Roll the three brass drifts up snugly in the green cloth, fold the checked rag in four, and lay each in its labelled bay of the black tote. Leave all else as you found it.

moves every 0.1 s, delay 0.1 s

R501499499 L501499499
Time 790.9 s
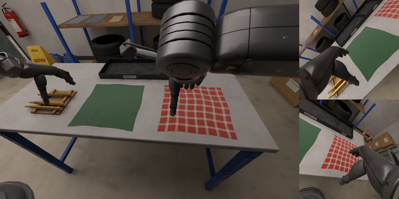C545 R517566319500600500539500592096t515488623i521606624m504606625r487607622l472604602e583517269 L410575343500600500460500408096t515512623i521394624m504394625r487393622l472396602e368535251

hold
Li501500500r500511501l500502501
Li502500500m501500500r500542494l502524507
Li502500500m502500500r502563467l506554496
Lr503551448l507561468
Ll505539455
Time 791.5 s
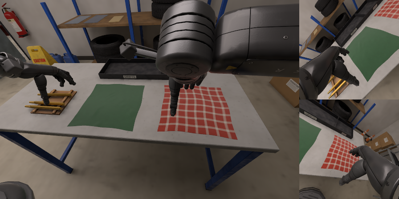C545 R517566319500600500539500592096t515488623i521606624m504606625r487607622l472604602e583516269 L410575343500600500461500408096t515512623i523395624m505394625r488437613l474423609e368535251

Ll501511465
Ll500500486
Lr500499495l501500495
Ll501499496
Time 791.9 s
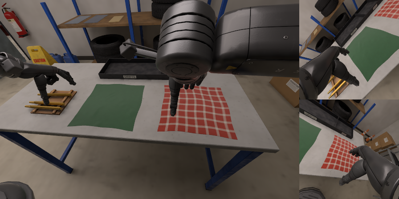C545 R517566319500600500539500592096t515488623i521606624m504606625r487607622l472604602e583517269 L410575343500600500461500408096t515512623i523394624m506394625r490461571l478462563e368535251

Ri501500500r500489501l500498501 Lr500500498l501500498
Ri502500500m501500500r500458494l502476507 Lr500500499l500499499
Ri502500500m502500500r502437467l506446496
Rm502500500r503449447l507439468
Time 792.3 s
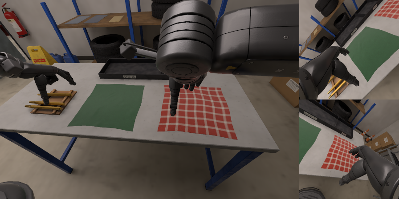C545 R517566319500600500539500592096t515488623i522605624m504606625r487590622l472598605e583517269 L410575343500600500461500408096t515512623i523394624m506394625r490460567l479462560e368535251

Rr502477457l505461455
Rl501489465
Rl500500486
Rr500500498l501500496
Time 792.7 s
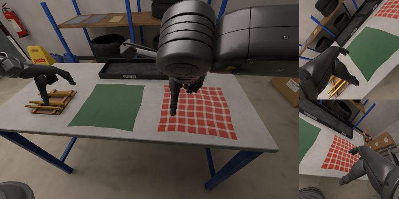C545 R517566319500600500540500592096t515488623i523606624m506606625r490539571l479538566e583517269 L410575343500600500461500408096t515512623i523394624m506394625r490460566l479461560e368535251

R501503500r500500498l501500498 L501502500
R501511500r500500498l501500498e500514506 L501509500e503502500
R501520501499500501500r500500498e502526511 L501519501499500501500e506507500
R502528501l500500499e503533513 L502526501e507513499
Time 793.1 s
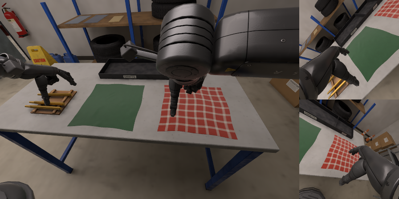C545 R517567319500600500539500592096t515488623i523606624m506606625r490539569l479538562e583517270 L409576343500600500461500408096t515512623i523394624m506394625r490460566l479461560e368535251

R502527501r500500498e502531513 L502527501e507516498
R501523500r500501499l500501499e501528512 L501523500e506518497
R500520498r500501499e500526512 L500520498e506519498
R500517498e500523511 L500517498e506519497
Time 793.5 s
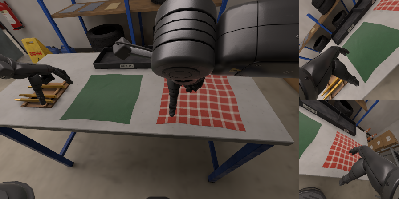C548 R514567312499600499539501592096t515488623i523606624m506606625r490539567l479538560e582518268 L406575336499600499461499408096t515512623i523394624m506394625r490460566l479461560e368528242

R500516498e500523511 L500516498e506521497
R500510497e499521510 L500510498501500499500e507523496
R499502496501500499500e498512506 L500502497e505516495
Le502506497
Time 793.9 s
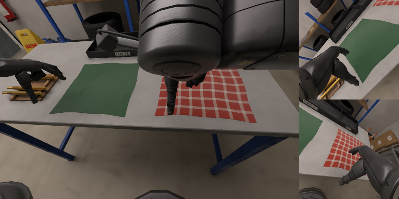C551 R511561305499600499539501592096t515488623i523606624m506606625r490540567l479539560e579516265 L403570328500600499462499408096t515512623i523394624m506394625r490460566l479461560e368525233

hold
hold
R501501500
L501500500
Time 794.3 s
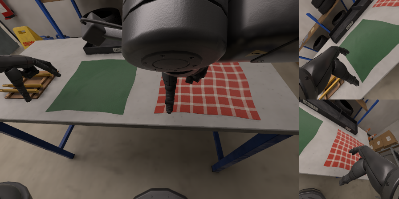C552 R510558303500600500538500592096t515488623i523606624m506606625r490540567l479539560e578514265 L402567326500600500462500408096t515512623i523394624m506394625r490460566l479461560e368524231

B499506504
B496516511
B493528519
B491539525
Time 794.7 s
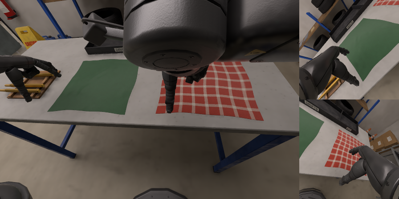C552 R509559303500600500538500592096t515488623i523606624m506606625r490540567l479539560e576514265 L401567326500600500462500408096t515512623i523394624m506394625r490460566l479461560e366524231

B489548531
B487554535
B485557538
B485558538
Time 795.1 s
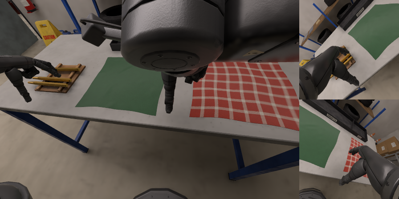C552 R509559303500600500538500592096t515488623i523606624m506606625r490540567l479539560e578514265 L401567326500600500462500408096t515512623i523394624m506394625r490460566l479461560e367524230

B485557538
B487552535
B489544530
B491536524
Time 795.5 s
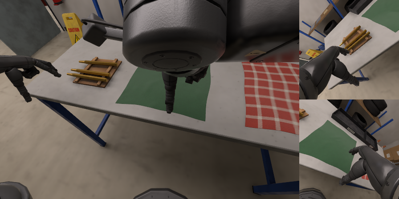C552 R510559303501600500538500592096t515488623i523606624m506606625r490540567l479539560e579514265 L402567326501600500462500408096t515512623i523394624m506394625r490460566l479461560e369524230

B494526517
B497514510
hold
hold
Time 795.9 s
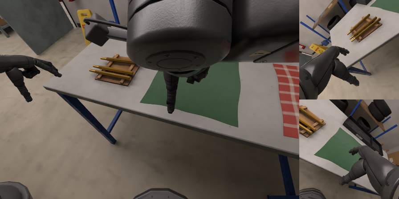C552 R511559303501600500538500592096t515488623i523606624m506606625r490540567l479539560e580514264 L403567326501600500462500408096t515512623i523394624m506394625r490460566l479461560e369524231

hold
hold
hold
hold
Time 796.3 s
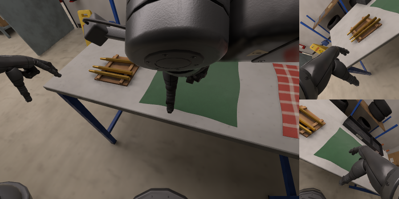C552 R510559303500600500538500592096t515488623i523606624m506606625r490540567l479539560e578514265 L402567326500600500462500408096t515512623i523394624m506394625r490460566l479461560e367524231

hold
hold
hold
hold
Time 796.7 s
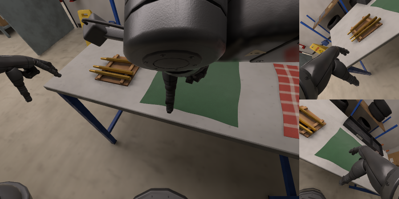C552 R510559303500600500538500592096t515488623i523606624m506606625r490540567l479539560e578514265 L402567326500600500462500408096t515512623i523394624m506394625r490460566l479461560e368524231

R512498496500498500500t500502501i500498501m500498500e510491490 L505499501502500499500t500498501i500502501m500502500
R526498492500496500500t500506502i500494502m500497501r500500499l500500499e526490481 L511499503503500499500t500495502i500506502r500500499l500500499
R542497488500494500500t500502501i500495501m500498500l500500499e542497474 L518498505505501498500t500498501i500505501
R550497485500492500500t500505501i500495501m500496500l501500500 L521498507506501497500t500495501i501505500m500505500
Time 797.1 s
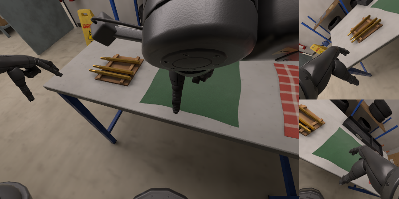C552 R515558302501600500536500593096t515490624i523603625m506605626r490540566l479539560e584511261 L404567327501600502462502408096t515510624i523397625m506395625r490460566l479461560e368524231

R555496484500491500500t500505500i501497499l500500501 L522498508508501497500t500495500i501503499
R555498484500491500500t500508500i501495499m500494499 L522500508508501497500t500493500i500505500m500507500r500500501
R555497484500491500500t500509500i500497500m500490500 L523499508507501497500t500494500i500505500m500510500
R555497484500491500500t500507499i500495500m500488500 L523500509507500497500t500494500i500508500m500507500
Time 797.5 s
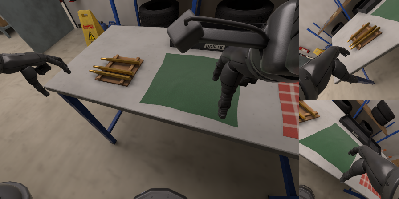C552 R538558295500600500523500597084t515499626i524595625m506599625r490540566l478539560e610520242 L413567332506599513460514409084t515502624i524404625m506402625r490460566l479461559e367525234

R555496484500491500500t500506499i500495500m500495500 L523499509508500497500t500495500i500504500m500509500
R555497484500491500500t500503500i500493500m500495500 L523499508508501497500t500493500i500506500m500507500
R556497484500491500500t500504500m500495500e526522443 L522499508507501497500t500489500i500505500m500510500
R555497484500491500500t500507500i500493500m500492500 L522500508507501497500t500488500i500507500
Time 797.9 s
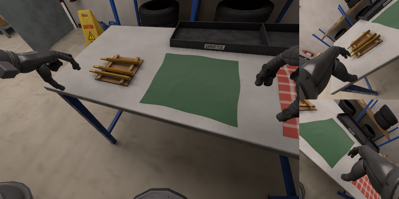C552 R558557290500600500512500599070t515505625i524590625m506590625r490540566l478539560e622528225 L422567336509597522461524411070t515496624i524410625m506412625r490460566l479461559e366525237

R555496484500491500500t500510500i500490500m500494500 L522500509507501497500t500490500i500510500m501505500
R556496484500491500500t500507500i500496500l501500499 L523499509508501496500t500496500i500507500m501507500
R556497484500491499500t500499500l501500500 L523499508507500496500t500493500i500509500m500505500
R554497484500491499500t500502500i500496500m500494500 L523501508507500497500t500495500i500507500m500507500
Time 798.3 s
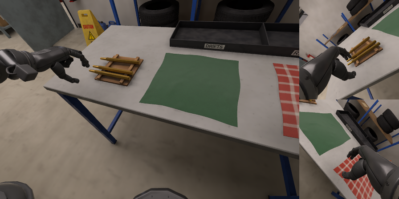C552 R581555284499600500499500600053t515514625i524581626m506582625r490540566l479539560e628536203 L431567340514594531461534415049t515484624i524421625m507420625r490460566l479461559e366526243

R547497486500492499500t500508500i500490500m500489500 L525506510506501498500t500492500m500505500
R537498489500494500500t500506499i500497499m500498499l500500499 L527511511505501498500t500497500i500505500m500505500
R521499494t501518497i499492499m500493498r500501498l500500498 L524514511t500496500i500504500m500505500
R507499497t500501500i500496500m500497500r500500501l500500499 L518514508502500499500t500493498i500504499m500504499r500500499
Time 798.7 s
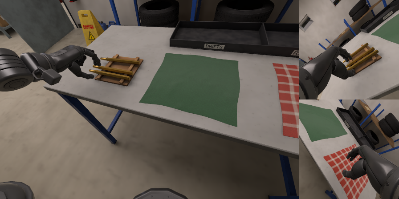C552 R601555278499600500488500599041t516519624i524575625m506576625r490540566l479539559e629542189 L443571345519590539462543418034t515477625i524429625m506428625r490460566l479461559e365535256

Rt499501501r500500501l500500501 L510509504t501483496i499508498m500508498r500500497l500500498
Rt499501500r500500501l500500501 Lt500498500i500502500m500501500r499500500l500500501
Rt501517496i499493498m500494498r500501498l500500498 L500498499t500495499i500504500m500504499r500499499l500500499
Rt500499500i500501500m500499500r500501500l501500500 Lt499509502i501496501m500497501r500500501l500500501
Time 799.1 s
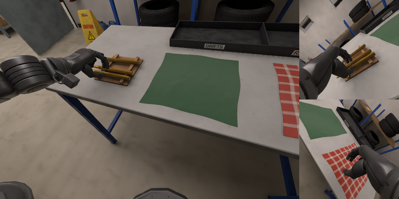C552 R602555278500600500487500599033t515523624i524571625m506572625r490540566l479539559e629542188 L447574347519590540462544419017t516466622i523435624m506434624r490460565l479461558e366538259

Ri500502500r500500501l500500501 Lr500500501
hold
hold
hold
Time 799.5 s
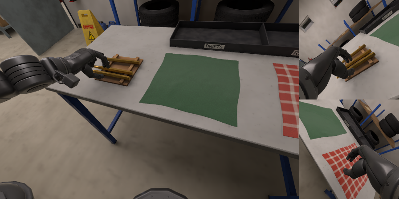C552 R602555278500600500487500599032t515524624i523571625m506570625r490541566l478539560e629542189 L447574347519590540462544419028t515474624i524432625m506432625r490460566l478461559e366538260

hold
hold
R500498499 L499498499
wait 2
L500499499
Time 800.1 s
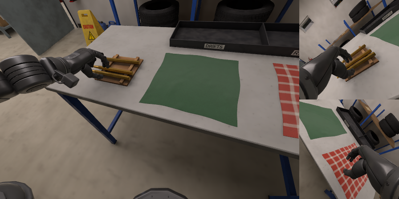C552 R602554278500600500487500599033t515523624i523571625m506570625r490540566l478539560e629542189 L446574347519590540462544419029t515475624i524432625m506432625r490460566l478461559e366537259

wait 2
L501501498
L502503498
L503504498
L503504498
L503504498
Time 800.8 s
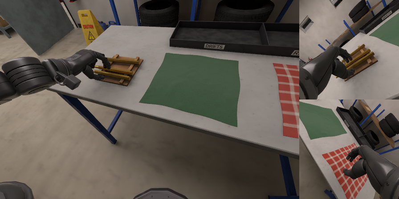C552 R602554278500600500487500599033t515523624i523571625m506570625r490540566l478539560e629542189 L447575347519590540462544419029t515475624i524432625m506432625r490460566l478461559e366538260

L501504499
L500505499
L499505499
L500505499
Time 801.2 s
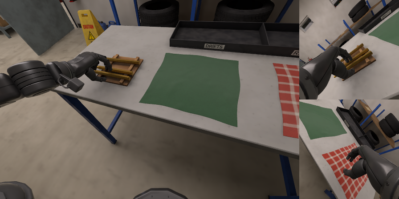C552 R602554278500600500487500599033t515523624i523571625m506570625r490540566l478539560e629542189 L448578346519590540462544419029t515475624i524432625m506432625r490460566l478461559e366539261

L500505499
L500505499
L500505499
L500505499
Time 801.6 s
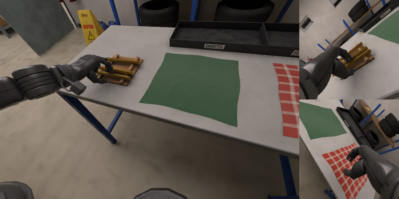C552 R602554278500600500487500599033t515523624i523571625m506570625r490540566l478539560e629542189 L448580346519590540462544419029t515475624i524432625m506431625r490460566l478461559e366539261

L500499499
Li499500500
hold
hold
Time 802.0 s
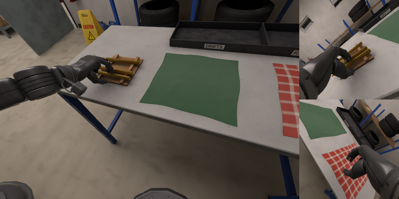C552 R602555278500600500487500599033t515523624i523571625m506570625r490540566l478539560e629542189 L448580346519590540462544419029t515475624i524431625m506431625r490460566l478461559e366539261

L499499499
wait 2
L500498500i501500500
L501497502m500500501
L503498505
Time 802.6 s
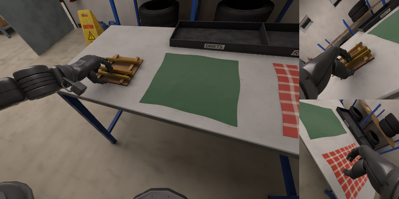C552 R602554278500600500487500599033t515523624i523571625m506570625r490540566l478539560e629542189 L448580347519590540462544419029t515475624i524431625m506431625r490460566l478461559e366539261

L504500507
L503503506m500500499
L502505504t500498500i500502500m500504499
L501504502t500495500i499505500m500506499
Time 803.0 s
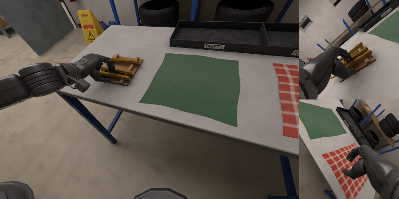C552 R602555278500600500487500599033t515523624i523571625m506570625r490540566l478539560e629542189 L449581349519590540462544419028t515475624i524431625m506431625r490460566l478461559e366541264

Lm500505500
Lt500497500i500505500m500504500
Lt500498500i500505500m500504500
Li500505500m500505500
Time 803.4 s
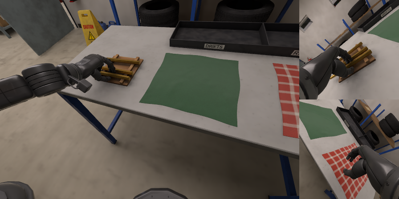C552 R602555278500600500487500599033t515523624i523571625m506570625r490540566l478539560e629542189 L450581350519590540462544419015t515468624i524438625m506438625r490460566l478461559e367542265

Lt500498501i500505500m500504500
Lt500498501i500500499m500499500
Lt500497501i500499500m500499500
Lt500494498i499505498m500505498r500500499
Lt501486494i498511497m499510496r500500497l501500498
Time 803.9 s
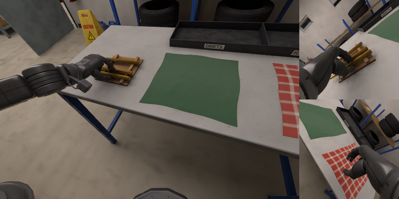C552 R602555278500600500487500599033t515523624i523571625m506570625r490540566l478539560e629542189 L450581350519590540462544419012t515466625i524438626m506439625r490460566l478461559e367542265

Lt502479490i498515495m499513494
Lt502479491m499511495r500500497l501499497
L499494499r500500497
L499489498r500500497l501500498
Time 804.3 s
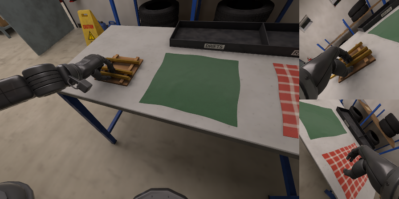C552 R602554278500600500487500599033t515523624i523571625m506570625r490540566l478539560e629542189 L450582350519590540462544419009t515465623i524441625m506441625r490460563l479460557e367542265

L500483499i497512496r500500497l500500498
L500479499
L500480499r500499497l500500498
L500486499
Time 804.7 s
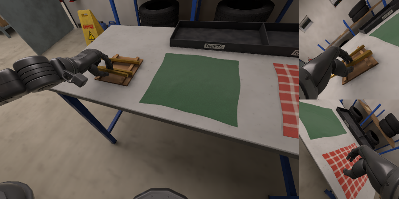C552 R602554278500600500487500599033t515523624i523571625m506570625r490540566l478539560e629542189 L450575350519590540462544419009t515465624i523442625m506442625r490460560l479460554e367541265

L500492499r500499498l500499498
hold
hold
Lr500499499l500499499
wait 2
Lr499499499e501493500
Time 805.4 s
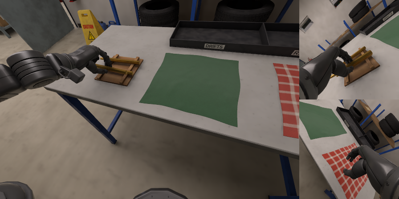C552 R602554278500600500487500599033t515523624i523571625m506570625r490540566l478539560e629542189 L450573350519590540462544419009t515465624i523442625m506442625r490458557l478459551e367541265

Le503485500
Le503482499
Le503484499
Le503483499
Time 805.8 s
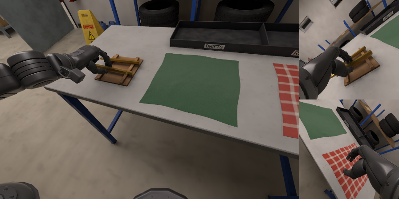C552 R602554278500600500487500599033t515523624i523571625m506570625r490540566l478539560e629542189 L450573350519590540462544419009t515465624i523442625m506442625r490458556l478458551e367536264

Le504480499
Le506478499
Le507478499
hold
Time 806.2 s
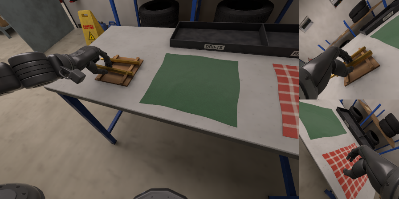C552 R602555278500600500487500599033t515523624i523571625m506570625r490540566l478539560e629542189 L450573350519590540462544419009t515465624i523442625m506442625r490458556l478458551e369529264

Le503492500
hold
hold
hold
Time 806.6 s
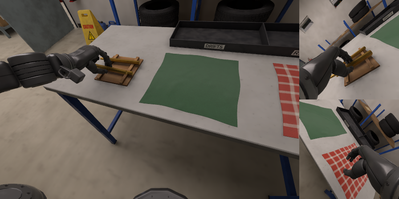C552 R602554278500600500487500599033t515523624i523571625m506570625r490540566l478539560e629542189 L450573350519590540462544419009t515465624i523442625m506442625r490458556l478458551e370524263

hold
Le498509501
Le495517501
Le495519502
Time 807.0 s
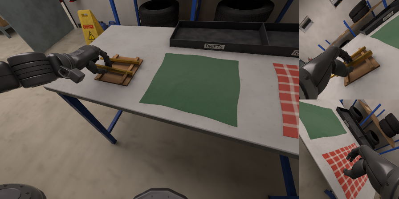C552 R602555278500600500487500599033t515523624i523571625m506570625r490540566l478539560e629542189 L450573350519590540462544419009t515465624i523442625m506442625r490458556l478458551e369525263

Le496517502
L501497499e497518503
L510494500
L521490500
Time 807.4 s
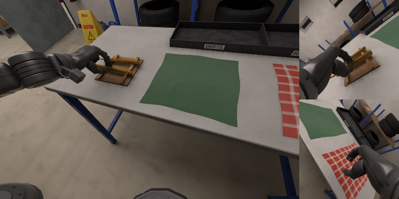C552 R602555278500600500487500599033t515523624i523571625m506570625r490540566l478539560e629542189 L450573350519590540462544419009t515465624i523442625m506442625r490458556l478458551e368533264

L532489501499500501500
L538490501498500501500e524571555
L544493502497500501500e541572563
L551495502496500502500e556559565
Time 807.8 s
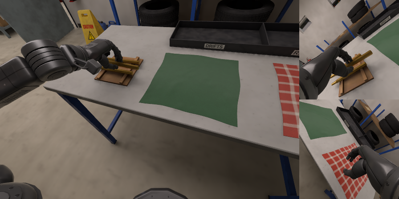C552 R602554278500600500487500599033t515523624i523571625m506570625r490540566l478539560e629542188 L466569351518591537461541418009t515465623i523442625m506442625r490458556l478458551e377560286

L554498502495500503500e563540559
L555499501495500503500
L554500501495500503500
L553500502495500503500e558502535
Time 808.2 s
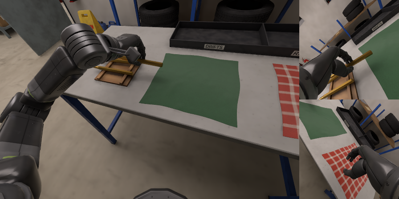C552 R602555278500600500487500599033t515523624i523571625m506570625r490540566l478539560e628542188 L485570352515594531460534415009t515465623i523442625m506442625r490458556l478458551e397571303

L553500502495500502500e556496529
L552500502495500502500e554496523
L552500502495500502500e556496518
L552500503495500502500e555494513
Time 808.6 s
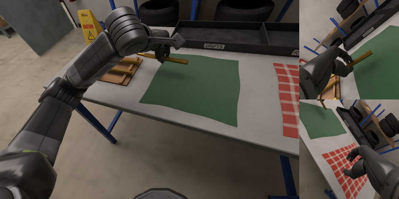C552 R602554277500600500487500599033t515523624i523571625m506570625r490540566l478539560e628542188 L507570352511597523459526413009t515465623i523442625m506442625r490458556l478458551e420571315

L552500503495500502500e554493509
L552500502495501502500e554491506
L549504502496501502500e549493503
L543509502497500502500e541496499
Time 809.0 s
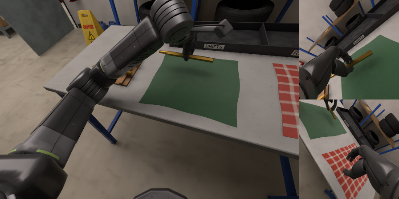C552 R602555277500600500487500599033t515523624i523571625m506570625r490540566l478539560e628542188 L531572353507599515457517411009t515465623i523442625m506442625r490458556l478458551e448567320

L528517502497500501500e526503497
L514521500e510510496
L502524500e499514497
L499522500t504479492r500499500
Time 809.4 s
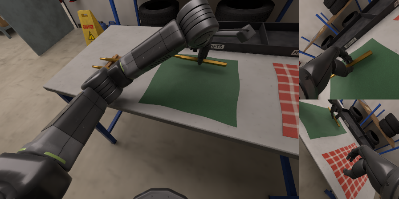C552 R601554277500600500487500599033t515523624i523571625m506570625r490540566l478539560e628542188 L540581354506599512457514411009t515465623i523442625m506442625r490458556l478458551e454570319

L498514500
hold
Lt503478492m499512495
hold
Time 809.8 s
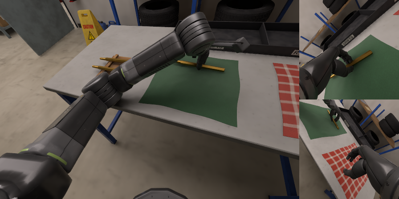C552 R602554277500600500487500599033t515523624i523571625m506570625r490540566l478539560e628542188 L539584354506599513457514411009t515465623i523441625m506442625r490457556l478458551e453572318

hold
Li498513495e497493502
Le493482505
Le490474507
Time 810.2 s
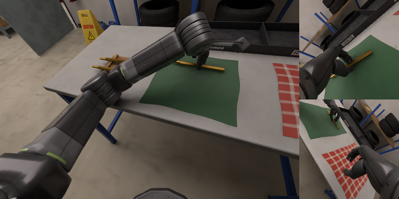C552 R602555277500600500487500599033t515523624i523571625m506570625r490540566l478539560e628542188 L540585354506599512457514411008t515465624i523441626m505442625r490457556l478458551e453571319

Le490472507
Le491472505
Le493473503
hold
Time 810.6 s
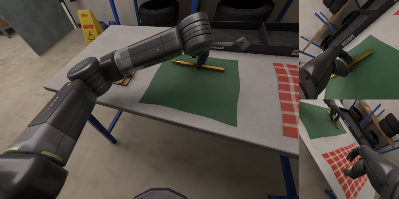C552 R602555278500600500487500599033t515523624i523571625m506570625r490540566l478539560e628542188 L540585354506599512457514411008t515465624i524441625m505442625r490457556l478458551e448557322

Le499492501
hold
hold
hold
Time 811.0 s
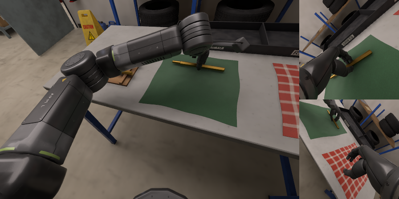C552 R602555277500600500487500599033t515523624i523571625m506570625r490540566l478539560e628542188 L539585354506599512457514411008t515465624i524441625m505442626r490457556l478458551e447555322

L499498499
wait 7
Lm500512494
Lt502484494i499509497m500508496r500501502l501501501
Lt501496499i500500499m500500499r501504504l501503503
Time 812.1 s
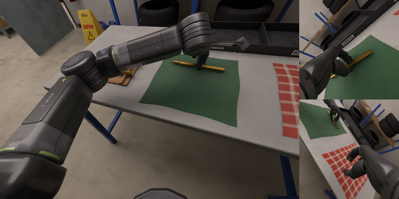C552 R602555277500600500487500599033t515523624i523571625m506570625r490540566l478539560e628542188 L539584354506599512457514411009t515465624i524441625m506442625r490457556l478458551e447555322

Lt500505501i500495500m500494500r500502508l501502507
Lt500506501i500494500m500494500r500501507
Lt500507501i500495500m501495500l500500504
Lt500504500i500498500m500498500r500500502l500500502
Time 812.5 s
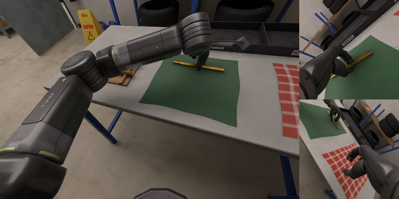C552 R602555277500600500487500599033t515523624i523571625m506570625r490540566l478539560e628542188 L540584354506599513457514411016t515468624i524437625m506437625r490460563l479461557e447555322

Lr500500501
L499498500r500500501
L499489500
L497477500
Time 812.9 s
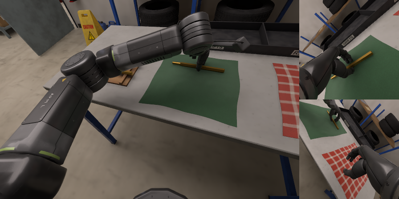C552 R602555277500600500487500599033t515523624i523571625m506570625r490540566l478539560e628542188 L540584354506599512457514411022t515472624i524435625m506435625r490460566l478461559e447555322

L491465499501500500500t500499500
L481462500502500499500t501500500i500499500
L464472500504500498500
L449486501505500497500t500501500m500499500e450499497
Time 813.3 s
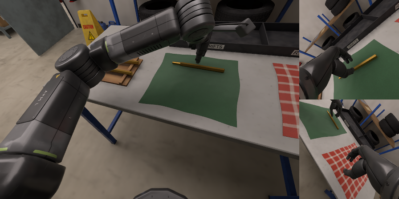C552 R602555277500600500487500599033t515523624i523571625m506570625r490540566l478539560e628542188 L536572354506599514457515411022t515472624i524435625m506435625r490460566l478461559e445550322

L442496502505499497500e441503493
L442497501505500497500t500501500i500499500
L442498501506500498500t500501500m500499500
L442498501506500498500t500501500i500499500m500499500
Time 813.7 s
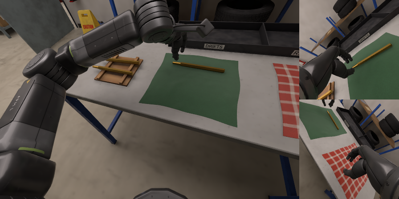C552 R602555277500600500487500599033t515523624i523571625m506570625r490540566l478539560e628542188 L512569355511597522458525413024t515473624i524434625m506434626r490460566l478461559e417551317

L442498501505500497500
L442498501505500497500t500501500i500499500m500499500
L442498501506500497500e445499462
L442498501506500498500t500502500i500498500m500498500e447496457
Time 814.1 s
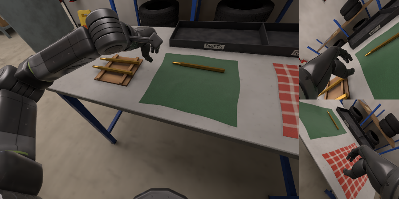C552 R602555277500600500487500599033t515523624i523571625m506570625r490540566l478539560e628542188 L491568356514594529460533415026t515473624i524433625m506433626r490460566l478461559e399553308

L442497501505500498500t500501500i500499500m500499500e450495452
L444499501505500497500t500501500i500499500m500499500e457494449
L448504501504500498500
L455510500503500499500
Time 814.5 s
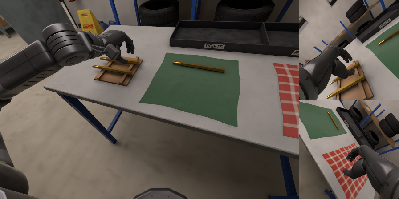C552 R602554278500600500487500599033t515523624i523571625m506570625r490540566l478539560e628542188 L468568357518591537461541418028t515475624i524432625m506431626r490460566l478461559e378551289

L467515500
L477515501
L488509500
hold
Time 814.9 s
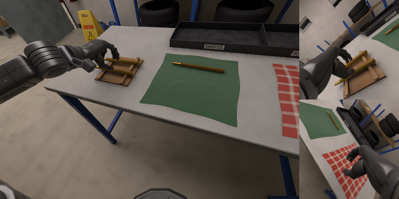C552 R602555278500600500487500599033t515523624i523571625m506570625r490540566l478539560e629542189 L454573358519590539461544419029t515475624i524431625m506431626r490460566l478461559e370549275

L500499499
hold
hold
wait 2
L499506499
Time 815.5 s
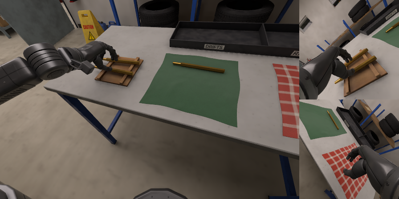C552 R602555278500600500487500599033t515523624i523571625m506570625r490540566l478539560e629542189 L453574358519590539461543419029t515475624i524431625m506431626r490460566l478461559e370548274

L498514499
L498517499
L499513499
L499508499
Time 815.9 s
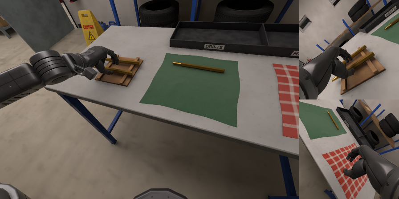C552 R602555278500600500487500599033t515523624i523571625m506570625r490540566l478539560e629542189 L452580358519590539461543419029t515475624i524431625m506431626r490460566l478461559e369548273

hold
hold
L500500500t500498500i500503500m500503500
Lt500496500i500505500m500506500
Lt500496500i500505500
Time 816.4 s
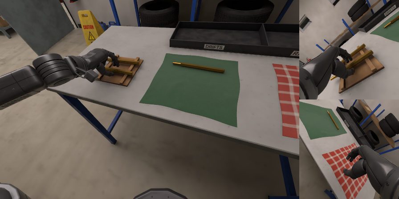C552 R602555278500600500487500599033t515523624i523571625m506570625r490540566l478539560e629542189 L452581358519590539461543419025t515473624i524433625m506433626r490460566l478461559e369548273

Lt500496500i500505500m500506500
Lt500501500i500505500m500506500
Lt500502500i500506500m500506500
Li500506500m500506500
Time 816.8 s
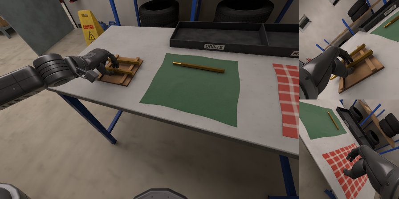C552 R602555278500600500487500599033t515523624i523571625m506570625r490540566l478539560e629542189 L452581358519590539461543419016t515471624i524439626m506441626r490460566l478461559e369548273

Li500506500m500506500
Li500506499m500506499
Lt500495499i499503499m500503498
Lt501485496i498505497m500505496r500500498l500500498
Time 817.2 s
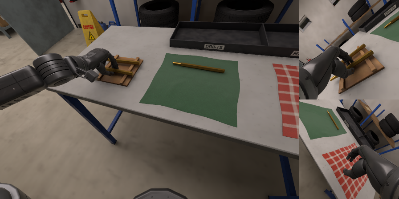C552 R602555278500600500487500599033t515523624i523571625m506570625r490540566l478539560e629542189 L452581358519590539461543419012t515473624i524445626m506446626r490460566l478461559e369548273

Lt502476492i497508496m499508495r500500497l501500497
L500497499t503475492i498510496m499509495
L500490499i498511496m499510495r500500497l501499497
L500481499r500500497
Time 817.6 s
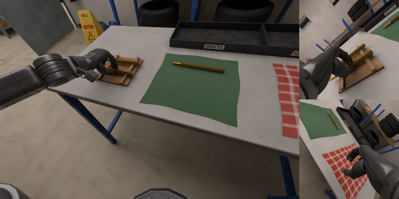C552 R602555278500600500487500599033t515523624i523571625m506570625r490540566l478539560e629542188 L452580358518590539461543419009t515469624i524445625m506446625r490460563l479461556e369548273

L500476499t502478492l500500498
L500477499r500500497l500500498
L500486499
Lt502477492r500499497l500499498
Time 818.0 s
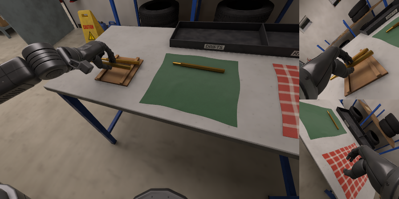C552 R602555278500600500487500599033t515523624i523571625m506570625r490540566l478539560e629542188 L452573358519590539461543419009t515469624i524445625m506446625r490460559l479460554e369548273

hold
hold
L510494497r500499499l500499499
L523490496
L539488494499500500500
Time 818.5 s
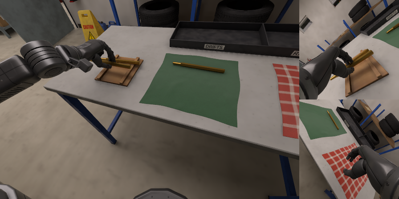C552 R602555278500600500487500599033t515523624i523571625m506570625r490540566l478539560e629542188 L453572358519590539461543419009t515469624i524445625m506446625r490459557l478459552e370548275

L548490493498499501500r499499499
L554494492496500502500e538507552
L555498493495500503500
L555499493495500503500
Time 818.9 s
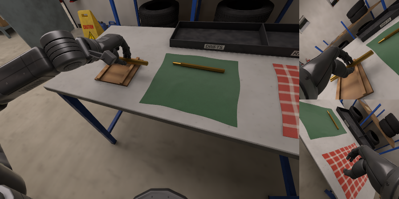C552 R602555278500600500487500599033t515523624i523571625m506570625r490540566l478539560e629542188 L472569355517592536461540417009t515469624i524445625m506446625r490458556l478458551e380552291

L555500492494500503500
L555500492494500503500
L555501492494500503500e557497534
L555500492494500503500e557495528
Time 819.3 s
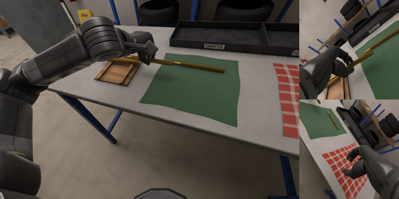C552 R602554277500600500487500599033t515523624i523571625m506570625r490540566l478539560e628542188 L497570352513595527459530414009t515469624i524445625m506446625r490458556l478458551e407553313

L556500492494500502500e559494523
L555500492494500502500e560495518
L554502493495501503500t501477491r500499499e559495513
L551504494495501503500e555497508
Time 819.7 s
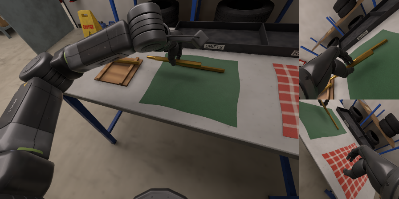C552 R602555277500600500487500599033t515523624i523571625m506570625r490540566l478539560e628542188 L520571349509598519458520411009t515469624i524445625m506446625r490458556l478458551e432551321

L545509494495500502500e548500504
L529518495e530507501
L514524497499500500500e513512500
L502524499e501514499
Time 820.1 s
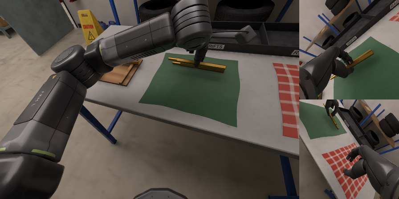C552 R602555277500600500488500599033t515523624i523571625m506570625r490540566l478539560e628542188 L536577346505599513457514411008t515469624i524445625m506446625r490457556l478458551e445553322

L499521499e499513499
L499511500e499507499
L499504499
L499500500t503476492i497513495m499513494
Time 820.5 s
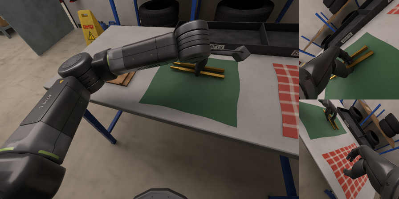C552 R602555277500600500487500599033t515523624i523571625m506570625r490540566l478539560e628542188 L536585346506599513457514411008t515469624i524445625m506446625r490457556l478458551e445556322

hold
L499498500
hold
L499499499
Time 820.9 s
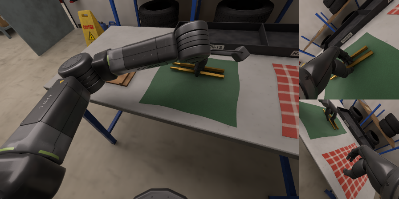C552 R602555278500600500487500599033t515523624i523571625m506570625r490540566l478539560e628542188 L537585347506599513457514411008t514469624i524445626m504446626r490457556l478458551e445556322

hold
L499498499
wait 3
Lt503477492i498512495
L499499500t501488497i499506498m501506497
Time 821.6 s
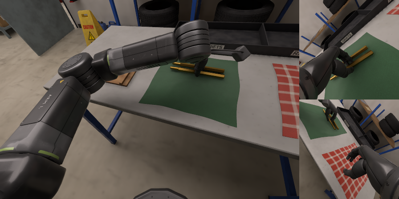C552 R602555278500600500487500599033t515523624i523571625m506570625r490540566l478539560e628542188 L537585347506599513457514411008t514469624i524446626m504446626r490457556l478458551e445556322

Lt499500500i499500500m500499500
Lt500501500i499499500
Lt500501500i500498500m499499500
Lt500502500i500498500m499499500
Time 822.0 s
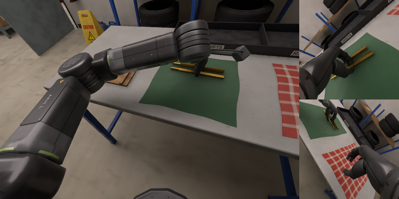C552 R602555278500600500487500599033t515523624i523571625m506570625r490540566l478539560e628542188 L537584347506599513457514411012t514471624i523444626m504444626r490457556l478458551e445556322

Lt500504500i500497500m499497500
Lt500506500i500492500m500491499r500501502l500501503
Lt501506500m502492499r500502506
Lm503495499r500501504l501502506
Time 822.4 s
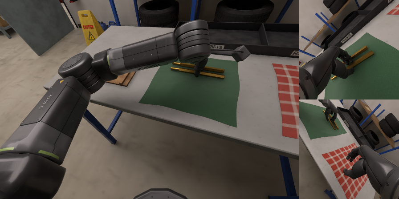C552 R602555278500600500487500599033t515523624i523571625m506570625r490540566l478539560e628542188 L537584347506599513457514411021t515473624i524437626m503437625r490458558l478459553e445556322

Lm503497500r500503504
L499493499m502498500r500502504l500500503
L498483499m502498501l500500502
L495470501t500500501
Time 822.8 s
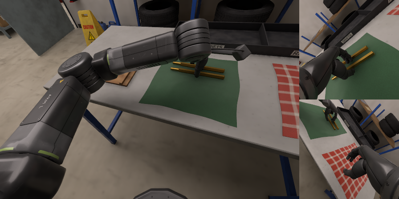C552 R602555278500600500487500599033t515523624i523571625m506570625r490540566l478539560e628542188 L536582347506599513457514411027t515477624i524435626m507434625r490461564l478460558e445555322

L489462503501500499500m500499500r500499502l501501502
L475467507503499499500t500494499i500502499m499503499l501500501
L460480511504499498500t500496500i500499500m499500500e463494498
L450492515505499497500e450501495
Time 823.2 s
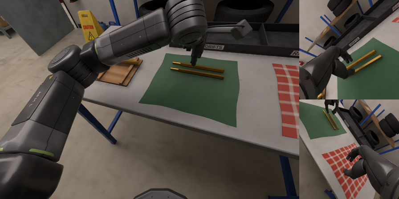C552 R602555278500600500487500599033t515523624i523571625m506570625r490540566l478539560e628542188 L530570349507599516458517411023t515473624i524436625m506435625r490460565l479461560e442550322

L446496516506499497500t500501500m500498500e446505491
L447498516506499498500i500499500e448507487
L448498515506499498500t499500500e448506483
L448498515506499497500t500501500i500499499m500499500e449505480
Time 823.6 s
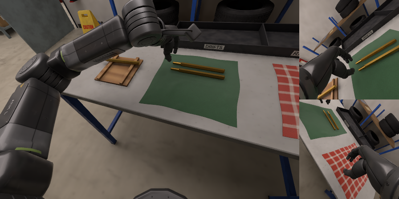C552 R602555278500600500487500599033t515523624i523571625m506570625r490540566l478539560e628542188 L506569357511596525460527412025t515473624i524434626m506434625r490460566l479461560e415552317

L448498516506499497500i500499500e451505477
L448498516506499497500i500498500m500499500e453504473
L447497516506499497500i500499500e456502470
L447498515506499497500t500501500i500499500m500499500e459500468
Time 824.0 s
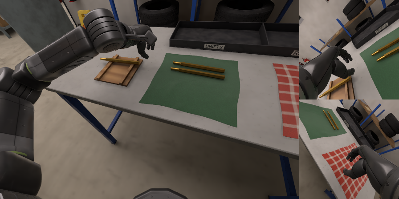C552 R602555278500600500487500599033t515523624i523571625m506570625r490540566l478539560e628542188 L485568364514593533463536415027t515474624i524432625m506433625r490460566l479461560e395554306

L447499516506499498500e461499466
L452502515505499498500t500501500i500499500m500499500
L458508513503499498500
L467513509502499499500
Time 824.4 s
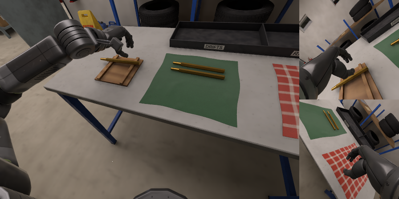C552 R602555278500600500487500599033t515523624i523571625m506570625r490540566l478539560e629542188 L468569370517590540465543417028t515475624i524432625m506432625r490460566l479461560e384553295

L475515507
L486511504
hold
L499499500
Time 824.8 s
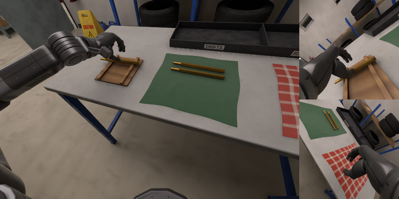C552 R602555278500600500487500599033t515523624i523571625m506570625r490540566l478539560e629542188 L459574373517590541466544417029t515475624i524431625m506431625r490460566l479461560e378553288

L500498499
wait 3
L498506499
L496513499
L497517499
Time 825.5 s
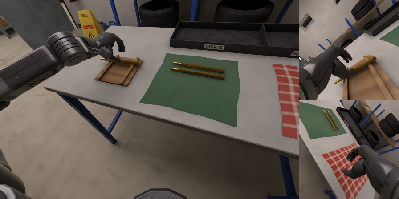C552 R602555278500600500487500599033t515523624i523571625m506570625r490540566l478539560e628542188 L459575373517590541466544417029t515475624i524431625m506431625r490460566l479461560e378553288

L498515499
L500509499
hold
hold
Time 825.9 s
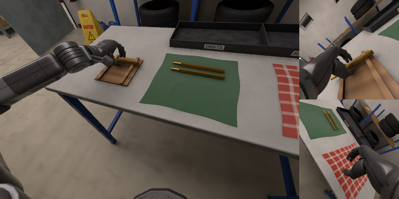C552 R602555278500600500487500599033t515523624i523571625m506570625r490540566l478539560e629542188 L458581373517590541466544417028t515474624i524431625m506431625r490460566l479461560e377554287

Lt500498500i500503500m500503500
Lt500496500i500505500m500505500
Li500505500m500505500
Lt500497500i500505500m500505500
Lt500497500i500505500m500505500
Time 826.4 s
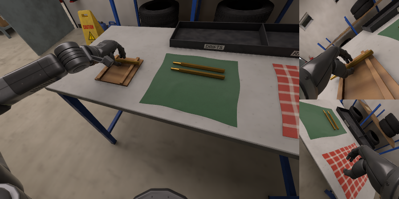C552 R602555278500600500487500599033t515523624i523571625m506570625r490540566l478539560e629542188 L458581373517590541466544417020t515471624i524436625m506436625r490460566l479461560e377554287

Li500505500m500505500
Lt500501500i500505500m500505500
Lt500502500i500505500m500505500
Li500501500m500505500
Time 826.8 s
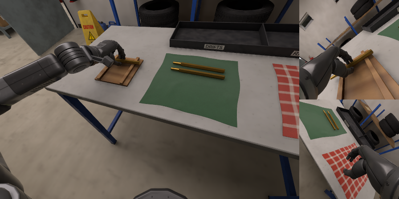C552 R602555278500600500487500599033t515523624i523571625m506570625r490540566l478539560e629542188 L458581373517590541466544417013t515470624i524442626m506442626r490460566l479461560e377554287

Lt500496499i499503499m500502499
Lt501486497i498506498m500505497r500500498l500500498
Lt502478493i498510496m499508495r500500497
L500497499t503476491i498511495m499510494l501500497
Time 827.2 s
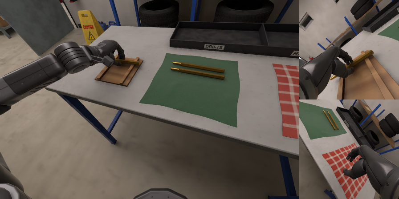C552 R602555278500600500487500599033t515523624i523571625m506570625r490540566l478539560e629542188 L458581373517590541466544417010t515469624i523444625m507444625r490460564l479461559e377554287

L500490499i498513495m499511494r500500497
L500481499t502477492r500500497l501499498
L500476499m499511495l500500498
L500478499r500500497l500500498
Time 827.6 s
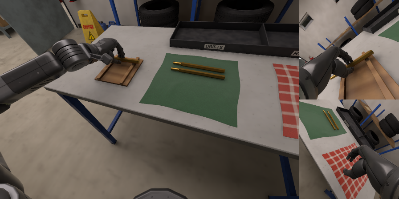C552 R602555278500600500487500599033t515523624i523571625m506570625r490540566l478539560e629542188 L458578373517590541466544417009t515468624i524444625m507445625r490460561l479460556e377553287

L499485499
Li497511495r500499497l500499498
hold
hold
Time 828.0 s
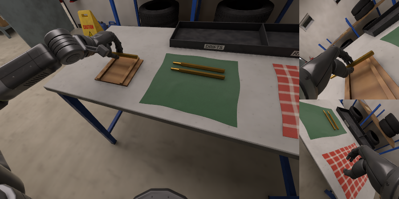C552 R602555278500600500487500599033t515523624i523571625m506570625r490540566l478539560e629542188 L458573373517590541466544417009t514468624i524445625m506445625r490460558l479460554e377553287

L510494495r500499499l500499498
L521490490
L535488484499501501500e516501521
L544490480497501501500r499499499e524501528
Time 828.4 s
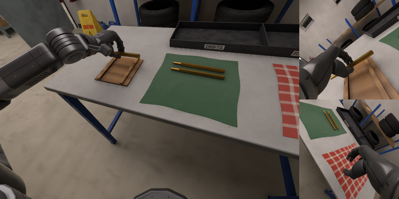C552 R602555278500600500487500599033t515523624i523571625m506570625r490540566l478539560e629542188 L462571371517590541466544417009t514468624i523445625m506445625r490459557l478459551e379553289

L549494478495501502500e531502533
L550498477494501502500e535503534
L550501477494501503500e540502534
L550500478494501503500e544500533
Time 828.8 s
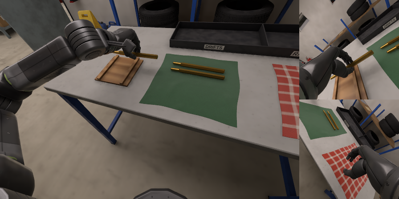C552 R602555278500600500487500599033t515523624i523571625m506570625r490540566l478539560e628542188 L480570363515593535464538415009t514468624i523445625m506445625r490458556l478458551e390554302

L550499478494501503500e547498530
L550501477494501503500e550498527
L550500478494501503500e551497524
L550501478494501503500e553496520
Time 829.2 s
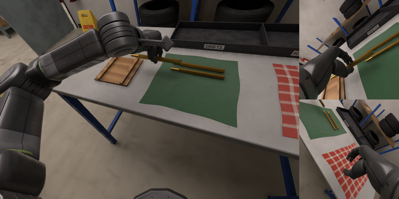C552 R602555278500600500487500599033t515523624i523571625m506570625r490540566l478539560e628542188 L501571353511596527461529413009t514468624i523445625m506445625r490458556l478458551e409554314

L550500478494502502500e554495516
L548500478494501502500e552495511
L545506479494501502500e550498508
L540510482495501502500e543501504
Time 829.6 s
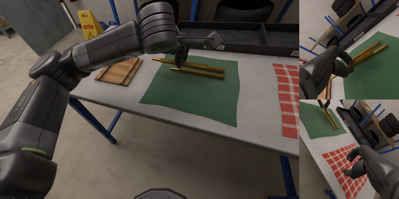C552 R602555278500600500487500599033t515523624i523571625m506570625r490540566l478539560e628542188 L521572344508598518459519411009t514468624i523444625m506445625r490458556l478458551e431552321

L525519489e526508501
L511523495e510512500
L501525498500500500500
L499520499
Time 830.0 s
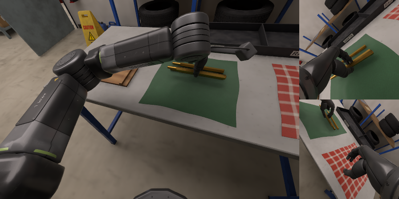C552 R602555278500600500488500599033t515523624i523571625m506570625r490540566l478539560e628542188 L533581339506599513458514411009t514468624i523444625m506445625r490458556l478458551e443555322

L499511500
L499502499
Lt503475491i498513495m499512494r500499500
hold
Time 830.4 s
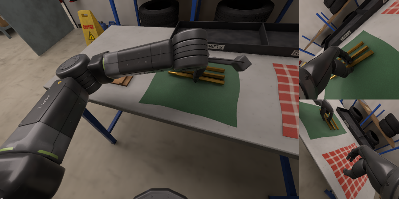C552 R602555277500600500487500599033t515523624i523571625m506570625r490540566l478539560e628542188 L533585339506599513457514411009t514468624i523444625m506445625r490458556l478458551e443557322

L499498500
hold
hold
hold
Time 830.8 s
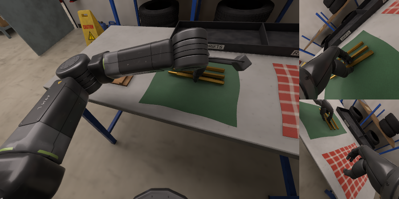C552 R602555277500600500487500599033t515523624i523571625m506570625r490540566l478539560e628542188 L533584339506599513457514411008t514468624i523444625m505445625r490457556l478458551e443557322

L499499499
Lt503480493i499510496m500509495r500500501l500500501
Lt502491498i500500499m501500498r500503503l500500503
Lt501501500i500493500m501492500r500502508l500501505
Lt501504501i500492500m501492500r500501505l501502507
L499499500i500492500m501492500r500500503l501502505
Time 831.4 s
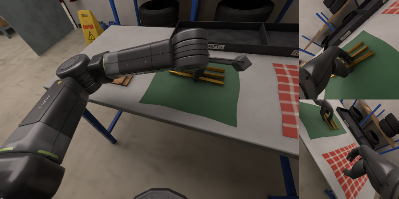C552 R602555278500600500487500599033t515523624i523571625m506570625r490540566l478539560e628542188 L533584339506599513457514411011t514467624i524441625m506441625r490460560l478459554e443557322

Lt501505500i500496500r500500502
Li500499500m500496500
Lr500500502l500500501
L498492500i500501500r500500502
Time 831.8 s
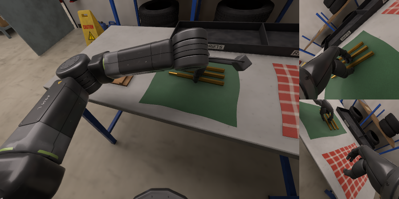C552 R602555278500600500487500599033t515523624i523571625m506570625r490540566l478539560e628542188 L534584339506599513457514411022t515472624i524435625m507434625r490460564l478461559e443557322

L498481500m500497501
R495500506500502500500 L495469502499500500500t500495499i500502499m500502499l501500499
R490501514500504500500 L491464505t499500500i500498500m500501500l501500500
R482505527500508500500 L484472511498499501500i500498500
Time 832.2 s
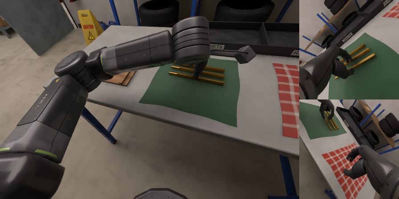C552 R601555278500600500488500599033t515523624i523571625m506570625r490540566l478539560e628542189 L533578339506599513457514411023t516472624i524436625m506432625r490460566l478461559e443554322

R476507537500511500500 L479487516497499501500t500504501i500497501m500499501
R472509543500513499500 L476496518496499501500i500498500e481497499
R471510545500514499500 L474498519497498501500t500503500i500498500m500498500e479497498
R472509544501514500500 L474497518497498501500
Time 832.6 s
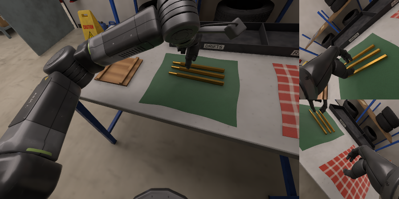C552 R591559295500600499505501600033t515523624i523571625m506570625r490540566l478539560e627538210 L524571346504600508459509409026t515474624i524433625m506433625r490460566l479461560e435550321

R472509543501513500500 L475498518497499501500t500501500i500499500
R472509543500513500500 L475498518497499502500t500501500i500498500m500498500
R472508544500513499500 L476499518497499502500t500502500i500498500m500498500
R474509545501513499500e474492550 L477499520497498501500i500498500
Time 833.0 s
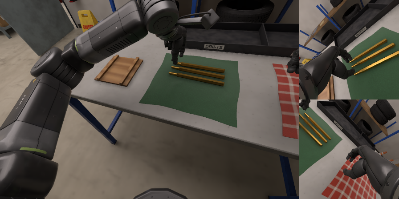C552 R582562311500600499521501598033t515523624i523571625m506570625r490540566l478539560e623537226 L516571353502600504460505408029t515475624i524431625m506431625r490460566l479461560e430550321

R476511545501512500500 L481500521497499501500
R482512545501508500500 L490502523
R487515547501504500500 L501505526
R493517547 L509508528
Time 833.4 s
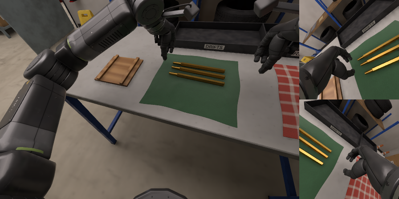C552 R573567330500600499537501593033t515523624i523571625m506570625r490540566l478539560e612535245 L508571362501600500461500408033t515477624i524429625m506430625r490460566l479461560e426550320

R496517545 L512509527
R497513535 L510507522500499500500
R498510526 L507504516
R499504514 L504500508
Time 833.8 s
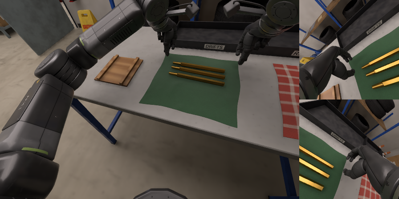C552 R570574348500600499538501592033t515523624i523571625m506570625r490540566l478539560e601537257 L512575372500600499462499408033t515477624i524429625m506429625r490460566l479461560e433552321

L501499502
R501499499 L500498499501500500500
R501499498500500500500
hold
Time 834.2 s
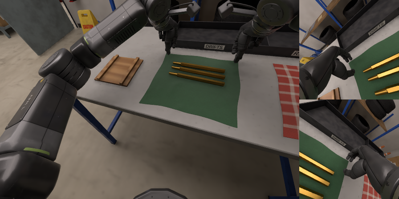C552 R570576352500600500538500593033t515523624i523571625m506570625r490540566l478539560e599538260 L513576375500600500462500408033t515477624i524429625m506429625r490460566l479461560e435552321

R500499499
L500499499
hold
Le502497501
R500505501 L501505500
R500512503501500500500 L502512502501500500500
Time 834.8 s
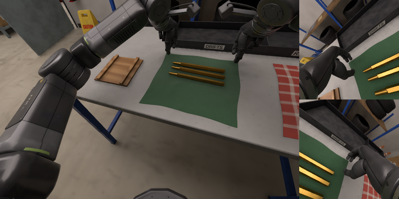C552 R570576352500600500538500593033t515523624i523571625m506570625r490540566l478539560e599538259 L513576375500600500462500408033t515477624i524429625m506429625r490460566l479461560e434551321

R500518504 L502518502
R500519503501500499500 L502519501
R500517500 L501517500
R499515499 L500515499
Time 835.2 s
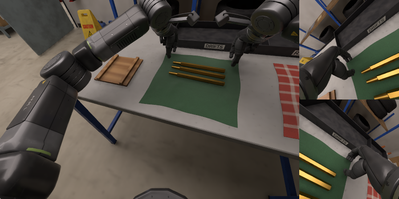C552 R570582353501600501538499593033t515523624i523571625m506570625r490540566l478539560e598541260 L514582376500600501462501408033t515477624i524429625m506429625r490460566l479461560e434554321

R500508499 L500508499
L500505499500500500500
hold
Lt501501501
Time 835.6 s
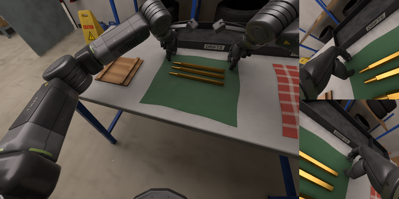C552 R570585354501600501538498593033t515523624i523571625m506570625r490540566l478539560e599543261 L514585377501600501462501408032t514476624i524429625m506430625r490460566l479461560e434556321

L500505499
R501506499 L500506499
Rt501501500m500499500 Lt501500500i500501500m500501500
R500506498t501503500 L499507498t501497500i500502500m500502500
R500506497499501500500t502514497i500494499m500494498r500500498l501500498 L499507497t502485497i499507499m500507498r500500498l500500498
R500506496t503525493i499488497m500489496r500500497 L498506497t503474492i498512497m499512496r500500497
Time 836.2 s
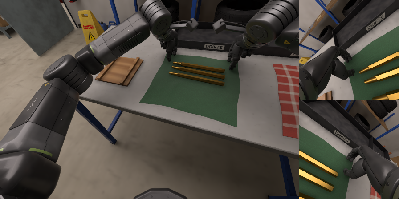C552 R570585354501600501538499593032t514524624i523571625m506570625r490540566l478539560e599544261 L514585377501600501462501408031t514476624i524430625m506430625r490460566l479461560e435556322

R499506497500500500500t503528490i499486496m500487495l501500497 L498506497t504471490i498514496m499513495l501500497
R499505495t502520493i499489498m500490497r500500497 L498505496i499512497m499510497r500500497
R498504494i499493499m500493498r500500497l501500497 L497504494t501490496m500507498r500500497l501499498
R498505494t501510496i499493499m500493498r500500497 L497505494i499507498m500505499l500500498
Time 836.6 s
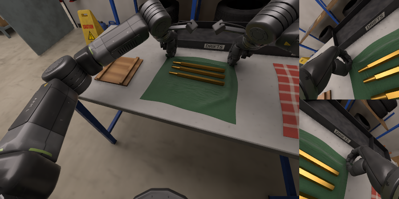C552 R569586353500600501538499592000t517546618i523560622m506559621r490540563l479539557e599544260 L514586375501600501462502408000t517451617i522442622m505444620r490460563l479461557e433557321

R499506494t501512495i499491498m499491498r500500497l500501498 L497505495t501491497i499509498m500505499r500500497l500500498
R500506495t501513495i499491498r500500497l500500498 L498506495t501490496m500504499l500500498
R499507495t501514494i499490498m499490497l500500498 L498507495i499510498m500504499r500499497l500499498
R499507495t501515493i499490497m500490496r500501497l500501498 L498508495t501489495i498511497m500505499l500499498
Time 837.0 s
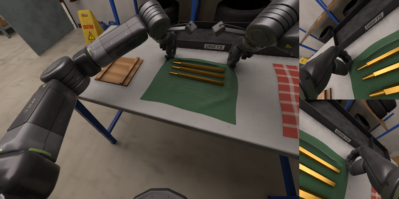C552 R569586352500600502538498592000t517546619i523558623m505557623r490540560l479540554e600544260 L513586374501600502462502408000t517450618i523443623m506448620r490460560l479460554e432557321

R499508494t501516493i499489497m500489496 L498508495t501488495i498512497r500499498l500499498
Rt501517492l500501499 Li498512496m500505498r500499498
Ri498489496m500489495r499501499l500501499 Lt502486494i498513496m500506498l500499499
Rt501518491i498488496m500489495 Lt502486493i498513495m500506497r500499499
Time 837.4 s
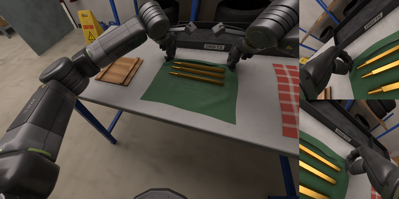C552 R568586351500600502538498592000t518546620i523557624m506555623r490541557l479541552e601544260 L513586373502600502462503408000t517450619i523444624m506450621r490459557l478459552e431558321

Rr500501499 Lt502485492i498514495m499506497r499498499
Rr500502499 Lm499507497
Rt500519491m498489495
Lt498511505i501497501m501494504r500502507l501502506
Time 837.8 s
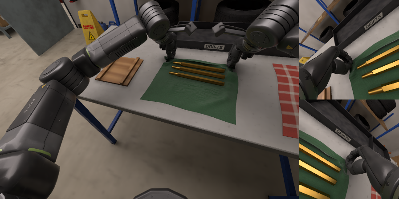C552 R568586351500600502538498592000t518546620i524556624m507555624r490542556l478541551e601544260 L513586374502600502462503408000t517450619i523444624m505451621r490457556l478458551e431558321

R500503496499500499500i497488495m499488494 L498504496499500501500t498508505m501498504r501503510l501503509
R501498495500500499500t501520490 L498499495500500501500m501500503
R501497496 L498498497t498502502m500503501
Lt498500501m500503500
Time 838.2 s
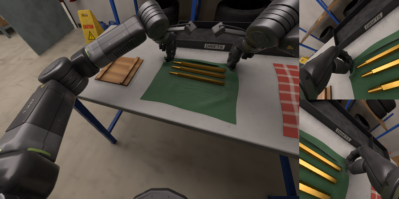C552 R568585350501600502538498592000t517547621i523555624m506555624r490543556l478542551e601543259 L512585372502600502462503408000t517455623i524442625m506450625r490460565l479461559e430557320

Lt498498501
L500498498500500500500m500502500
R500499499 Lt498496499i499503500m500503499
Rm499489494 Lt499485493i498511497m499510495r499500498l500500498
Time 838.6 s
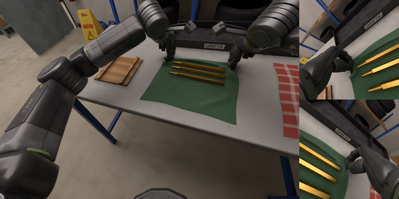C552 R568585349501600502538498592000t517548620i523555624m506554624r490543556l478542551e601543258 L512585372501600502462503408000t517455625i524441625m507451626r491460566l479461560e430557320

Lt501473487i497516494m498515491r500500497l501500497
Lt501469484i497516493m496516490
Lt501470485r500500497l501499497
Lm499507495r500500497
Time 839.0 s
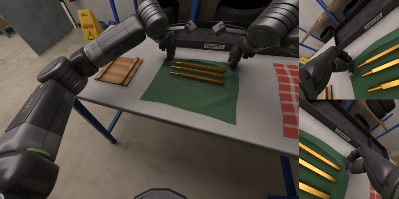C552 R568585349501600502538498592000t516549620i523555624m504552623r490543556l478542551e601543258 L512584372501600502462503408000t516449623i524444625m505461621r491460563l479461557e430557320

Lm499506496l500500498
Lr500500497l500500498
Ri498488495 Ll500500498
Lr500499497l500499498
Ll500499498
Rm501490495
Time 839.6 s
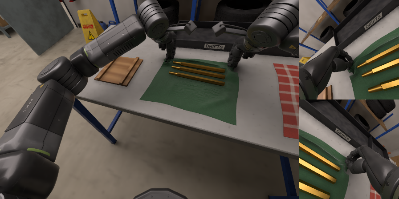C552 R568585349501600502538498592000t517549620i524555624m504552623r490543556l478542551e601543258 L512584372501600502462503408000t516449623i524443626m505461620r491460558l479460553e430557320

Lr499499499l500499499
Ll500499499
Lr499499499
Lr500498499
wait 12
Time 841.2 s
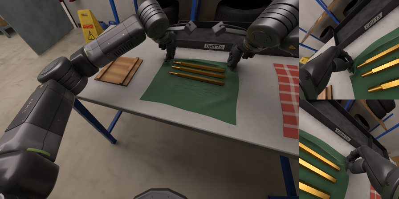C552 R568585349501600502538498592000t517549620i524555624m505552623r490543556l478542551e601543258 L512585372501600502462503408000t516449623i524443626m505461620r490457556l478459551e430557320

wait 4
R500495498501500500500 L500495498501500500500
R500491497502500500500 L500491497502500499500
R500488496503500499500 L499489497502500499500
R500489496 L499490497
L500494498501500500500
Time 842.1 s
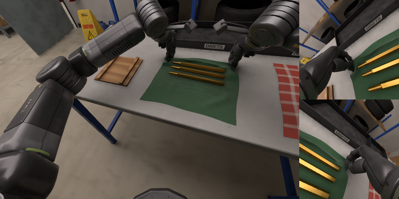C552 R568582348502600505538495592000t517549620i524555624m505552623r490543556l478542551e602541257 L512582371502600504462505408000t516449623i524443626m505461620r490457556l478459551e429556320

hold
hold
R499499499
hold
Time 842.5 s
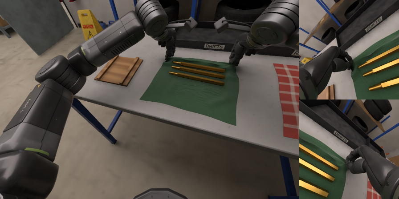C552 R568581348502600505538495592000t517549620i524555624m505552623r490543556l478542551e602541257 L512581371502600505462505408000t516449623i524443626m505461620r490457556l478459551e429556320

Lt500493495i498509497m500495501l500499499
Lt499498497i499506498m500493502r500499498l500499498
Lt499501498i500504499m500492503
R500498498501500500500 L500498498t498503500i500503499m500492504
R498493493503500499500 L497493493503500499500m500493505r500501502l501501502
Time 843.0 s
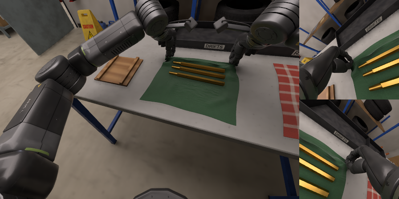C552 R568581348502600505538495592000t517549620i524555624m505552623r490543556l478542551e602541257 L512581371502600505462505408000t517451622i524443626m505459620r490456554l478458550e429556320

R496488486506500498500 L495487487506500498500t498503501r500502504l501502503
R492487479508500497500 L491487480508500497500r500502504l501502504
R490491474508500497500 L490491475507500497500r500501503
R489496472506500497500 L489496473506500497500i499502500r500500502l500500502
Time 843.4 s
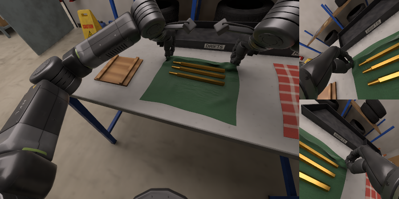C552 R565577343505599514538485591000t517549620i524555624m505552623r490543556l478542551e607540252 L509577366505599513462514408000t517452622i525444625m505456623r490458558l479460553e422556318

R490499473505500498500 L489499473505500498500
R490502474504500498500 L489503474505500498500
R491505476503500499500 L490504475504500499500r500500501
R491506477502500499500 L491506477e487502495
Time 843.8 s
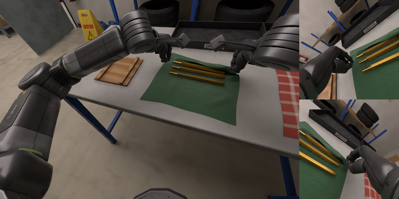C552 R562577334508598520537478590000t517549620i524555624m505552623r490543556l478542551e610540249 L506577357509598520463522410000t517453622i524443626m505456623r490458560l478460554e416558316

R492507478 L492506479501500500500e488501496
R492507481 L493507481
R494507484500500500500 L494507484
R496504490 L497504490
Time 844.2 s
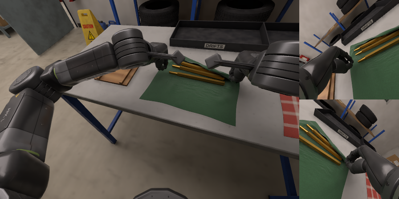C552 R558580324509597522537476590000t517549620i524555624m505552623r490543556l478542551e611541247 L502580347509597523463525410000t517453622i524443626m505456623r490458560l478459554e411559314

Ri497487495 L499501495
Li500503499m499495502
Lt499502500
Rt501518491 Li499503499
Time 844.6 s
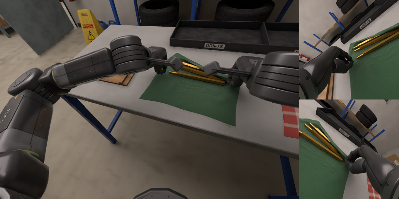C552 R557581323509597523537476590000t517549620i524555625m505552623r490543556l478542551e612542247 L501581346509597523463524410000t517453622i525444626m505455623r490458560l478459554e410559314

hold
Rm500489494
L501498499t499500500
Rt501518490i497486494
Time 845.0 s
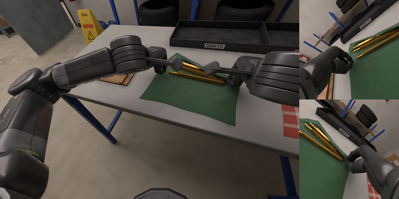C552 R557581323509597523537476590000t518549621i524555625m507552624r490543556l478542551e612542247 L501581346509597522463524410000t517454622i524445626m504453624r490458560l478459554e410559314

Rm498488494 Lm500498501
Rt500519490
hold
hold
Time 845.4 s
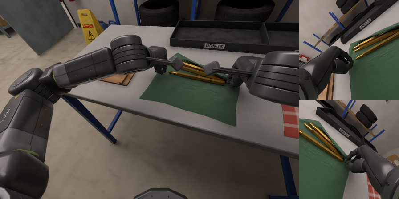C552 R557581323509597523537476590000t517553619i526555625m503545621r490543556l478542551e611541247 L501581346509597522463524410000t517454622i524445626m504453624r490458560l478459554e411559314

Rt502513493m502497498
hold
Rt502512493m501497498 Lt498500500
Ri495487495m500495497
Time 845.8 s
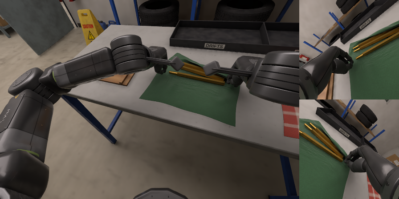C552 R557581323509597522537476590000t518556618i526554624m506545621r490543556l478542551e611541247 L501581346509597522463524410000t517454622i524445626m504453624r490458560l478459554e411559314

hold
L502493503499500500500t499502500m500497501r500501501l501501501
Rt500513492i494485494 L505485507497501501500t498505501m500495502r500500502l500500502
Rt500514492 L511482516494501502500t498513501i500496499m500488502r499500503l500500503
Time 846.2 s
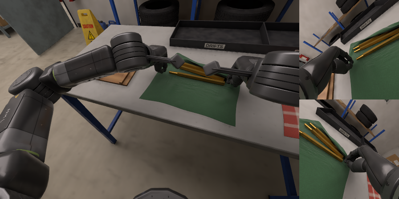C552 R557581323509597523537476590000t518555619i526555625m507545621r490543556l478542551e612541247 L502579347509597521463522410000t516455622i524445626m504452624r490459561l479460555e412558314

L517484525492500503500t498513501i501495500m500488502r499500503l500500503
Rm499495497 L521491531492500504500t499510501i500494501m501491501
Ri495483493 L522496533493500503500t500504501i500497501r500500502e533491510
L522500533494500503500t500506501i499494500m501493500r500500501l500500501
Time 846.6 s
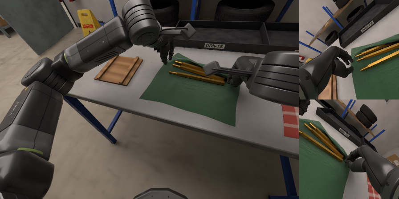C552 R557581323509597522537476590000t518555619i525556626m506544621r490543556l478542551e611541247 L510575359504600509462510408013t514468624i524439626m505440626r490459564l478460558e424554319

L521500532494500503500t501502501i500497500m501498500r500501501
R500499498 L518501527495500502500t501505500i500495499m501495499l500501501
L514500521496500501500t501505500i500495500m501495500r500501501
L508499512m500495500
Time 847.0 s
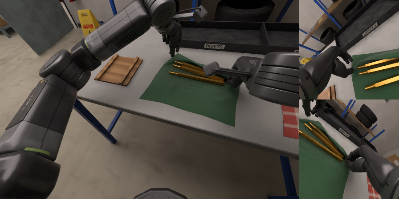C552 R557581323509597522537476590000t518555619i525555626m506544621r490543556l478542551e611542247 L516576370501600501461501408022t515472624i524435625m506435625r490460565l478461559e434553321

L504498504m500497500l501500500
Li500499500
hold
hold
L499499499
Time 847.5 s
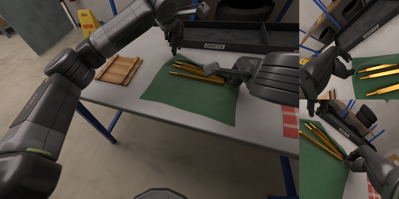C552 R557581323509597523537476590000t518555619i525555626m506544621r490543556l478542551e611542247 L518576372501600500461501408029t515475624i524431626m506431625r490460566l479461559e438552321

hold
hold
L501500499500503500500
L501501500500507500500
L502503501500512500500
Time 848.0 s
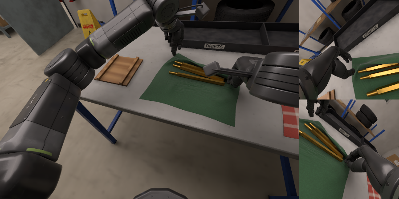C552 R557581323509597523537476590000t518555619i525555626m506544621r490543556l478542551e611542247 L518576372501600500459501409029t515475624i524431626m506431625r490460566l479461559e438552321

L502503502501515500500i500499500
L503504501501517500500
L503504501501517500500t500501500m500499500
L503504501500517500500
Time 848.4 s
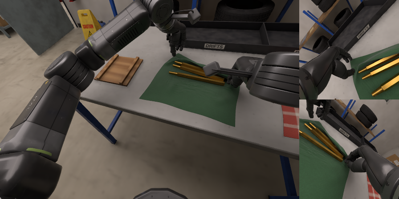C552 R557581323509597523537476590000t518555619i525555626m506544621r490543556l478542551e611542247 L519578373500600501440501420030t515475624i524430626m506431625r490460566l479461559e436554321

L503505502500516500500
L503508501500514499500e500504500
L502512500500510499500
L500515500500505500500
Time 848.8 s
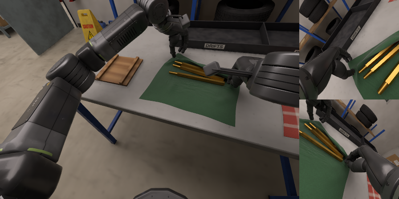C552 R557581322509597522537476590000t518555619i525555626m506544621r490543556l478542551e611541247 L521581374501600501425501434031t515476624i524430626m506430625r490460566l479461559e436556321

L500515499
L500509498
hold
L500506499500500500500
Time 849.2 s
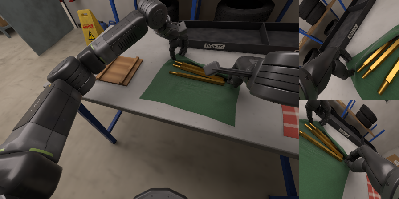C552 R557581323509597523537476590000t518555619i525555626m506544621r490543556l478542551e612541247 L521585374501600501423502436031t514476624i524430626m506430625r490460566l479461559e436558321

hold
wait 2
Li500501500m500501500
L499507499t501498500i500502500
L498507498t502486497i499507498m500507498r500500498l500500498
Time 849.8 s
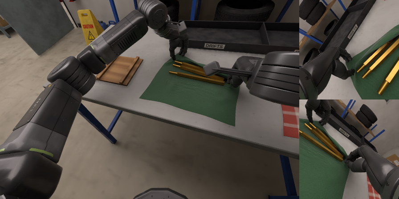C552 R557581323509597523537476590000t518555619i525555626m506544621r490543556l478542551e612542247 L521585374501600501423502437030t514476624i524431625m506431625r490460566l479461559e436558321

L497507497t503475493i499513497m500512496r500500497
L496507497t504470490i498514496m499514495l501500497
L496505497i499511497m499510496r500500497
L496505497t501488495i499508498m500507498r500500497l501499497
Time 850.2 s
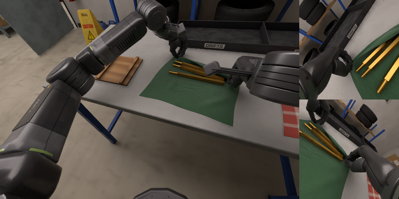C552 R557581323509597522537476590000t518555619i525555626m506544621r490543556l478542551e611542247 L520585373502600501423502437000t517455619i522442622m506442621r490460563l479461557e435558321

L496506497t501488495m500506498
L496506496t501487495i499510498m500506499r500500497l500500498
L495507496t501486494i499511497m500507498l500500498
L495508496t501485493i499512496m500508497r500499497
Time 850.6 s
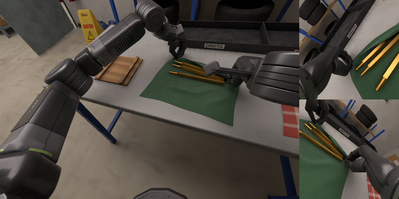C552 R557581323509597523537476590000t518555619i525555626m506544621r490543556l478542551e611542247 L519585372503600502423503437000t518454620i523442623m506445622r490460560l479460554e433559321

Lt501484493i498513496m500508497l500499498
L496508497r500499498
L496509497t500483492m499507497r500499498
Lt500482491i497514495m499508496r500499499l500499499
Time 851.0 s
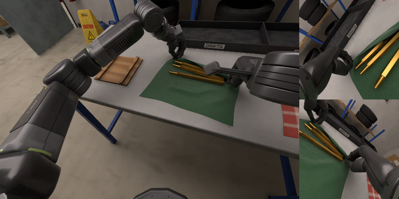C552 R557581323509597523537476590000t518555619i525555626m506544621r490543556l478542551e611542247 L519585372503600502423504437000t518454620i523443624m506447622r490459557l478459552e432559320

L497509498r500499499
Lr500498499
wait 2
L495502498500500501500i498515495
L492495497501499500500
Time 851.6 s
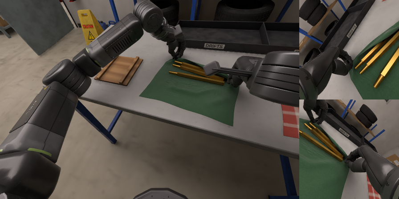C552 R557581323509597523537476590000t518555619i525555626m506544621r490543556l478542551e611542247 L518585371503600502423504437000t518454620i523443624m506448622r490457556l478458551e431559320

L492489495503497499500
L493485493504495499500t501481491m499508496
L495486492503494499500i498515494
L495489492503493499500
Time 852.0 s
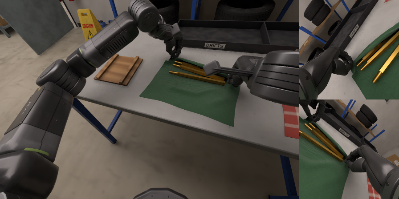C552 R557581322509597523537476590000t518555619i525555626m506544621r490543556l478542551e611541247 L516581369504600506426507433000t518454621i523443625m505449622r490457556l478458551e428559319

L496492493503493500500t501481491i497516494m501507497
L497493494503494500500t500480490
L499496496501496500500
Lt500479490i496517493m499507497
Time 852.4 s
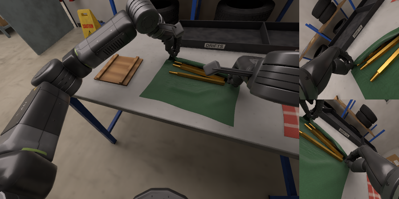C552 R557581322509597523537476590000t518555619i525555626m506544621r490543556l478542551e611541247 L514578367504599510432510427000t519454621i524443626m506451621r490457556l478458551e425558319

hold
L500499499t500479489
Lt500479489i497518493
Lm499507496
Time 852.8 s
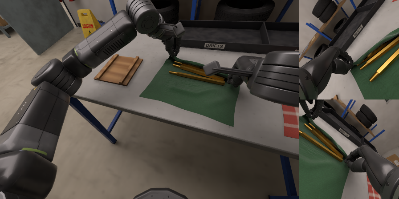C552 R557581322509597523537476590000t518555619i525555626m506544621r490543556l478542551e611541247 L514578367504599510433510427000t518454622i524443626m506452622r490457556l478458551e425557319

Lt500478489
hold
hold
L496497493502497499500m501504498
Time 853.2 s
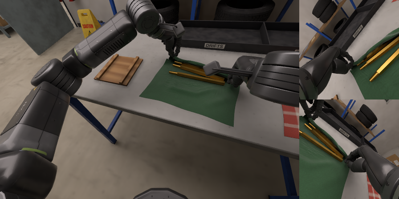C552 R557581322509597523537476590000t518555619i525555626m506544621r490543556l478542551e611541247 L514578367504599510433510427000t520453622i526443626m504455620r490457556l478458551e425557319

L491495486503493498500
L488494481504491497500
L488494481504490497500t499478488i494519492m500505497
L489497481504490497500e486500495
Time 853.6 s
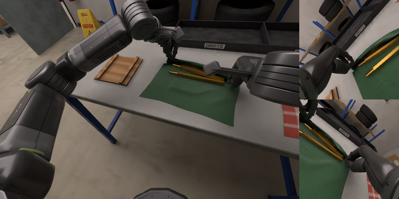C552 R557581322509597523537476590000t518555619i525555626m506544621r490543556l478542551e612541247 L510576361507599515442516420000t520453622i528443626m505455621r490457556l478458551e420558317

L489500481503491497500
L489502481503492497500i490516494m500504498
L489504482502491497500
L489505481502492497500i491516493
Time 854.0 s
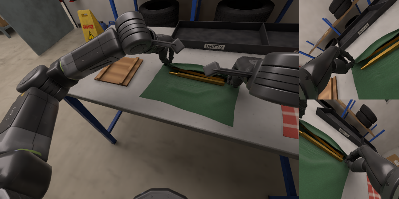C552 R557581323509597523537476590000t517555619i525555626m506543620r490543556l478542551e612542247 L506577355509598520452522415000t518451621i527444626m504457620r490457556l478458551e415559316

L490506479501493498500i495518492
L490507480500494499500
L492507483500495499500
L495505489
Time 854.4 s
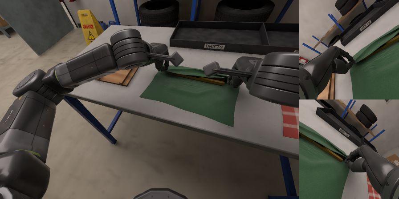C552 R557581323509597523537476590000t517555619i525555626m506542620r490543556l478542551e612542247 L502581347510597523462525411000t519450620i529446626m504457619r490457556l478458551e411562314

Li491516493
Lt500482490
hold
L500499499i495518492
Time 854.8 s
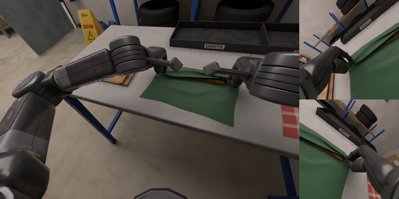C552 R557581323509597523537476590000t517555619i525555626m506542620r490543556l478542551e612542247 L501581346510597523463525411000t516449620i525444626m504457619r490457556l478458551e411562313

Lt502483491m501502499
Rt500506496i497489495m500501500r500499502l500500501 Lt501491495i496512494m501498501r500501502l500501501
Rt499490503i498499499m501510504r500499504l500499503 Lt498506502i496503498m501489504r500501503l500501503
Rt498479506i499506500m500514505r500496507l501498507 Lt497518504i496495499m501483505r500502508l501503506
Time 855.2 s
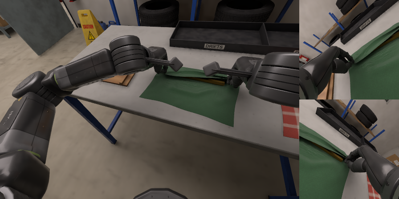C552 R557581323509597523537476590000t517555619i525555625m506542619r490543557l478541552e612542247 L501581346510597523463525411000t518448620i527444626m505456620r490457557l478459552e411562313

Rt498476506i499506500m501521507r500498508 Lt497521504i498495499m502482505r500501505l501502507
Rt497472506m501524508r500499505 Lt497520504i498497499m502484505l501501505
Rt494473505m501523507r500501503l500500502 Lt499508501i499498500m501494501r500500502
Rt498493501m500505501 Lt500501500m500499500
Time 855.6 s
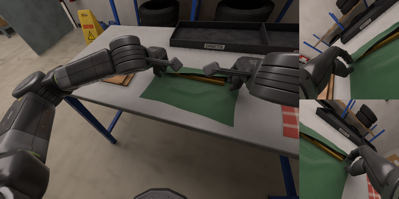C552 R557581323509597523537476590021t515528625i524561625m506565626r490540565l479539558e612542247 L501581346510597523463525411019t514470625i524437625m507436626r490459563l479461559e411562313

R500499498t500502500i500501500m500498499r500500501 L500499498r500500502l500500501
R497499492t501506499m500495499 L497499492499500500500r500500502
R494498486499500500500t500501499i500504500m500500499 L494498485498500501500t500503500i500497500m499498500
R493490482496500502500 L493490482496500502500m499497500r500501501
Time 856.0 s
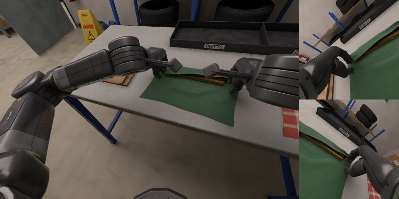C552 R556581320509597522537476590018t515530624i524562625m506563625r490540566l478539559e612541247 L500581343509597521462523410018t515469624i523436625m506437625r490459565l479461560e410562313

R492482481493500503500t500498500 L493482481493500503500i500496500m500496500e502486503
R489482475490500504500t500497500i500504500m500503500 L491482478491500504500t500503500i500497500m500496500e502484503
R484488468489500504500t500497500m500503500 L487487473490500505500t500503500
R482495465489500504500t500497500i500504500m500504500 L484495471490500504500t500503500i500498500m500498500
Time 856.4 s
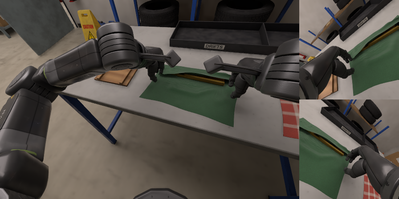C552 R552576312505599512538487592025t515527624i524567625m506566625r490540566l478539559e611538247 L497576336505599512462513408026t515473624i523433625m506432625r490460566l479461560e410558314

R481499465490500504500t500498500 L484499472490500504500t500503500i500498500m500498500
R484501471492500503500t500498500 L487501478492500503500
R489501479495500502500 L492501483494500503500
R495500489497500501500 L496500491
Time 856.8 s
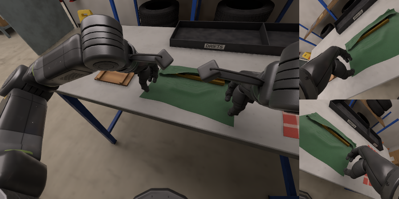C552 R545576298499600499538501592031t515524624i524570625m506570625r490540566l478539559e610535248 L490576325500600499462499408031t515476624i523431625m506430625r490460566l479461560e408556313

L499499496
R500499499
hold
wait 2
R499505499500503500500 L501504499500503500500
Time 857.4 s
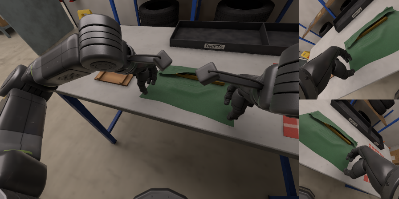C552 R544576297499600498538502592031t515524624i524570625m506570625r490540566l478539559e610535248 L490576324499600498462498408031t515476624i523430625m506430625r490460566l479461560e408556313

R497511498500506500500 L501510499500506500500
R497517498500506500500 L500517499500506500500
R498519499501505500500 L500520500500505500500
R499519499 L500518499
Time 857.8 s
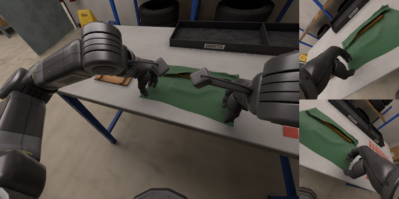C552 R543580297499600498544502590031t515524624i524570625m506570625r490540566l478539559e608537251 L490580324499600498456498410031t515476624i523430625m506430625r490460566l479461560e406558312

R499515499 L500514499
R500508498 L500508498
hold
Rm500501501 Li501499500
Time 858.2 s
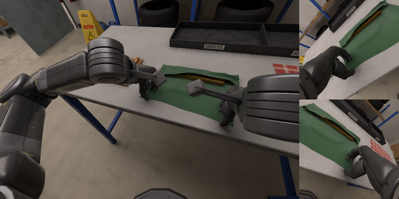C552 R543585297499600500546501589031t515524624i524570625m506569625r490540566l478539559e608540252 L490585325500600499454499411031t515476624i523431625m506430625r490460566l479461560e404561311

Ri499500500 L500506499
R501506500t501500500 L500506499m501499501
R503505504i499501501 L502506503i501498501
R506505508i500501501m500502502 L505505508
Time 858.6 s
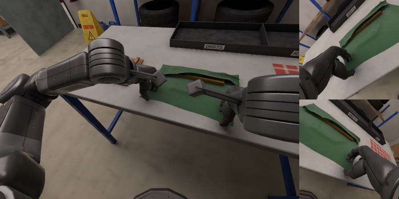C552 R543585298499600500546500589031t514523624i523569625m506569625r490540566l478539559e608540252 L490585325500600499454499411030t515477624i524431624m506431625r490460566l479461560e404561311

R508505512m500504502 L507505512
R508505513t501501501i501505502 L507505513t501497500i500495502m500496502
R508505513500500500500t500502501 L507505513501500500500i500494502
R508505512501500499500i501507501m501506502 L506505512502500499500i500492502m500495502
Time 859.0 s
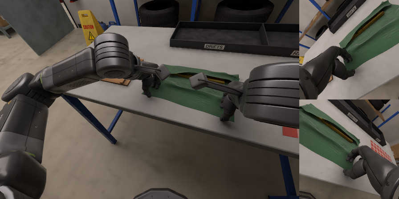C552 R546585302499600499546501589030t515522624i523566625m506567625r490540566l478539559e609541252 L493585329500600498454498411029t515478624i524434624m507432624r490460566l479461560e406561312

R505505507501500499500 L504506508502500500500
R503506503501500499500t500507499i501500500m500501501 L502506503501500500500t500496500i500499501m500500501
R502505500501500499500t500509499i500496500m500498501 L500506500t500492499i500505499m500503499l500500499
R501505498t500511499m500497500 L499505498t501484497i499510498m499508498r500500497l501500498
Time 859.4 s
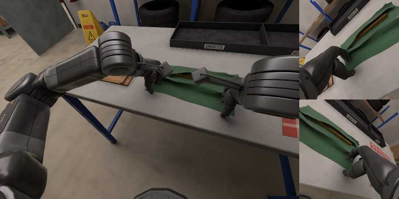C552 R547585305499600501546499589037t515519625i524572626m507571626r490540566l478539559e609541252 L494585333501600501454502411034t515478625i524429626m507430626r490460566l479461560e407562313

R500505497t500506499m500498499 L499505497t502476493i499513496m499512496l501500497
R500505497t501512497i499495498m500495498r500500499 L499505497t502476492i499511497m499511496r500500497
R500505497t502519495i499490498m499491497r500500497l501500498 L498504496t502478492i499511497m500511496r500500497l501499497
R500504496t502522494i499490497m499491497 L498503496t501487495
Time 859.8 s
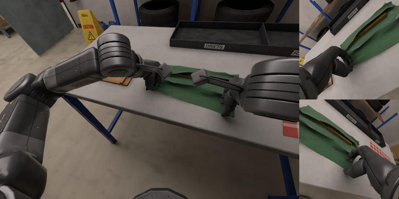C552 R547585304500600501546499589027t515525624i524567625m507567625r490540566l478539559e609541251 L494586331501600501454502411000t517456619i523443622m506441622r490460563l479461557e406562312

R499503496t502523492i499490497m499490497r500500497l501500497 L498504496t501487495i499509498m500506498r500500497l500500498
R499503495t502518492i499490497m500491497r500500497 L498505495t501486494i499511497m500507498r500500497l500500498
R499503495l500500498 L498505494i498512497l500500498
R499504495t502514493i499490497m500493497r500500497l500500498 L498506494t501484493i498512496m499508497r499499497l500499498
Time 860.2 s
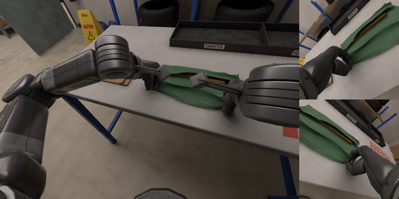C552 R546586303500600502546498589000t516545619i523558623m506557622r490540562l479540556e609541251 L493585330502600502454503411000t517454620i523442623m506446622r491460560l479461554e405562311

R498505495t502515493i498489497m500492497l500500498 L498506495t501483492i498513496m499508497l500499498
R498506496r500501497l500501498 L497507495
R499506496t502516493i498489496l500501498 L498507496t501482492i497514496m500508497r500499499l500499499
Ri498488496m499491497r500501498l500501498 Li497514495m500508496r500498499
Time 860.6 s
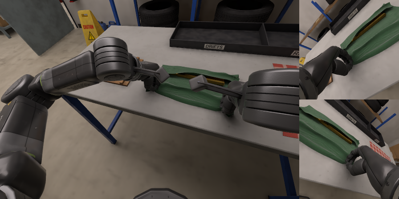C552 R546586302500600503546497589000t516546619i523557624m506556622r490540559l479540554e609541251 L493586329502600502454503411000t518455620i524443624m506448622r490459557l479460552e405562311

Rt502517492m499491496l500501498 L499507498499500502500t501481491l500499499
Rt502517492i498487496m499490496r499501499 Lt501480490i497515494m499509495
R500507498t502518492r499501499l500501499
hold
Rt502519491i497487495m499490495r500501499
R500502498m499489495 L499502498498500502500
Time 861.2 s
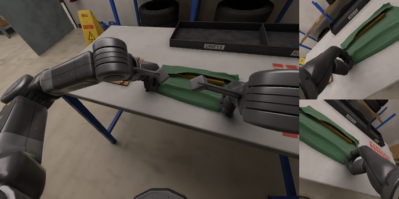C552 R546586302500600503546497589000t516546621i524556624m506555623r490542556l478542551e609541252 L493585329502600503454504411000t518455621i524444625m506449622r490457556l478458551e405562311

R501495499496500501500 L500495499497500503500
R502487502496500501500t503520490 L501487501496500503500
R504479504497500501500i496487495 L503480504497500502500
R504478505497500501500m500489494 L503478505497500501500
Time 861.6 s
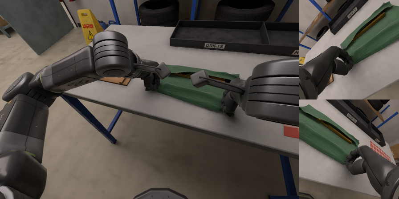C552 R546582302499600499546501589000t516546621i525556624m506555624r490543556l478542551e608538250 L493582329499600498454498411000t518455621i524444625m506449622r490457556l478458551e407559312

R504481506497500502500 L504482505498500502500m500509496
R503489504i497486494 L503489505
Rt503521490 L502496502499500501500t501479490
R501499500 Li496516494m498509495
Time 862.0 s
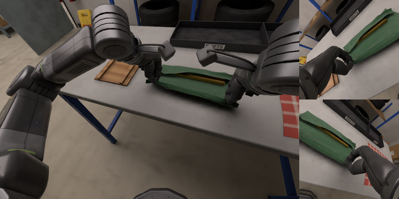C552 R547576304497600496546505589000t516546621i523556625m507554624r490543556l478542551e608536250 L494576331498600496454496411000t518455621i524444625m507449623r490457556l478458551e411557314

hold
Ri498485494m498488494
Lt501478489m500509495
Li497517493m500509495
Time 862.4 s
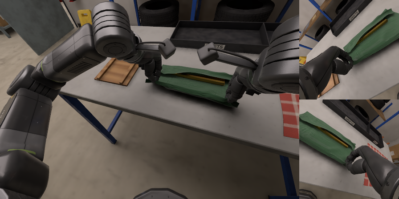C552 R547576304497600496546505589000t516546621i524556625m508555624r490543556l478542551e608536250 L494576331498600495454495411000t518455622i524444626m505450623r490457556l478458551e411557314

R501501498t502521489i496485494 L500501500
Rm498487494
Rt502522489 Lm500509495
Lt500478488
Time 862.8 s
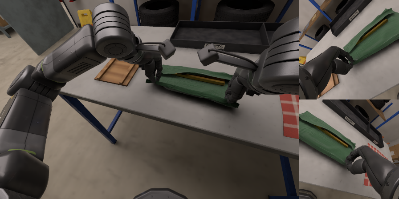C552 R547576304497600496546505589000t516546621i524555625m508554624r490543556l478542551e608536250 L494577331498600495454495411000t519455622i527445626m505451622r490457556l478458551e411557314

Ri497485494m497487493
hold
hold
Rt503523488
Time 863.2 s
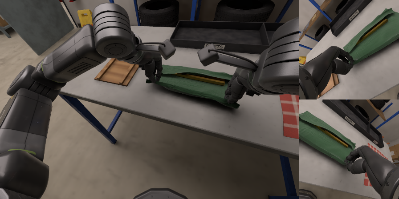C552 R547576304497600496546505589000t516546622i525554625m505553624r490543556l478542551e608536250 L494577332498600495454495411000t519455622i527445625m505451623r490457556l478458551e411557314

R501498500 L500498500
R504490506499500501500 L503490506499500500500
R508481513497500501500 L507480513498500501500
R511475520496500502500m500488493 L511474520497500502500
R514474524496500502500 L514474525496500503500
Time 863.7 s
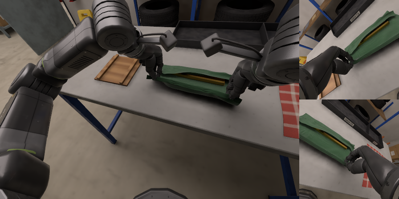C552 R549573307496600494546507589000t516546622i526554625m505553624r490543556l478542551e608534250 L495573334497600494454493411000t519455622i527445625m505451623r490457556l478458551e413556315

R516477528496500502500 L516477529495500502500
R517482531496500502500 L517482532496500502500
R518489534496500503500 L517488534496500503500
R519493535496500503500 L518494535496500503500
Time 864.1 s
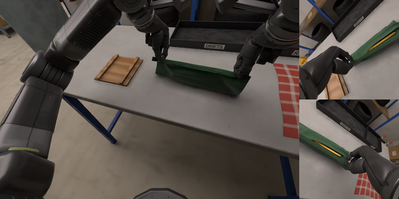C552 R555563320493599487546515588000t515547622i526554625m503552624r490543556l478542551e604531253 L502563348493599486454485412000t519455622i527445625m505451623r490457556l478458551e428549320

R520500536496500502500 L519500535496500502500e530490505
R519506535496500502500 L518506535496500502500e530491503
R518514533495500502500 L517512534496500503500
R517518530495500502500 L516518531496500503500
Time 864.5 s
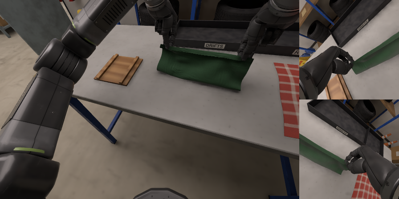C552 R562563333489598481545522587000t515547621i525554625m503553624r490543556l478542551e599531257 L509563360490597480455477414000t519455622i527445625m505451623r490457556l478458551e437545321

R515525526495500502500 L514525527496500502500
R512528523496500502500 L511528523496499502500
R509529518497500502500 L509528518497499502500
R508528514497500502500 L507527514498500502500
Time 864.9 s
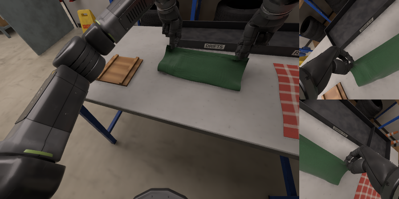C552 R568572344486595473544530585000t515547621i526554625m503553624r490543556l478542551e592536264 L515572371487595473456469416000t519454622i527445626m505451623r490457556l478458551e450546321

R506524510 L505524510499500501500
R505520507 L504520508500500501500
R503511503500500500500 L502511504
L500504501500500500500
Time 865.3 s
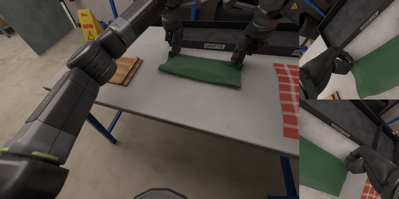C552 R570582349484594470543534584000t515547621i525554625m503553624r490543556l478542551e588540267 L517583376485594470457466416000t519454622i527445625m505451623r490457556l478458551e457549320

R500499499
R500499499
hold
Rt503521489 Lt500478489
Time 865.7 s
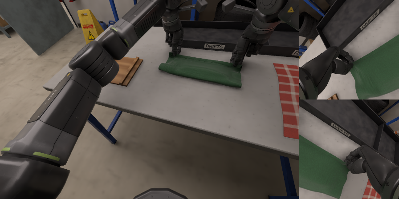C552 R571584350484594470543534584000t515547621i526554625m503553624r490543556l478542551e588541267 L517584377485594470457466417000t519454622i527445625m505451623r490457556l478458551e457549320

Rt502514494i496490496m503492496r500500502l500499501 Lt499485493i495511495m500504497r500501502l500501501
Rt501500500i497498499m503499499r500499503l501498505 Lt497499500i497503499m501496501r500501503l501502505
Rt500489503i498504500m502505501r500498508l501498507 Lt496510503i498497500m501491503r500502508l501502507
Rt499487503i499504500m501506501r500499505l501498506 Lt496512503i498497500m501490503r500501505l501501506
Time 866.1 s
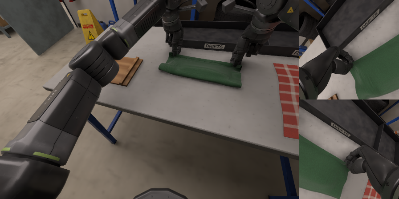C552 R571584350484594470543534584000t516547622i525555626m505553624r490542558l478541552e588541267 L517584377485594470457466417000t519454622i526444626m506450622r490458558l478460552e457549320

Rt498487502i499503499m501506501l500499504 Lt495513502i498498499m500491502
Rt499494501i500502500m501503501r500500502 Lt498505501m500497501r500500502l500500502
Rt500499500r500500502 Lt500501500
R500498499i500501500r500500502 L501498499i500499501r500500502
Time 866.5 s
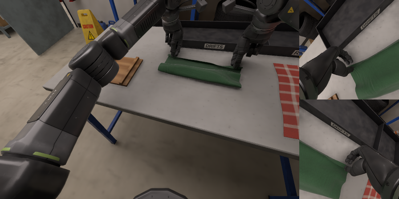C552 R571584350484594470543534584012t515533625i523560625m507560626r490541564l478539559e588541267 L517584377485594470457466416012t514467625i523441625m506440626r490459564l479461559e457549320

R503498505502500499500r500500502l501500501 L504498504502500499500m500500499r500500502
R505496510503500498500t500498500i500502500m500502500 L506495510503500499500t500502500i500498500m500498499
R505486509504500498500t500495500i500504500m500505499r500499501 L505486508505500498500t500505500i500495500m500495500
R502476501506500497500t500497500i500502500m500502499 L502475501506500497500t500502500i500498500m500498500
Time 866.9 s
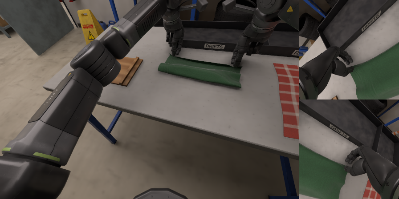C552 R572583353486595472543531584013t515533624i523561625m507561626r490541566l479539560e586540268 L519583380485595472456468416013t515467625i523440625m506439625r490460566l479461559e460547320

R500471484507500497500t500494500i500506500m500506500 L499471484507500496500t500506500i500494500m500494500
R500475467507499497500t500498500i500503500m500502500 L498475466507499497500t500502500i500498500m500498500e466503504
R501485454506499497500t500496500i500504500m500504500 L497485451506498497500t500504500i500496500m500496500e462508504
R501493447506498497500 L498493443505498497500t500501500m500499500
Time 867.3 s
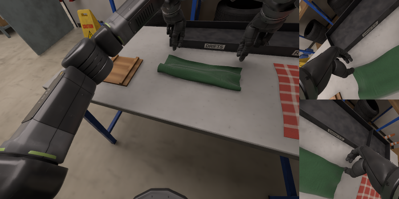C552 R573574348489597480544523587023t515528624i523566625m507566625r490540566l479539560e595537262 L519574375490598480456478413023t515472625i523434626m506434625r490460566l479461559e452547321

R501497444505498498500i500502500m500503500 L498498441504498498500t500503500i500497500m500498500
R502498444504498498500t500498500 L498498441504498498500i500499500
R501498443504498498500i500501500 L498498440504498498500i500499500m500498500
R501498443504498498500i500501500 L497498440504498498500i500499500e490504499
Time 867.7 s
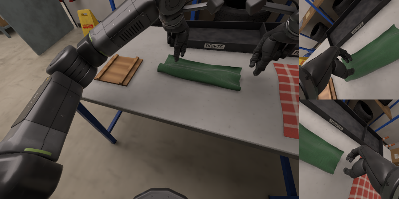C552 R574572324495599489542512590028t515525624i523568625m507569625r490540566l479539560e614537242 L518572349494599489458488410028t514475625i523432626m506432625r490460566l479461559e438552321

R501498444504498498500 L498498441504498498500e493494500
R501498444504498498500t500499500i500501500m500501500 L498497440504498498500t501501500i500499500m500499500e494480500
R501498444504498498500 L498498441504498498500e497469499
R501497448504498499500 L498497445504498498500e501461497
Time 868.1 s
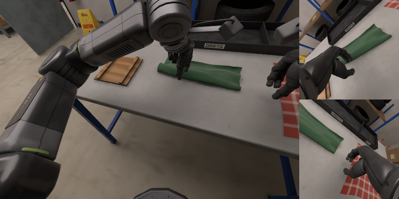C552 R574571304498600495540505591030t515525624i523569625m507569625r490540566l479539560e621538230 L518571328497600495460495409029t515475625i523431626m506431625r490460566l479461559e435549321

R500498457503499499500 L498498455503499498500e504465496
R500499470502499499500 L499499468502499499500e506474497
R499499484 L499500484e505486498
L499500494
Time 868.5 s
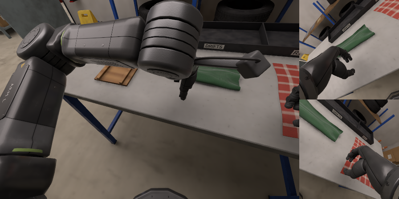C552 R575571286500600501538499592031t515524624i523570625m507570625r490540566l479539560e627539215 L517571310500600501462501408030t515476625i523431626m506430625r490460566l479461559e437534320

hold
R499499500
hold
hold
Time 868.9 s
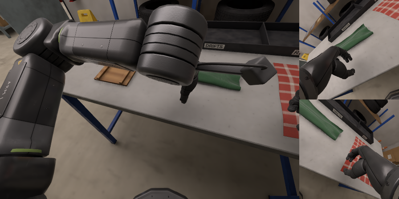C552 R574571286500600501538500592031t515524624i523570625m507570625r490540566l479539560e626539215 L517571309500600500462500408030t515476625i523431626m506430625r490460566l479461559e437534320

R499498499 L499498500
R498498499 L499497499
hold
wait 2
B500497500
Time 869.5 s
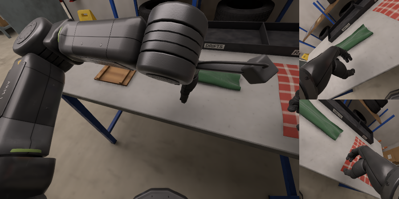C552 R574571286500600500538500592031t515524624i523570625m507570625r490540566l479539560e626539215 L517571309500600500462500408030t515476625i523431626m506430625r490460566l479461559e437534320

B501489499
B502477499
B503465498
B504455497
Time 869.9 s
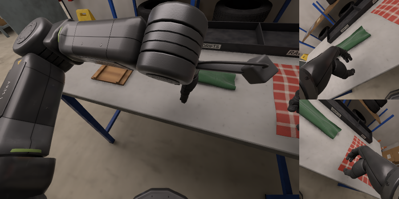C552 R575571286500600500538500592031t515524624i523570625m507570625r490540566l479539560e626539215 L517571309501600500462500408030t515476625i523431626m506430625r490460566l479461559e436534320

B505446496
B506439497
B506436497
B506434496
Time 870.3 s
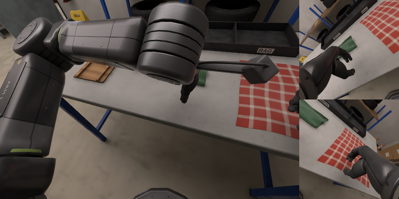C552 R574571286500600500538500592031t515524624i523570625m507570625r490540566l479539560e627539215 L517571309500600500462500408030t515476625i523431626m506430625r490460566l479461559e437534320

L500499499 B506437496
B505440496
R498498500 B505445497
B504454497
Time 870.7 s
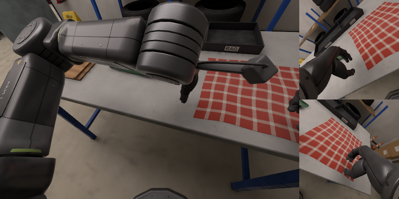C552 R574571286499600501538500592031t515524624i523570625m507570625r490540566l479539560e623539216 L517571309500600500462500408030t515476625i523431626m506430625r490460566l479461559e433534321

B504464498
B502476499
B501488499
hold
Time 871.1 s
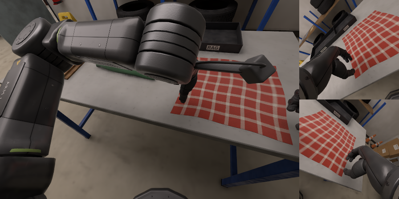C552 R573571286499600501538500592031t515524624i523570625m507570625r490540566l479539560e624539216 L516571309500600500462500408030t515476625i523431626m506430625r490460566l479461559e434534320

hold
hold
hold
hold
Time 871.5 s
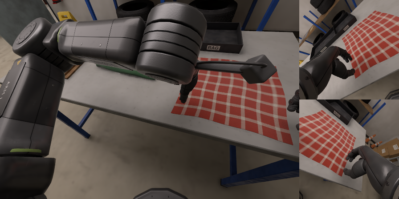C552 R574571286500600500538500592031t515524624i523570625m507570625r490540566l479539560e627539215 L517571309500600500462500408030t515476625i523431626m506430625r490460566l479461559e437534320

hold
hold
R496509496 L497509495
R494519493 L495520491
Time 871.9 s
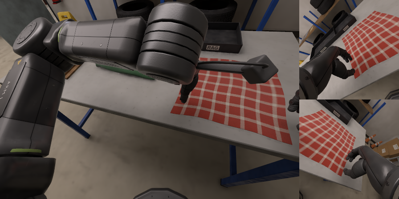C552 R574571286500600501538500592031t515524624i523570625m507570625r490540566l479539560e626539215 L517571309500600501462501408030t515476625i523431626m506430625r490460566l479461559e437534320

R493528492500500499500 L494528490
R494529493501500499500 L494529492501500499500
R496525495 L496525495
R498519497 L498520497
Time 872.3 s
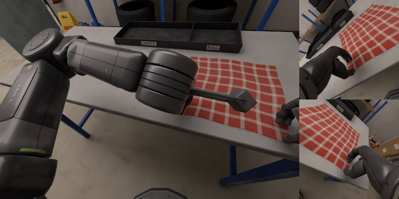C552 R572583283500600501538499592031t515524624i523570625m507570625r490540566l479539560e627545214 L515583305501600501462501408030t515476625i523431626m506430625r490460566l479461559e436541321

R499510499 L499510499
L499506499
Rm499500500
Lt500502500
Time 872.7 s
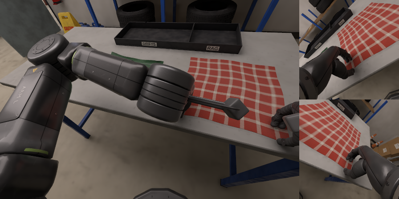C552 R572585283500600502538498592030t514525624i523570625m507570625r490540566l479539560e628546215 L516585306502600501462502408030t515475624i523430626m506430625r490460566l479461559e437543322

hold
Rt501499501m500500501
R500504499499500500500t501501500i500498500m500498500 L499504499t500499501i500502500m500502501
R500504498t501504500m500499500l500500499 L498504498t501497500m500501500
R499504497t502512498i500494499m500495499r500500497l500500498 L498504497t501489498i500506499m500505499r500500497l500500498
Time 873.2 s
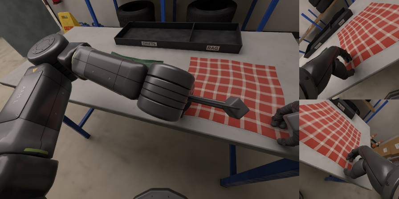C552 R572585283500600501538499592030t514524624i523569625m506569625r490540566l479539560e628546215 L516585306502600501462502408030t515476624i523431625m506431625r490460566l479461559e437542322

R498504496t502521494i499491497m500491497l500500497 L498504496t502479494i499511497m500510496l501500497
R498504496t504531489i498486496m500486495r500500497l501500497 L498504496500500501500t502478493i499512497m499511496r500500497
R498503496i499488497r500500497 L497503496t503478491i498513496m499512495r500500497l501499498
R498502495t501512495m499493498r500500497l501501497 L497503495m499508498r500500497l501500498
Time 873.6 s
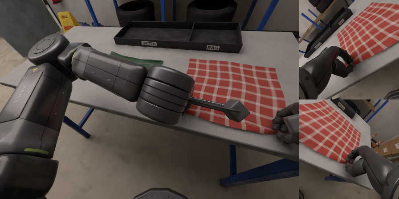C552 R571585282500600501538499592000t517545619i522559622m506558621r490540563l479539557e627546214 L515585305501600501462502407000t516457619i523442623m506442621r490460563l479461556e437542321

R498503494t501513495i499491498m499494498r500500497 L497503495t502487495i499509498r500500497l500500498
R498504495t501514494i499490497m499493498r500500497l500500498 L497504496t502487495m500505499r500500497l500500498
R498505495t502515494i498489497m500492498r500501497l500500498 L497505496t502485494i499511497m500506498l500500498
R498505495t502515493i498487496m500491497l500500498 L497505495t501484493i498512496m500508497r500499497l500499498
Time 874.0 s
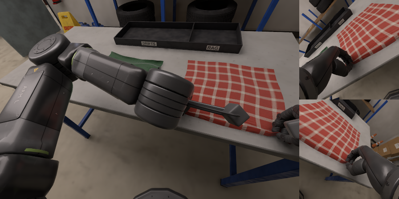C552 R571585281500600502538498592000t516546619i523559623m505557622r490540559l479539554e628546213 L515585304502600502462503407000t517456620i523442623m505445622r490460559l479460554e437543322

R498506495m500490496l500501498 L497506495t501484493i498513496l500499498
R498506495t502517492i498486496r499501498 L497506495t501483492m500508497
Rl500501499 Li498514496r499499499l500499499
R499506496m499490496r500501499l500501499 Lt501482492
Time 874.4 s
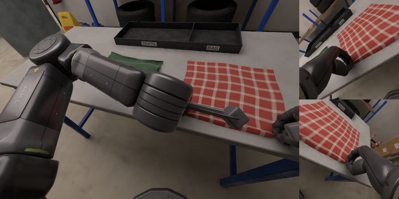C552 R571585280500600503538497592000t516545620i523559624m506556623r490541557l479540552e628546213 L514585303502600502462503407000t517456620i523443624m506447622r490459557l479459552e438543322

Ri498485495m499490495r500502499 L498506498m500508496r499499499
R499506497t502518491 Lt501481491i497514495m500509496r500498499
Rm500490495l500501500 Lt501480491
Rt503519491 Li498515495
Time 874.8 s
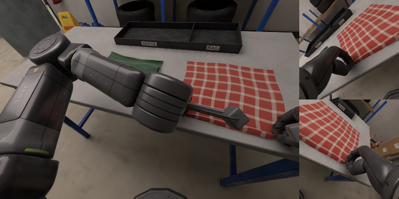C552 R571585280500600503538497592000t516545620i524558624m505556623r490543556l478541551e628546213 L514585303502600502462503407000t517456621i523443624m507447623r490457556l478458551e438543322

Lm498509495
R500500499m500489495 L499500500t501479490i498516494m498510495e499495500
R502492503i497486495 L500492504498501502500i496515494e496481497
R505483509497500500500 L503483510498500502500m500510495e494478497
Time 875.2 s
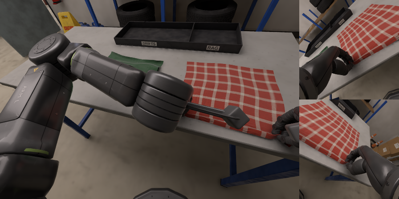C552 R571585280500600501538499592000t516545621i524558625m506555624r490543556l478542551e628545213 L514585303501600501462502408000t518456621i525444625m505448623r490457556l478458551e437539321

R506475515497500500500t502520490i497485494m499489494 L505474516498500501500t501478489i495515494e495482496
R507476516497500501500 L505476517497500501500e496489497
R507480515498500501500t502521490 L504480517497500501500
R505486511 L503487512i498517493
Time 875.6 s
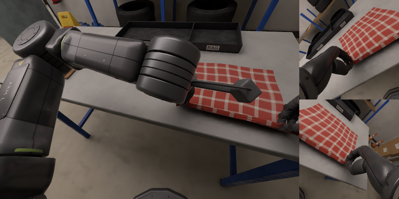C552 R573578285499600498538502592000t516545621i525557625m507555624r490543556l478542551e627542216 L516577308500600498462498408000t517455622i523444625m506449623r490457556l478458551e436534320

Rm498488494
Lm499510495
hold
Ri496485494 Lt500477489
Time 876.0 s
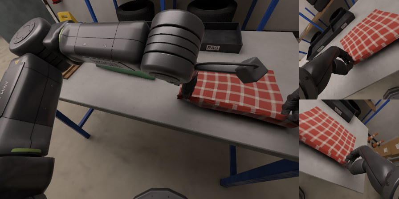C552 R574574288499600497538503592000t516545621i525557625m505555624r490543556l478542551e626541217 L517574310499600497462496408000t519456622i526445625m506449623r490457556l478458551e435533320

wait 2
Lt500477488m498511494
L499498500
R502493505499500500500 L500493504499500501500
R505485512497500501500 L503485510498500501500m503507496
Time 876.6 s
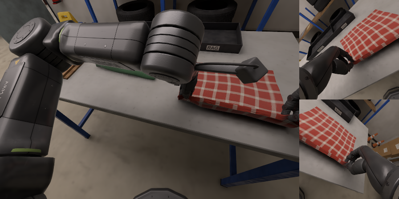C552 R574574288499600497538503592000t515545621i524557625m504555624r490543556l478542551e626541217 L517574310499600497462497408000t519455622i526444626m502452622r490457556l478458551e435533320

R508478521496500501500 L506478519497500501500
R511475529495500502500 L510475527496500502500
R514477536495500502500 L513477534494500503500t500476488i494517493m498508495
R516484540494500502500 L515483538494500503500
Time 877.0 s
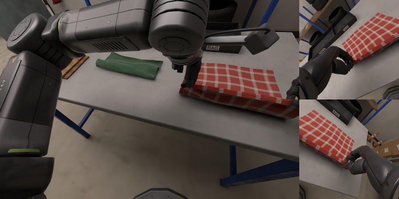C552 R577567296497600492538509592000t515545621i524557625m504555624r490543556l478542551e624538223 L520567317497600493462492408000t520455622i526444626m508451623r490457556l478458551e437531320

R517494542494500502500 L516493542494500502500m498509495
R517504541494500502500 L516503542494500502500i494518493e517503501
R516513539495500502500 L515512540495500502500
R515518535496500502500 L514517536496500502500
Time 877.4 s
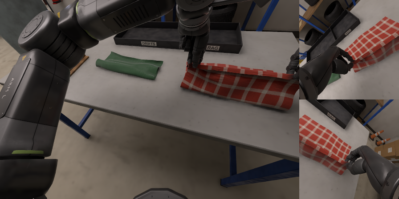C552 R585565314493598482537519591000t515545621i524557625m504555624r490543556l478542551e618537237 L528565335493598482463481409000t519455622i526444626m503453622r490457556l478458551e445531320

R514522531496501502500 L512523532496500501500
R512525528497501501500t503521490 L510525529496500501500
R510525524497500501500 L508525525497500501500
R509525521 L507524522498500501500
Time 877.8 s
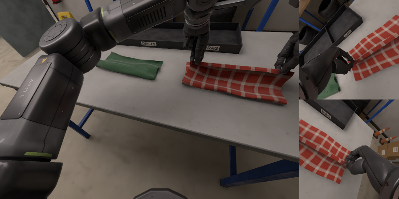C552 R590574326490597476537526589000t515546621i524557625m504555624r490543556l478542551e613541245 L533575348490597476463474411000t519455622i527445626m503453622r490457556l478458551e453537320

R508521518499500500500i496485494m501488494 L506520518
R506517514 L504517514
R504510508t503521489 L502510509
Ri497484493m500487493
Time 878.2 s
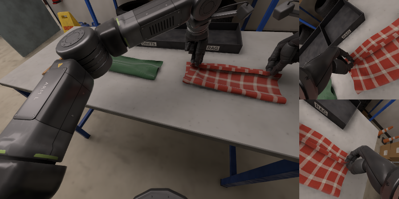C552 R592582333490596474536528589000t515546621i523557625m506555624r490543556l478542551e610543248 L535582354489596474463472411000t519455622i527445626m503453622r490457556l478458551e456541320

Rm499487493
hold
L499500500
hold
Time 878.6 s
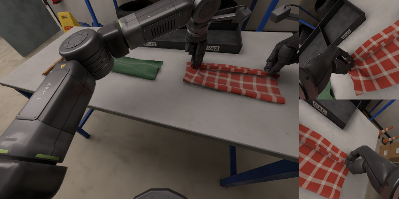C552 R593583334490596475537527589000t516546621i523557625m505554624r490543556l478542551e610544249 L536583355490596475463473411000t519455622i527445626m503453622r490457556l478458551e457541320

hold
hold
Rt502516492i498487495m501491495r500500501l501499501 Lt499481491i494514494m503505497r500501501l500500501
Rt501503499i499494498m501498499r500499504l501497503 Lt497495498i496505497m503497500r500502504l500501503
Rt499491503i500501500m501504501r500499506l501498507 Lt496508502i498498499m502490503r500501506l500501505
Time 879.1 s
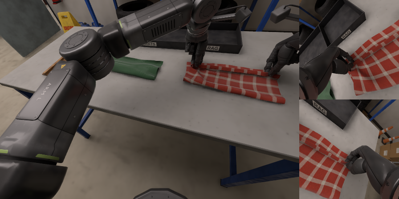C552 R593584334490596475537527589000t516546621i524557625m505554624r490543556l478542551e610544249 L536583355490596475463473411000t519455622i526444626m504453622r490457556l478458551e457542320

Rt499489503i499502500m501505501r500498508l500499504 Lt496511502i499498499m501489503r500502508l501502507
Rt498488503m501505501l500500503 Lt495513502i499499499m501489503
Rt499494501m501503500r500498503l500500502 Lt498507501m501495501l501501503
Rt500498500m500501500r500500502 Lt499501500m500499500r500500502
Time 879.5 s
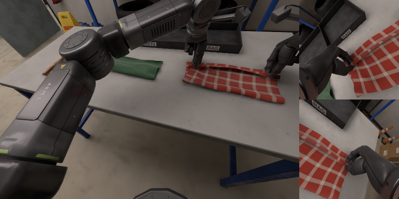C552 R593584334490596475537527589010t515534625i523559625m506559625r490540565l478540557e610544248 L536584355489596475463473411010t515466624i524441625m506440626r490460565l479461559e457542320

R499499500i500501500r500500501l500500502 Lt500499500i500499500
R501498505 L501498504t500499500
R503497511t500499500i500502500m500501500 L504497511t500501500i500498500m500499500
R504492513502500500500t500497500i500503500m500503500 L505492513501500499500t500503500i500497500m500497500
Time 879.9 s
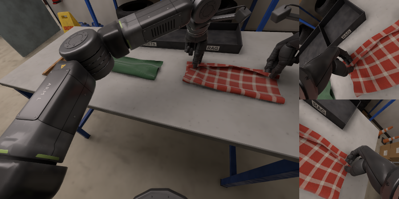C552 R594583335490596475537527589011t515534624i523560625m506560625r490540566l478540559e609544250 L536583357490596475463473411011t515466624i524440625m506440626r490460566l479461559e459541320

R503487510504500499500t500499500i500501500m500502500 L504487510504500498500t500502500i500499500m500499500
R500478502507501497500t500494500i500506500m500506500 L500478503507500497500t500506500i500494500m500494500e496489500
R494472495510502496500t500499500i500501500m500501500 L497473497509501495500t500501500i500499500m500499500e487487501
R484475489511507497500t500494500i500506500m500506500 L495475496507506493500t500506500i500494500m500494500
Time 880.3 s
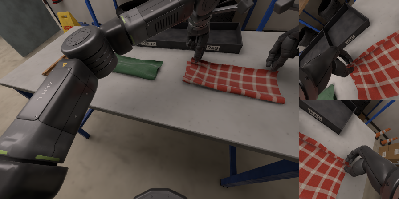C552 R595579338491597479537522590017t515531624i523562625m506563625r490540566l478540559e608542250 L538578360492597479462478410017t515469624i524438625m506437626r490460566l479461559e459539319

R473483486510512499500t500499500i500501500m500501500 L494483499503511491500t500501500i500499500m500499500
R466493485508516501500t500493500i500506500m500506500 L492493502499515491500t500506500i500494500m500494500
R464495486507517502500t500499500i500501500m500501500 L492496505497516490500t501501500i500499500m500499500
R463495485507518503500t500494500i500506500m500506500 L492496504497516490500t501506500i500494500m500494500
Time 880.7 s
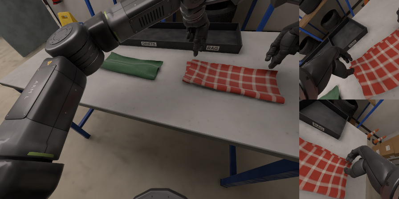C552 R584572334491600496554508584028t515525625i523568625m506568625r490540566l478540559e612539246 L536571361501599485446488417027t514474624i524432625m506432626r490460566l479461559e448540321

R463495484507517503500t500499500i500501500m500501500 L493495503498516490500t500501500i500499500m500499500
R463496484507517503500t500494500i500506500m500505500e491494510 L493496502498516490500t500506500i500495500m500495500
R463496484506518503500t500499500i500501500m500501500 L493496503497516490500t500501500i500499500m500499500
R463496486506518502500t500495500i500505500m500505500 L493497502497517492500t500505500i500495500m500495500
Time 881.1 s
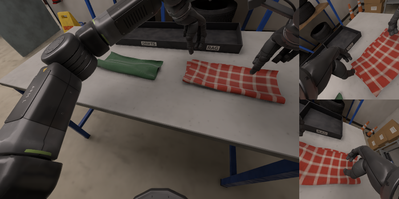C552 R571570329488599508570503571034t515523625i523571626m506571625r490540566l478540559e610538248 L534570362510598481429493430033t515477624i524429625m506429626r490460566l479461559e443544321

R462497488505518502500t500499500i500501500m500501500e478491521 L493497501498518493500t500501500i500499500m500499500
R461499491504518502500t500495500i500504500m500504500e473483522 L493499496499518495500t500505500i500496500m500496500
R461500494502519501500t500499500i500501500m500501500e466474523 L492501493499518497500t500501500i500499500m500499500
R462502497501519500500t501496500i500504500m500504500e460472523 L493502489499519499500t500504500i500496500m500496500
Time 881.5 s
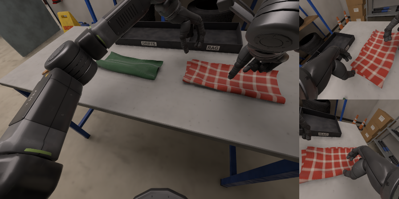C552 R555570324489598519586500551041t514519625i523575626m506575625r490540566l478540559e602533256 L531569362514596474414499449041t515481624i524425625m506425626r490460566l479461559e442548321

R463502499500519500500t501499500i500501500m500501500e455473522 L493502488499519500500t500501500i500499500m500499500
R463502499500519501500t500496500i500503500m500503500e452473519 L493502487500519500500t500504500i500497500m500497500
R464503499500519501500t500499500i500501500m500501500e452478516 L493503488500518500500t500501500i500499500m500499500
R465503499500519500500t500497500i500503500m500503500e451483515 L493503488500518500500t500504500i500497500m500497500
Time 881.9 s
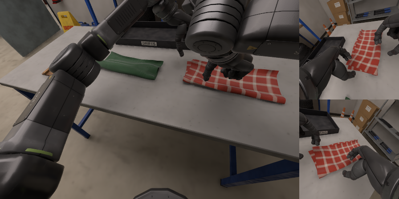C552 R540571324494597522597500526047t515516625i523578626m507578625r490540566l478540559e584521264 L528570357508595470403500474046t515484624i524423625m507422626r490460566l479461559e443550321

R466502499500518500500t500499500i500501500m500501500e452492514 L494501488500518500500t500501500i500499500m500499500
R472502499500514500500t500497500i500502500m500502500 L495503489500515500500t500503500i500497500m500498500
R479501499500510500500t500498500 L497501492500511500500i500498500
R490500499500506500500 L498500495500506500500
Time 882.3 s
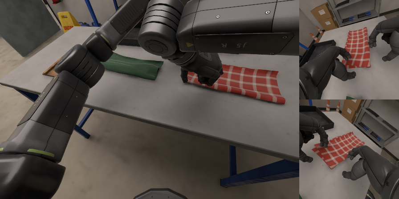C552 R526573324501597522600499500052t515513625i523580626m507580625r490540566l478540559e563518271 L525573353500595469400500500052t515487625i524420625m507420626r490460566l479461559e447551321

hold
R500499498
hold
hold
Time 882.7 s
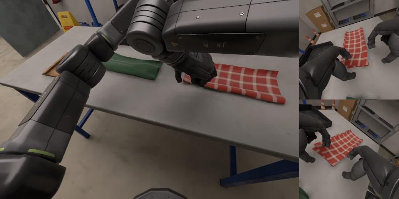C552 R524573324501597522600499496054t515512625i523581626m507581625r490540566l478540559e562518271 L525573352499595469400500504054t515488625i524419625m507419626r490460566l479461559e447551321

hold
R501499499
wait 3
B501501497
B503505487
R501499499 B507511470
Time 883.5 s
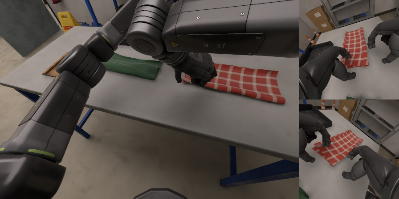C552 R524573324501597522600499496054t515512625i523581626m507581625r490540566l478540559e562518271 L525573353499595469400500504054t515488625i524419625m507419626r490460566l479461559e448551322

B511516453
B514521440
B516523433
B516524431
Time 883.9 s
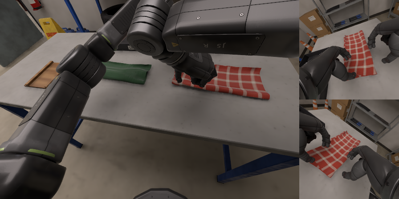C552 R524573325501597522600500496054t515512625i523581626m507581625r490540566l478540559e563518271 L525573353499595469400500504054t515488625i524419625m507419626r490460566l479461559e449551324

B516522435
B513519443
B510514458
B506509473
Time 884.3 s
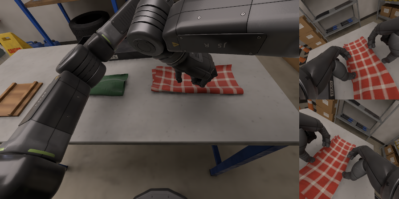C552 R524573324501597522600499496054t515512625i523581626m507581625r490540566l478540559e563518270 L525573352499595469400500504054t515488625i524419625m507419626r490460566l479461559e448551322

hold
hold
hold
hold
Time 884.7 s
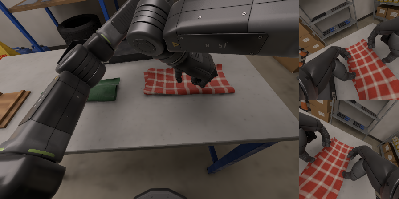C552 R524573324501597522600500496054t515512625i523581626m507581625r490540566l478540559e562518271 L525573352499595469400500504054t515488625i524419625m507419626r490460566l479461559e447551321

hold
hold
hold
hold
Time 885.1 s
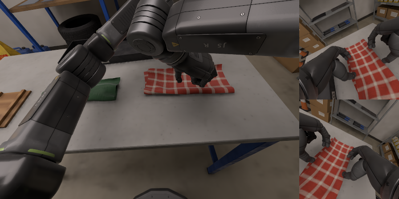C552 R524573324501597522600499496054t515512625i523581626m507581625r490540566l478540559e562518271 L525573352499595469400500504054t515488625i524419625m507419626r490460566l479461559e447551321

R497507500500502499500 L499507497500501498500
R494516502500504498500 L498517496499502497500
R493524502500505497500 L497524496499503497500
R495524501500504498500e490521509 L499523497499503497500
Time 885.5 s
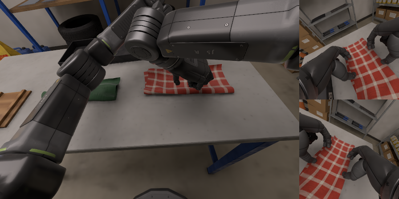C552 R523577325504597522600498493054t515512625i523581626m507581625r490540566l478540559e559520272 L524578352501595468400503506054t515488625i524419625m507419626r490460566l479461559e446554321

R498521500e497526509 L500520497
R500516499 L501516497
R501508499 L501508498
hold
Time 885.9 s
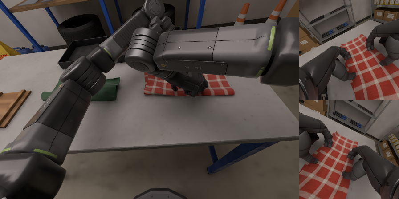C552 R522585326506597522599496490054t515512624i523581626m507581625r490540566l478540559e557528275 L524584351503595468400506508054t515488624i524419625m507419626r490460566l479461559e444559321

Rm499501500 Lt500499500
Lm500499499
L500505499
Lm499499500
R500504499500500499500t499503500i500498500m500498501 Lt500497500i500503500m499502500
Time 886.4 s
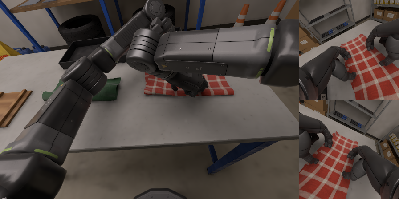C552 R522585326505597522599497490054t515512624i523581626m506581625r490540566l478540559e558528276 L524585352502595468400505508054t515488624i524419625m507418625r490460566l479461559e445559322

R499504499t500507499i500497499m500498500 L499506498t500489499i499505500m500505500r500500499
R498504499t501519498i500491499m500492499r500500497l501500498 L498506499t501477496i499511499m500511498r500500497l500500498
R497504500t502531494i499486498m499485497 L497505499t501467493i499515498m500515497l501500497
R497504500t501530493i499485498m499484497r500500497l501501497 L497505499t501472492i499515497m499515497r500500497
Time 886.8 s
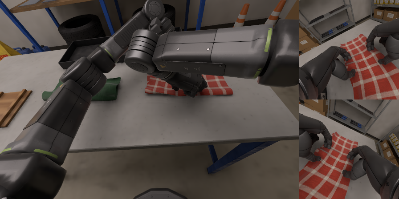C552 R521585326506597523599496490038t517523623i523575625m507577624r490540564l479540558e557528276 L524585352502595468400505508032t517473622i523427625m507425623r490460564l479461558e444560322

R497503499t501522493i499486497m499486497r500500497 L496504499t501484495i499512497m499512498r500500497l501499497
R496502498t500508498i500492499m500491500r500500497l501500498 L495504499t500497500i500506499m499507500r500500497
R496503499t499497502i500497500m500496501r500500497l500500498 L495505499t499504503i500504500m500502502r500500497l500500498
R496503499t498494503i500499501m500499502r500500497l500500498 L495505499m500501502r500500497l500500498
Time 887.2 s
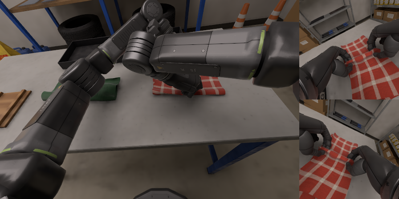C552 R520586326507597523599496490002t518545619i523561623m506562621r490540561l479540555e555529276 L522585352503595468401506508007t517458620i523436624m506437621r490460560l479460554e442561321

R496504500t498493503m500500502l500500498 L495506499t499504502i500503500m500501502l500500498
R496505500r500501497l500501498 L495507499t499501501i500503500m500502502r500499498l500499498
R496505500t499496502l500501498 L495508499t500496499i500505499m500504501
R496506500t499499501i500499500m500499502 L495508499t500492497i499507498m499505500r500499499l500499499
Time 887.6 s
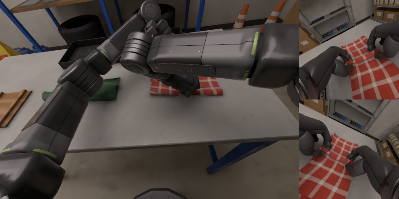C552 R519586327507597523599495490006t516540621i523561624m506561621r490541557l478541552e554529277 L521586352504595468401507508007t516460621i523438624m507438622r490459558l479459552e441561322

R495506500t500509497i500494498m499495500r499502500 L495508500t502483493i499511497m499509499r499499499l500499499
R495505500t502518492i499489496m499490498 L494508500t502483493i499510497m499509499
R495505500r500502499 L494508501t502483493i499510497m500508499r499499499
R495506499t502516493i498489497m500491498r500501499 L494508501t502482492i498511496m500508498r500499499
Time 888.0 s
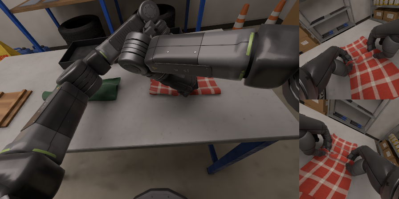C552 R517586327507597523599495490001t517543620i523559623m506559621r490543557l478541552e552530277 L520585352504595468401507508001t517457621i523441624m506442621r490458557l478459551e440561322

R495506499 L494508500i498512496m499509498
R495505499t501517492m499491498 L494508500t502482491r500499499
R495505500t501518492i499487496m499490498l500501499 L494508500t502481491i498513496m499510498
R495506500r500500499 L494508501
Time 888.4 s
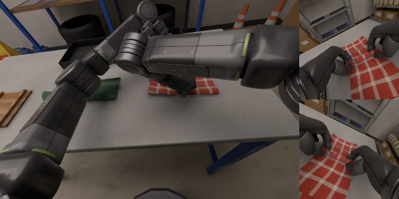C552 R516586327507597523599495490001t517543620i522559624m506559622r490543557l478541551e551530277 L519585352504595468401507508001t517457621i523441624m506442621r490457556l478458551e439561321

Rm500490497
R497506499t501520491i498487495m499489497 Lt502479490i498513495m499510497
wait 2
Li497514495m500510497
Rm500489496
R498504499 L498507500
R498495499500500502500 L499498500500500503500m499510497
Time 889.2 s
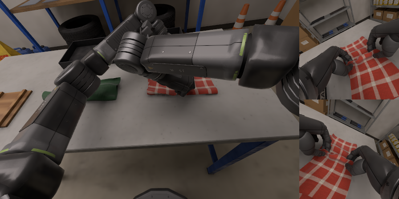C552 R516586327507597523599495490000t517543621i523558625m506558622r490543556l478542551e551530277 L518585352504595468401507508001t517458621i523442625m506443622r490457556l478458551e439561321

R500485499500500503500t501521490i498486494 L500488500500500504500t502478490
R502474498500499503500m499489496 L501477500500500504500m499511496
R504467496t501522490 L503467499500501504500t502477489i498514494
R504462496501500502500i497486495m499488495 L504462498501501503500i498515494
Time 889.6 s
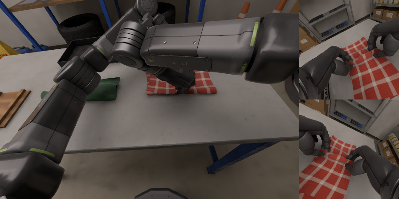C552 R515580326504597522600498490000t518542622i524558625m507557623r490543556l478542551e552526275 L518581351500595468400503508000t516458622i523442625m506444623r490457556l478458551e440558320

R504460498501500502500 L504461498t502476489m500511495
R503459499t501523489i496485494m499488494e496469487 L503459499500500501500
R504457499i496484494m499488494e493466485 L504457499e516470499
R508456499500497500500i497484494e498470485 L505456499500497500500t502475488i497516494
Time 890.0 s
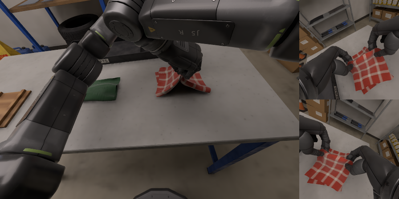C552 R517564326502597523600500491000t518542622i524558625m507556624r490543556l478542551e553516271 L519565352497595469400500509000t517458622i524442625m507444624r490457556l478458551e446548321

R515458499500493499500 L507457499500493500500m498512494
R522468500500487499500t501524488m498488494 L509468499500487499500
R528476503500483498500 L511476501500483498500
R530480504500481498500t501525488e533488485 L511481502501481498500
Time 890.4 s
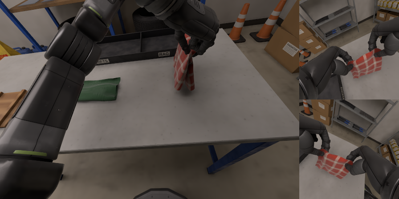C552 R522548326501597523600499500000t518542622i524557625m507556624r490543556l478542551e556505265 L522548352501595468400501499000t517458623i524442625m507445624r490457556l478458551e450538321

R530482503500480498500e532484480 L512481501501480498500i497516493
R530486502501480498500e533487480 L512486498501480498500
R530491503501481498500i497484493m500487494 L512491497501481498500
R530495505501481498500 L512495498501481498500
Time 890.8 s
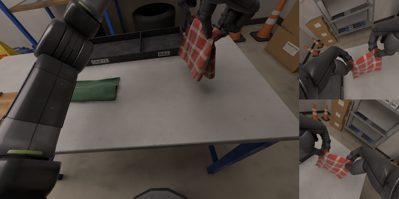C552 R535540328497597523595496531000t518542622i524558626m506556624r490543556l478542551e573499256 L527541353513595472405504469000t517458623i525442625m507444624r490457556l478458551e444536320

R530496506501481498500 L512497498500480498500
R529496506501481498500i496483493 L512496497501480498500
R529496506502480499500e536515488 L513496495501481498500
R529497506502480499500t500526487e535518489 L514497495501481498500
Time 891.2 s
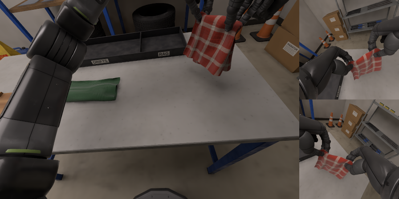C552 R547539331493597522583493556000t519541623i524557626m508555624r490543556l478542551e588502250 L533539352523595478418507444000t517458623i525442625m507444624r490457556l478458551e440535320

R529499507502481499500 L515499495501480498500
R527499508502481498500 L514498495502480499500
R527499508502481498500 L514499494502481499500
R527498509502481499500 L515498494502481499500
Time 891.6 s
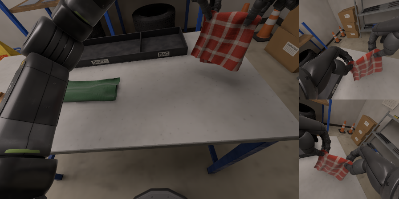C552 R558538334489597522563490577000t520541623i524557626m508554624r490543556l478542551e600509244 L539539351530595487437510423000t516458623i525442625m507444624r490457556l478458551e441532320

R526499509502481499500 L516499493501481499500e512488497
R524500509502481499500 L516499493502480499500
R523499509502482499500 L515499493502481499500
R518499507501485500500 L513499494501485499500
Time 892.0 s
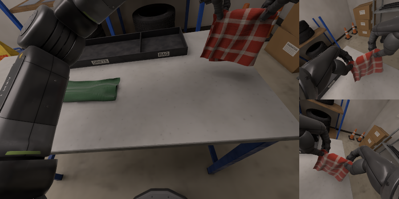C552 R567538338485597521544487589000t520541623i524557626m508554624r490543556l478542551e606514241 L544539350533594497457512411000t516458623i525442625m507444624r490457556l478458551e445528319

R513499505501489500500 L509499496501490499500
R506499502501494500500 L503499498501494500500
L500499498
hold
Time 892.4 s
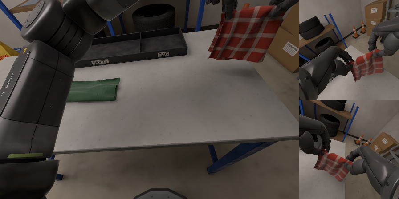C552 R573538341482596519529486595000t520541623i524557626m508554624r490543556l478542551e609519240 L548539348534594504472515405000t516458623i525442625m507444624r490457556l478458551e450525318

hold
hold
hold
L499500500
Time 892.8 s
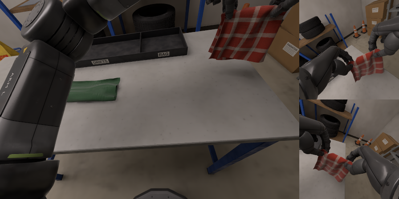C552 R573538341482596520528486595000t520541623i524557626m508554624r490543556l478542551e610519240 L549539348534594504472515405000t516458623i525442625m507444624r490457556l478458551e450525318

R498500499
L499500499
hold
hold
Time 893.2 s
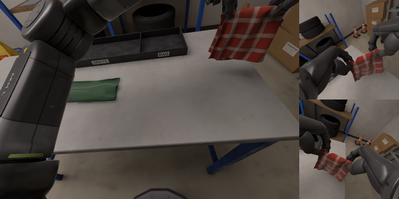C552 R573539341482596520528486595000t520541623i524557626m508554624r490543556l478542551e610519240 L549539348534594504472514405000t516458623i525442625m507444624r490457556l478458551e450526318

hold
hold
hold
hold
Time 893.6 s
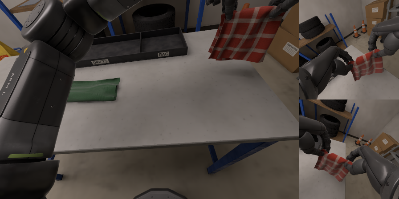C552 R573539341482596520528486595000t520541623i524557626m508554624r490543556l478542551e610519240 L549539348534594504472514405000t516458623i525442625m507444624r490457556l478458551e450526318

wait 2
B500500501
B501502510
B504506526
B507510545
L496500503499500499500 B509513558
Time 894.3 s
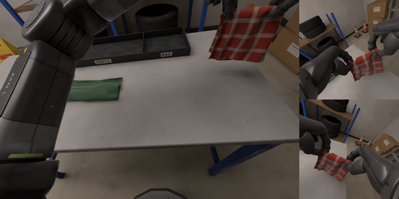C552 R573539341481596520529486595000t520541623i524557626m508554624r490543556l478542551e608519244 L549539348534594505472515405000t516458623i525442625m507444624r490457556l478458551e447526319

B509515566
R498498499500500499500 B509515565
L499497496 B508513559
B507510547
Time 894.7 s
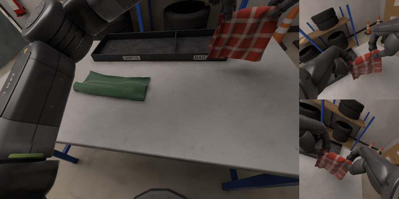C552 R573539341482596519528486595000t521541623i524557626m508554624r490543556l478542551e610519240 L548540349534594503472514405000t516458623i525442625m507444624r490457556l478458551e450526317

B504506529
Lt503475488
hold
Rm497489494
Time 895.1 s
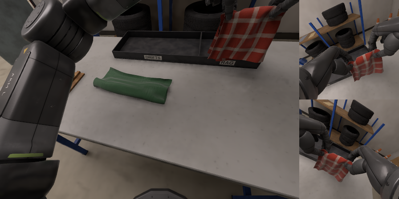C552 R573539340483597519528486595000t521541623i524557626m508554624r490543556l478542551e610519239 L549539348535594503472514405000t516458623i525442625m507444624r490457556l478458551e451526317

hold
hold
hold
hold
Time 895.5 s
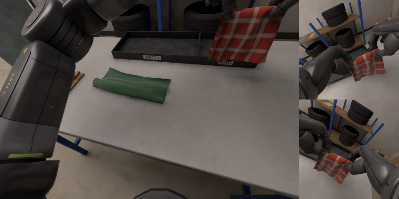C552 R573539341482596520528486595000t521542623i524557626m505553624r490543556l478542551e610519240 L549540348534594504472514405000t516458623i525442625m507444624r490457556l478458551e450526318

hold
hold
hold
hold
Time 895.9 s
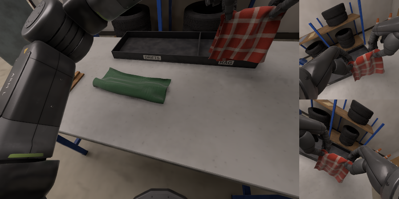C552 R573539341482596520528486595000t521542623i524557626m505553624r490543556l478542551e610519240 L549540348534594504472514405000t516458623i525442625m507444624r490457556l478458551e450526318

hold
hold
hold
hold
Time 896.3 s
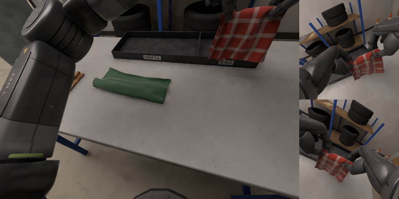C552 R573539341482596520528486595000t521542623i524557626m505553624r490543556l478542551e610519240 L549540348534594504472514405000t516458623i525442625m507444624r490457556l478458551e450526318

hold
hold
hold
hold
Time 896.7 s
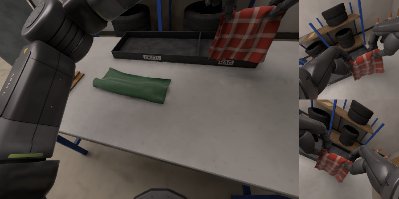C552 R573539341482596520528486595000t521542623i524557626m505553624r490543556l478542551e610519240 L549539348534594504472514405000t516458623i525442625m507444624r490457556l478458551e450526318

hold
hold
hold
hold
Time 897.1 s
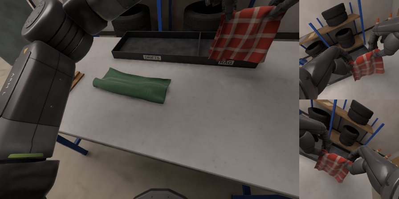C552 R573539341482596520528486595000t521542623i524557626m505553624r490543556l478542551e610519240 L549540348534594504472514405000t516458623i525442625m507444624r490457556l478458551e450526318

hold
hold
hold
R503502509 L503501508
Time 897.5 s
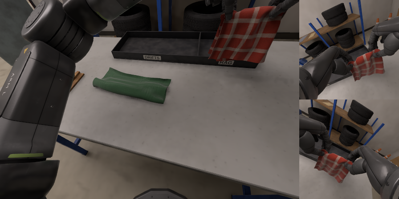C552 R573539341482596520528486595000t521542623i524557626m505553624r490543556l478542551e610519240 L549540348534594504472514405000t516458623i525442625m507444624r490457556l478458551e450526318

R508506519501500500500 L506505518501500500500
R511514527502500499500 L509512527502500500500
R511519530503499499500 L510517529503500500500
R509523529503500499500 L509522528504499499500
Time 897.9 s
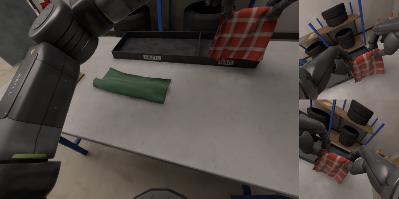C552 R577543349483596521528484595000t521542623i524557626m505553624r490543556l478542551e607523246 L552543357534594505472515405000t516458623i525442625m507444624r490457556l478458551e454529318

R508526527504500499500 L508524526504499499500
R507527525504500499500 L506527525504500498500e507516503
R507528524504500499500 L506527525504500498500e506516502
R506527524504500499500 L506528525504500499500e508517501
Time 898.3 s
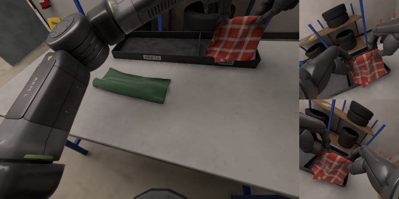C552 R580552359484596525527480594000t521542623i524557626m505553624r490543556l478542551e605528250 L555552367535593509472520406000t516458623i525442625m507444624r490457556l478458551e456534319

R506528525504500498500 L507528525504500499500
R507528525504501499500 L507527524504500499500
R507528524504501499500 L506528524504500499500
R506527523504500499500 L506527523504500498500
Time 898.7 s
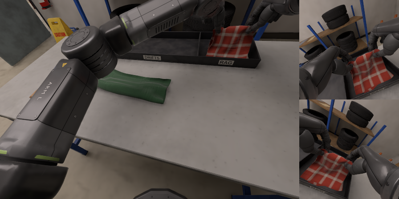C552 R583566372485594530527475593000t521542623i524558626m505553624r490543556l478542551e600537258 L558566379536592514472525407000t516458623i525442625m507444624r490457556l478458551e461543319

R506525521503500499500 L506525522
R505523520503500499500 L505522520503499499500
R504521518503500499500 L505521518503499499500
R504518514 L504519514
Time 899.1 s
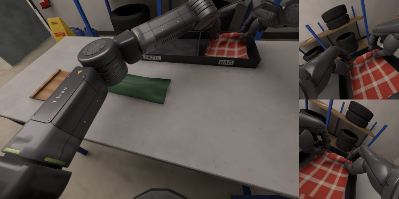C552 R586575380486593533527471592000t521542623i524558626m505553624r490543556l478542551e595542262 L561575387537591517473529408000t516458623i525442625m507444624r490457556l478458551e466547318

R503514510 L502515511
R501508505 L501507505
hold
L499499499501500500500
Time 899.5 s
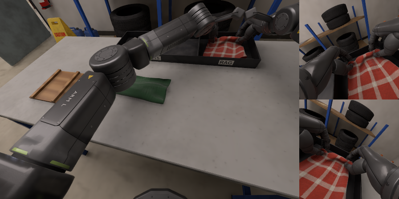C552 R587582385486593534526470592000t521542623i524558626m505553624r490543556l478542551e589547267 L562582392538591519473530408000t516458623i525442625m507444624r490457556l478458551e470551317

hold
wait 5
L499498499
hold
hold
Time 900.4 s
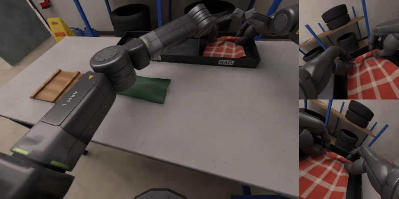C552 R587582385487593535526470592000t521542623i524558626m505553624r490543556l478542551e589547267 L562582393538590520473531409000t516458623i525442625m507444624r490457556l478458551e470551317

hold
Rt498522489i497485494m500491495r500500501l501499501 Lt502478489i496514494m498512494r500500501
Rt496509496i498493497m500499498r500498503l500500503 Lt501491496i497507497m499504497r500502503l500501501
Rt495494501i500502499m501508501r500497506l501498506 Lt499506501i498498500m500496500r500502506l501502506
Rt494488502i500505500m501510502r500498508 Lt499511502i499495500m501493501l500502505
Rt494487502i501506500m501509502l500499503 Lt499513502i500494500m500493501
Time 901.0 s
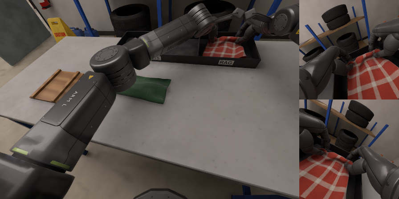C552 R587582385486593535526470592003t518540623i523559625m506557624r490540560l479541555e589547267 L562582393538590520473531409004t515460623i523441625m506442624r490459560l479460555e471551317

Rt496488501m500505501r500500504l500500502 Lt500510501m500496501r500500502l500500502
Rt497492501i500501500m500501500 Lt500503500i500499500m500499500r500500502
Rt498494501l500500502 Lr500500502l501500502
R500494499t499492501i500503500m500503500 L498494499t500503500i500497500m500497500r500500502
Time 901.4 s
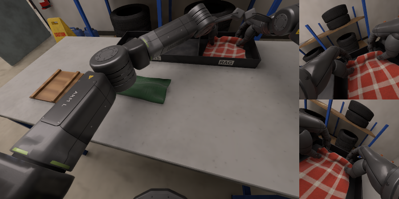C552 R587582385487593535526470592020t514529624i524564625m506564625r490540566l478540558e589547267 L562582393538590520473531409019t515470624i524437625m506436625r490459564l478461557e470551317

R501486500l500499501 L495486501r500500502l500500502
R503476495t500491500i500506500m500506500 L490475499t500505500i500494500m500495500e493487502
R505467486t501496499i500506500m500506500 L484467493t500505500i500494500m500494500l500500501e482483505
R503465476500501499500t502500499l501500501 L475466486500500501500t500504500e470483507
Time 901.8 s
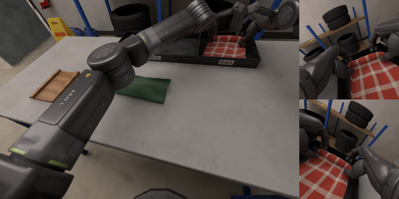C552 R588577385486593535526470592031t513521625i524567625m506567625r490540566l478539559e589545267 L560577393538590520473531409026t515474624i524433625m506433625r490459566l478461559e469548317

R495470470499501499500t501499500i500505500m500505500 L467471481499501502500t500506500i500495500m500494500
R482480469497501498500t501498500i500505500m500505500 L460481478498501504500i500496500
R471490468496502498500 L454490477498501505500t500505500i500496500m500496500
R464496468495503498500t500497500i500503500m500503500 L451496476498501506500t500504500i500497500m500497500
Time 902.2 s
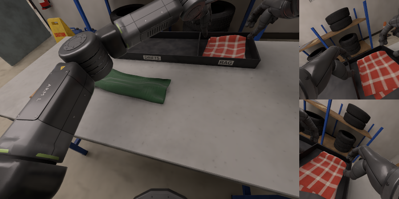C552 R587566375489594533527471592040t515519624i524574625m506574625r490540566l479539560e599537259 L548566387536591519472530409039t515480624i524426625m506426625r490459566l478461560e453542321

R462498468495503498500t500498500 L450498476498501507500e453495498
R462497468494503497500t500498500i500502500m500502500 L451497476498501507500t500503500i500497500m500498500e457494496
R462497468494503497500 L450497476497501507500i500498500e457495493
R463498468494502498500t500498500i500502500m500502500 L451498476497501507500t500502500i500497500m500498500e459497491
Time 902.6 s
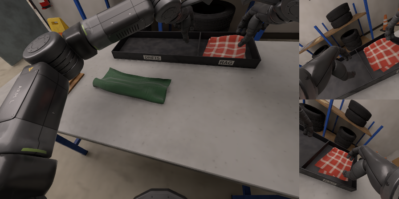C552 R572565362493596528531476592046t515517624i524577625m507577625r490540566l479539560e603530254 L528564377528595517469526408046t515484624i524423625m506423625r490459566l478461560e433540320

R462497468495502498500t500498500i500502500m500502500 L451498476498501508500m500498500e460496489
R463498468495503498500t500497500i500503500m500503500e489484504 L452499476498501508500t500502500i500498500m500497500
R463497469494503497500m500502500 L451498476497501507500m500498500
R463497468494502497500t500497500i500502500m500502500 L451497476497501507500t501503500i500498500m500498500
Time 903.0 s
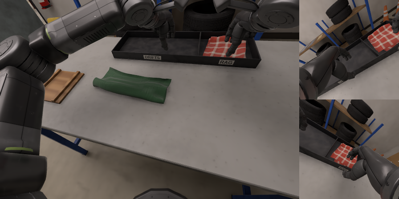C552 R557564349498598521534481592050t515514624i524579625m507580625r490540566l479539560e601524253 L508564367518597514466520408050t514486624i524420625m507420625r490459566l478461560e415539316

R463497468495502498500 L451498476498501507500
R462499469495503498500t500498500i500502500m500502500 L452498477498501507500t500502500i500498500m500498500
R461500471495503498500 L451499478497501507500
R459503475494502499500t500498500i500502500m500502500 L451502481497501506500t500502500i500498500m500498500e465504474
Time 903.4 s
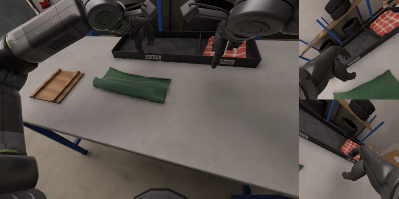C552 R542564336502599514537486592055t515512624i524581625m507582625r490540566l479539560e594517256 L487563358509599512463514408055t515488624i524418625m507418625r490459566l478461560e400539308

R456506480495501500500 L449506484496501504500e464506470
R452509485495500501500t500498500i500502500m500502500 L448509487496500503500t500502500i500498500m500498500e466508468
R451512488495500501500 L448512489496500503500e467511466
R452512490496500502500i500502500 L450512491496500502500t500502500i500498500e471511465
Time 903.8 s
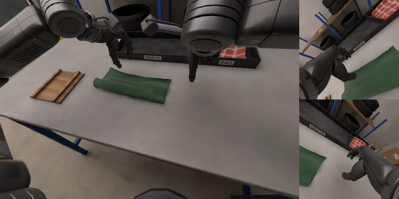C552 R521567327503600506538493592060t515510624i524584625m507584625r490540566l479539560e579515264 L463567351503600506462507408059t515490624i524416625m507416625r490459566l478461560e382543292

R453512490496500502500m500501500 L451511491496500502500t500501500m500499500
R459509491497500502500t500499500e469512515 L458509492496500502500t500501500
R469507493498500501500 L468507493
R482505496499500501500 L481504496
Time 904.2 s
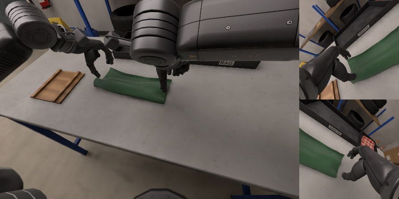C552 R505572324501600501539498592061t515509624i524585625m507585625r490540566l479539560e569517269 L446572348501600502462502408061t515491624i524415625m507415625r490459566l478461560e375547282

R492501497 L492500498
hold
L501499499
L501499499499500500500
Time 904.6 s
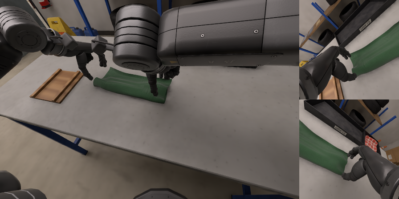C552 R500573322500600500539500592062t515509624i524585625m507585625r490540566l479539560e565518271 L441573347500600501462501408062t515492624i524415625m507415625r490459566l478461560e372547277

hold
hold
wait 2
R501498499
R502498499 L502498499
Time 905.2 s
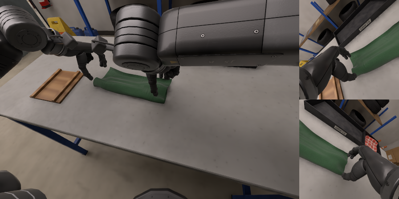C552 R500573323500600500539500592062t515509624i524585625m507585625r490540566l479539560e565518271 L441573347500600500462500408062t515492624i524415625m507415625r490459566l478461560e372547278

hold
hold
hold
R500507495t500499500i500501500m500501500 L500507495501500500500t500501500i500499500m500499500
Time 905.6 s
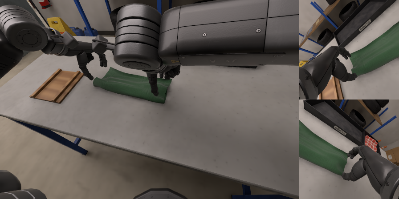C552 R500573323500600500539500592062t515509624i524585625m507585625r490540566l479539560e565518271 L441573347500600500462500408062t515492624i524415625m507415625r490459566l478461560e372547278

R500515492 L499516491
R501522492m500501500e502517506 L499522490m500499500
R501523494501500500500e501523508 L500522492501500500500t500501500
R501521496e502522507 L501521495
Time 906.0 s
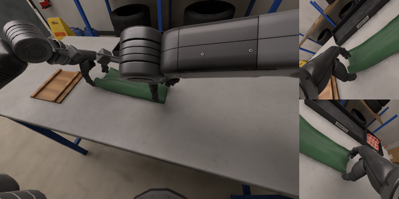C552 R500580321500600500539500592063t514508624i524586625m507586625r490540566l479539560e566522272 L441580345500600501461501408063t515492624i524414625m507414625r490459566l478461560e371549275

R500517497e500520506 L500516497
R500509499e499513504 L500508499
Re499506502
hold
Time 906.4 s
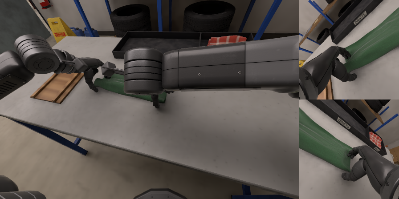C552 R500585320500600502539498592063t514508624i524586625m507586625r490540566l479539560e567529274 L441585344501600502461502408064t515493624i524414625m507414625r490459566l478461560e370549273

Rm500501500 Lm499499500
hold
Ri499501500 L500501499
R500502498500500499500t501502500i500498500m500498501 L500502499t500497500i500502500m500502500
R500503497t501506500i500497500m500498500l500500499 L500503498t501493500i500503500m500503500l501500499
R500503496t501513500i500493500m500494500r500500498l500500497 L499503497t501485499i500507500m500507499r500500497l501500497
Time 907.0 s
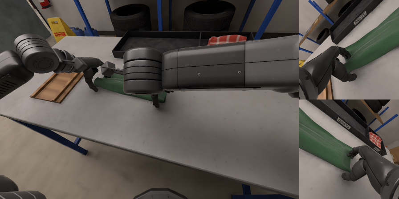C552 R500585320501600502539498592063t514508624i524586625m507586625r490540566l479539560e566529275 L441585344500600501461501408064t515493624i524414625m506414625r490459566l478461560e370549273

R499503496t502523497i499488499m500489498r500500497 L499503496t502475497i499512499m500511498
R499503496t502525496i499487499m500488498r500500497l501500497 L499503496t502472496i499513499m500512498r500500497l501500497
R499503497t502527493i499485498m499486497r500500497l501500498 L499503496t502473494i499515498m500513498r500500497l501500498
R499503495t499490502i501499501m500501502r500500503l500499503 L498502495500500500500t499510502i501499501m500499502r500500503l500500503
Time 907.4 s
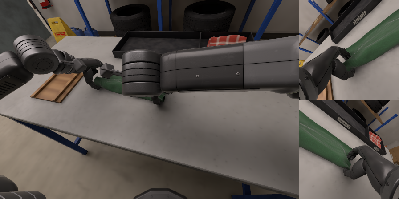C552 R499585319501600502539497592029t516531621i523575624m506574623r490540563l479540556e566529275 L441585343501600502461502408028t516468621i523424624m506426623r490459562l479461556e369549272

R499503494t499490503i501501501m500503502 L498502494t498509503i501500501m500498502
R499503494t499492503i500500501m500502502r500500502l500500502 L498503494t499506503i500501501m500498502r500500502l500500502
R499503495t500500501i500498500r500501500 L499503495t500501501r500500501
R499503495t499497501i500498500r500500501l500500501 L499504496t499505502i500503500l500500501
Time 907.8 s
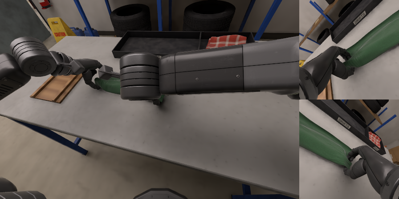C552 R499585318501600503539497592033t516526623i524575625m506573625r490540565l479539559e566529275 L440585342501600502461503408031t516471623i523424625m506427625r490459565l479461559e368549270

R498504494t500502500r500500501l500500501 L499504495t500503501i500501500m500499500l500500501
R498504494t501513497i499492499m500494498r500500498l500500499 L498504494t500493499i500506499m500504499r500500499l500500499
R498503494t502523492i499486497m500489496l501500497 L498504494t502483494i499512497m500510497r500500497l500500497
R499503494t502525491i498484497m500487496r500500497 L498503494t503475490i499517496m500514495l501500497
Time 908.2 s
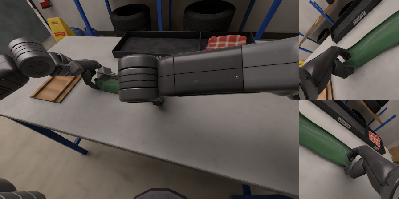C552 R498585317501600503539497592028t516530623i524575625m506571624r490540566l479539559e565528275 L440585341501600502462503408028t515469623i524424625m506428625r490460565l479461559e368549269

R499503494t502518493i499486497m500490497r500500497l501501497 L499503495t502479491i498515497m500512496r500500497l501499497
R499502494i499489498m500493499r500500497 L498502495t501487495i499512498r500500497
R499503494t501510496i499489497m499492498r500500497l500500498 L498503494t501490496i499511498m500507499l500500498
R499503494i499488497r500500497l500500498 L498503494t501489495i499512497m499507498r500500497l500500498
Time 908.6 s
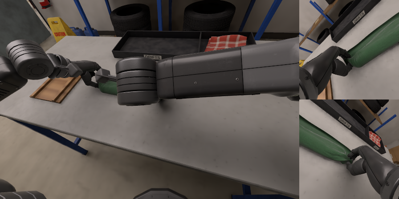C552 R498585315501600503539497592001t517548618i523565624m506562622r491540561l479540555e565528275 L439585339501600502461503408002t517453618i523434624m506438622r490460561l479460555e367549267

R499503494t501512495i498487497m500491497l500500498 L498504495t501488495i499513497m499509498l500500498
R499504494m500490497r500501497l500501498 L498504495t501487495m499509497r500499497l500499498
R499504494t501513494i498486496l500501498 L498504494t501487494i498514497m500509497l500499498
R499504494t501514494m499489496r499501498 L498504494t501486493m500510496
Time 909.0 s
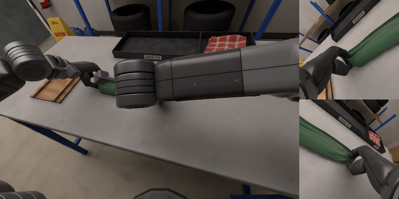C552 R497585315501600503539497592000t517548619i523565624m506561623r491540558l479540553e565528275 L439585339502600503461503408001t518453619i524434624m506439623r490459558l479460553e367550266

R499504494i499486496r499501499l500501499 L498505494t501485493i498515496r499499499l500499499
R499503495l500501499 L498505495m500510496l500499499
Rt502515493i498485496m500489495r500502499 Lr500499499
Rm500488495 L499504496i498516495m499511495r500499499
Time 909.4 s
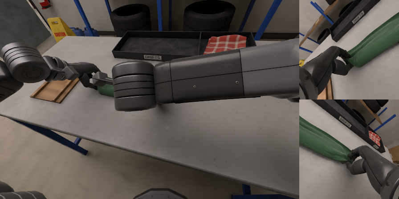C552 R497585313501600503539497592000t517548619i524565625m505561624r490541557l478541551e564528275 L438585337502600503461503408000t518452619i523434625m506440624r490458557l478459551e367550265

R500504497i498484495 Lt501484492m499511495
Rt502516492
Rm500488494
hold
R500503498 L500503499
R502498502 L501498503
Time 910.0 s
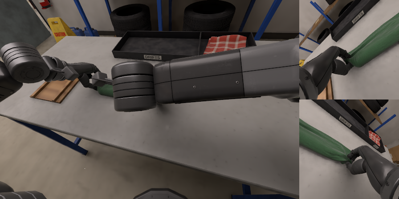C552 R497585313501600503539497592000t517548620i524564625m506560624r490543556l478542551e564528275 L438585337501600503461503408000t518452620i523434625m506440624r490457556l478458551e367550265

R504492507498499501500 L503493508
R505487512 L505487512499500501500
R506483512499500501500 L507482513499500501500
R505480509499500500500m500488494 L506479511m500510496
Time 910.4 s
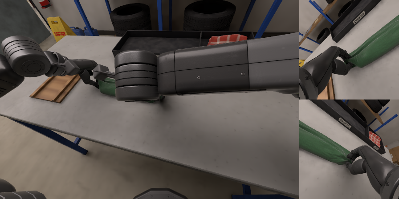C552 R498582316500600501538499592000t517548620i524563625m506560624r490543556l478542551e566527274 L439583340501600501461501408000t518453620i523437625m506442623r490457556l478458551e368549269

R504477506499500500500 L504477508m500509496
R503473503i497485495 L502474504t500483492i499515496
R502472500t501517491m499488494 L501471501m499509496
R502473499t501519491i498484495e499481493 L500471499t500482491i498516495
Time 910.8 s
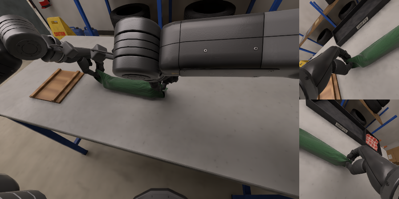C552 R499572319500600500538500592000t518546621i523563625m507558624r490543556l478542551e566522272 L441573343500600500461500408000t519452620i523436625m506443623r490457556l478458551e371548276

R502477498m499489495e497478492 L500475499t499481491i498517494m500509496e502497505
R501485499t501520490e496484494 L500484499
R501494499t501521489i498485494m499488494 Lt499481490m500508496
Lt499480490m499509496
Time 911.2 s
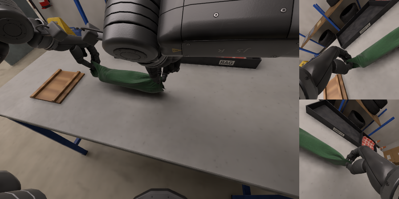C552 R500566319500600500538500592000t518546621i524562625m506558624r490543556l478542551e566516270 L441566344500600500461501408000t520452621i525436626m506445623r490457556l478458551e372547278

Ri497485494
hold
Rm500489495 Lt499480489i496518493m500509495
hold
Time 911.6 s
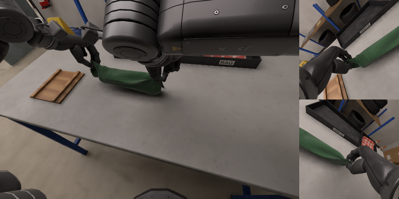C552 R500566319500600500538500592000t518546621i524561625m505557623r490543556l478542551e566516269 L441566344500600500461500408000t520452621i525436626m505446623r490457556l478458551e372547278

hold
hold
hold
hold
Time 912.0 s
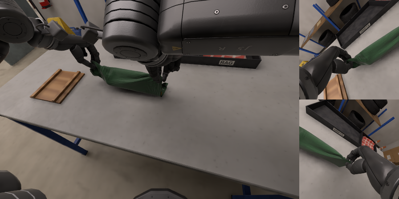C552 R500566319500600500538500592000t518546621i523560625m505556624r490543556l478542551e566516269 L441566344500600500461500408000t520452621i523436626m506447623r490457556l478458551e372547278

hold
hold
hold
hold
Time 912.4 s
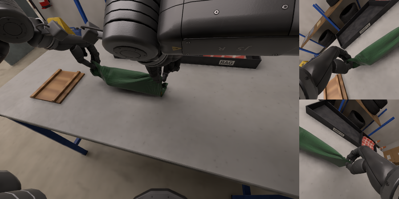C552 R500566319500600500538500592000t518546621i523560625m505556624r490543556l478542551e566516269 L441566344500600500461500408000t520452621i523436626m506447623r490457556l478458551e372547278

hold
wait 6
R503500504498500501500 L501505498497500501500
R506503509495500503500 L503512498495500502500
R508506512493500503500 L504516499493500503500
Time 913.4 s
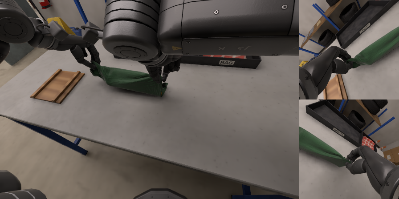C552 R500566320500600499538501592000t518546621i523560625m505556624r490543556l478542551e566516270 L441567344500600499461499408000t520452621i523436626m506447623r490457556l478458551e373547278

R508507512493500503500 L504514499493500503500
R507507511494500503500 L504512498494500503500
R506509510494500503500 L503511497494500503500i498519494
R506510510494500503500 L503511498494500503500
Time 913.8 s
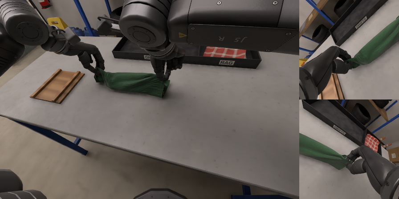C552 R503570325495599488538513592000t518546621i523560625m505556624r490543556l478542551e567521271 L442574343495599489461488409000t520452621i523436626m506447623r490457556l478458551e375547282

R506512510494500503500 L503512499493500503500
R505512509495500502500 L503511499494500502500t499479489
R505513507495500502500 L502509498495500502500
R504513505495500502500 L501507498495500502500
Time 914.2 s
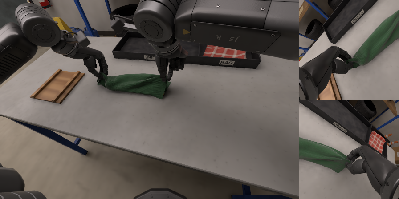C552 R504574329492598480537521590000t518546621i523560625m505556624r490543556l478542551e567525273 L443579343492598480462479410000t520452621i524437626m506447623r490457556l478458551e377547285

R504512504496500502500 L502507498496500502500i497519493
R502507502
R501502500499500501500 L501500499499500501500
L500498499
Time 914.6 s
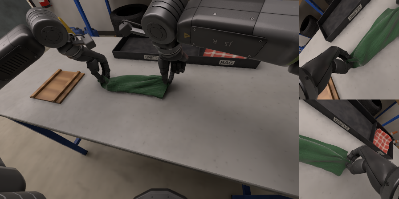C552 R505579331490596475537527589000t518546621i523560625m505556624r490543556l478542551e567529274 L443582342490596475463473411000t520452622i524437626m506447623r490457556l478458551e378547287

hold
R501499499
hold
Ri498486495
Rt499513494i498489497m501493497r500499502l500499501
Rt498498500i499496499m501500500r500499503l500499503
Rt497488502i500501500m501505501r500498508l501497506
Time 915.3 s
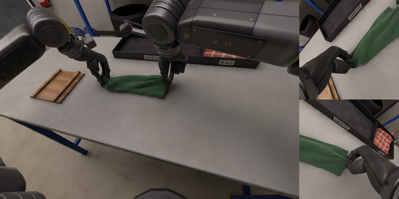C552 R505580331489596474536528589000t518545622i523560625m506556624r490542557l478541552e567529274 L443582342489596474463472411000t520452622i524437626m506447623r490457556l478458551e378547287

Rt496486503i501502500m500506501r500499505l501498507
Rt497488502i501503501
R500497499i500503501m500503501r500500502
R501491501t500492500i500508500m500507500l500500501
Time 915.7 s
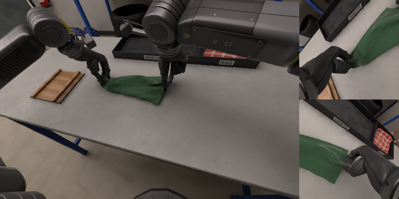C552 R506579331489596474537528589016t515531624i524562625m506562625r490541563l479539559e567529274 L443582342489596474463472411000t520452622i524437626m506447623r490457556l478458551e378547287

R501485503t500498500i500503500m500502500r500500502
R499484502502500499500t500494500i500506500m500506500r500500502 L500498498501498498500
R495488500504498498500t500498500i500502500m500502500 L500498498502497497500
R492492497506497498500t500493500i500507500m500508500 L500498498503497496500
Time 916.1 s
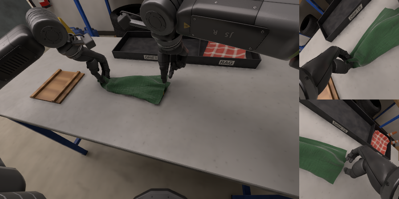C552 R505575332490597476537526589027t515526624i524568626m506568625r490541565l479539559e565527274 L443582342491596475464473411000t520452622i524437626m506447623r490457556l478458551e378547287

R491495496507497498500t500498500i500502500m500502500 L500498499503497496500
R491497495507497498500t500493500i500506500m500506500 L499499499503496496500
R490497495507497498500t500498500i500502500m500502500 L500499498503496495500
R490497495506497498500t500493500i500507500m500507500 L500499498503497495500
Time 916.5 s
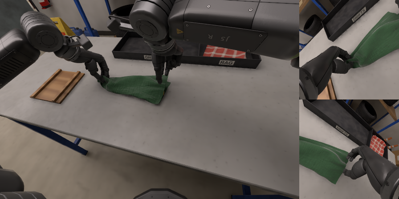C552 R501573331495599486533515593039t515520624i524574626m506574625r490541566l479539559e564524273 L443582342499598479467480408000t520452622i524437626m506447623r490457556l478458551e375548282

R490497496506497498500t500498500i500502500m500502500 L500498498503497495500
R490498496507497498500t500493500i500506500m500506500 L500498499503496496500
R490498495507497498500t501498500i500501500m500501500 L499498498503496496500
R490497495506497498500t501493500i500507500m500506500 L500499498503497496500
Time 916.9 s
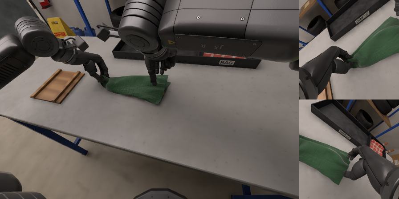C552 R497573330498600495529506596050t515515624i524579626m506579625r490541566l479539559e562523273 L443582342506598483471486405000t520452622i524437626m506447623r490457556l478458551e373548279

R491497496506498498500t500498500i500502500m500502500 L500499498503497496500
R495498497t500493500i500507500m500507500 L500499499502498497500
Rt500490500i500510500m500510500 L500498499
Rt500487500i500513500m500513500
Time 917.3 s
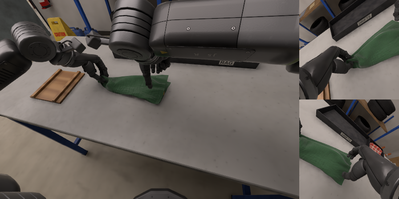C552 R494572330500600500527500596064t515508624i524587626m506586625r490541566l479539559e561522273 L443582342511598486473490404000t520452622i524437626m506447623r490457556l478458551e372548276

hold
hold
hold
hold
R501500501497499501500
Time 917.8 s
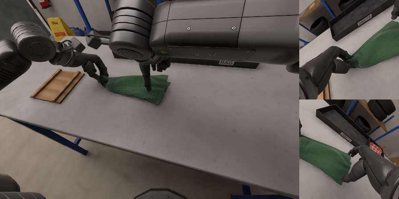C552 R494572330500600500527500596082t515498624i524595626m506595625r490541566l479539559e561522273 L443582342511598486473490404000t520452622i524437626m506447623r490457556l478458551e372548276

R502502503493499502500
R502504504490500503500
R502504505489501503500
R502504505489500503500
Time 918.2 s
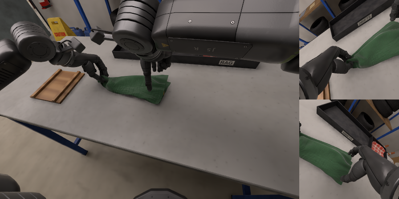C552 R495573331498600491527509596083t515498624i524595626m506595625r490541566l479539559e561524274 L443582342511598486473490404000t520452622i524437626m506447623r490457556l478458551e371548276

R502504505489500503500
R503504505489500503500
R502505505490500503500
R502507505490500503500
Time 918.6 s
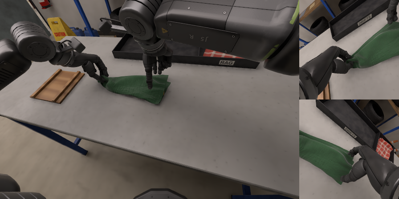C552 R495576333493596473526528593083t515498624i524595626m506595625r490541566l479539559e557529276 L443582342511598486473490404000t520452622i524437626m506447623r490457556l478458551e372548276

R502510504492500503500
R502512501495500502500
R502512500
R503507504
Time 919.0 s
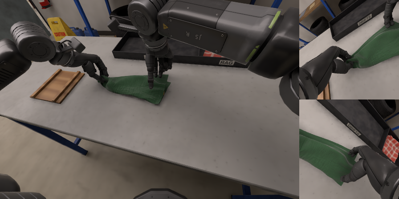C552 R496580334490593464525538589083t515498624i524595626m506595625r490541566l479539559e555532277 L443582342511598486473490404000t520452622i524437626m506447623r490457556l478458551e372548276

R504503508
R505502511
R505502512i500503499m500502500
R505502512i500504499
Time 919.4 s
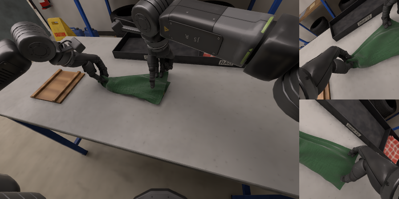C552 R497581338490593464525537590080t515498624i524592626m506594625r490541566l479539559e553533277 L443582342511598486473490404000t520452622i524437626m506447623r490457556l478458551e372548277

R505501511i500505499m500503500
R505498510i500506499
R504494509m500504500
R502485503501500499500i500504499
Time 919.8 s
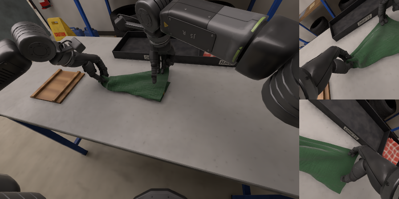C552 R499581343490593464525537589083t515498624i524596625m506595625r490541566l479539559e549534278 L443582342511598486473490404000t520452622i524437626m506447623r490457556l478458551e372548276

R499477495504500498500i500501500m500501500
R496481487508500498500i500498501m500499500
R495491482511500497500m500498500
R495498480513500497500
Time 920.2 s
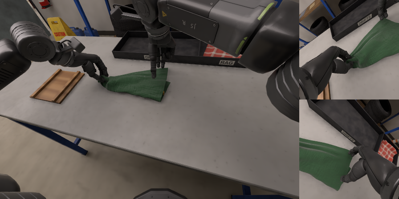C552 R498575342492595469525532591085t515498624i524598625m506597625r490541566l479539559e551530276 L443582342511598486473490404000t520452622i524437626m506447623r490457556l478458551e372548276

R494499480513500497500i500499500
R493498480513500497500
R493498480512500496500
R494498482511500497500
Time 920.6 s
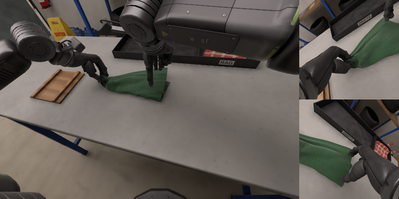C552 R495575334497599490527511596083t515498624i524595625m506596625r490541566l479539559e559524274 L443582342511598486473490404000t520452622i524437626m506447623r490457556l478458551e371548276

R496499486509500498500
R498499492
R499499497501500499500
hold
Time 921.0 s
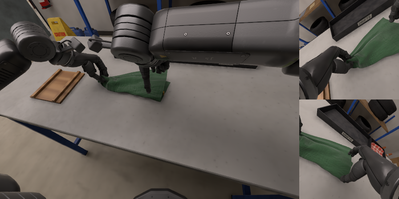C552 R494575330500600500527500596083t515498624i524595625m506596625r490541566l479539559e560522273 L443582342511598486473490404000t520452622i524437626m506447623r490457556l478458551e372548276

R500499498500500500500
R501499498
hold
hold
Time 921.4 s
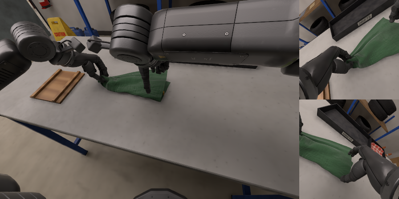C552 R494575330500600500527500596083t515498624i524595625m506596625r490541566l479539559e560522273 L443582342511598486473490404000t520452622i524437626m506447623r490457556l478458551e372548276

hold
Rt500495500i500505500m500505500
Rt500493500i500504501m500507500
Ri500504500
Ri500502500
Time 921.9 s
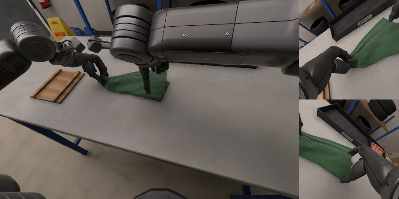C552 R494575330500600500527500596094t515492624i524601626m506601625r490541566l479539559e560522273 L443582342511598486473490404000t520452622i524437626m506447623r490457556l478458551e372548276

hold
Ri500503499
R500503499
R500510498
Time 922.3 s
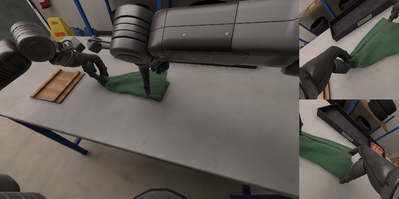C552 R494575330500600500527500596095t515491624i523600626m506602625r490541566l479539559e560522273 L443582342511598486473490404000t520452622i524437626m506447623r490457556l478458551e372548276

R499516497e498519507
R499517498e500523507
R499518498
R499516498
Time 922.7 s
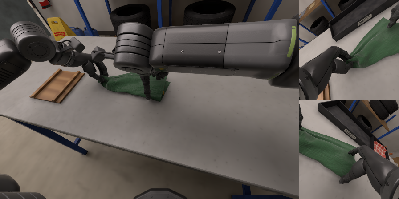C552 R493582330500600500527500596095t515491624i523600626m506602625r490541566l479539559e560528275 L443582342511598486473490404000t520452622i524437626m506447623r490457556l478458551e372549276

R499513497
hold
Ri500503499
Ri501504499
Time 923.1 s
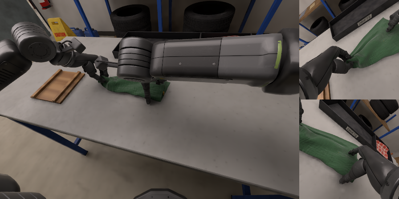C552 R493586330500600501527499596095t515491624i523600626m506603625r490541566l479539559e560531276 L443582343511598486473490404000t520452622i524437626m506447623r490457556l478458551e372548277

hold
Rt500503500i501499499m500497500
Rt500507502i500499501m500496501r500500499
Rt500502500m500497501r500499500
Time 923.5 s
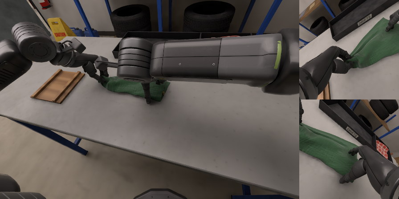C552 R493586330500600501527499596094t515493624i524601625m506602625r490541566l479539559e560531276 L443582343511598486473490404000t520452622i524437626m506447623r490457556l478458551e372548277

R501501498i500499500
Rt500501499i500495500m500495500r500500501
hold
hold
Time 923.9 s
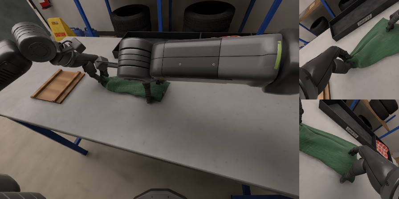C552 R493586330500600501527499596090t515495624i524598625m506600625r490540566l479539559e560531276 L443582343511598486473490404000t520452622i524437626m506447623r490457556l478458551e372548277

hold
hold
Rt500498499
Rt500508502i499493501m500492501r500500498l500501499
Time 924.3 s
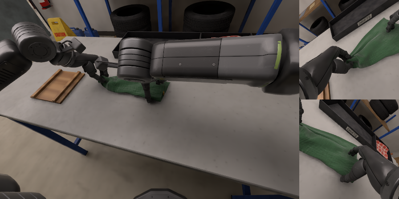C552 R493586330500600501527499596087t515496624i524597625m506599624r490540566l479539559e560531276 L443582343511598486473490404000t520452622i524437626m506447623r490457556l478458551e372548277

Rt501517502i499489501m500487501r500500497l501500497
Rt501526501i499486501m500484500l501500497
R501501498t501523500i500488500m500487500r500500497l501501497
R501501499t501520498i500490499m500490499r500500497l501500497
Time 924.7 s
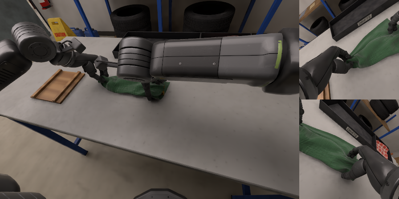C552 R492586330500600501527500596060t515511626i523586626m506585625r490540564l479539557e560531276 L443582343511598486473490404000t520452622i524437626m506447623r490457556l478458551e372549277

Rt501514497i500491499m500493499l500500498
Rt501516495i499486498m500489498r500500497l500500498
R501500499t501513496i500485498m500487498l500500498
Rt501510498i500488499m500489499
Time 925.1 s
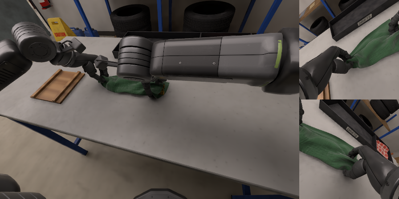C552 R493586330500600500527500596045t515519624i524578625m506579624r491540560l479540553e560531276 L443582343511598486473490404000t520452622i524437626m506447623r490457556l478458551e372548277

R501500498t500503499i500496499m500496500r500500502l500500502
Rt500495500i500505500m500504501r499501505l500500505
Rt499492500i500507500m500507501
Rt499492500i500507500m500507500r500500504
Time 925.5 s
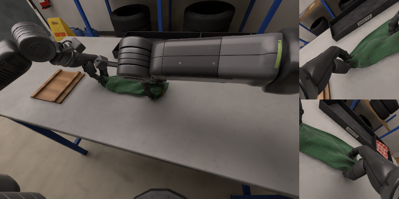C552 R493586330500600500527500596052t515514624i524581625m507580625r490541563l479539557e560531276 L443582342511598486473490404000t520452622i524437626m506447623r490457556l478458551e372548276

Ri500506500m500506500r500500502l500500502
Rt500498500m499505500r500500502
Rr500500501
R501500499t500503500i500499500m500500501
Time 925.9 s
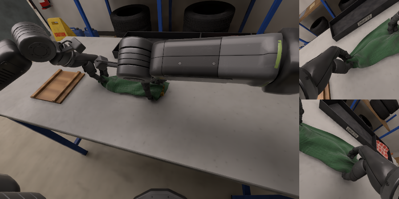C552 R493586330500600500527500596062t515509624i524586625m506585625r490541566l479539559e560531276 L443582343511598486473490404000t520452622i524437626m506447623r490457556l478458551e372548277

R501501499t501513499i500494500m500494500r500500499l500500499
Rt501522498i499489500m500489499r500500497l500500497
Rt502527495i499486499m500486498l501500497
Rt502524495i499486499m500487498r500500497
Ri499487498m500487498r500500497l501501498
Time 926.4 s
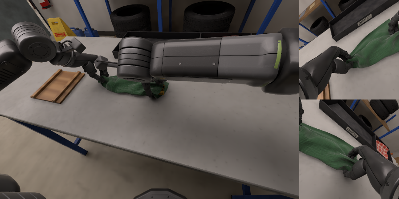C552 R493586330500600501527499596045t515520624i523580625m506580625r490540564l479539557e560531276 L443582343511598486473490404000t520452622i524437626m506447623r490457556l478458551e372548277

Rt502522494i499486498m499486497l501501498
R501500498t502523494i499485498r500500497l500500498
Rm500486497l500500498
R501501498r500501497l500500498
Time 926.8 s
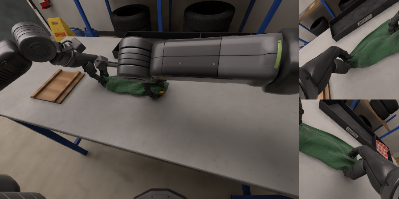C552 R493586330500600501527499596043t515521624i524579625m506579625r490540561l479540554e560531276 L443582343511598486473490404000t520452622i524437626m506447623r490457556l478458551e372548277

Rt502524494m500485497l500501498
Ri499485498r500501498
Rr500501498l500501499
Rl500501499
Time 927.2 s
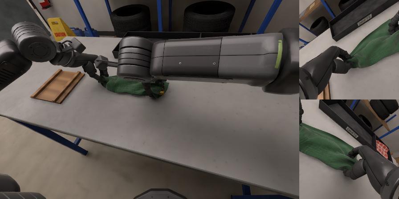C552 R493586330500600501527499596043t515521624i524579626m507578625r490541558l479541552e560531276 L443582342511598486473490404000t520452622i524437626m506447623r490457556l478458551e372548277

R500500498t502525493i498485497r499501499
Rr499501499
hold
R501501498i499486498
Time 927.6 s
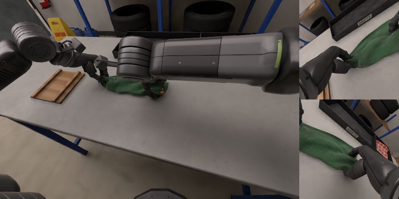C552 R493586330500600500527500596041t515521624i523577625m507578625r490543556l478542551e560531276 L443582342511598486473490404000t520452622i524437626m506447623r490457556l478458551e372548276

hold
Rm499485497
hold
R501500499 L500495499
R501499499t503526493m499485496 L500487499
R501497498i499486497 L500480499
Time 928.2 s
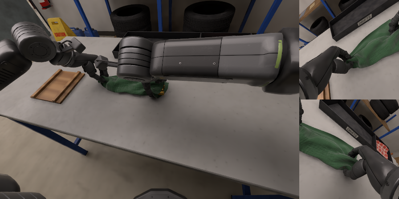C552 R493586330500600500527500596041t515521624i524577625m507577625r490543556l478542551e560531276 L443581342511598486473490404000t520452622i524437626m506447623r490457556l478458551e372548277

R501495498 L500478499
R501491499 L500477499
R501486499 L500477499
R501483499i499487498m500486497 L500477499
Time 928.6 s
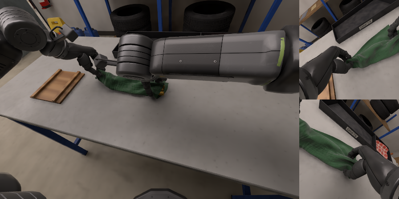C552 R493584330500600500527500596037t515523624i524574625m506575625r490543556l478542551e560530275 L443573342511598486473490404000t520452622i524437626m506447623r490457556l478458551e373548278

R501482499t501513497i500494500m500492499 L500478500
R501479500t500503500i500497500m500496500r500500501l500500501 L501478501
R501479499t499503500i500496499m500496499 L501478500
R500484498t500506499i499494499m500494499 L501482499
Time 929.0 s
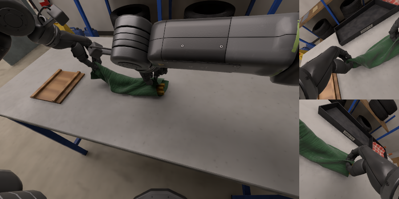C552 R493577330500600500527500596004t517544619i523562623m506562622r490543556l478542551e560526274 L443565343511598486473490404000t520452622i524436626m506447623r490457556l478458551e374547281

R500491498t500507498i499494499m500495499
Rt500509497i499493499m500494499r500500499 L500496499
Rt501511496i499492498m500493498l501500499
Ri499491497r500501499
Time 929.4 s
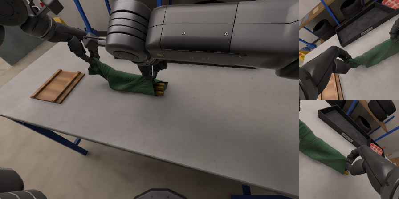C552 R493573330500600500527500596000t517546620i523560624m506557622r490542556l478542551e560524274 L443561343510598486473490404000t520452621i524436626m506447623r490457556l478458551e375546283

Rt500512495i499490497m499493498
Rt500512495
Ri499489497
Rt500512495i499489497m500494498
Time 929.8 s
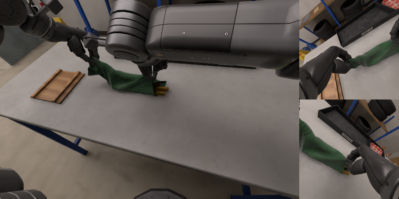C552 R493573330500600500527500596000t518547620i523560624m505555623r490543556l478542551e560524274 L443561343511599486473490404000t520452622i524436626m506447623r490457556l478458551e375546283

hold
Rt500513494m500494497
Rt500514494i498488496m500493497
hold
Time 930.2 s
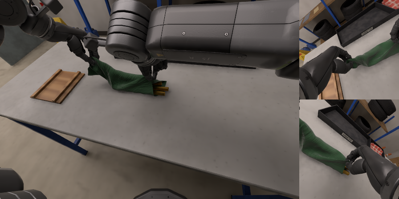C552 R493573330500600500527500596000t517546621i523559625m506554623r490543556l478542551e560524274 L443561343511598486473490404000t520452621i524436626m506447623r490457556l478458551e375546283

R501499499 L501500499
R503502499t500515493m500492496 L501508499
R505506499i498487495 L502517500
R506508499 L502522500
R506509499t500516493 L503524500
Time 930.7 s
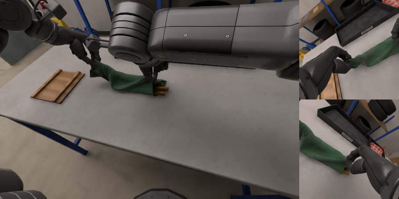C552 R494574330500600500527500596000t518546621i523559625m507554623r490543556l478542551e561525274 L443565343511598486473490404000t520452622i524436626m506447623r490457556l478458551e375547282

R506508498 L503523499
R507508498 L502522499
R509507498 L502521500
R511506498 L503518501
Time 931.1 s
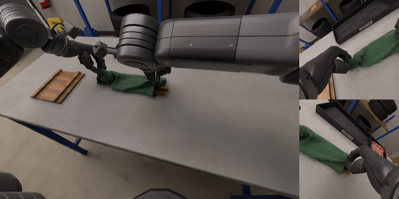C552 R496578330500600500527500596000t518547621i524559625m507554624r490543556l478542551e563527274 L444575343511598486473490404000t520452622i524437626m506447623r490457556l478458551e373548279

R513505497 L503514501
R514503496 L503510500
R513502496 L503506499
R513500496 L503503499
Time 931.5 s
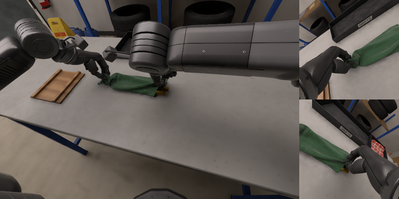C552 R501581329500600500527500596000t518547621i524559625m507555624r490543556l478542551e568528274 L445581344511598486473490404000t520452622i524437626m506447623r490457556l478458551e373549279

R513500496 L503501500
R512499496 L503500500
R507499497
hold
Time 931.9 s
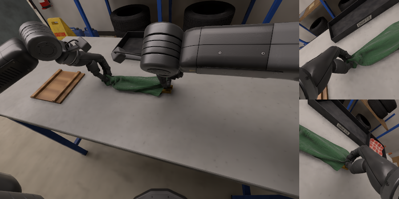C552 R505581328500600500527500596000t518547621i524559625m507554624r490543556l478542551e572528272 L446583345511598486473490404000t520452622i524437626m506447623r490457556l478458551e373549280

R501498499
hold
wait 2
R494499501 L494499500
R487498504 L488500502
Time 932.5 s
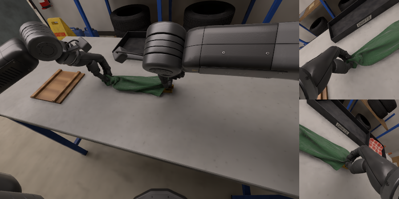C552 R506581328500600500527500596000t518547621i524559625m507554624r490543556l478542551e573528272 L446583345511598486473490404000t520452622i524437626m506447623r490457556l478458551e373549280

R482498505 L484500503
R481497506 L485499503
R482497505 L486499502
R485498505l499500500 L487499502
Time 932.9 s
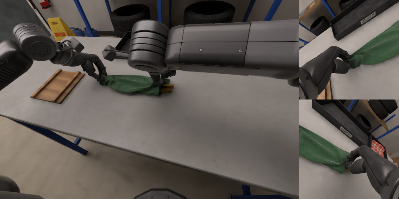C552 R499580331500600500527500596000t518547621i524559625m507554624r490543556l478542551e566528274 L440583346511598486473490404000t520452622i524437626m506447623r490457556l478458551e372549276

R491498502t499509496i498490497m499495498r500499502l500499501 L492500501
R497499500t498496501i499497499m499502500r500499503l501498505
Rt497486503i500502500m500507501r500498508l501499505
R501499499t497485503i500503500m500508502r500498507l501499507
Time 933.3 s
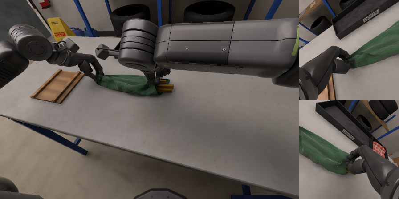C552 R495580332500600500527500596000t517542623i523558625m506556624r490542560l479540555e562528275 L437584347511598486473490404000t520452622i524437626m506447623r490457556l478458551e371549274

Rt498487502m500506501
Rt499495501r500499503l500499503
Rt500499500
R501498499t500499500i500502500m500502500r500500501
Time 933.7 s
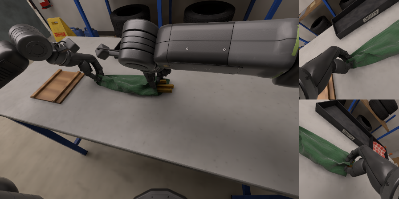C552 R495580332500600500527500596016t515531625i524562626m506562625r490540566l478539559e562528275 L437584347511598486473490404000t520452622i524437626m506447623r490457556l478458551e371549274

R501491499t500493500i500507500m500507500
R503484499t500498500i500502500m500502500
R507482496499500500500t500494500i500506500m500506500
R513486493497500501500t500499500i500502500m500501500
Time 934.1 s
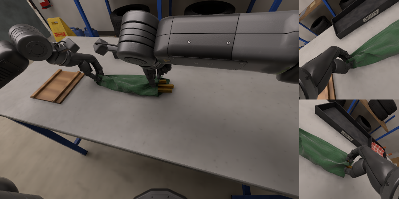C552 R496576332500600500527500596024t515527625i524566626m506566625r490540566l478539559e562526274 L437584347511598486473490404000t520452622i524437626m506447623r490457556l478458551e371549274

R518493489496500501500t500493500i500507500m500507500
R521499487495500501500t500499500i500501500m500501500
R522501486495500502500t500494500i500506500m500506500
R523501486495500502500t500498500i500501500m500501500
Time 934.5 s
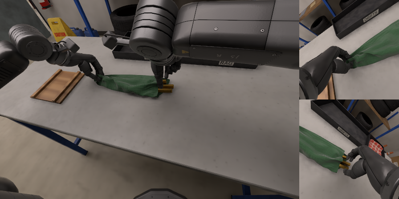C552 R503574327499600494527506596033t515523625i524571626m506571625r490540566l478539559e569525272 L437584347511598486473490404000t520452622i524437626m506447623r490457556l478458551e371548274

R523502486495500501500t500493500i500507500m500507500
R522502486494500501500t501499500i500501500m500501500
R520502487494500501500t501494500i500506500m500506500
R518501488496500501500t500490500i500509500m500510500
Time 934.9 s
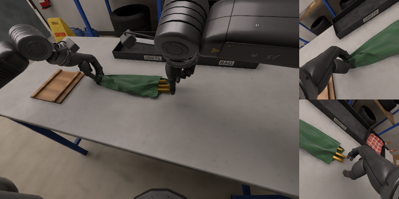C552 R512575322496599486527514595043t515518625i524576626m506576625r490540566l478539559e578526270 L437584347511598486473490404000t520452622i524437626m506447623r490457556l478458551e370549274

R511500492498500501500t500485500i500515500m500515500
Rt500486500i500514500m500513500
R500499499m500508500
hold
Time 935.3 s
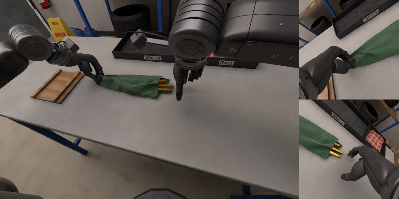C552 R515576319495599484526517595074t515503625i524592626m506591625r490540566l478539559e583527268 L436584347511598486473490404000t520452622i524437626m506447623r490457556l478458551e370549274

hold
hold
R499501502502498499500 L500499495500498500500
R496503506504495499500 L499499492500496501500
R495505508506494499500 L498498490500495501500
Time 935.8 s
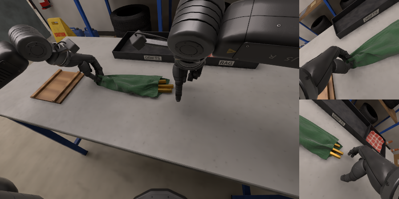C552 R515576320496599485525515596078t515500625i524594626m506593625r490540566l478539559e583527268 L436584346511598486475490404000t520452622i524437626m506447623r490457556l478458551e370548274

R495506509507494499500 L499498490499495501500
R495507509507493499500 L499499490499495501500
R494508508507494499500 L498499490499496501500
R494512505505496500500
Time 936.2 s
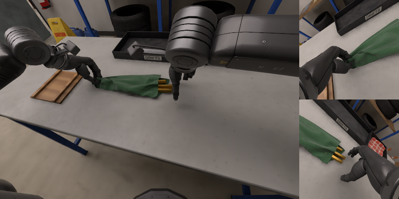C552 R513579325499600494516506599078t515500625i524594626m506593625r490540566l478539559e582529269 L436584342511598486482488402000t520452622i524437626m506447623r490457556l478458551e369548272

R493514501 L500498496500499500500
R491510500
R489505500 L500499499
R489500500
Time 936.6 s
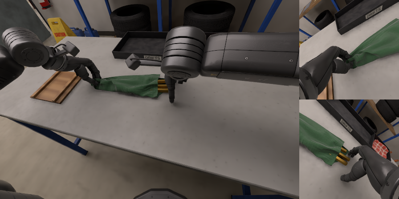C552 R509584326499600497513504599078t515500625i524594626m506593625r490540566l478539559e580532270 L435584341511598486483488402000t520452622i524437626m506447623r490457556l478458551e369548271

R489499499
R489499500
R488499500
R488499500i500500499
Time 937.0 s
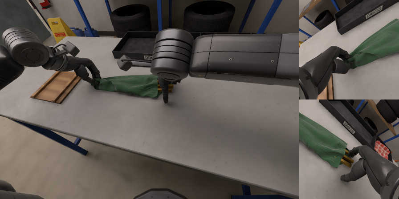C552 R505585327499600497514503599078t515500625i523594626m506593625r490540566l478539559e576532272 L435584341511598486483488402000t520452622i524437626m506447623r490457556l478458551e369548271

R488498500
R489498500i501500499
R492498499i501500500
R505499498
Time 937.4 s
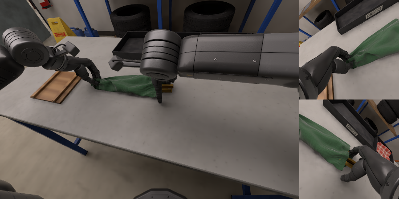C552 R500585327499600497514504599078t515500625i523593625m506593625r490540566l478539559e572532273 L435584341511598486483488402000t520452622i524437626m506447623r490457556l478458551e369548271

R521498497
R534498495
R538498493
R530499486
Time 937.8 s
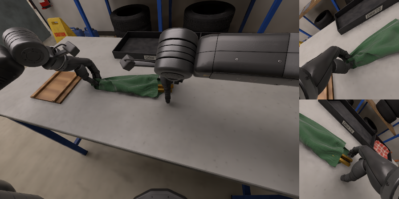C552 R509584326499600497513503599078t515500625i524593625m506593625r490540566l478539559e578532271 L435584341511598486483488402000t520452622i524437626m506447623r490457556l478458551e369548271

R520500480
R505499482
R495499488
R488499494
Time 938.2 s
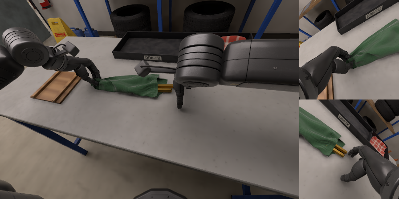C552 R515585320499600497513503599078t515500625i524593625m506593625r490540566l478539559e587531267 L435584341511598486483488402000t520452622i524437626m506447623r490457556l478458551e369548271

R487499498
R486499500
R486499501
R486499501
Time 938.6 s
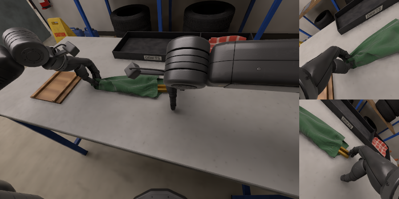C552 R509585319499600497514503599078t515500625i524593625m506593625r490540566l478539559e583531269 L435584341511598486483488402000t520452622i524437626m506447623r490457556l478458551e369548271

R486499501
R486499501i500500501
R486499501
R487499501
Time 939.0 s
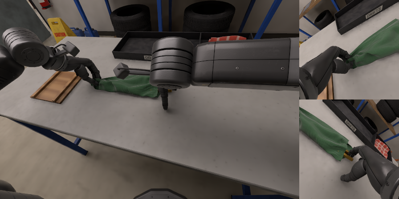C552 R504585320499600497514504599078t515500625i524593626m506593625r490540566l478539559e577531271 L435584341511598486483488402000t520452622i524437626m506447623r490457556l478458551e369548271

R486499500
R486499501
R489498500
R502498499i500500499
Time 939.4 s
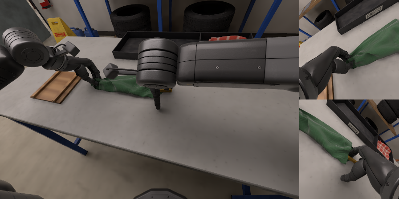C552 R498585321499600497513504599078t515500625i523593626m506593625r490540566l478539559e572531273 L435584341511598486483488402000t520452622i524437626m506447623r490457556l478458551e369548271

R516498497
R527499495
R532499493
R532499491
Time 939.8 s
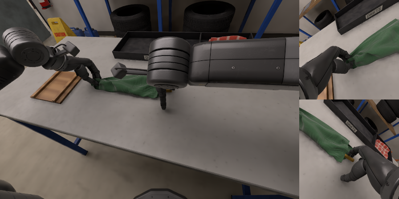C552 R506585319499600497513503599078t515500625i523593625m506593625r490540566l478539559e580531270 L435584341511598486483488402000t520452622i524437626m506447623r490457556l478458551e369548271

R528499489
R520499485
R511499484
R504499489
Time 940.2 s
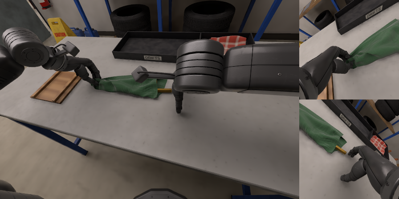C552 R515585315499600497513503599078t515500625i523594625m506593625r490540566l478539559e587531267 L435584341511598486483488402000t520452622i524437626m506447623r490457556l478458551e369548271

R501499495
hold
hold
R495499500
R489499500
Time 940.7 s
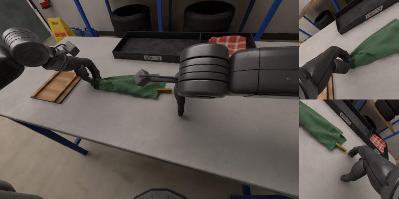C552 R515585313499600497513503599078t515500625i523594625m506593625r490540566l478539559e588531266 L435584341511598486483488402000t520452622i524437626m506447623r490457556l478458551e369548271

R485499500
R486499501
R486499501
R487499501
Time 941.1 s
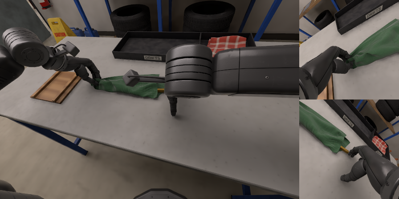C552 R509585314499600497513504599078t515500625i523593625m506593625r490540566l478539559e584530268 L435584341511598486483488402000t520452622i524437626m506447623r490457556l478458551e369548271

R486499501
R487498501i501500501
R486498501
R487499501
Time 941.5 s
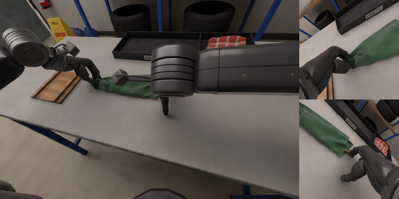C552 R504585315499600497514504599078t515500625i523594626m506593625r490540566l478539559e579530271 L435584341511598486483488402000t520452622i524437626m506447623r490457556l478458551e369548271

R487499501i501499500
R487499501
R487499501
R487499501
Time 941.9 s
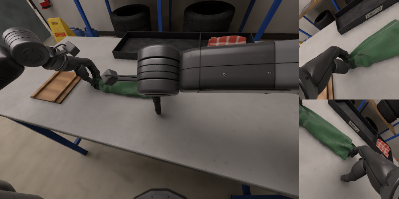C552 R498585316499600497514504599078t515500625i524592626m506593625r490540566l478539559e573530273 L435584341511598486483488402000t520452622i524437626m506447623r490457556l478458551e369548271

R492498500
hold
Ri501501500
R501499499i501501499
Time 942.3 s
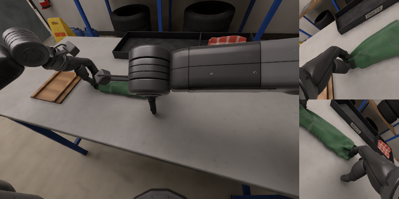C552 R495585316499600497514503599078t515500625i524592626m506593625r490540566l478539559e570530274 L435584341511598486483488402000t520452622i524437626m506447623r490457556l478458551e369548271

hold
Ri500501499
R502499499
R508499498
R515499496
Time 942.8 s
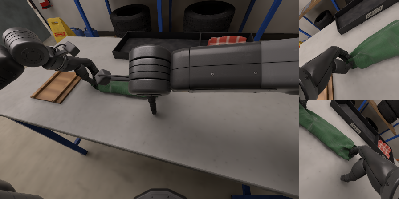C552 R495585316499600497513503599078t515500625i524593625m506593625r490540566l478539559e570530274 L435584341511598486483488402000t520452622i524437626m506447623r490457556l478458551e369548271

R520499495i500500501
R522497495
R521491496
R518484496
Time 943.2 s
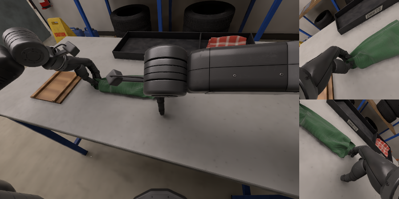C552 R503585315499600497513503599079t515500625i524594625m506593625r490540566l478539559e577530271 L435584341511598486483488402000t520452622i524437626m506447623r490457556l478458551e369548271

R514482497
R511483497
R506489498
hold
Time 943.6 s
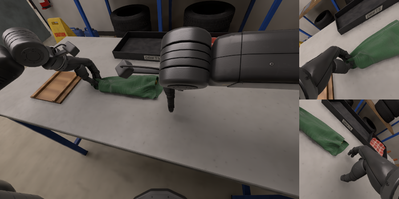C552 R509578314499600497513503599078t515500625i524594626m506593625r490540566l478539559e583527268 L435584341511598486483488402000t520452622i524437626m506447623r490457556l478458551e369548271

hold
hold
hold
R500496509501502499500t500504500i500496500m500495500
R499493522502505499500t500506500i500493500m500492500
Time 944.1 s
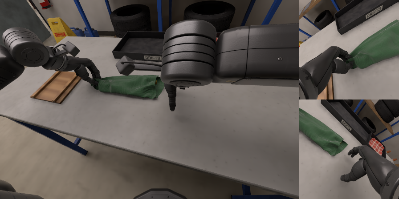C552 R509577314499600497513503599078t515500625i524594626m506593625r490540566l478539559e583527268 L435584341511598486483488402000t520452622i524437626m506447623r490457556l478458551e369548271

R496492534502507499500t500511500i500489500m500488500
R495494539502507500500t500510500i500489500m500488500
R494497541502506500500t500510500i500489500m500488500
R495500537502504500500t500509500i500488500m500489500
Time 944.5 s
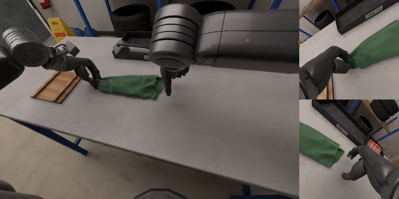C552 R508575327500600499522501598057t515510625i524582626m506581625r490540566l478539559e576526271 L435584341511598486483488402000t520452622i524437626m506447623r490457556l478458551e369548271

R495501531501503500500t500509500i500494500m500495500
R496501524501503500500t500508500i500494500m500496500
R498500513t500504499i499495499m500496499r500500499
Rt500501500i500498500m500498500r500501500
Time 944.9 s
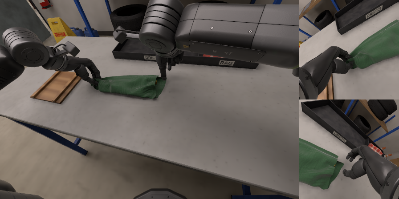C552 R505576340500600499527501596036t515521625i524572626m506572625r490540566l478539559e567528274 L435584341511598486483488402000t520452622i524437626m506447623r490457556l478458551e369548271

Rt500501500r500500501
Ri500501500r500500501
hold
R500499499
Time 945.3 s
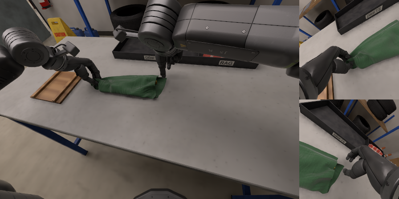C552 R505576342500600500527500596032t515523625i524570625m506569625r490540566l478539559e566528274 L435584341511598486483488402000t520452622i524437626m506447623r490457556l478458551e369548271

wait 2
R499506500
R497513502
R496517502
R497516501
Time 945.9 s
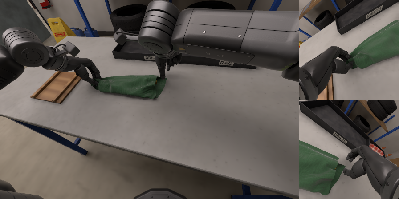C552 R505579342500600500527500596032t515523625i524570625m506569625r490540566l478539559e565530275 L435584341511598486483488402000t520452622i524437626m506447623r490457556l478458551e369548271

R499514500
R500512499
R500507499
hold
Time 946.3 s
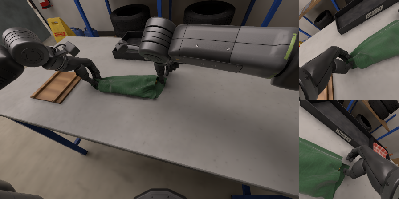C552 R504585343500600500527500596032t515523625i524570625m506569625r490540566l478539559e565533276 L435584341511598486483488402000t520452622i524437626m506447623r490457556l478458551e369548271

hold
hold
R500500497t500502500m500499500
R500500496t501508499i500497500m500496499r500500499l501500499
R500500496t500502500i500498500m500498500l501500500
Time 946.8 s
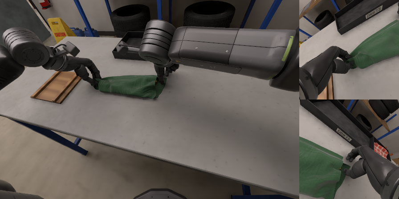C552 R504586343500600500527500596031t515524624i524570625m506569625r490540566l478539559e565533276 L435584341511598486483488402000t520452622i524437626m506447623r490457556l478458551e369548271

R500500496t500504500i500495500m500495500
R500500496t500503500i500495500m500496500
R500500496t500503500m500495500
R500500496t500503500i500495500m500495500
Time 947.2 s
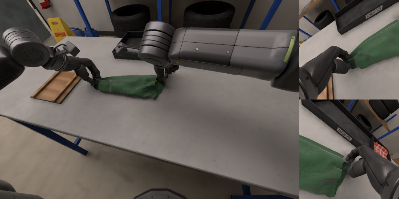C552 R503586342500600500527500596020t515530624i524565625m506564625r490540566l479539559e565533276 L435584341511598486483488402000t520452622i524437626m506447623r490457556l478458551e369548271

R500500496i500495500m500495500
R500500495t500502501i500495500m500496500
R500500495t500502501i500495500m500495500
R500500495t500502501i500495500m500495500
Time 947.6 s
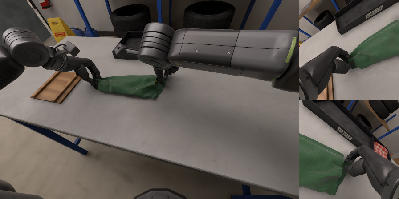C552 R503586340500600500527500596008t515535624i524559625m506558625r490540566l479539559e565533276 L435584341511598486483488402000t520452622i524437626m506447623r490457556l478458551e369548271

R500500496t500503501i500495500m500495500
Rt500503501i500494500m500495500
Rt500504500i500494499m500495500
Rt500506500i500493499m500494500
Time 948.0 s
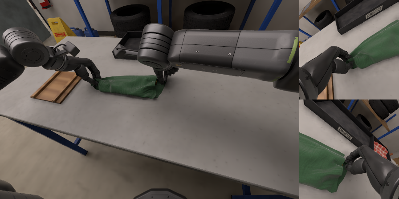C552 R503586340500600500527500596000t515539625i524554626m506552626r490540566l479539559e565533276 L435584341511598486483488402000t520452622i524437626m506447623r490457556l478458551e369548271

Rt500507499i499493498
Rt500508498i498495499m500496498
Rt502521492i496490496m499490494r500500498l500500498
Rt503532485i495485493m498485490r500500497
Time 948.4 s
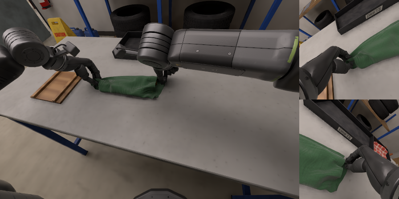C552 R503585340500600500527500596000t515539626i525551626m507551627r490540566l479539559e565533276 L435584341511598486483488402000t520452622i524437626m506447623r490457556l478458551e369548271

R501501498t504535482i495484492m497483489r500500497l501500497
Rt504535483i495486493m497483490r500500497
Ri494487494r500500497l501501498
Rr500500497l500500498
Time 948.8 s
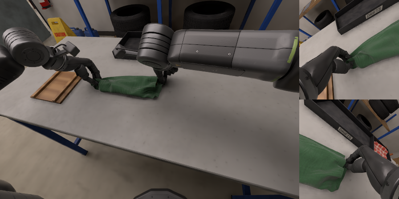C552 R502585340500600500527500596000t514541625i523548625m507550626r490540562l479539556e565533275 L435584341511598486483488402000t520452622i524437626m506447623r490457556l478458551e369548271

Rr500500497l500500498
Rl500500498
Rr500501497l500501498
R501499497l500501498
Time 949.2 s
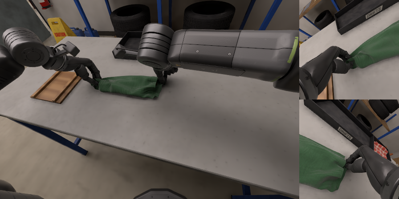C552 R502585340500600500527500596000t514541625i525547625m507550626r490540559l479540553e565533275 L435584341511598486483488402000t520452622i524437626m506447623r490457556l478458551e369548271

R500494494
R500490490r499501499l500501499
R499489487
R498493484r499501499l500501499
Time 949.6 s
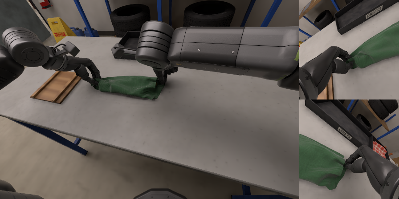C552 R502583337500600500527500596000t514541625i525547625m507550626r490541557l478541551e566531275 L435584341511598486483488402000t520452622i524437626m506447623r490457556l478458551e369548271

R497495483r500502499
R497496485
R498497491
hold
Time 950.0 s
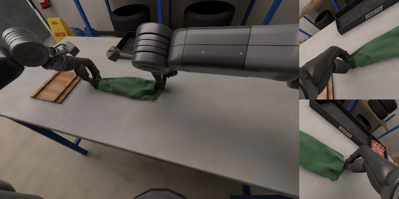C552 R501582331500600500527500596000t514541625i525547625m507550626r490543556l478542551e567529274 L435584341511598486483488402000t520452622i524437626m506447623r490457556l478458551e369548271

R501499499
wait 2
R499499493501500500500
R498499487503501499500
R498498484504502499500
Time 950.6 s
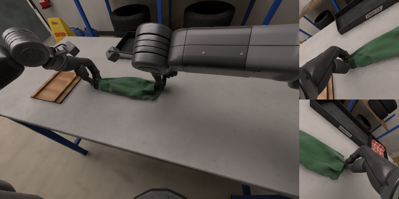C552 R501582330500600501527499596000t514541625i525547625m507550626r490543556l478542551e568529274 L435584341511598486483488402000t520452622i524437626m506447623r490457556l478458551e369548271

R498498485504502499500
R498499485503502499500
R497499485503502499500
R497498485503502499500
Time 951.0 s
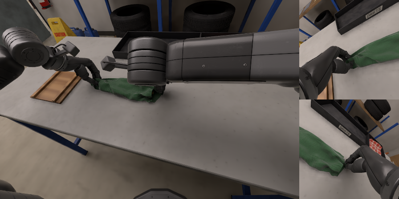C552 R500582324502600506530493595000t514541625i525547625m507550626r490543556l478542551e567527273 L435584341511598486483488402000t520452622i524437626m506447623r490457556l478458551e369548271

R498498486503501499500
R499499491502501500500
hold
R500499499500500500500
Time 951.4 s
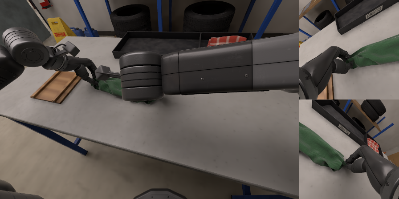C552 R499582320503599510532490594000t514541625i525547625m507550626r490543556l478542551e567526273 L435584341511598486483488402000t520452622i524437626m506447623r490457556l478458551e369548271

hold
hold
hold
R498499493500502500500
R496499487500505500500
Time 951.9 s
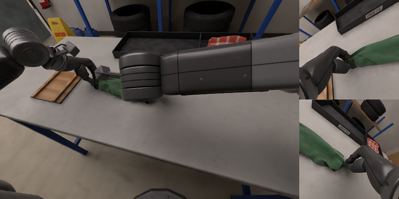C552 R499582320503599510532490594000t514541625i525547625m507550626r490543556l478542551e567526273 L435584341511598486483488402000t520452622i524437626m506447623r490457556l478458551e369548271

R494499484501506501500
R494499485501506501500
R495499485500506500500
R495498486500505500500
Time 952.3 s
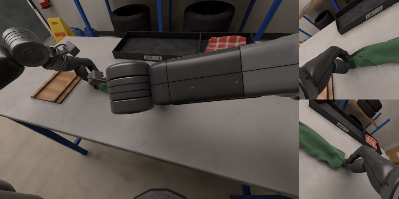C552 R496582314503599510541489591000t514541625i525547625m507550626r490543556l478542551e562525274 L435584341511598486483488402000t520452622i524437626m506447623r490457556l478458551e369548271

R497498491
hold
hold
hold
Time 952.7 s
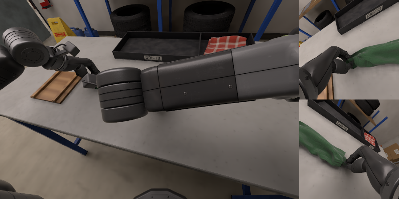C552 R495582312503599511543489590000t514541625i525547625m507550626r490543556l478542551e561525274 L435584341511598486483488402000t520452622i524437626m506447623r490457556l478458551e369548271

hold
R499500496499501500500
R498501494499502499500
R497501493500503499500
R497501494500503499500
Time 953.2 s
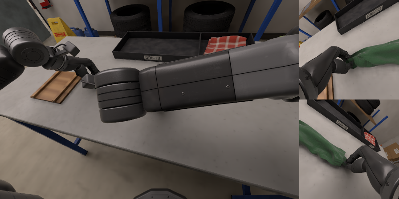C552 R495582311504599509544490589000t514541625i525547625m507550626r490543556l478542551e560525274 L435584341511598486483488402000t520452622i524437626m506447623r490457556l478458551e369548271

Rt503524489i496493496m498490493r500499502l500499501
Rt502505497i498505500m499502498r500499504l501498505
R501499498t501492499i500514501m501511499r500497507l501497506
Rt502488500i500512500m502512500r500498508l501499507
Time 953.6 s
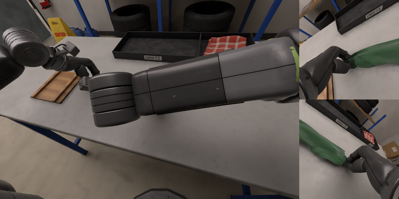C552 R494583310505599509546490588000t513543624i524550625m503551625r490542558l478540552e558525275 L435584341511598486483488402000t520452622i524437626m506447623r490457556l478458551e369548271

Rt500488501i500510500m502510501r500499505
Rt500495501i500504500m501504501r500500502
Ri500501500m501500500r500500501l500500501
R501499498t500499500m500501500
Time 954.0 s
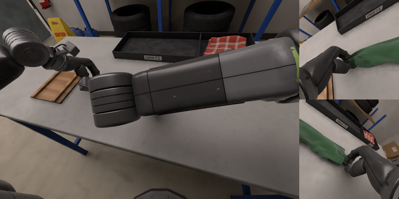C552 R494583310505599509546490588017t515531625i524563625m506563625r490540565l479539559e558525275 L435584341511598486483488402000t520452622i524437626m506447623r490457556l478458551e369548271

R501498492499500501500t500499500m500501500
R503496486498500501500t500498500i500502500m500502500
R505491488495500502500t500496500i500504500m500504500e508494497
R507485493493500504500t500498500i500502500m500502500e512485493
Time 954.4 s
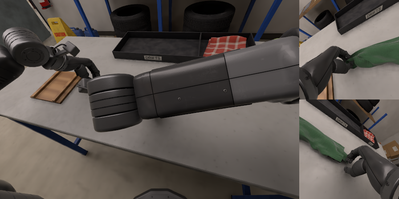C552 R495581306503600506546493588021t515529625i524564625m507565625r490540566l479539560e560524274 L435584341511598486483488402000t520452622i524437626m506447623r490457556l478458551e369548271

R506482498491500505500t500494500i500506500m500506500e510480491
R504484502491500505500t500498500i500502500m500502500e508482492
R500488509490500505500t500493500i500507500m500506500
R497492515490500505500t500499500i500501500m500501500
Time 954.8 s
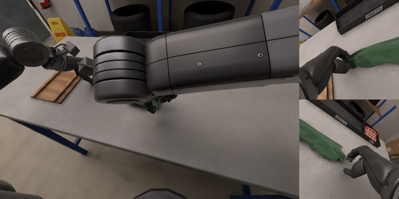C552 R496576306497600495546506588029t515525625i524568625m507569625r490540566l479539560e563518271 L435584341511598486483488402000t520452622i524437626m506447623r490457556l478458551e369548271

R494494518489500506500t500494500i500506500m500506500
R493495519489500506500t500499500i500501500m500501500
R494495519489500506500t500493500i500506500m500506500
R494495518490500506500t500498500i500501500m500501500e489504503
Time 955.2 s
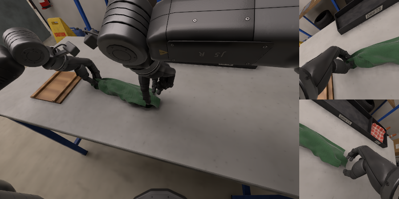C552 R493573314488596477545526585039t515520625i524574625m507574625r490540566l479539560e561522273 L435584341511598486483488402000t520452622i524437626m506447623r490457556l478458551e369548271

R495495516491500505500t500494500i500506500m500506500
R495495512493500504500t500490500i500510500m500510500
R498497506t500485500i500515500m500515500
hold
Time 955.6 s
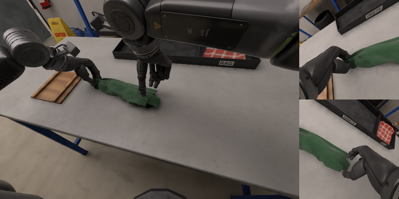C552 R491572319483593467543537582055t515512625i524582626m507582626r490540566l479539560e558523274 L435584341511598486483488402000t520452622i524437626m506447623r490457556l478458551e369548271

hold
hold
R500499499
hold
hold
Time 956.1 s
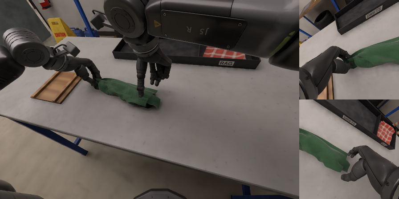C552 R491572320483593467543537582073t515503625i524591625m507591625r490540566l479539560e557524274 L435584341511598486483488402000t520452622i524437626m506447623r490457556l478458551e369548271

hold
R495505499t500497500i500503500m500503500
R489512500i500504500m500504500
R488517501t500496500i500504500m500504500
R492517501
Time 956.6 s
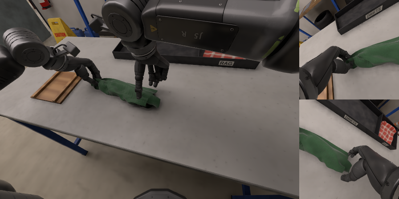C552 R489575320483593467543537582078t515500625i524593626m507593625r490540566l479539560e555525275 L435584341511598486483488402000t520452622i524437626m506447623r490457556l478458551e369548271

R497515499
R499513498
hold
R501502499
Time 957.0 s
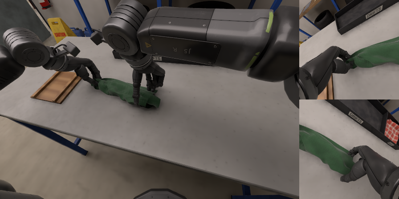C552 R486581320483593467543537582082t514498625i524595626m507595625r490540566l479539560e554528276 L435584341511598486483488402000t520452622i524437626m506447623r490457556l478458551e369548271

hold
hold
R504501502m499502500
R507501505i499502500
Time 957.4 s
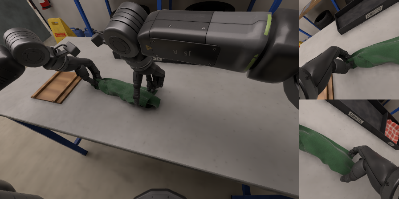C552 R486582321483593468543536583081t514498625i524594626m507594625r490540566l479539560e554528276 L436584342511598486483488402000t520452622i524437626m506447623r490457556l478458551e369548271

R509501508
R509501508i500504499m500503500
R509501507i500504499
R509501507
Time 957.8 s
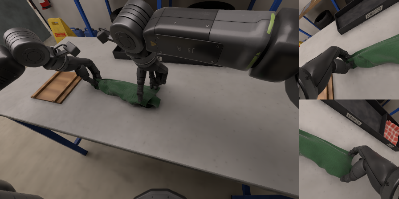C552 R489582324483593468543536583081t514498625i523594626m506594625r490540566l479539560e555529276 L436584342511598486483488402000t520452622i524437626m506447623r490457556l478458551e369548271

R509501508m500503500
R509501508i500503500
R509501507
R509501507i500504499m500503500
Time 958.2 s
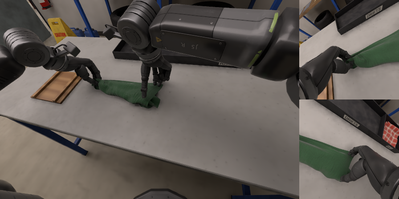C552 R492582328483593468543536583082t514498625i523595626m506595625r490540566l479539560e555529276 L436584342511598486483488402000t520452622i524437626m506447623r490457556l478458551e369548271

R509501507
R508501507m501503500
R506501504
hold
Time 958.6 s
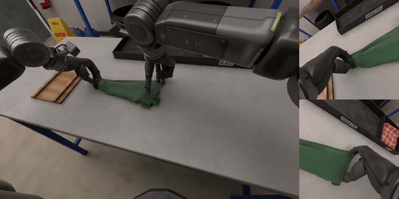C552 R495582331483593468543537583083t514498625i524596625m506595625r490540566l479539560e556530276 L436584341511598486483488402000t520452622i524437626m506447623r490457556l478458551e369548271

hold
Rm500503500
Ri500502500
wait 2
R504501496 L503499498
R506501494 L505499497
R508501493m499503501 L506498496
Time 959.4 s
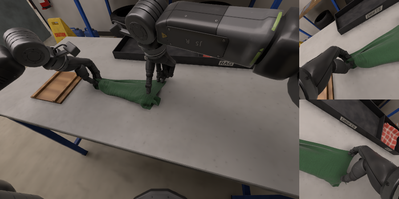C552 R496582330483593468543536583083t514498625i524596625m507596625r490540566l479539560e558530276 L436584341511598486483488402000t520452622i524437626m506447623r490457556l478458551e369548272

R508501493m499502501 L506498496
R506501494
Ri499501500 L502499498
hold
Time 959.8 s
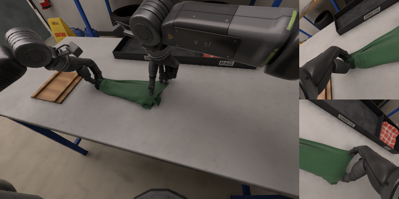C552 R498582329483593468543536583084t514498625i524597625m507596625r490540566l479539560e560529276 L438584340511598486483488402000t520452622i524437626m506447623r490457556l478458551e370548272

Ri499500500
R502500498t501501500i500498500m499499500
R502492498t501503500m499498500
R501483497t501512501i500494501m499494500r500501498l500500498
R499479493503501499500t500500499i500499500m500499500r500500501l501500500
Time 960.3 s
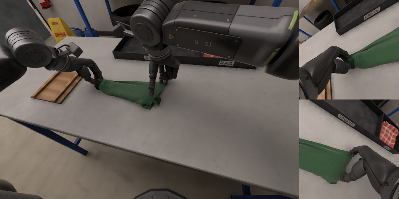C552 R498581328483593467543537582081t515499625i524595625m506595625r490540566l479539560e560529276 L438584340511598486483488402000t520452622i524437626m506447623r490457556l478458551e370548272

R498484489507502496500t500507500i500495500m500496499r500500499l500500499
R498491486509503495500t499496500i500500499m500501500r500500501l500500501
R497496485509503494500t500498500m501500500
R497499484510503494500i500501500m500501500
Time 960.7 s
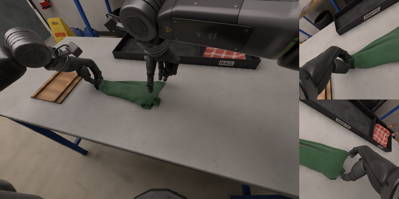C552 R498575325486596475547528584071t515505625i524590625m506591625r490540565l479539559e561524274 L438584340511598486483488402000t520452622i524437626m506447623r490457556l478458551e370548272

R496499484510503494500t500500499m500499500
R496499484510504494500t500502500i500497500m500498500
R496499484510503494500t500501500i500499500m500499500
R497500486509503495500
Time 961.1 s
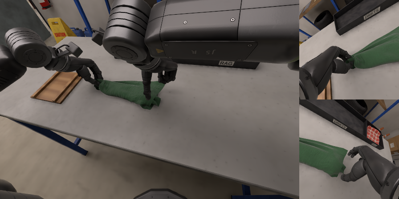C552 R496575320494599490552512584073t515503624i524591625m506591625r490540566l478539559e559519272 L438584340511598486483488402000t520452622i524437626m506447623r490457556l478458551e369548272

R498500488507502496500
hold
R500499497501500499500
hold
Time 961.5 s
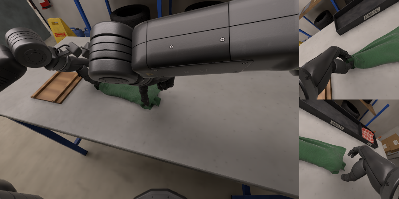C552 R495575316500600500555500583073t515503625i524591625m506591625r490540566l478539559e557516271 L438584340511598486483488402000t520452622i524437626m506447623r490457556l478458551e370548272

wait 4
R498503499500498500500t500499500i500501500m500501500
R496508499501495500500t500497500i500502500m500502500
R495512499501494499500i500502500m500502500
R495512499501494499500i500502500m500502500e499511505
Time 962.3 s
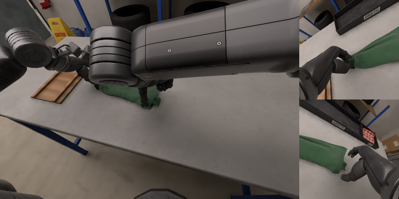C552 R494578316500600501551499586076t515502625i524592625m506592625r490540566l478539559e557517272 L438584340511598486483488402000t520452622i524437626m506447623r490457556l478458551e370548272

R496513499500495500500e502521508
R498514499e503525509
R500512499501499500500e501518506
R500513498e499512504
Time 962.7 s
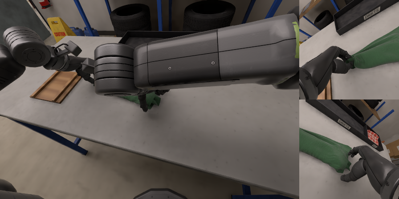C552 R493582316501600501547499588078t515501625i524593625m506593625r490540566l478539559e557523274 L438583340511598486483488402000t520452622i524437626m506447623r490457556l478458551e369548272

R501507499e499506502
Re499500500
hold
hold
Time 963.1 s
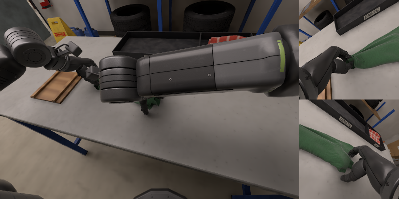C552 R493586316501600501546499589078t515500625i524593625m506593625r490540566l478539559e557526275 L438584340511598486483488402000t520452622i524437626m506447623r490457556l478458551e370548272

hold
hold
R501500499
R501501498500502500500
R502502498i500499500m500499500
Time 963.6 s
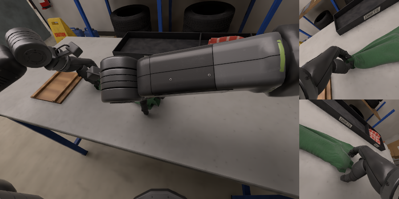C552 R493586316501600501547499589079t515500624i524593625m506593625r490540566l478539559e557526275 L438584340511598486483488402000t520452622i524437626m506447623r490457556l478458551e370548272

R502502497500502500500t500513501i500493501m500493500r500500499l500500499
Rt501525500i499487501m500487500r500500497l501500497
R502503497500502500500t501535497i499484500m500483498
Rt502532496i499485499m500487498r500500497l501501497
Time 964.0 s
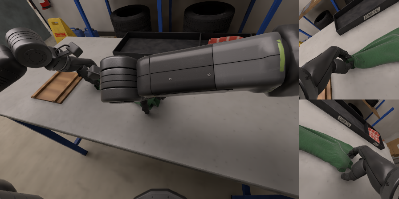C552 R493586316500600501549499587052t516515625i523582626m506581625r490540563l479539557e558526275 L438584341511598486483488402000t520452622i524437626m506447623r490457556l478458551e370548273

R503503498500502499500t502527493i499484497m500486497r500500497l501501498
R502502497500502499500t501511496i499488498m500492499r500500498l500500499
R501502496t499493501i500498500m500501501r500500501l500500501
R500501496500501500500t498479504i501506501m500508502r500500504
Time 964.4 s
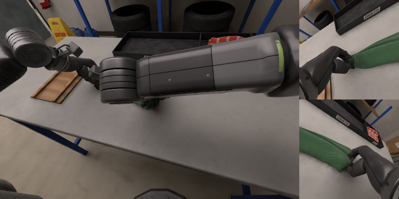C552 R494586316501600502551498586018t517538620i522570624m506570623r490540561l479540556e557526275 L438584340511598486483488402000t520452622i524437626m506447623r490457556l478458551e370548272

Rt498476504i501509501m500509502r500500504l500500502
Ri501509501
Rt499488502i501507501m500503501r500500502l500500502
Rt499490502
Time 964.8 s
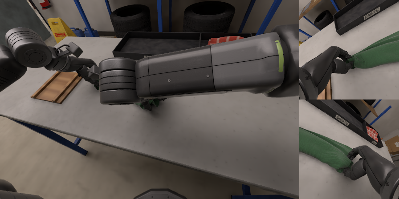C552 R494586315501600502552498585044t515520623i523579625m506579625r490540565l479540557e557526275 L438584340511598486483488402000t520452622i524437626m506447623r490457556l478458551e370548272

Rt499490501
Rt500490500i500499500l500499501
Ri500498500
Rt500500501i500495500m500497500
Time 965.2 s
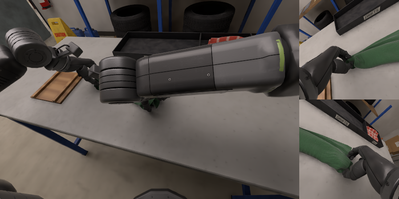C552 R494586315501600501552499585052t515514624i524582626m506579625r490540566l479539559e557526275 L438584340511598486483488402000t520452622i524437626m506447623r490457556l478458551e370548272

R500503497t500510499i499496499r500500499
Rt501522497i499492499m500492498r500500497l501501498
Rt502532492i499488498m499487496
Rt502527493i499488498m499488497r500500497l501500497
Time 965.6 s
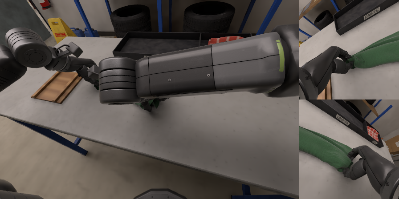C552 R494586315500600501552499586035t515525623i523576625m506573624r490540564l479539558e557526275 L438584340511598486483488402000t520452622i524437626m506447623r490457556l478458551e370548272

Rt499486503i501503501m500506502r500500502l500500502
Rt498475506i501508502l500500502
Ri501510502l500500502
Rt499486501i501507501l500500501
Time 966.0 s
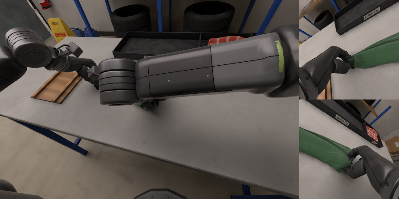C552 R494586315501600502552498585035t515525624i524575625m506575625r491540566l479539559e557526275 L438584340511598486483488402000t520452622i524437626m506447623r490457556l478458551e370548272

Rt500489501i500504500
Rt500489501
Rt500491501
Rt500499500i500496500m500497500
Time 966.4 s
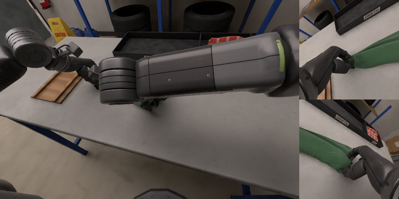C552 R494586315501600501552498585046t515518624i524580626m506577625r490540566l479539560e557526275 L438584340511598486483488402000t520452622i524437626m506447623r490457556l478458551e370548272

Rt500502500i500495500
R499502497i500495500
Rt500506500i500497500m500498500
R500503498t501516497i499493499m500493498r500500498l500500498
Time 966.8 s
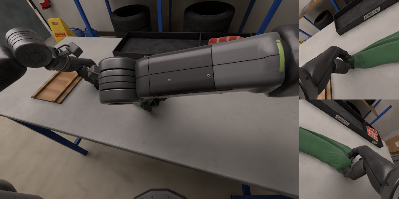C552 R494586315501600501552499585042t515519624i524576626m506574625r490540566l479539560e557526275 L438584340511598486483488402000t520452622i524437626m506447623r490457556l478458551e370548272

Rt502526494i499488498m500488497r500500497
Rt503529492i499485497m500486496l501500497
Rt502517494i499487497m500490497r500500497
Rt501508497i499490498m500493498r500500497l501501498
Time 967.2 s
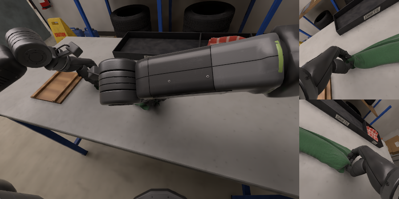C552 R494586315501600502552498585003t517545618i523565624m506560622r491540563l479539557e557526275 L438584340511598486483488402000t520452622i524437626m506447623r490457556l478458551e370548272

Rt499498502i500495500m500498501l500500498
R499502497t499494504i500498501m500500502r499500497l500500498
R499503497t499493504l500500498
Rr500501497l500501498
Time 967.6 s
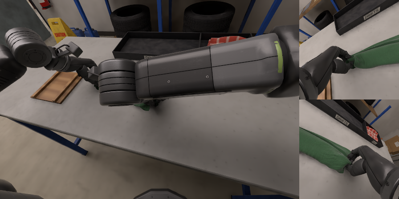C552 R494586315501600502552498585005t516540621i523562624m506559623r490540559l479540554e557526275 L438584340511598486483488402000t520452622i524437626m506447623r490457556l478458551e369548272

Rt499496501m500500501r500501498l500501498
Rt499497501i500500501m500501501r500501500l500500499
Rt499494501i501501501m500503501r500500503l500500502
Rt499491502i501503501m500506501r500499504l500499503
Rt499491502r500499507l500499503
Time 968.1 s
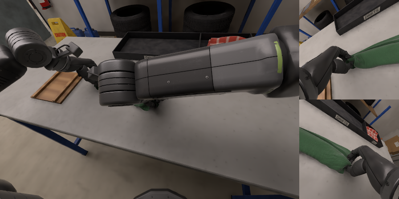C552 R494586315501600502552498585011t515536623i523562624m506561624r490541560l478540554e557526275 L438584340511598486483488402000t520452622i524437626m506447623r490457556l478458551e369548272

Rt500491502i501504501l501498503
R500503497t500491502r500501503l501499503
Rt500496501i500502501r500501501l500500503
Rt500506499i500498500m500496499r500500499l500501501
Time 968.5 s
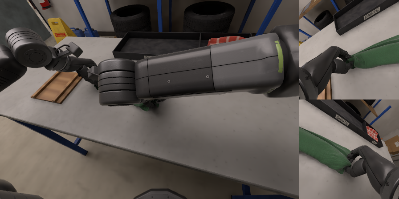C552 R494586315501600502552498585017t515533623i524564625m506565625r490540566l479539558e557526275 L438584340511598486483488402000t520452622i524437626m506447623r490457556l478458551e370548272

R499503498t501516495i499493498m500492497r500500497l500501498
Rt502523492i498489497m499489496
R499502497t503521491i498488496m499489496r500500497l501501497
Rt503517492i499488496r500500497l501501498
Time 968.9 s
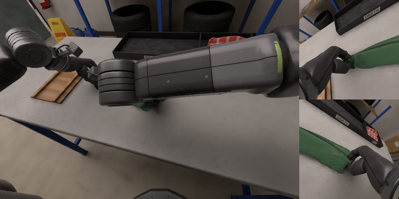C552 R493586315501600502552498585000t515544620i523561624m506558623r490540563l479540556e557526275 L438584340511598486483488402000t520452622i524437626m506447623r490457556l478458551e370548272

R500503497t503518491i499488496m500491496l501501498
R500503497i498487496r500500497l500500498
Rt503519491i498487496m500490496l500500498
Rr500501497l500500498
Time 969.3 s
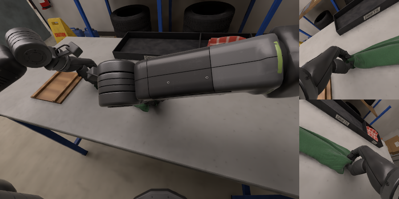C552 R493586315501600502552498585000t516544621i523561624m506557623r491540560l479540554e557526275 L438584340511598486483488402000t520452622i524437626m506447623r490457556l478458551e370548272

Ri498486495l500501498
Rt503520491m499489495
Rr499501499
R500503497i498485495r499501499
hold
Rt503521490r500501499
Rm499488494
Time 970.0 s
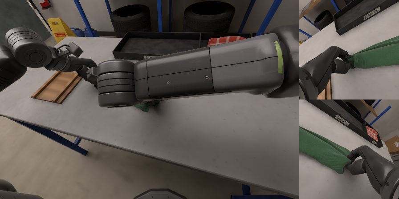C552 R493586314501600502552498585000t516544621i523561625m506557624r490542556l479541551e557526275 L438584340511598486483488402000t520452622i524437626m506447623r490457556l478458551e370548272

Rr500501499
hold
R500501497i498484494 L500499499500501501500
R499497497 L500498499501502502500
R499493497498499501500 L500496499501504502500
R499489497 L500495499501504502500
R500487497 L500495500502504502500
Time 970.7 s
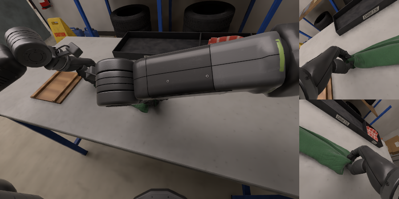C552 R493585314501600501552499586000t516544622i524561625m506557624r490543556l479541551e557525275 L437583340508599486481488403000t520452622i524437626m506447623r490457556l478458551e370548272

R500487497 L500494500502505502500
R500487497500499500500 L500492499502506502500
R500488498 L500490499503505501500
R500488498 L501490499503505500500
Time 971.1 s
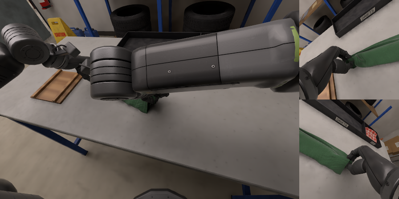C552 R493580313500600500551500586000t516544622i524560625m506557624r490543556l479541551e557523274 L437581341505599488474490404000t520452622i524437626m506447623r490457556l478458551e370548272

R500488498 L501489499503506500500
R501488498500499500500 L501489499503506500500
R501488498 L500489499504505501500
R501490498 L500491499503504500500
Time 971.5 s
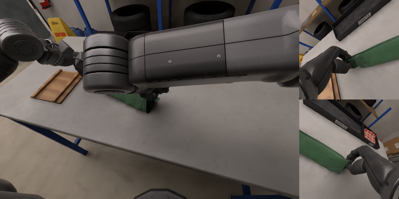C552 R493576313500600500550500587000t516544622i524560625m506557624r490543556l479541551e557521273 L437578341504600492466494406000t520452622i524437626m506447623r490457556l478458551e370548272

hold
Rt502522489 L501497499500501500500
hold
hold
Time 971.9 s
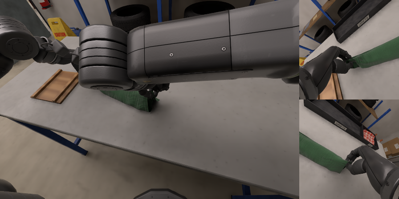C552 R493574312501600500550500587000t516544622i524560625m506556624r490543556l479541551e557519273 L437576341503600495463496407000t520452622i524437626m506447623r490457556l478458551e369548271

L500498499
hold
hold
R500493499500499501500 L500494499501501500500
R500487499e499489495 L500490499501503500500
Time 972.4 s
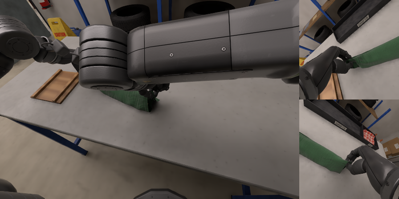C552 R493574312501600500550500587000t516544622i524560625m506557624r490543556l479541551e557519273 L437576341503600495463496407000t520452622i524437626m506447623r490457556l478458551e369548271

R501484499500499500500e499484493 L501487498502503500500
R501485499e497484493 L501487498502503500500
R501490498500499500500 L501491499501502500500
Rm499488494 Lm500508496
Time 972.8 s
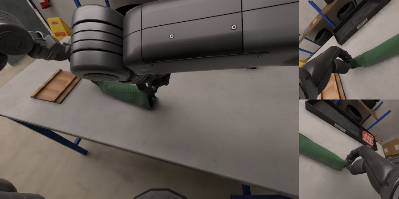C552 R493569312500600500548500588000t516544622i524560625m506556624r490543556l479541551e557514270 L437572341503600497459498409000t520452622i524437626m506447622r490457556l478458551e369548271

hold
L500498498
hold
hold
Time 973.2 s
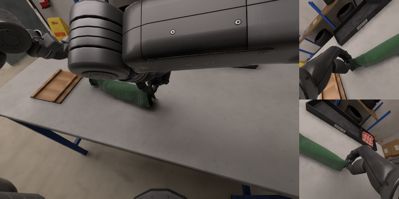C552 R493568312500600500548500588000t516544622i524560625m506556624r490543556l479541551e557513270 L437571341503600497458498409000t521452622i524437626m507447623r490457556l478458551e369548272

hold
hold
R507491500 L506490500501500501500
R514483502500499500500 L513483501
R520478504 L519478502502500500500
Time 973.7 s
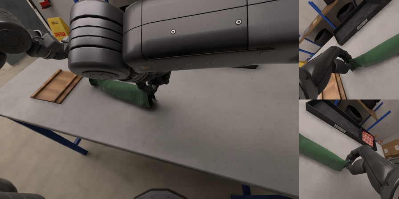C552 R493568312500600500548500588000t516544622i524560625m506556624r490543556l479541551e558513270 L438571341502600497458498409000t521452622i524437626m507447623r490457556l478458551e370548272

R522480504500499501500 L521479502
R524483507501498501500 L523482504501499500500
R527486509501498500500 L525486506501499501500
R531490512500498500500 L529490508501498501500
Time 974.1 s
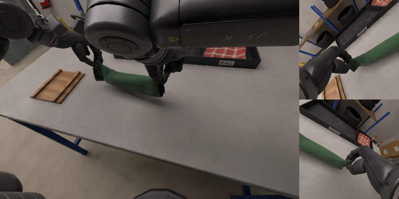C552 R502561315500600500546500589000t516544622i524560625m506556624r490543556l479541551e566511267 L446563343502600499459499409000t521452622i525437626m507447623r490457556l478458551e375547282

R533493513500498500500 L530492509501498500500e520495527
R534494514500498500500 L531494510500498500500e521494526
R533494513500498500500 L531494510500498500500
R533494513501498500500 L531494509500498500500
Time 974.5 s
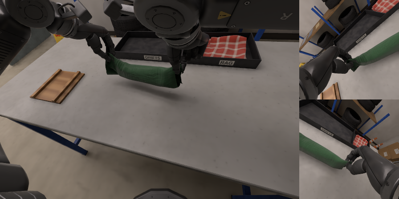C552 R514558321500600500543500590000t516544622i524560625m506556624r490543556l479541551e576512264 L458561347501600499461500408000t521452622i525437626m507447623r490457556l478458551e383545293

R533494513501498500500 L530494509501498499500
R529494512500498500500 L527495508501498500500
R524495509 L522495506500498500500
R514496505 L513496503
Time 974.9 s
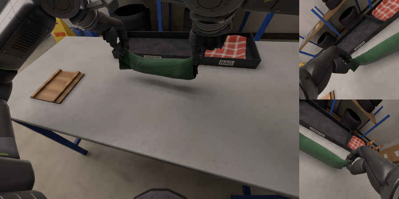C552 R527557327500600500541500591000t516544622i524560625m506556624r490543556l479541551e584514261 L470559351501600499464500407000t521452622i525437626m507447623r490457556l478458551e393544303

hold
hold
hold
hold
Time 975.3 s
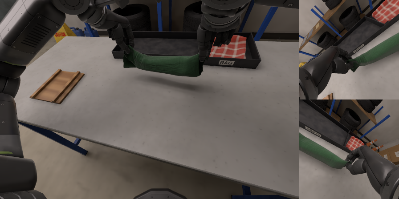C552 R530556328500600499540500592000t516544622i524560625m506556624r490543556l479541551e586515260 L473559352501600499465500406000t521452622i525437626m507447623r490457556l478458551e396543305

B502506504
B505518512
B508533522
R495499501500499500500 B511544529
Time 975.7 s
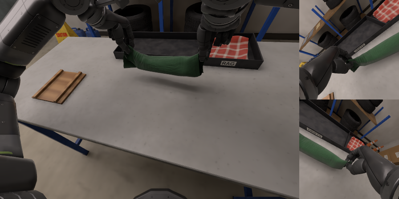C552 R530556329500600500540500591000t516544622i524560625m506556624r490543556l479541551e584515261 L473559352501600499465500406000t521452622i525437626m507447623r490457556l478458551e394543306

B512547530
B510539525
Ri497484494 B506525516
hold
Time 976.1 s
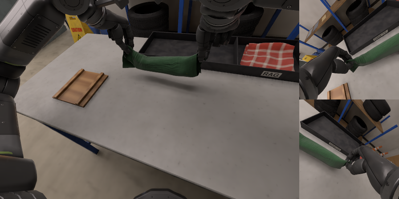C552 R530557328501600499539500592000t516544622i524560625m506556624r490543556l479541551e587515259 L473560352502600498465499406000t521452622i525437626m507447623r490457556l478458551e396543304

hold
hold
Rt503523489
hold
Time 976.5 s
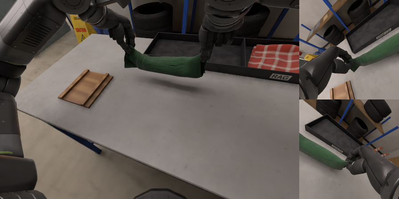C552 R531556328500600500540500592000t516544622i523560625m506556624r490543556l479541551e587515260 L474558352501600500464500407000t521452622i525437626m507447623r490457556l478458551e395543306

hold
Rm499488494
hold
hold
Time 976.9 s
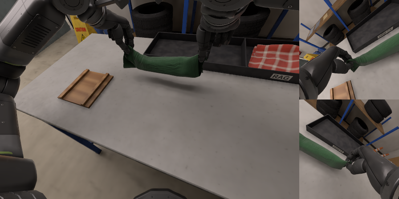C552 R530557328500600500540500592000t516544622i523560625m506556624r490543556l479541551e587515260 L473559352502600499465500406000t521452622i525437626m507447623r490457556l478458551e396543305

hold
R500498499 L500499499
hold
hold
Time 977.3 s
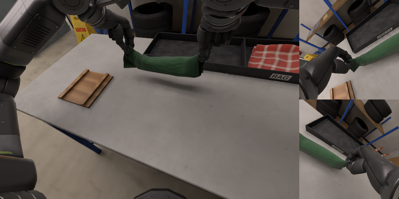C552 R530557328500600500540500592000t516544622i523560625m506556624r490543556l479541551e586515260 L473559352501600499465500406000t521452622i525437626m507447623r490457556l478458551e396543305

hold
hold
R511497504499500500500 L510496504499500500500
R521497510498500501500 L521496510498500501500
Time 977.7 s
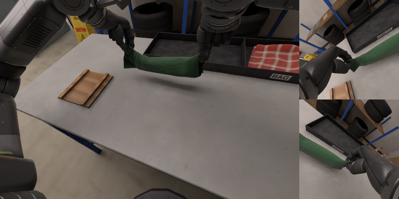C552 R532557329500600499540501592000t516544622i523560625m506556624r490543556l479541551e587515260 L474559353502600499465499406000t521452622i525437626m507447623r490457556l478458551e397543306

R530497515498500502500 L530497515498500501500t498478488
R533498517498500502500 L532497517498499501500
R533497518497500501500 L531496517497499501500
R531497518497500501500 L531497518497500502500
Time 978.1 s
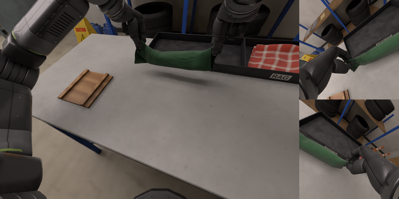C552 R542557335498600496540505592000t516544622i523560625m506556624r490543556l479541551e590517259 L485559359500600495465495406000t521452622i525437626m507447623r490457556l478458551e406542312

R530498519496500502500 L530498519497500502500
R530500521496500502500 L529499521496500502500
R529500523495500502500 L528499523496499501500e540492510
R527501524495500502500 L527501524495499502500e541491507
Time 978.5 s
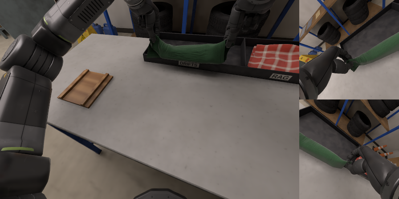C552 R555557344496599490539511591000t516544622i523560625m506556624r490543556l479541551e590521260 L497559367497599489465488407000t521452622i525437626m507447623r490457556l478458551e422540318

R524506523495500502500 L523506523495500502500
R519512521495500502500 L519512522495500502500
R514516519495500502500 L513517519495500502500
R509519516496500502500 L509519516496500502500
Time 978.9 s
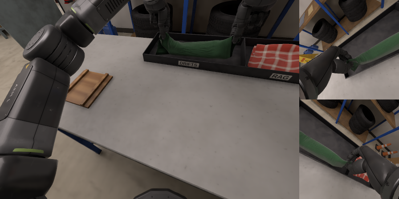C552 R563561353493598481539520590000t516544622i523560625m506556624r490543556l479541551e584524265 L506564377494598481466480408000t521452622i525437626m507447623r490457556l478458551e438537320

R506520512 L506520513498500501500
R505518509i498483494 L504518511
R506514510502500499500 L504514511502500499500m499508496
R506511512504500498500m500488494 L506511512504500498500
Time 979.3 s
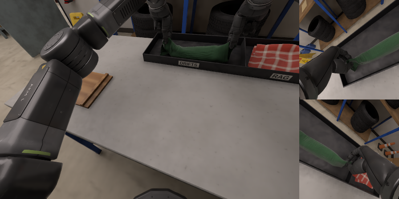C552 R566571360492597479538523590000t516544622i524559626m506556624r490543556l479541551e576531271 L509573384493597478467477409000t521452622i525437626m507448623r490457556l478458551e447541321

R506510513506500498500 L507510513506500498500
R506511514507500498500t502524488m499488494 L507510513507500498500
R507511513507500498500t502524488 L506509513507500497500
R506511511507500497500m499487494 L505508512507500497500
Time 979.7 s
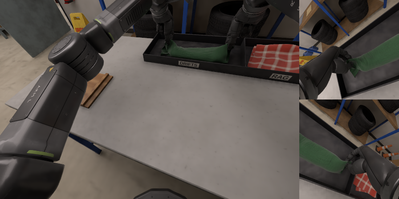C552 R569575366494599486539515591000t516544622i524559626m506555624r490543556l479541551e575533272 L511577389495599485466485407000t521452622i524437626m507448623r490457556l478458551e448543321

R505511509507501497500 L504508510507500497500
R504511507506501497500 L504509508506500498500
R504512506506500498500i497485494 L504509507506500498500
R503511505505500498500 L504508505505500498500
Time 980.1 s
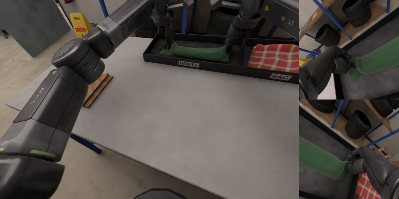C552 R571580371498600495540506592000t516544622i524558625m507555624r490543556l479541551e576537272 L513581394499600494465494406000t521452622i525437626m507448623r490457556l478458551e448546321

R502506502503500499500 L502505502
Rt503525488
L500500499501500500500
hold
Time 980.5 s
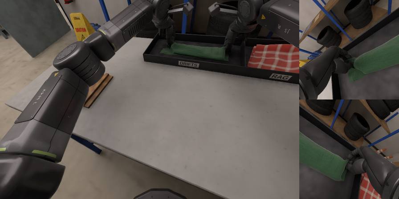C552 R571583373500600498539502592000t516544623i524558625m507555624r490543556l479541551e577538272 L514583396501600497465498406000t521452622i525437626m507448623r490457556l478458551e447548322

Ri497484493
Rm498487493
hold
R500500499t502522489i497485494m499489494r500500501 Lt498481490i497517493m499506496
Rt501508496i499495498m502499498r500500503l501499502 Lt496496497i498509496m499498499r500501503l501501503
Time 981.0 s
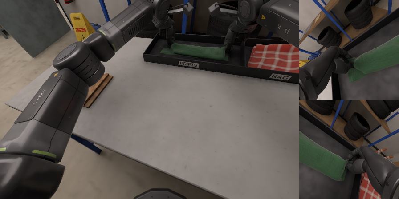C552 R571583373499600498539502592000t516544623i524558625m504554624r490543556l479541551e577538272 L514583396501600498465498406000t521452622i525437626m507448623r490457556l478458551e447549322

Rt499489501i500506500m502510501r500497505l501498505 Lt495515502i499499499m499488502r500501504l501502507
Rt499481502i500511500m502514501r500498508l501497505 Lt494523503i499495499m500484503r500502508l500502505
Rt499479502i500511500m501514501l500499506 Lt495525503i500493500m500484503
Rt499487501i500507500m501507500r500500504 L500497498t498514501m500493501r500501505l500500502
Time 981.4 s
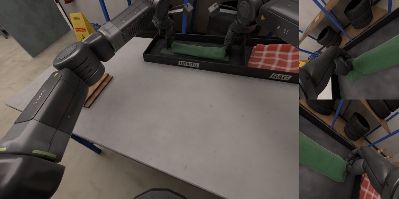C552 R571583373499600498539502592012t516536623i524563625m506562625r490540561l479539556e577539272 L514584396501600498465498406011t517463623i524436625m506437624r490459561l479460556e447549321

Rt500496500i500502500m500502500r500500502 Lt499504500i500498500r500500502
Lt500499500m500501500
R501495497t500497500i500503500m500503500 L498495499t500502500i500497500m500497500r500500501l501500501
R503489497t500497500 L495488501m500497500
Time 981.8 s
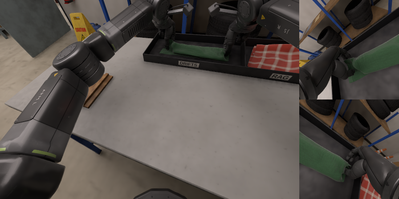C552 R571583373500600498539502592030t515524624i524569625m506569625r490540566l479539559e577538272 L514583396501600498465498406030t515476624i524431625m506430625r490460565l478460558e447549321

R504480495t500496500i500504500m500505500 L491479501t500505500i500495500m500495500l500500501e499488499
R504473492t500496500i500504500m500504500 L489472498t500504500i500496500m500496500l500501501
R502468487t500495500i500504500m500504500 L487468493t500505500i500496500m500496500
R499467482t500495500i500504500m500504500 L487467487t500504500i500496500m500497500
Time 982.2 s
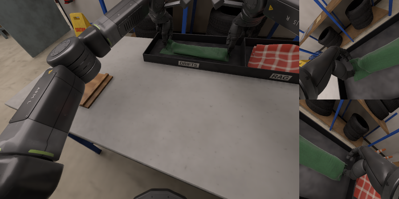C552 R573576371499600498539502592039t515520624i524574625m506574625r490540566l479539559e578535271 L510576397501600498465498406039t515480624i524426625m506426625r490460566l478461559e445544321

R496468474t500496500i500504500m500504500 L484468480t500504500i500496500m500496500
R493473465t500496500i500504500m500504500 L480474471t500504500i500496500m500496500
R491479457500499500500t500496500i500504500m500504500 L476478463500501501500t501504500i500496500m500496500e462495495
R490482453t500496500i500504500m500504500 L474481459t501504500i500497500m500497500e461496493
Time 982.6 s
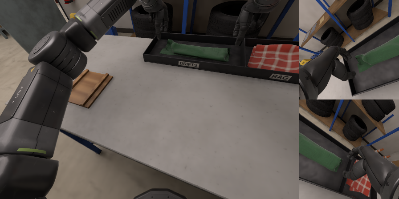C552 R571564362500600498539502592049t515515624i524579625m506579625r490540566l479539559e587527265 L504565389501600498465499406049t514485624i524421625m506421625r490460566l479461559e436541320

R490484453t500496500i500504500m500503500 L474484459500502501500t500504500i500497500m500497500e462497491
R490484455500499501500t500497500i500503500m500503500 L476484461t500504500i500497500m500497500
R491487460t500497500i500503500m500503500 L479487465t500504500i500496500m500496500
R493490469 L484489473499501500500
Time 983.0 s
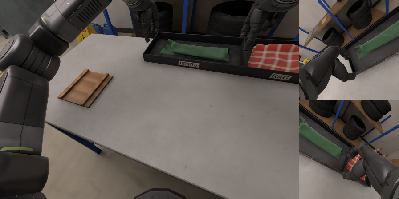C552 R566557341500600499538501592059t515510624i524584625m506584625r490540566l479539559e601521252 L492557372500600499463499407059t515490624i524417625m506416625r490460566l479461559e416539316

R495493480 L490493483t500501500
R498497491 L495497492
R500498497 L499499497
hold
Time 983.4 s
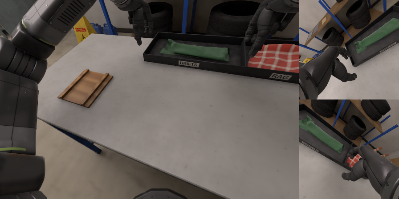C552 R565555335499600499538501593062t515509624i524585625m506585625r490540566l479539559e603520249 L488555366500600499463499407063t515492624i524414625m506414625r490460566l479461559e413539315

L501498499
hold
hold
hold
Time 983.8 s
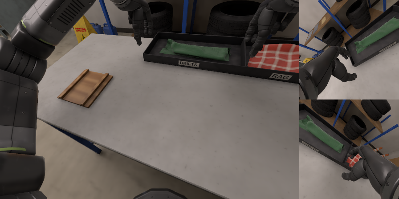C552 R565555335499600499538502592062t515509624i524585625m506585625r490540566l479539559e603520249 L488555366500600498463499407063t515492624i524414625m506414625r490460566l479461559e413539315

hold
hold
hold
hold
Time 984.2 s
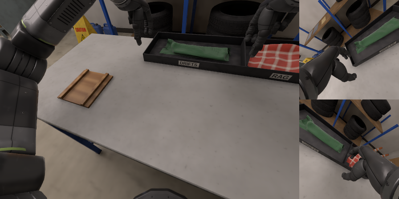C552 R565555335499600499538502592062t515509624i524585625m506585625r490540566l479539559e603520249 L488555366500600498463498407063t515492624i524414625m506414625r490460566l479461559e413539315

hold
hold
hold
hold
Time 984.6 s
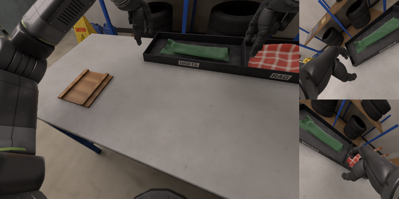C552 R565555335499600499538502592062t515509624i524585625m506585625r490540566l479539559e603520249 L488555366500600498463498407063t515492624i524414625m506414625r490460566l479461559e413539315

done
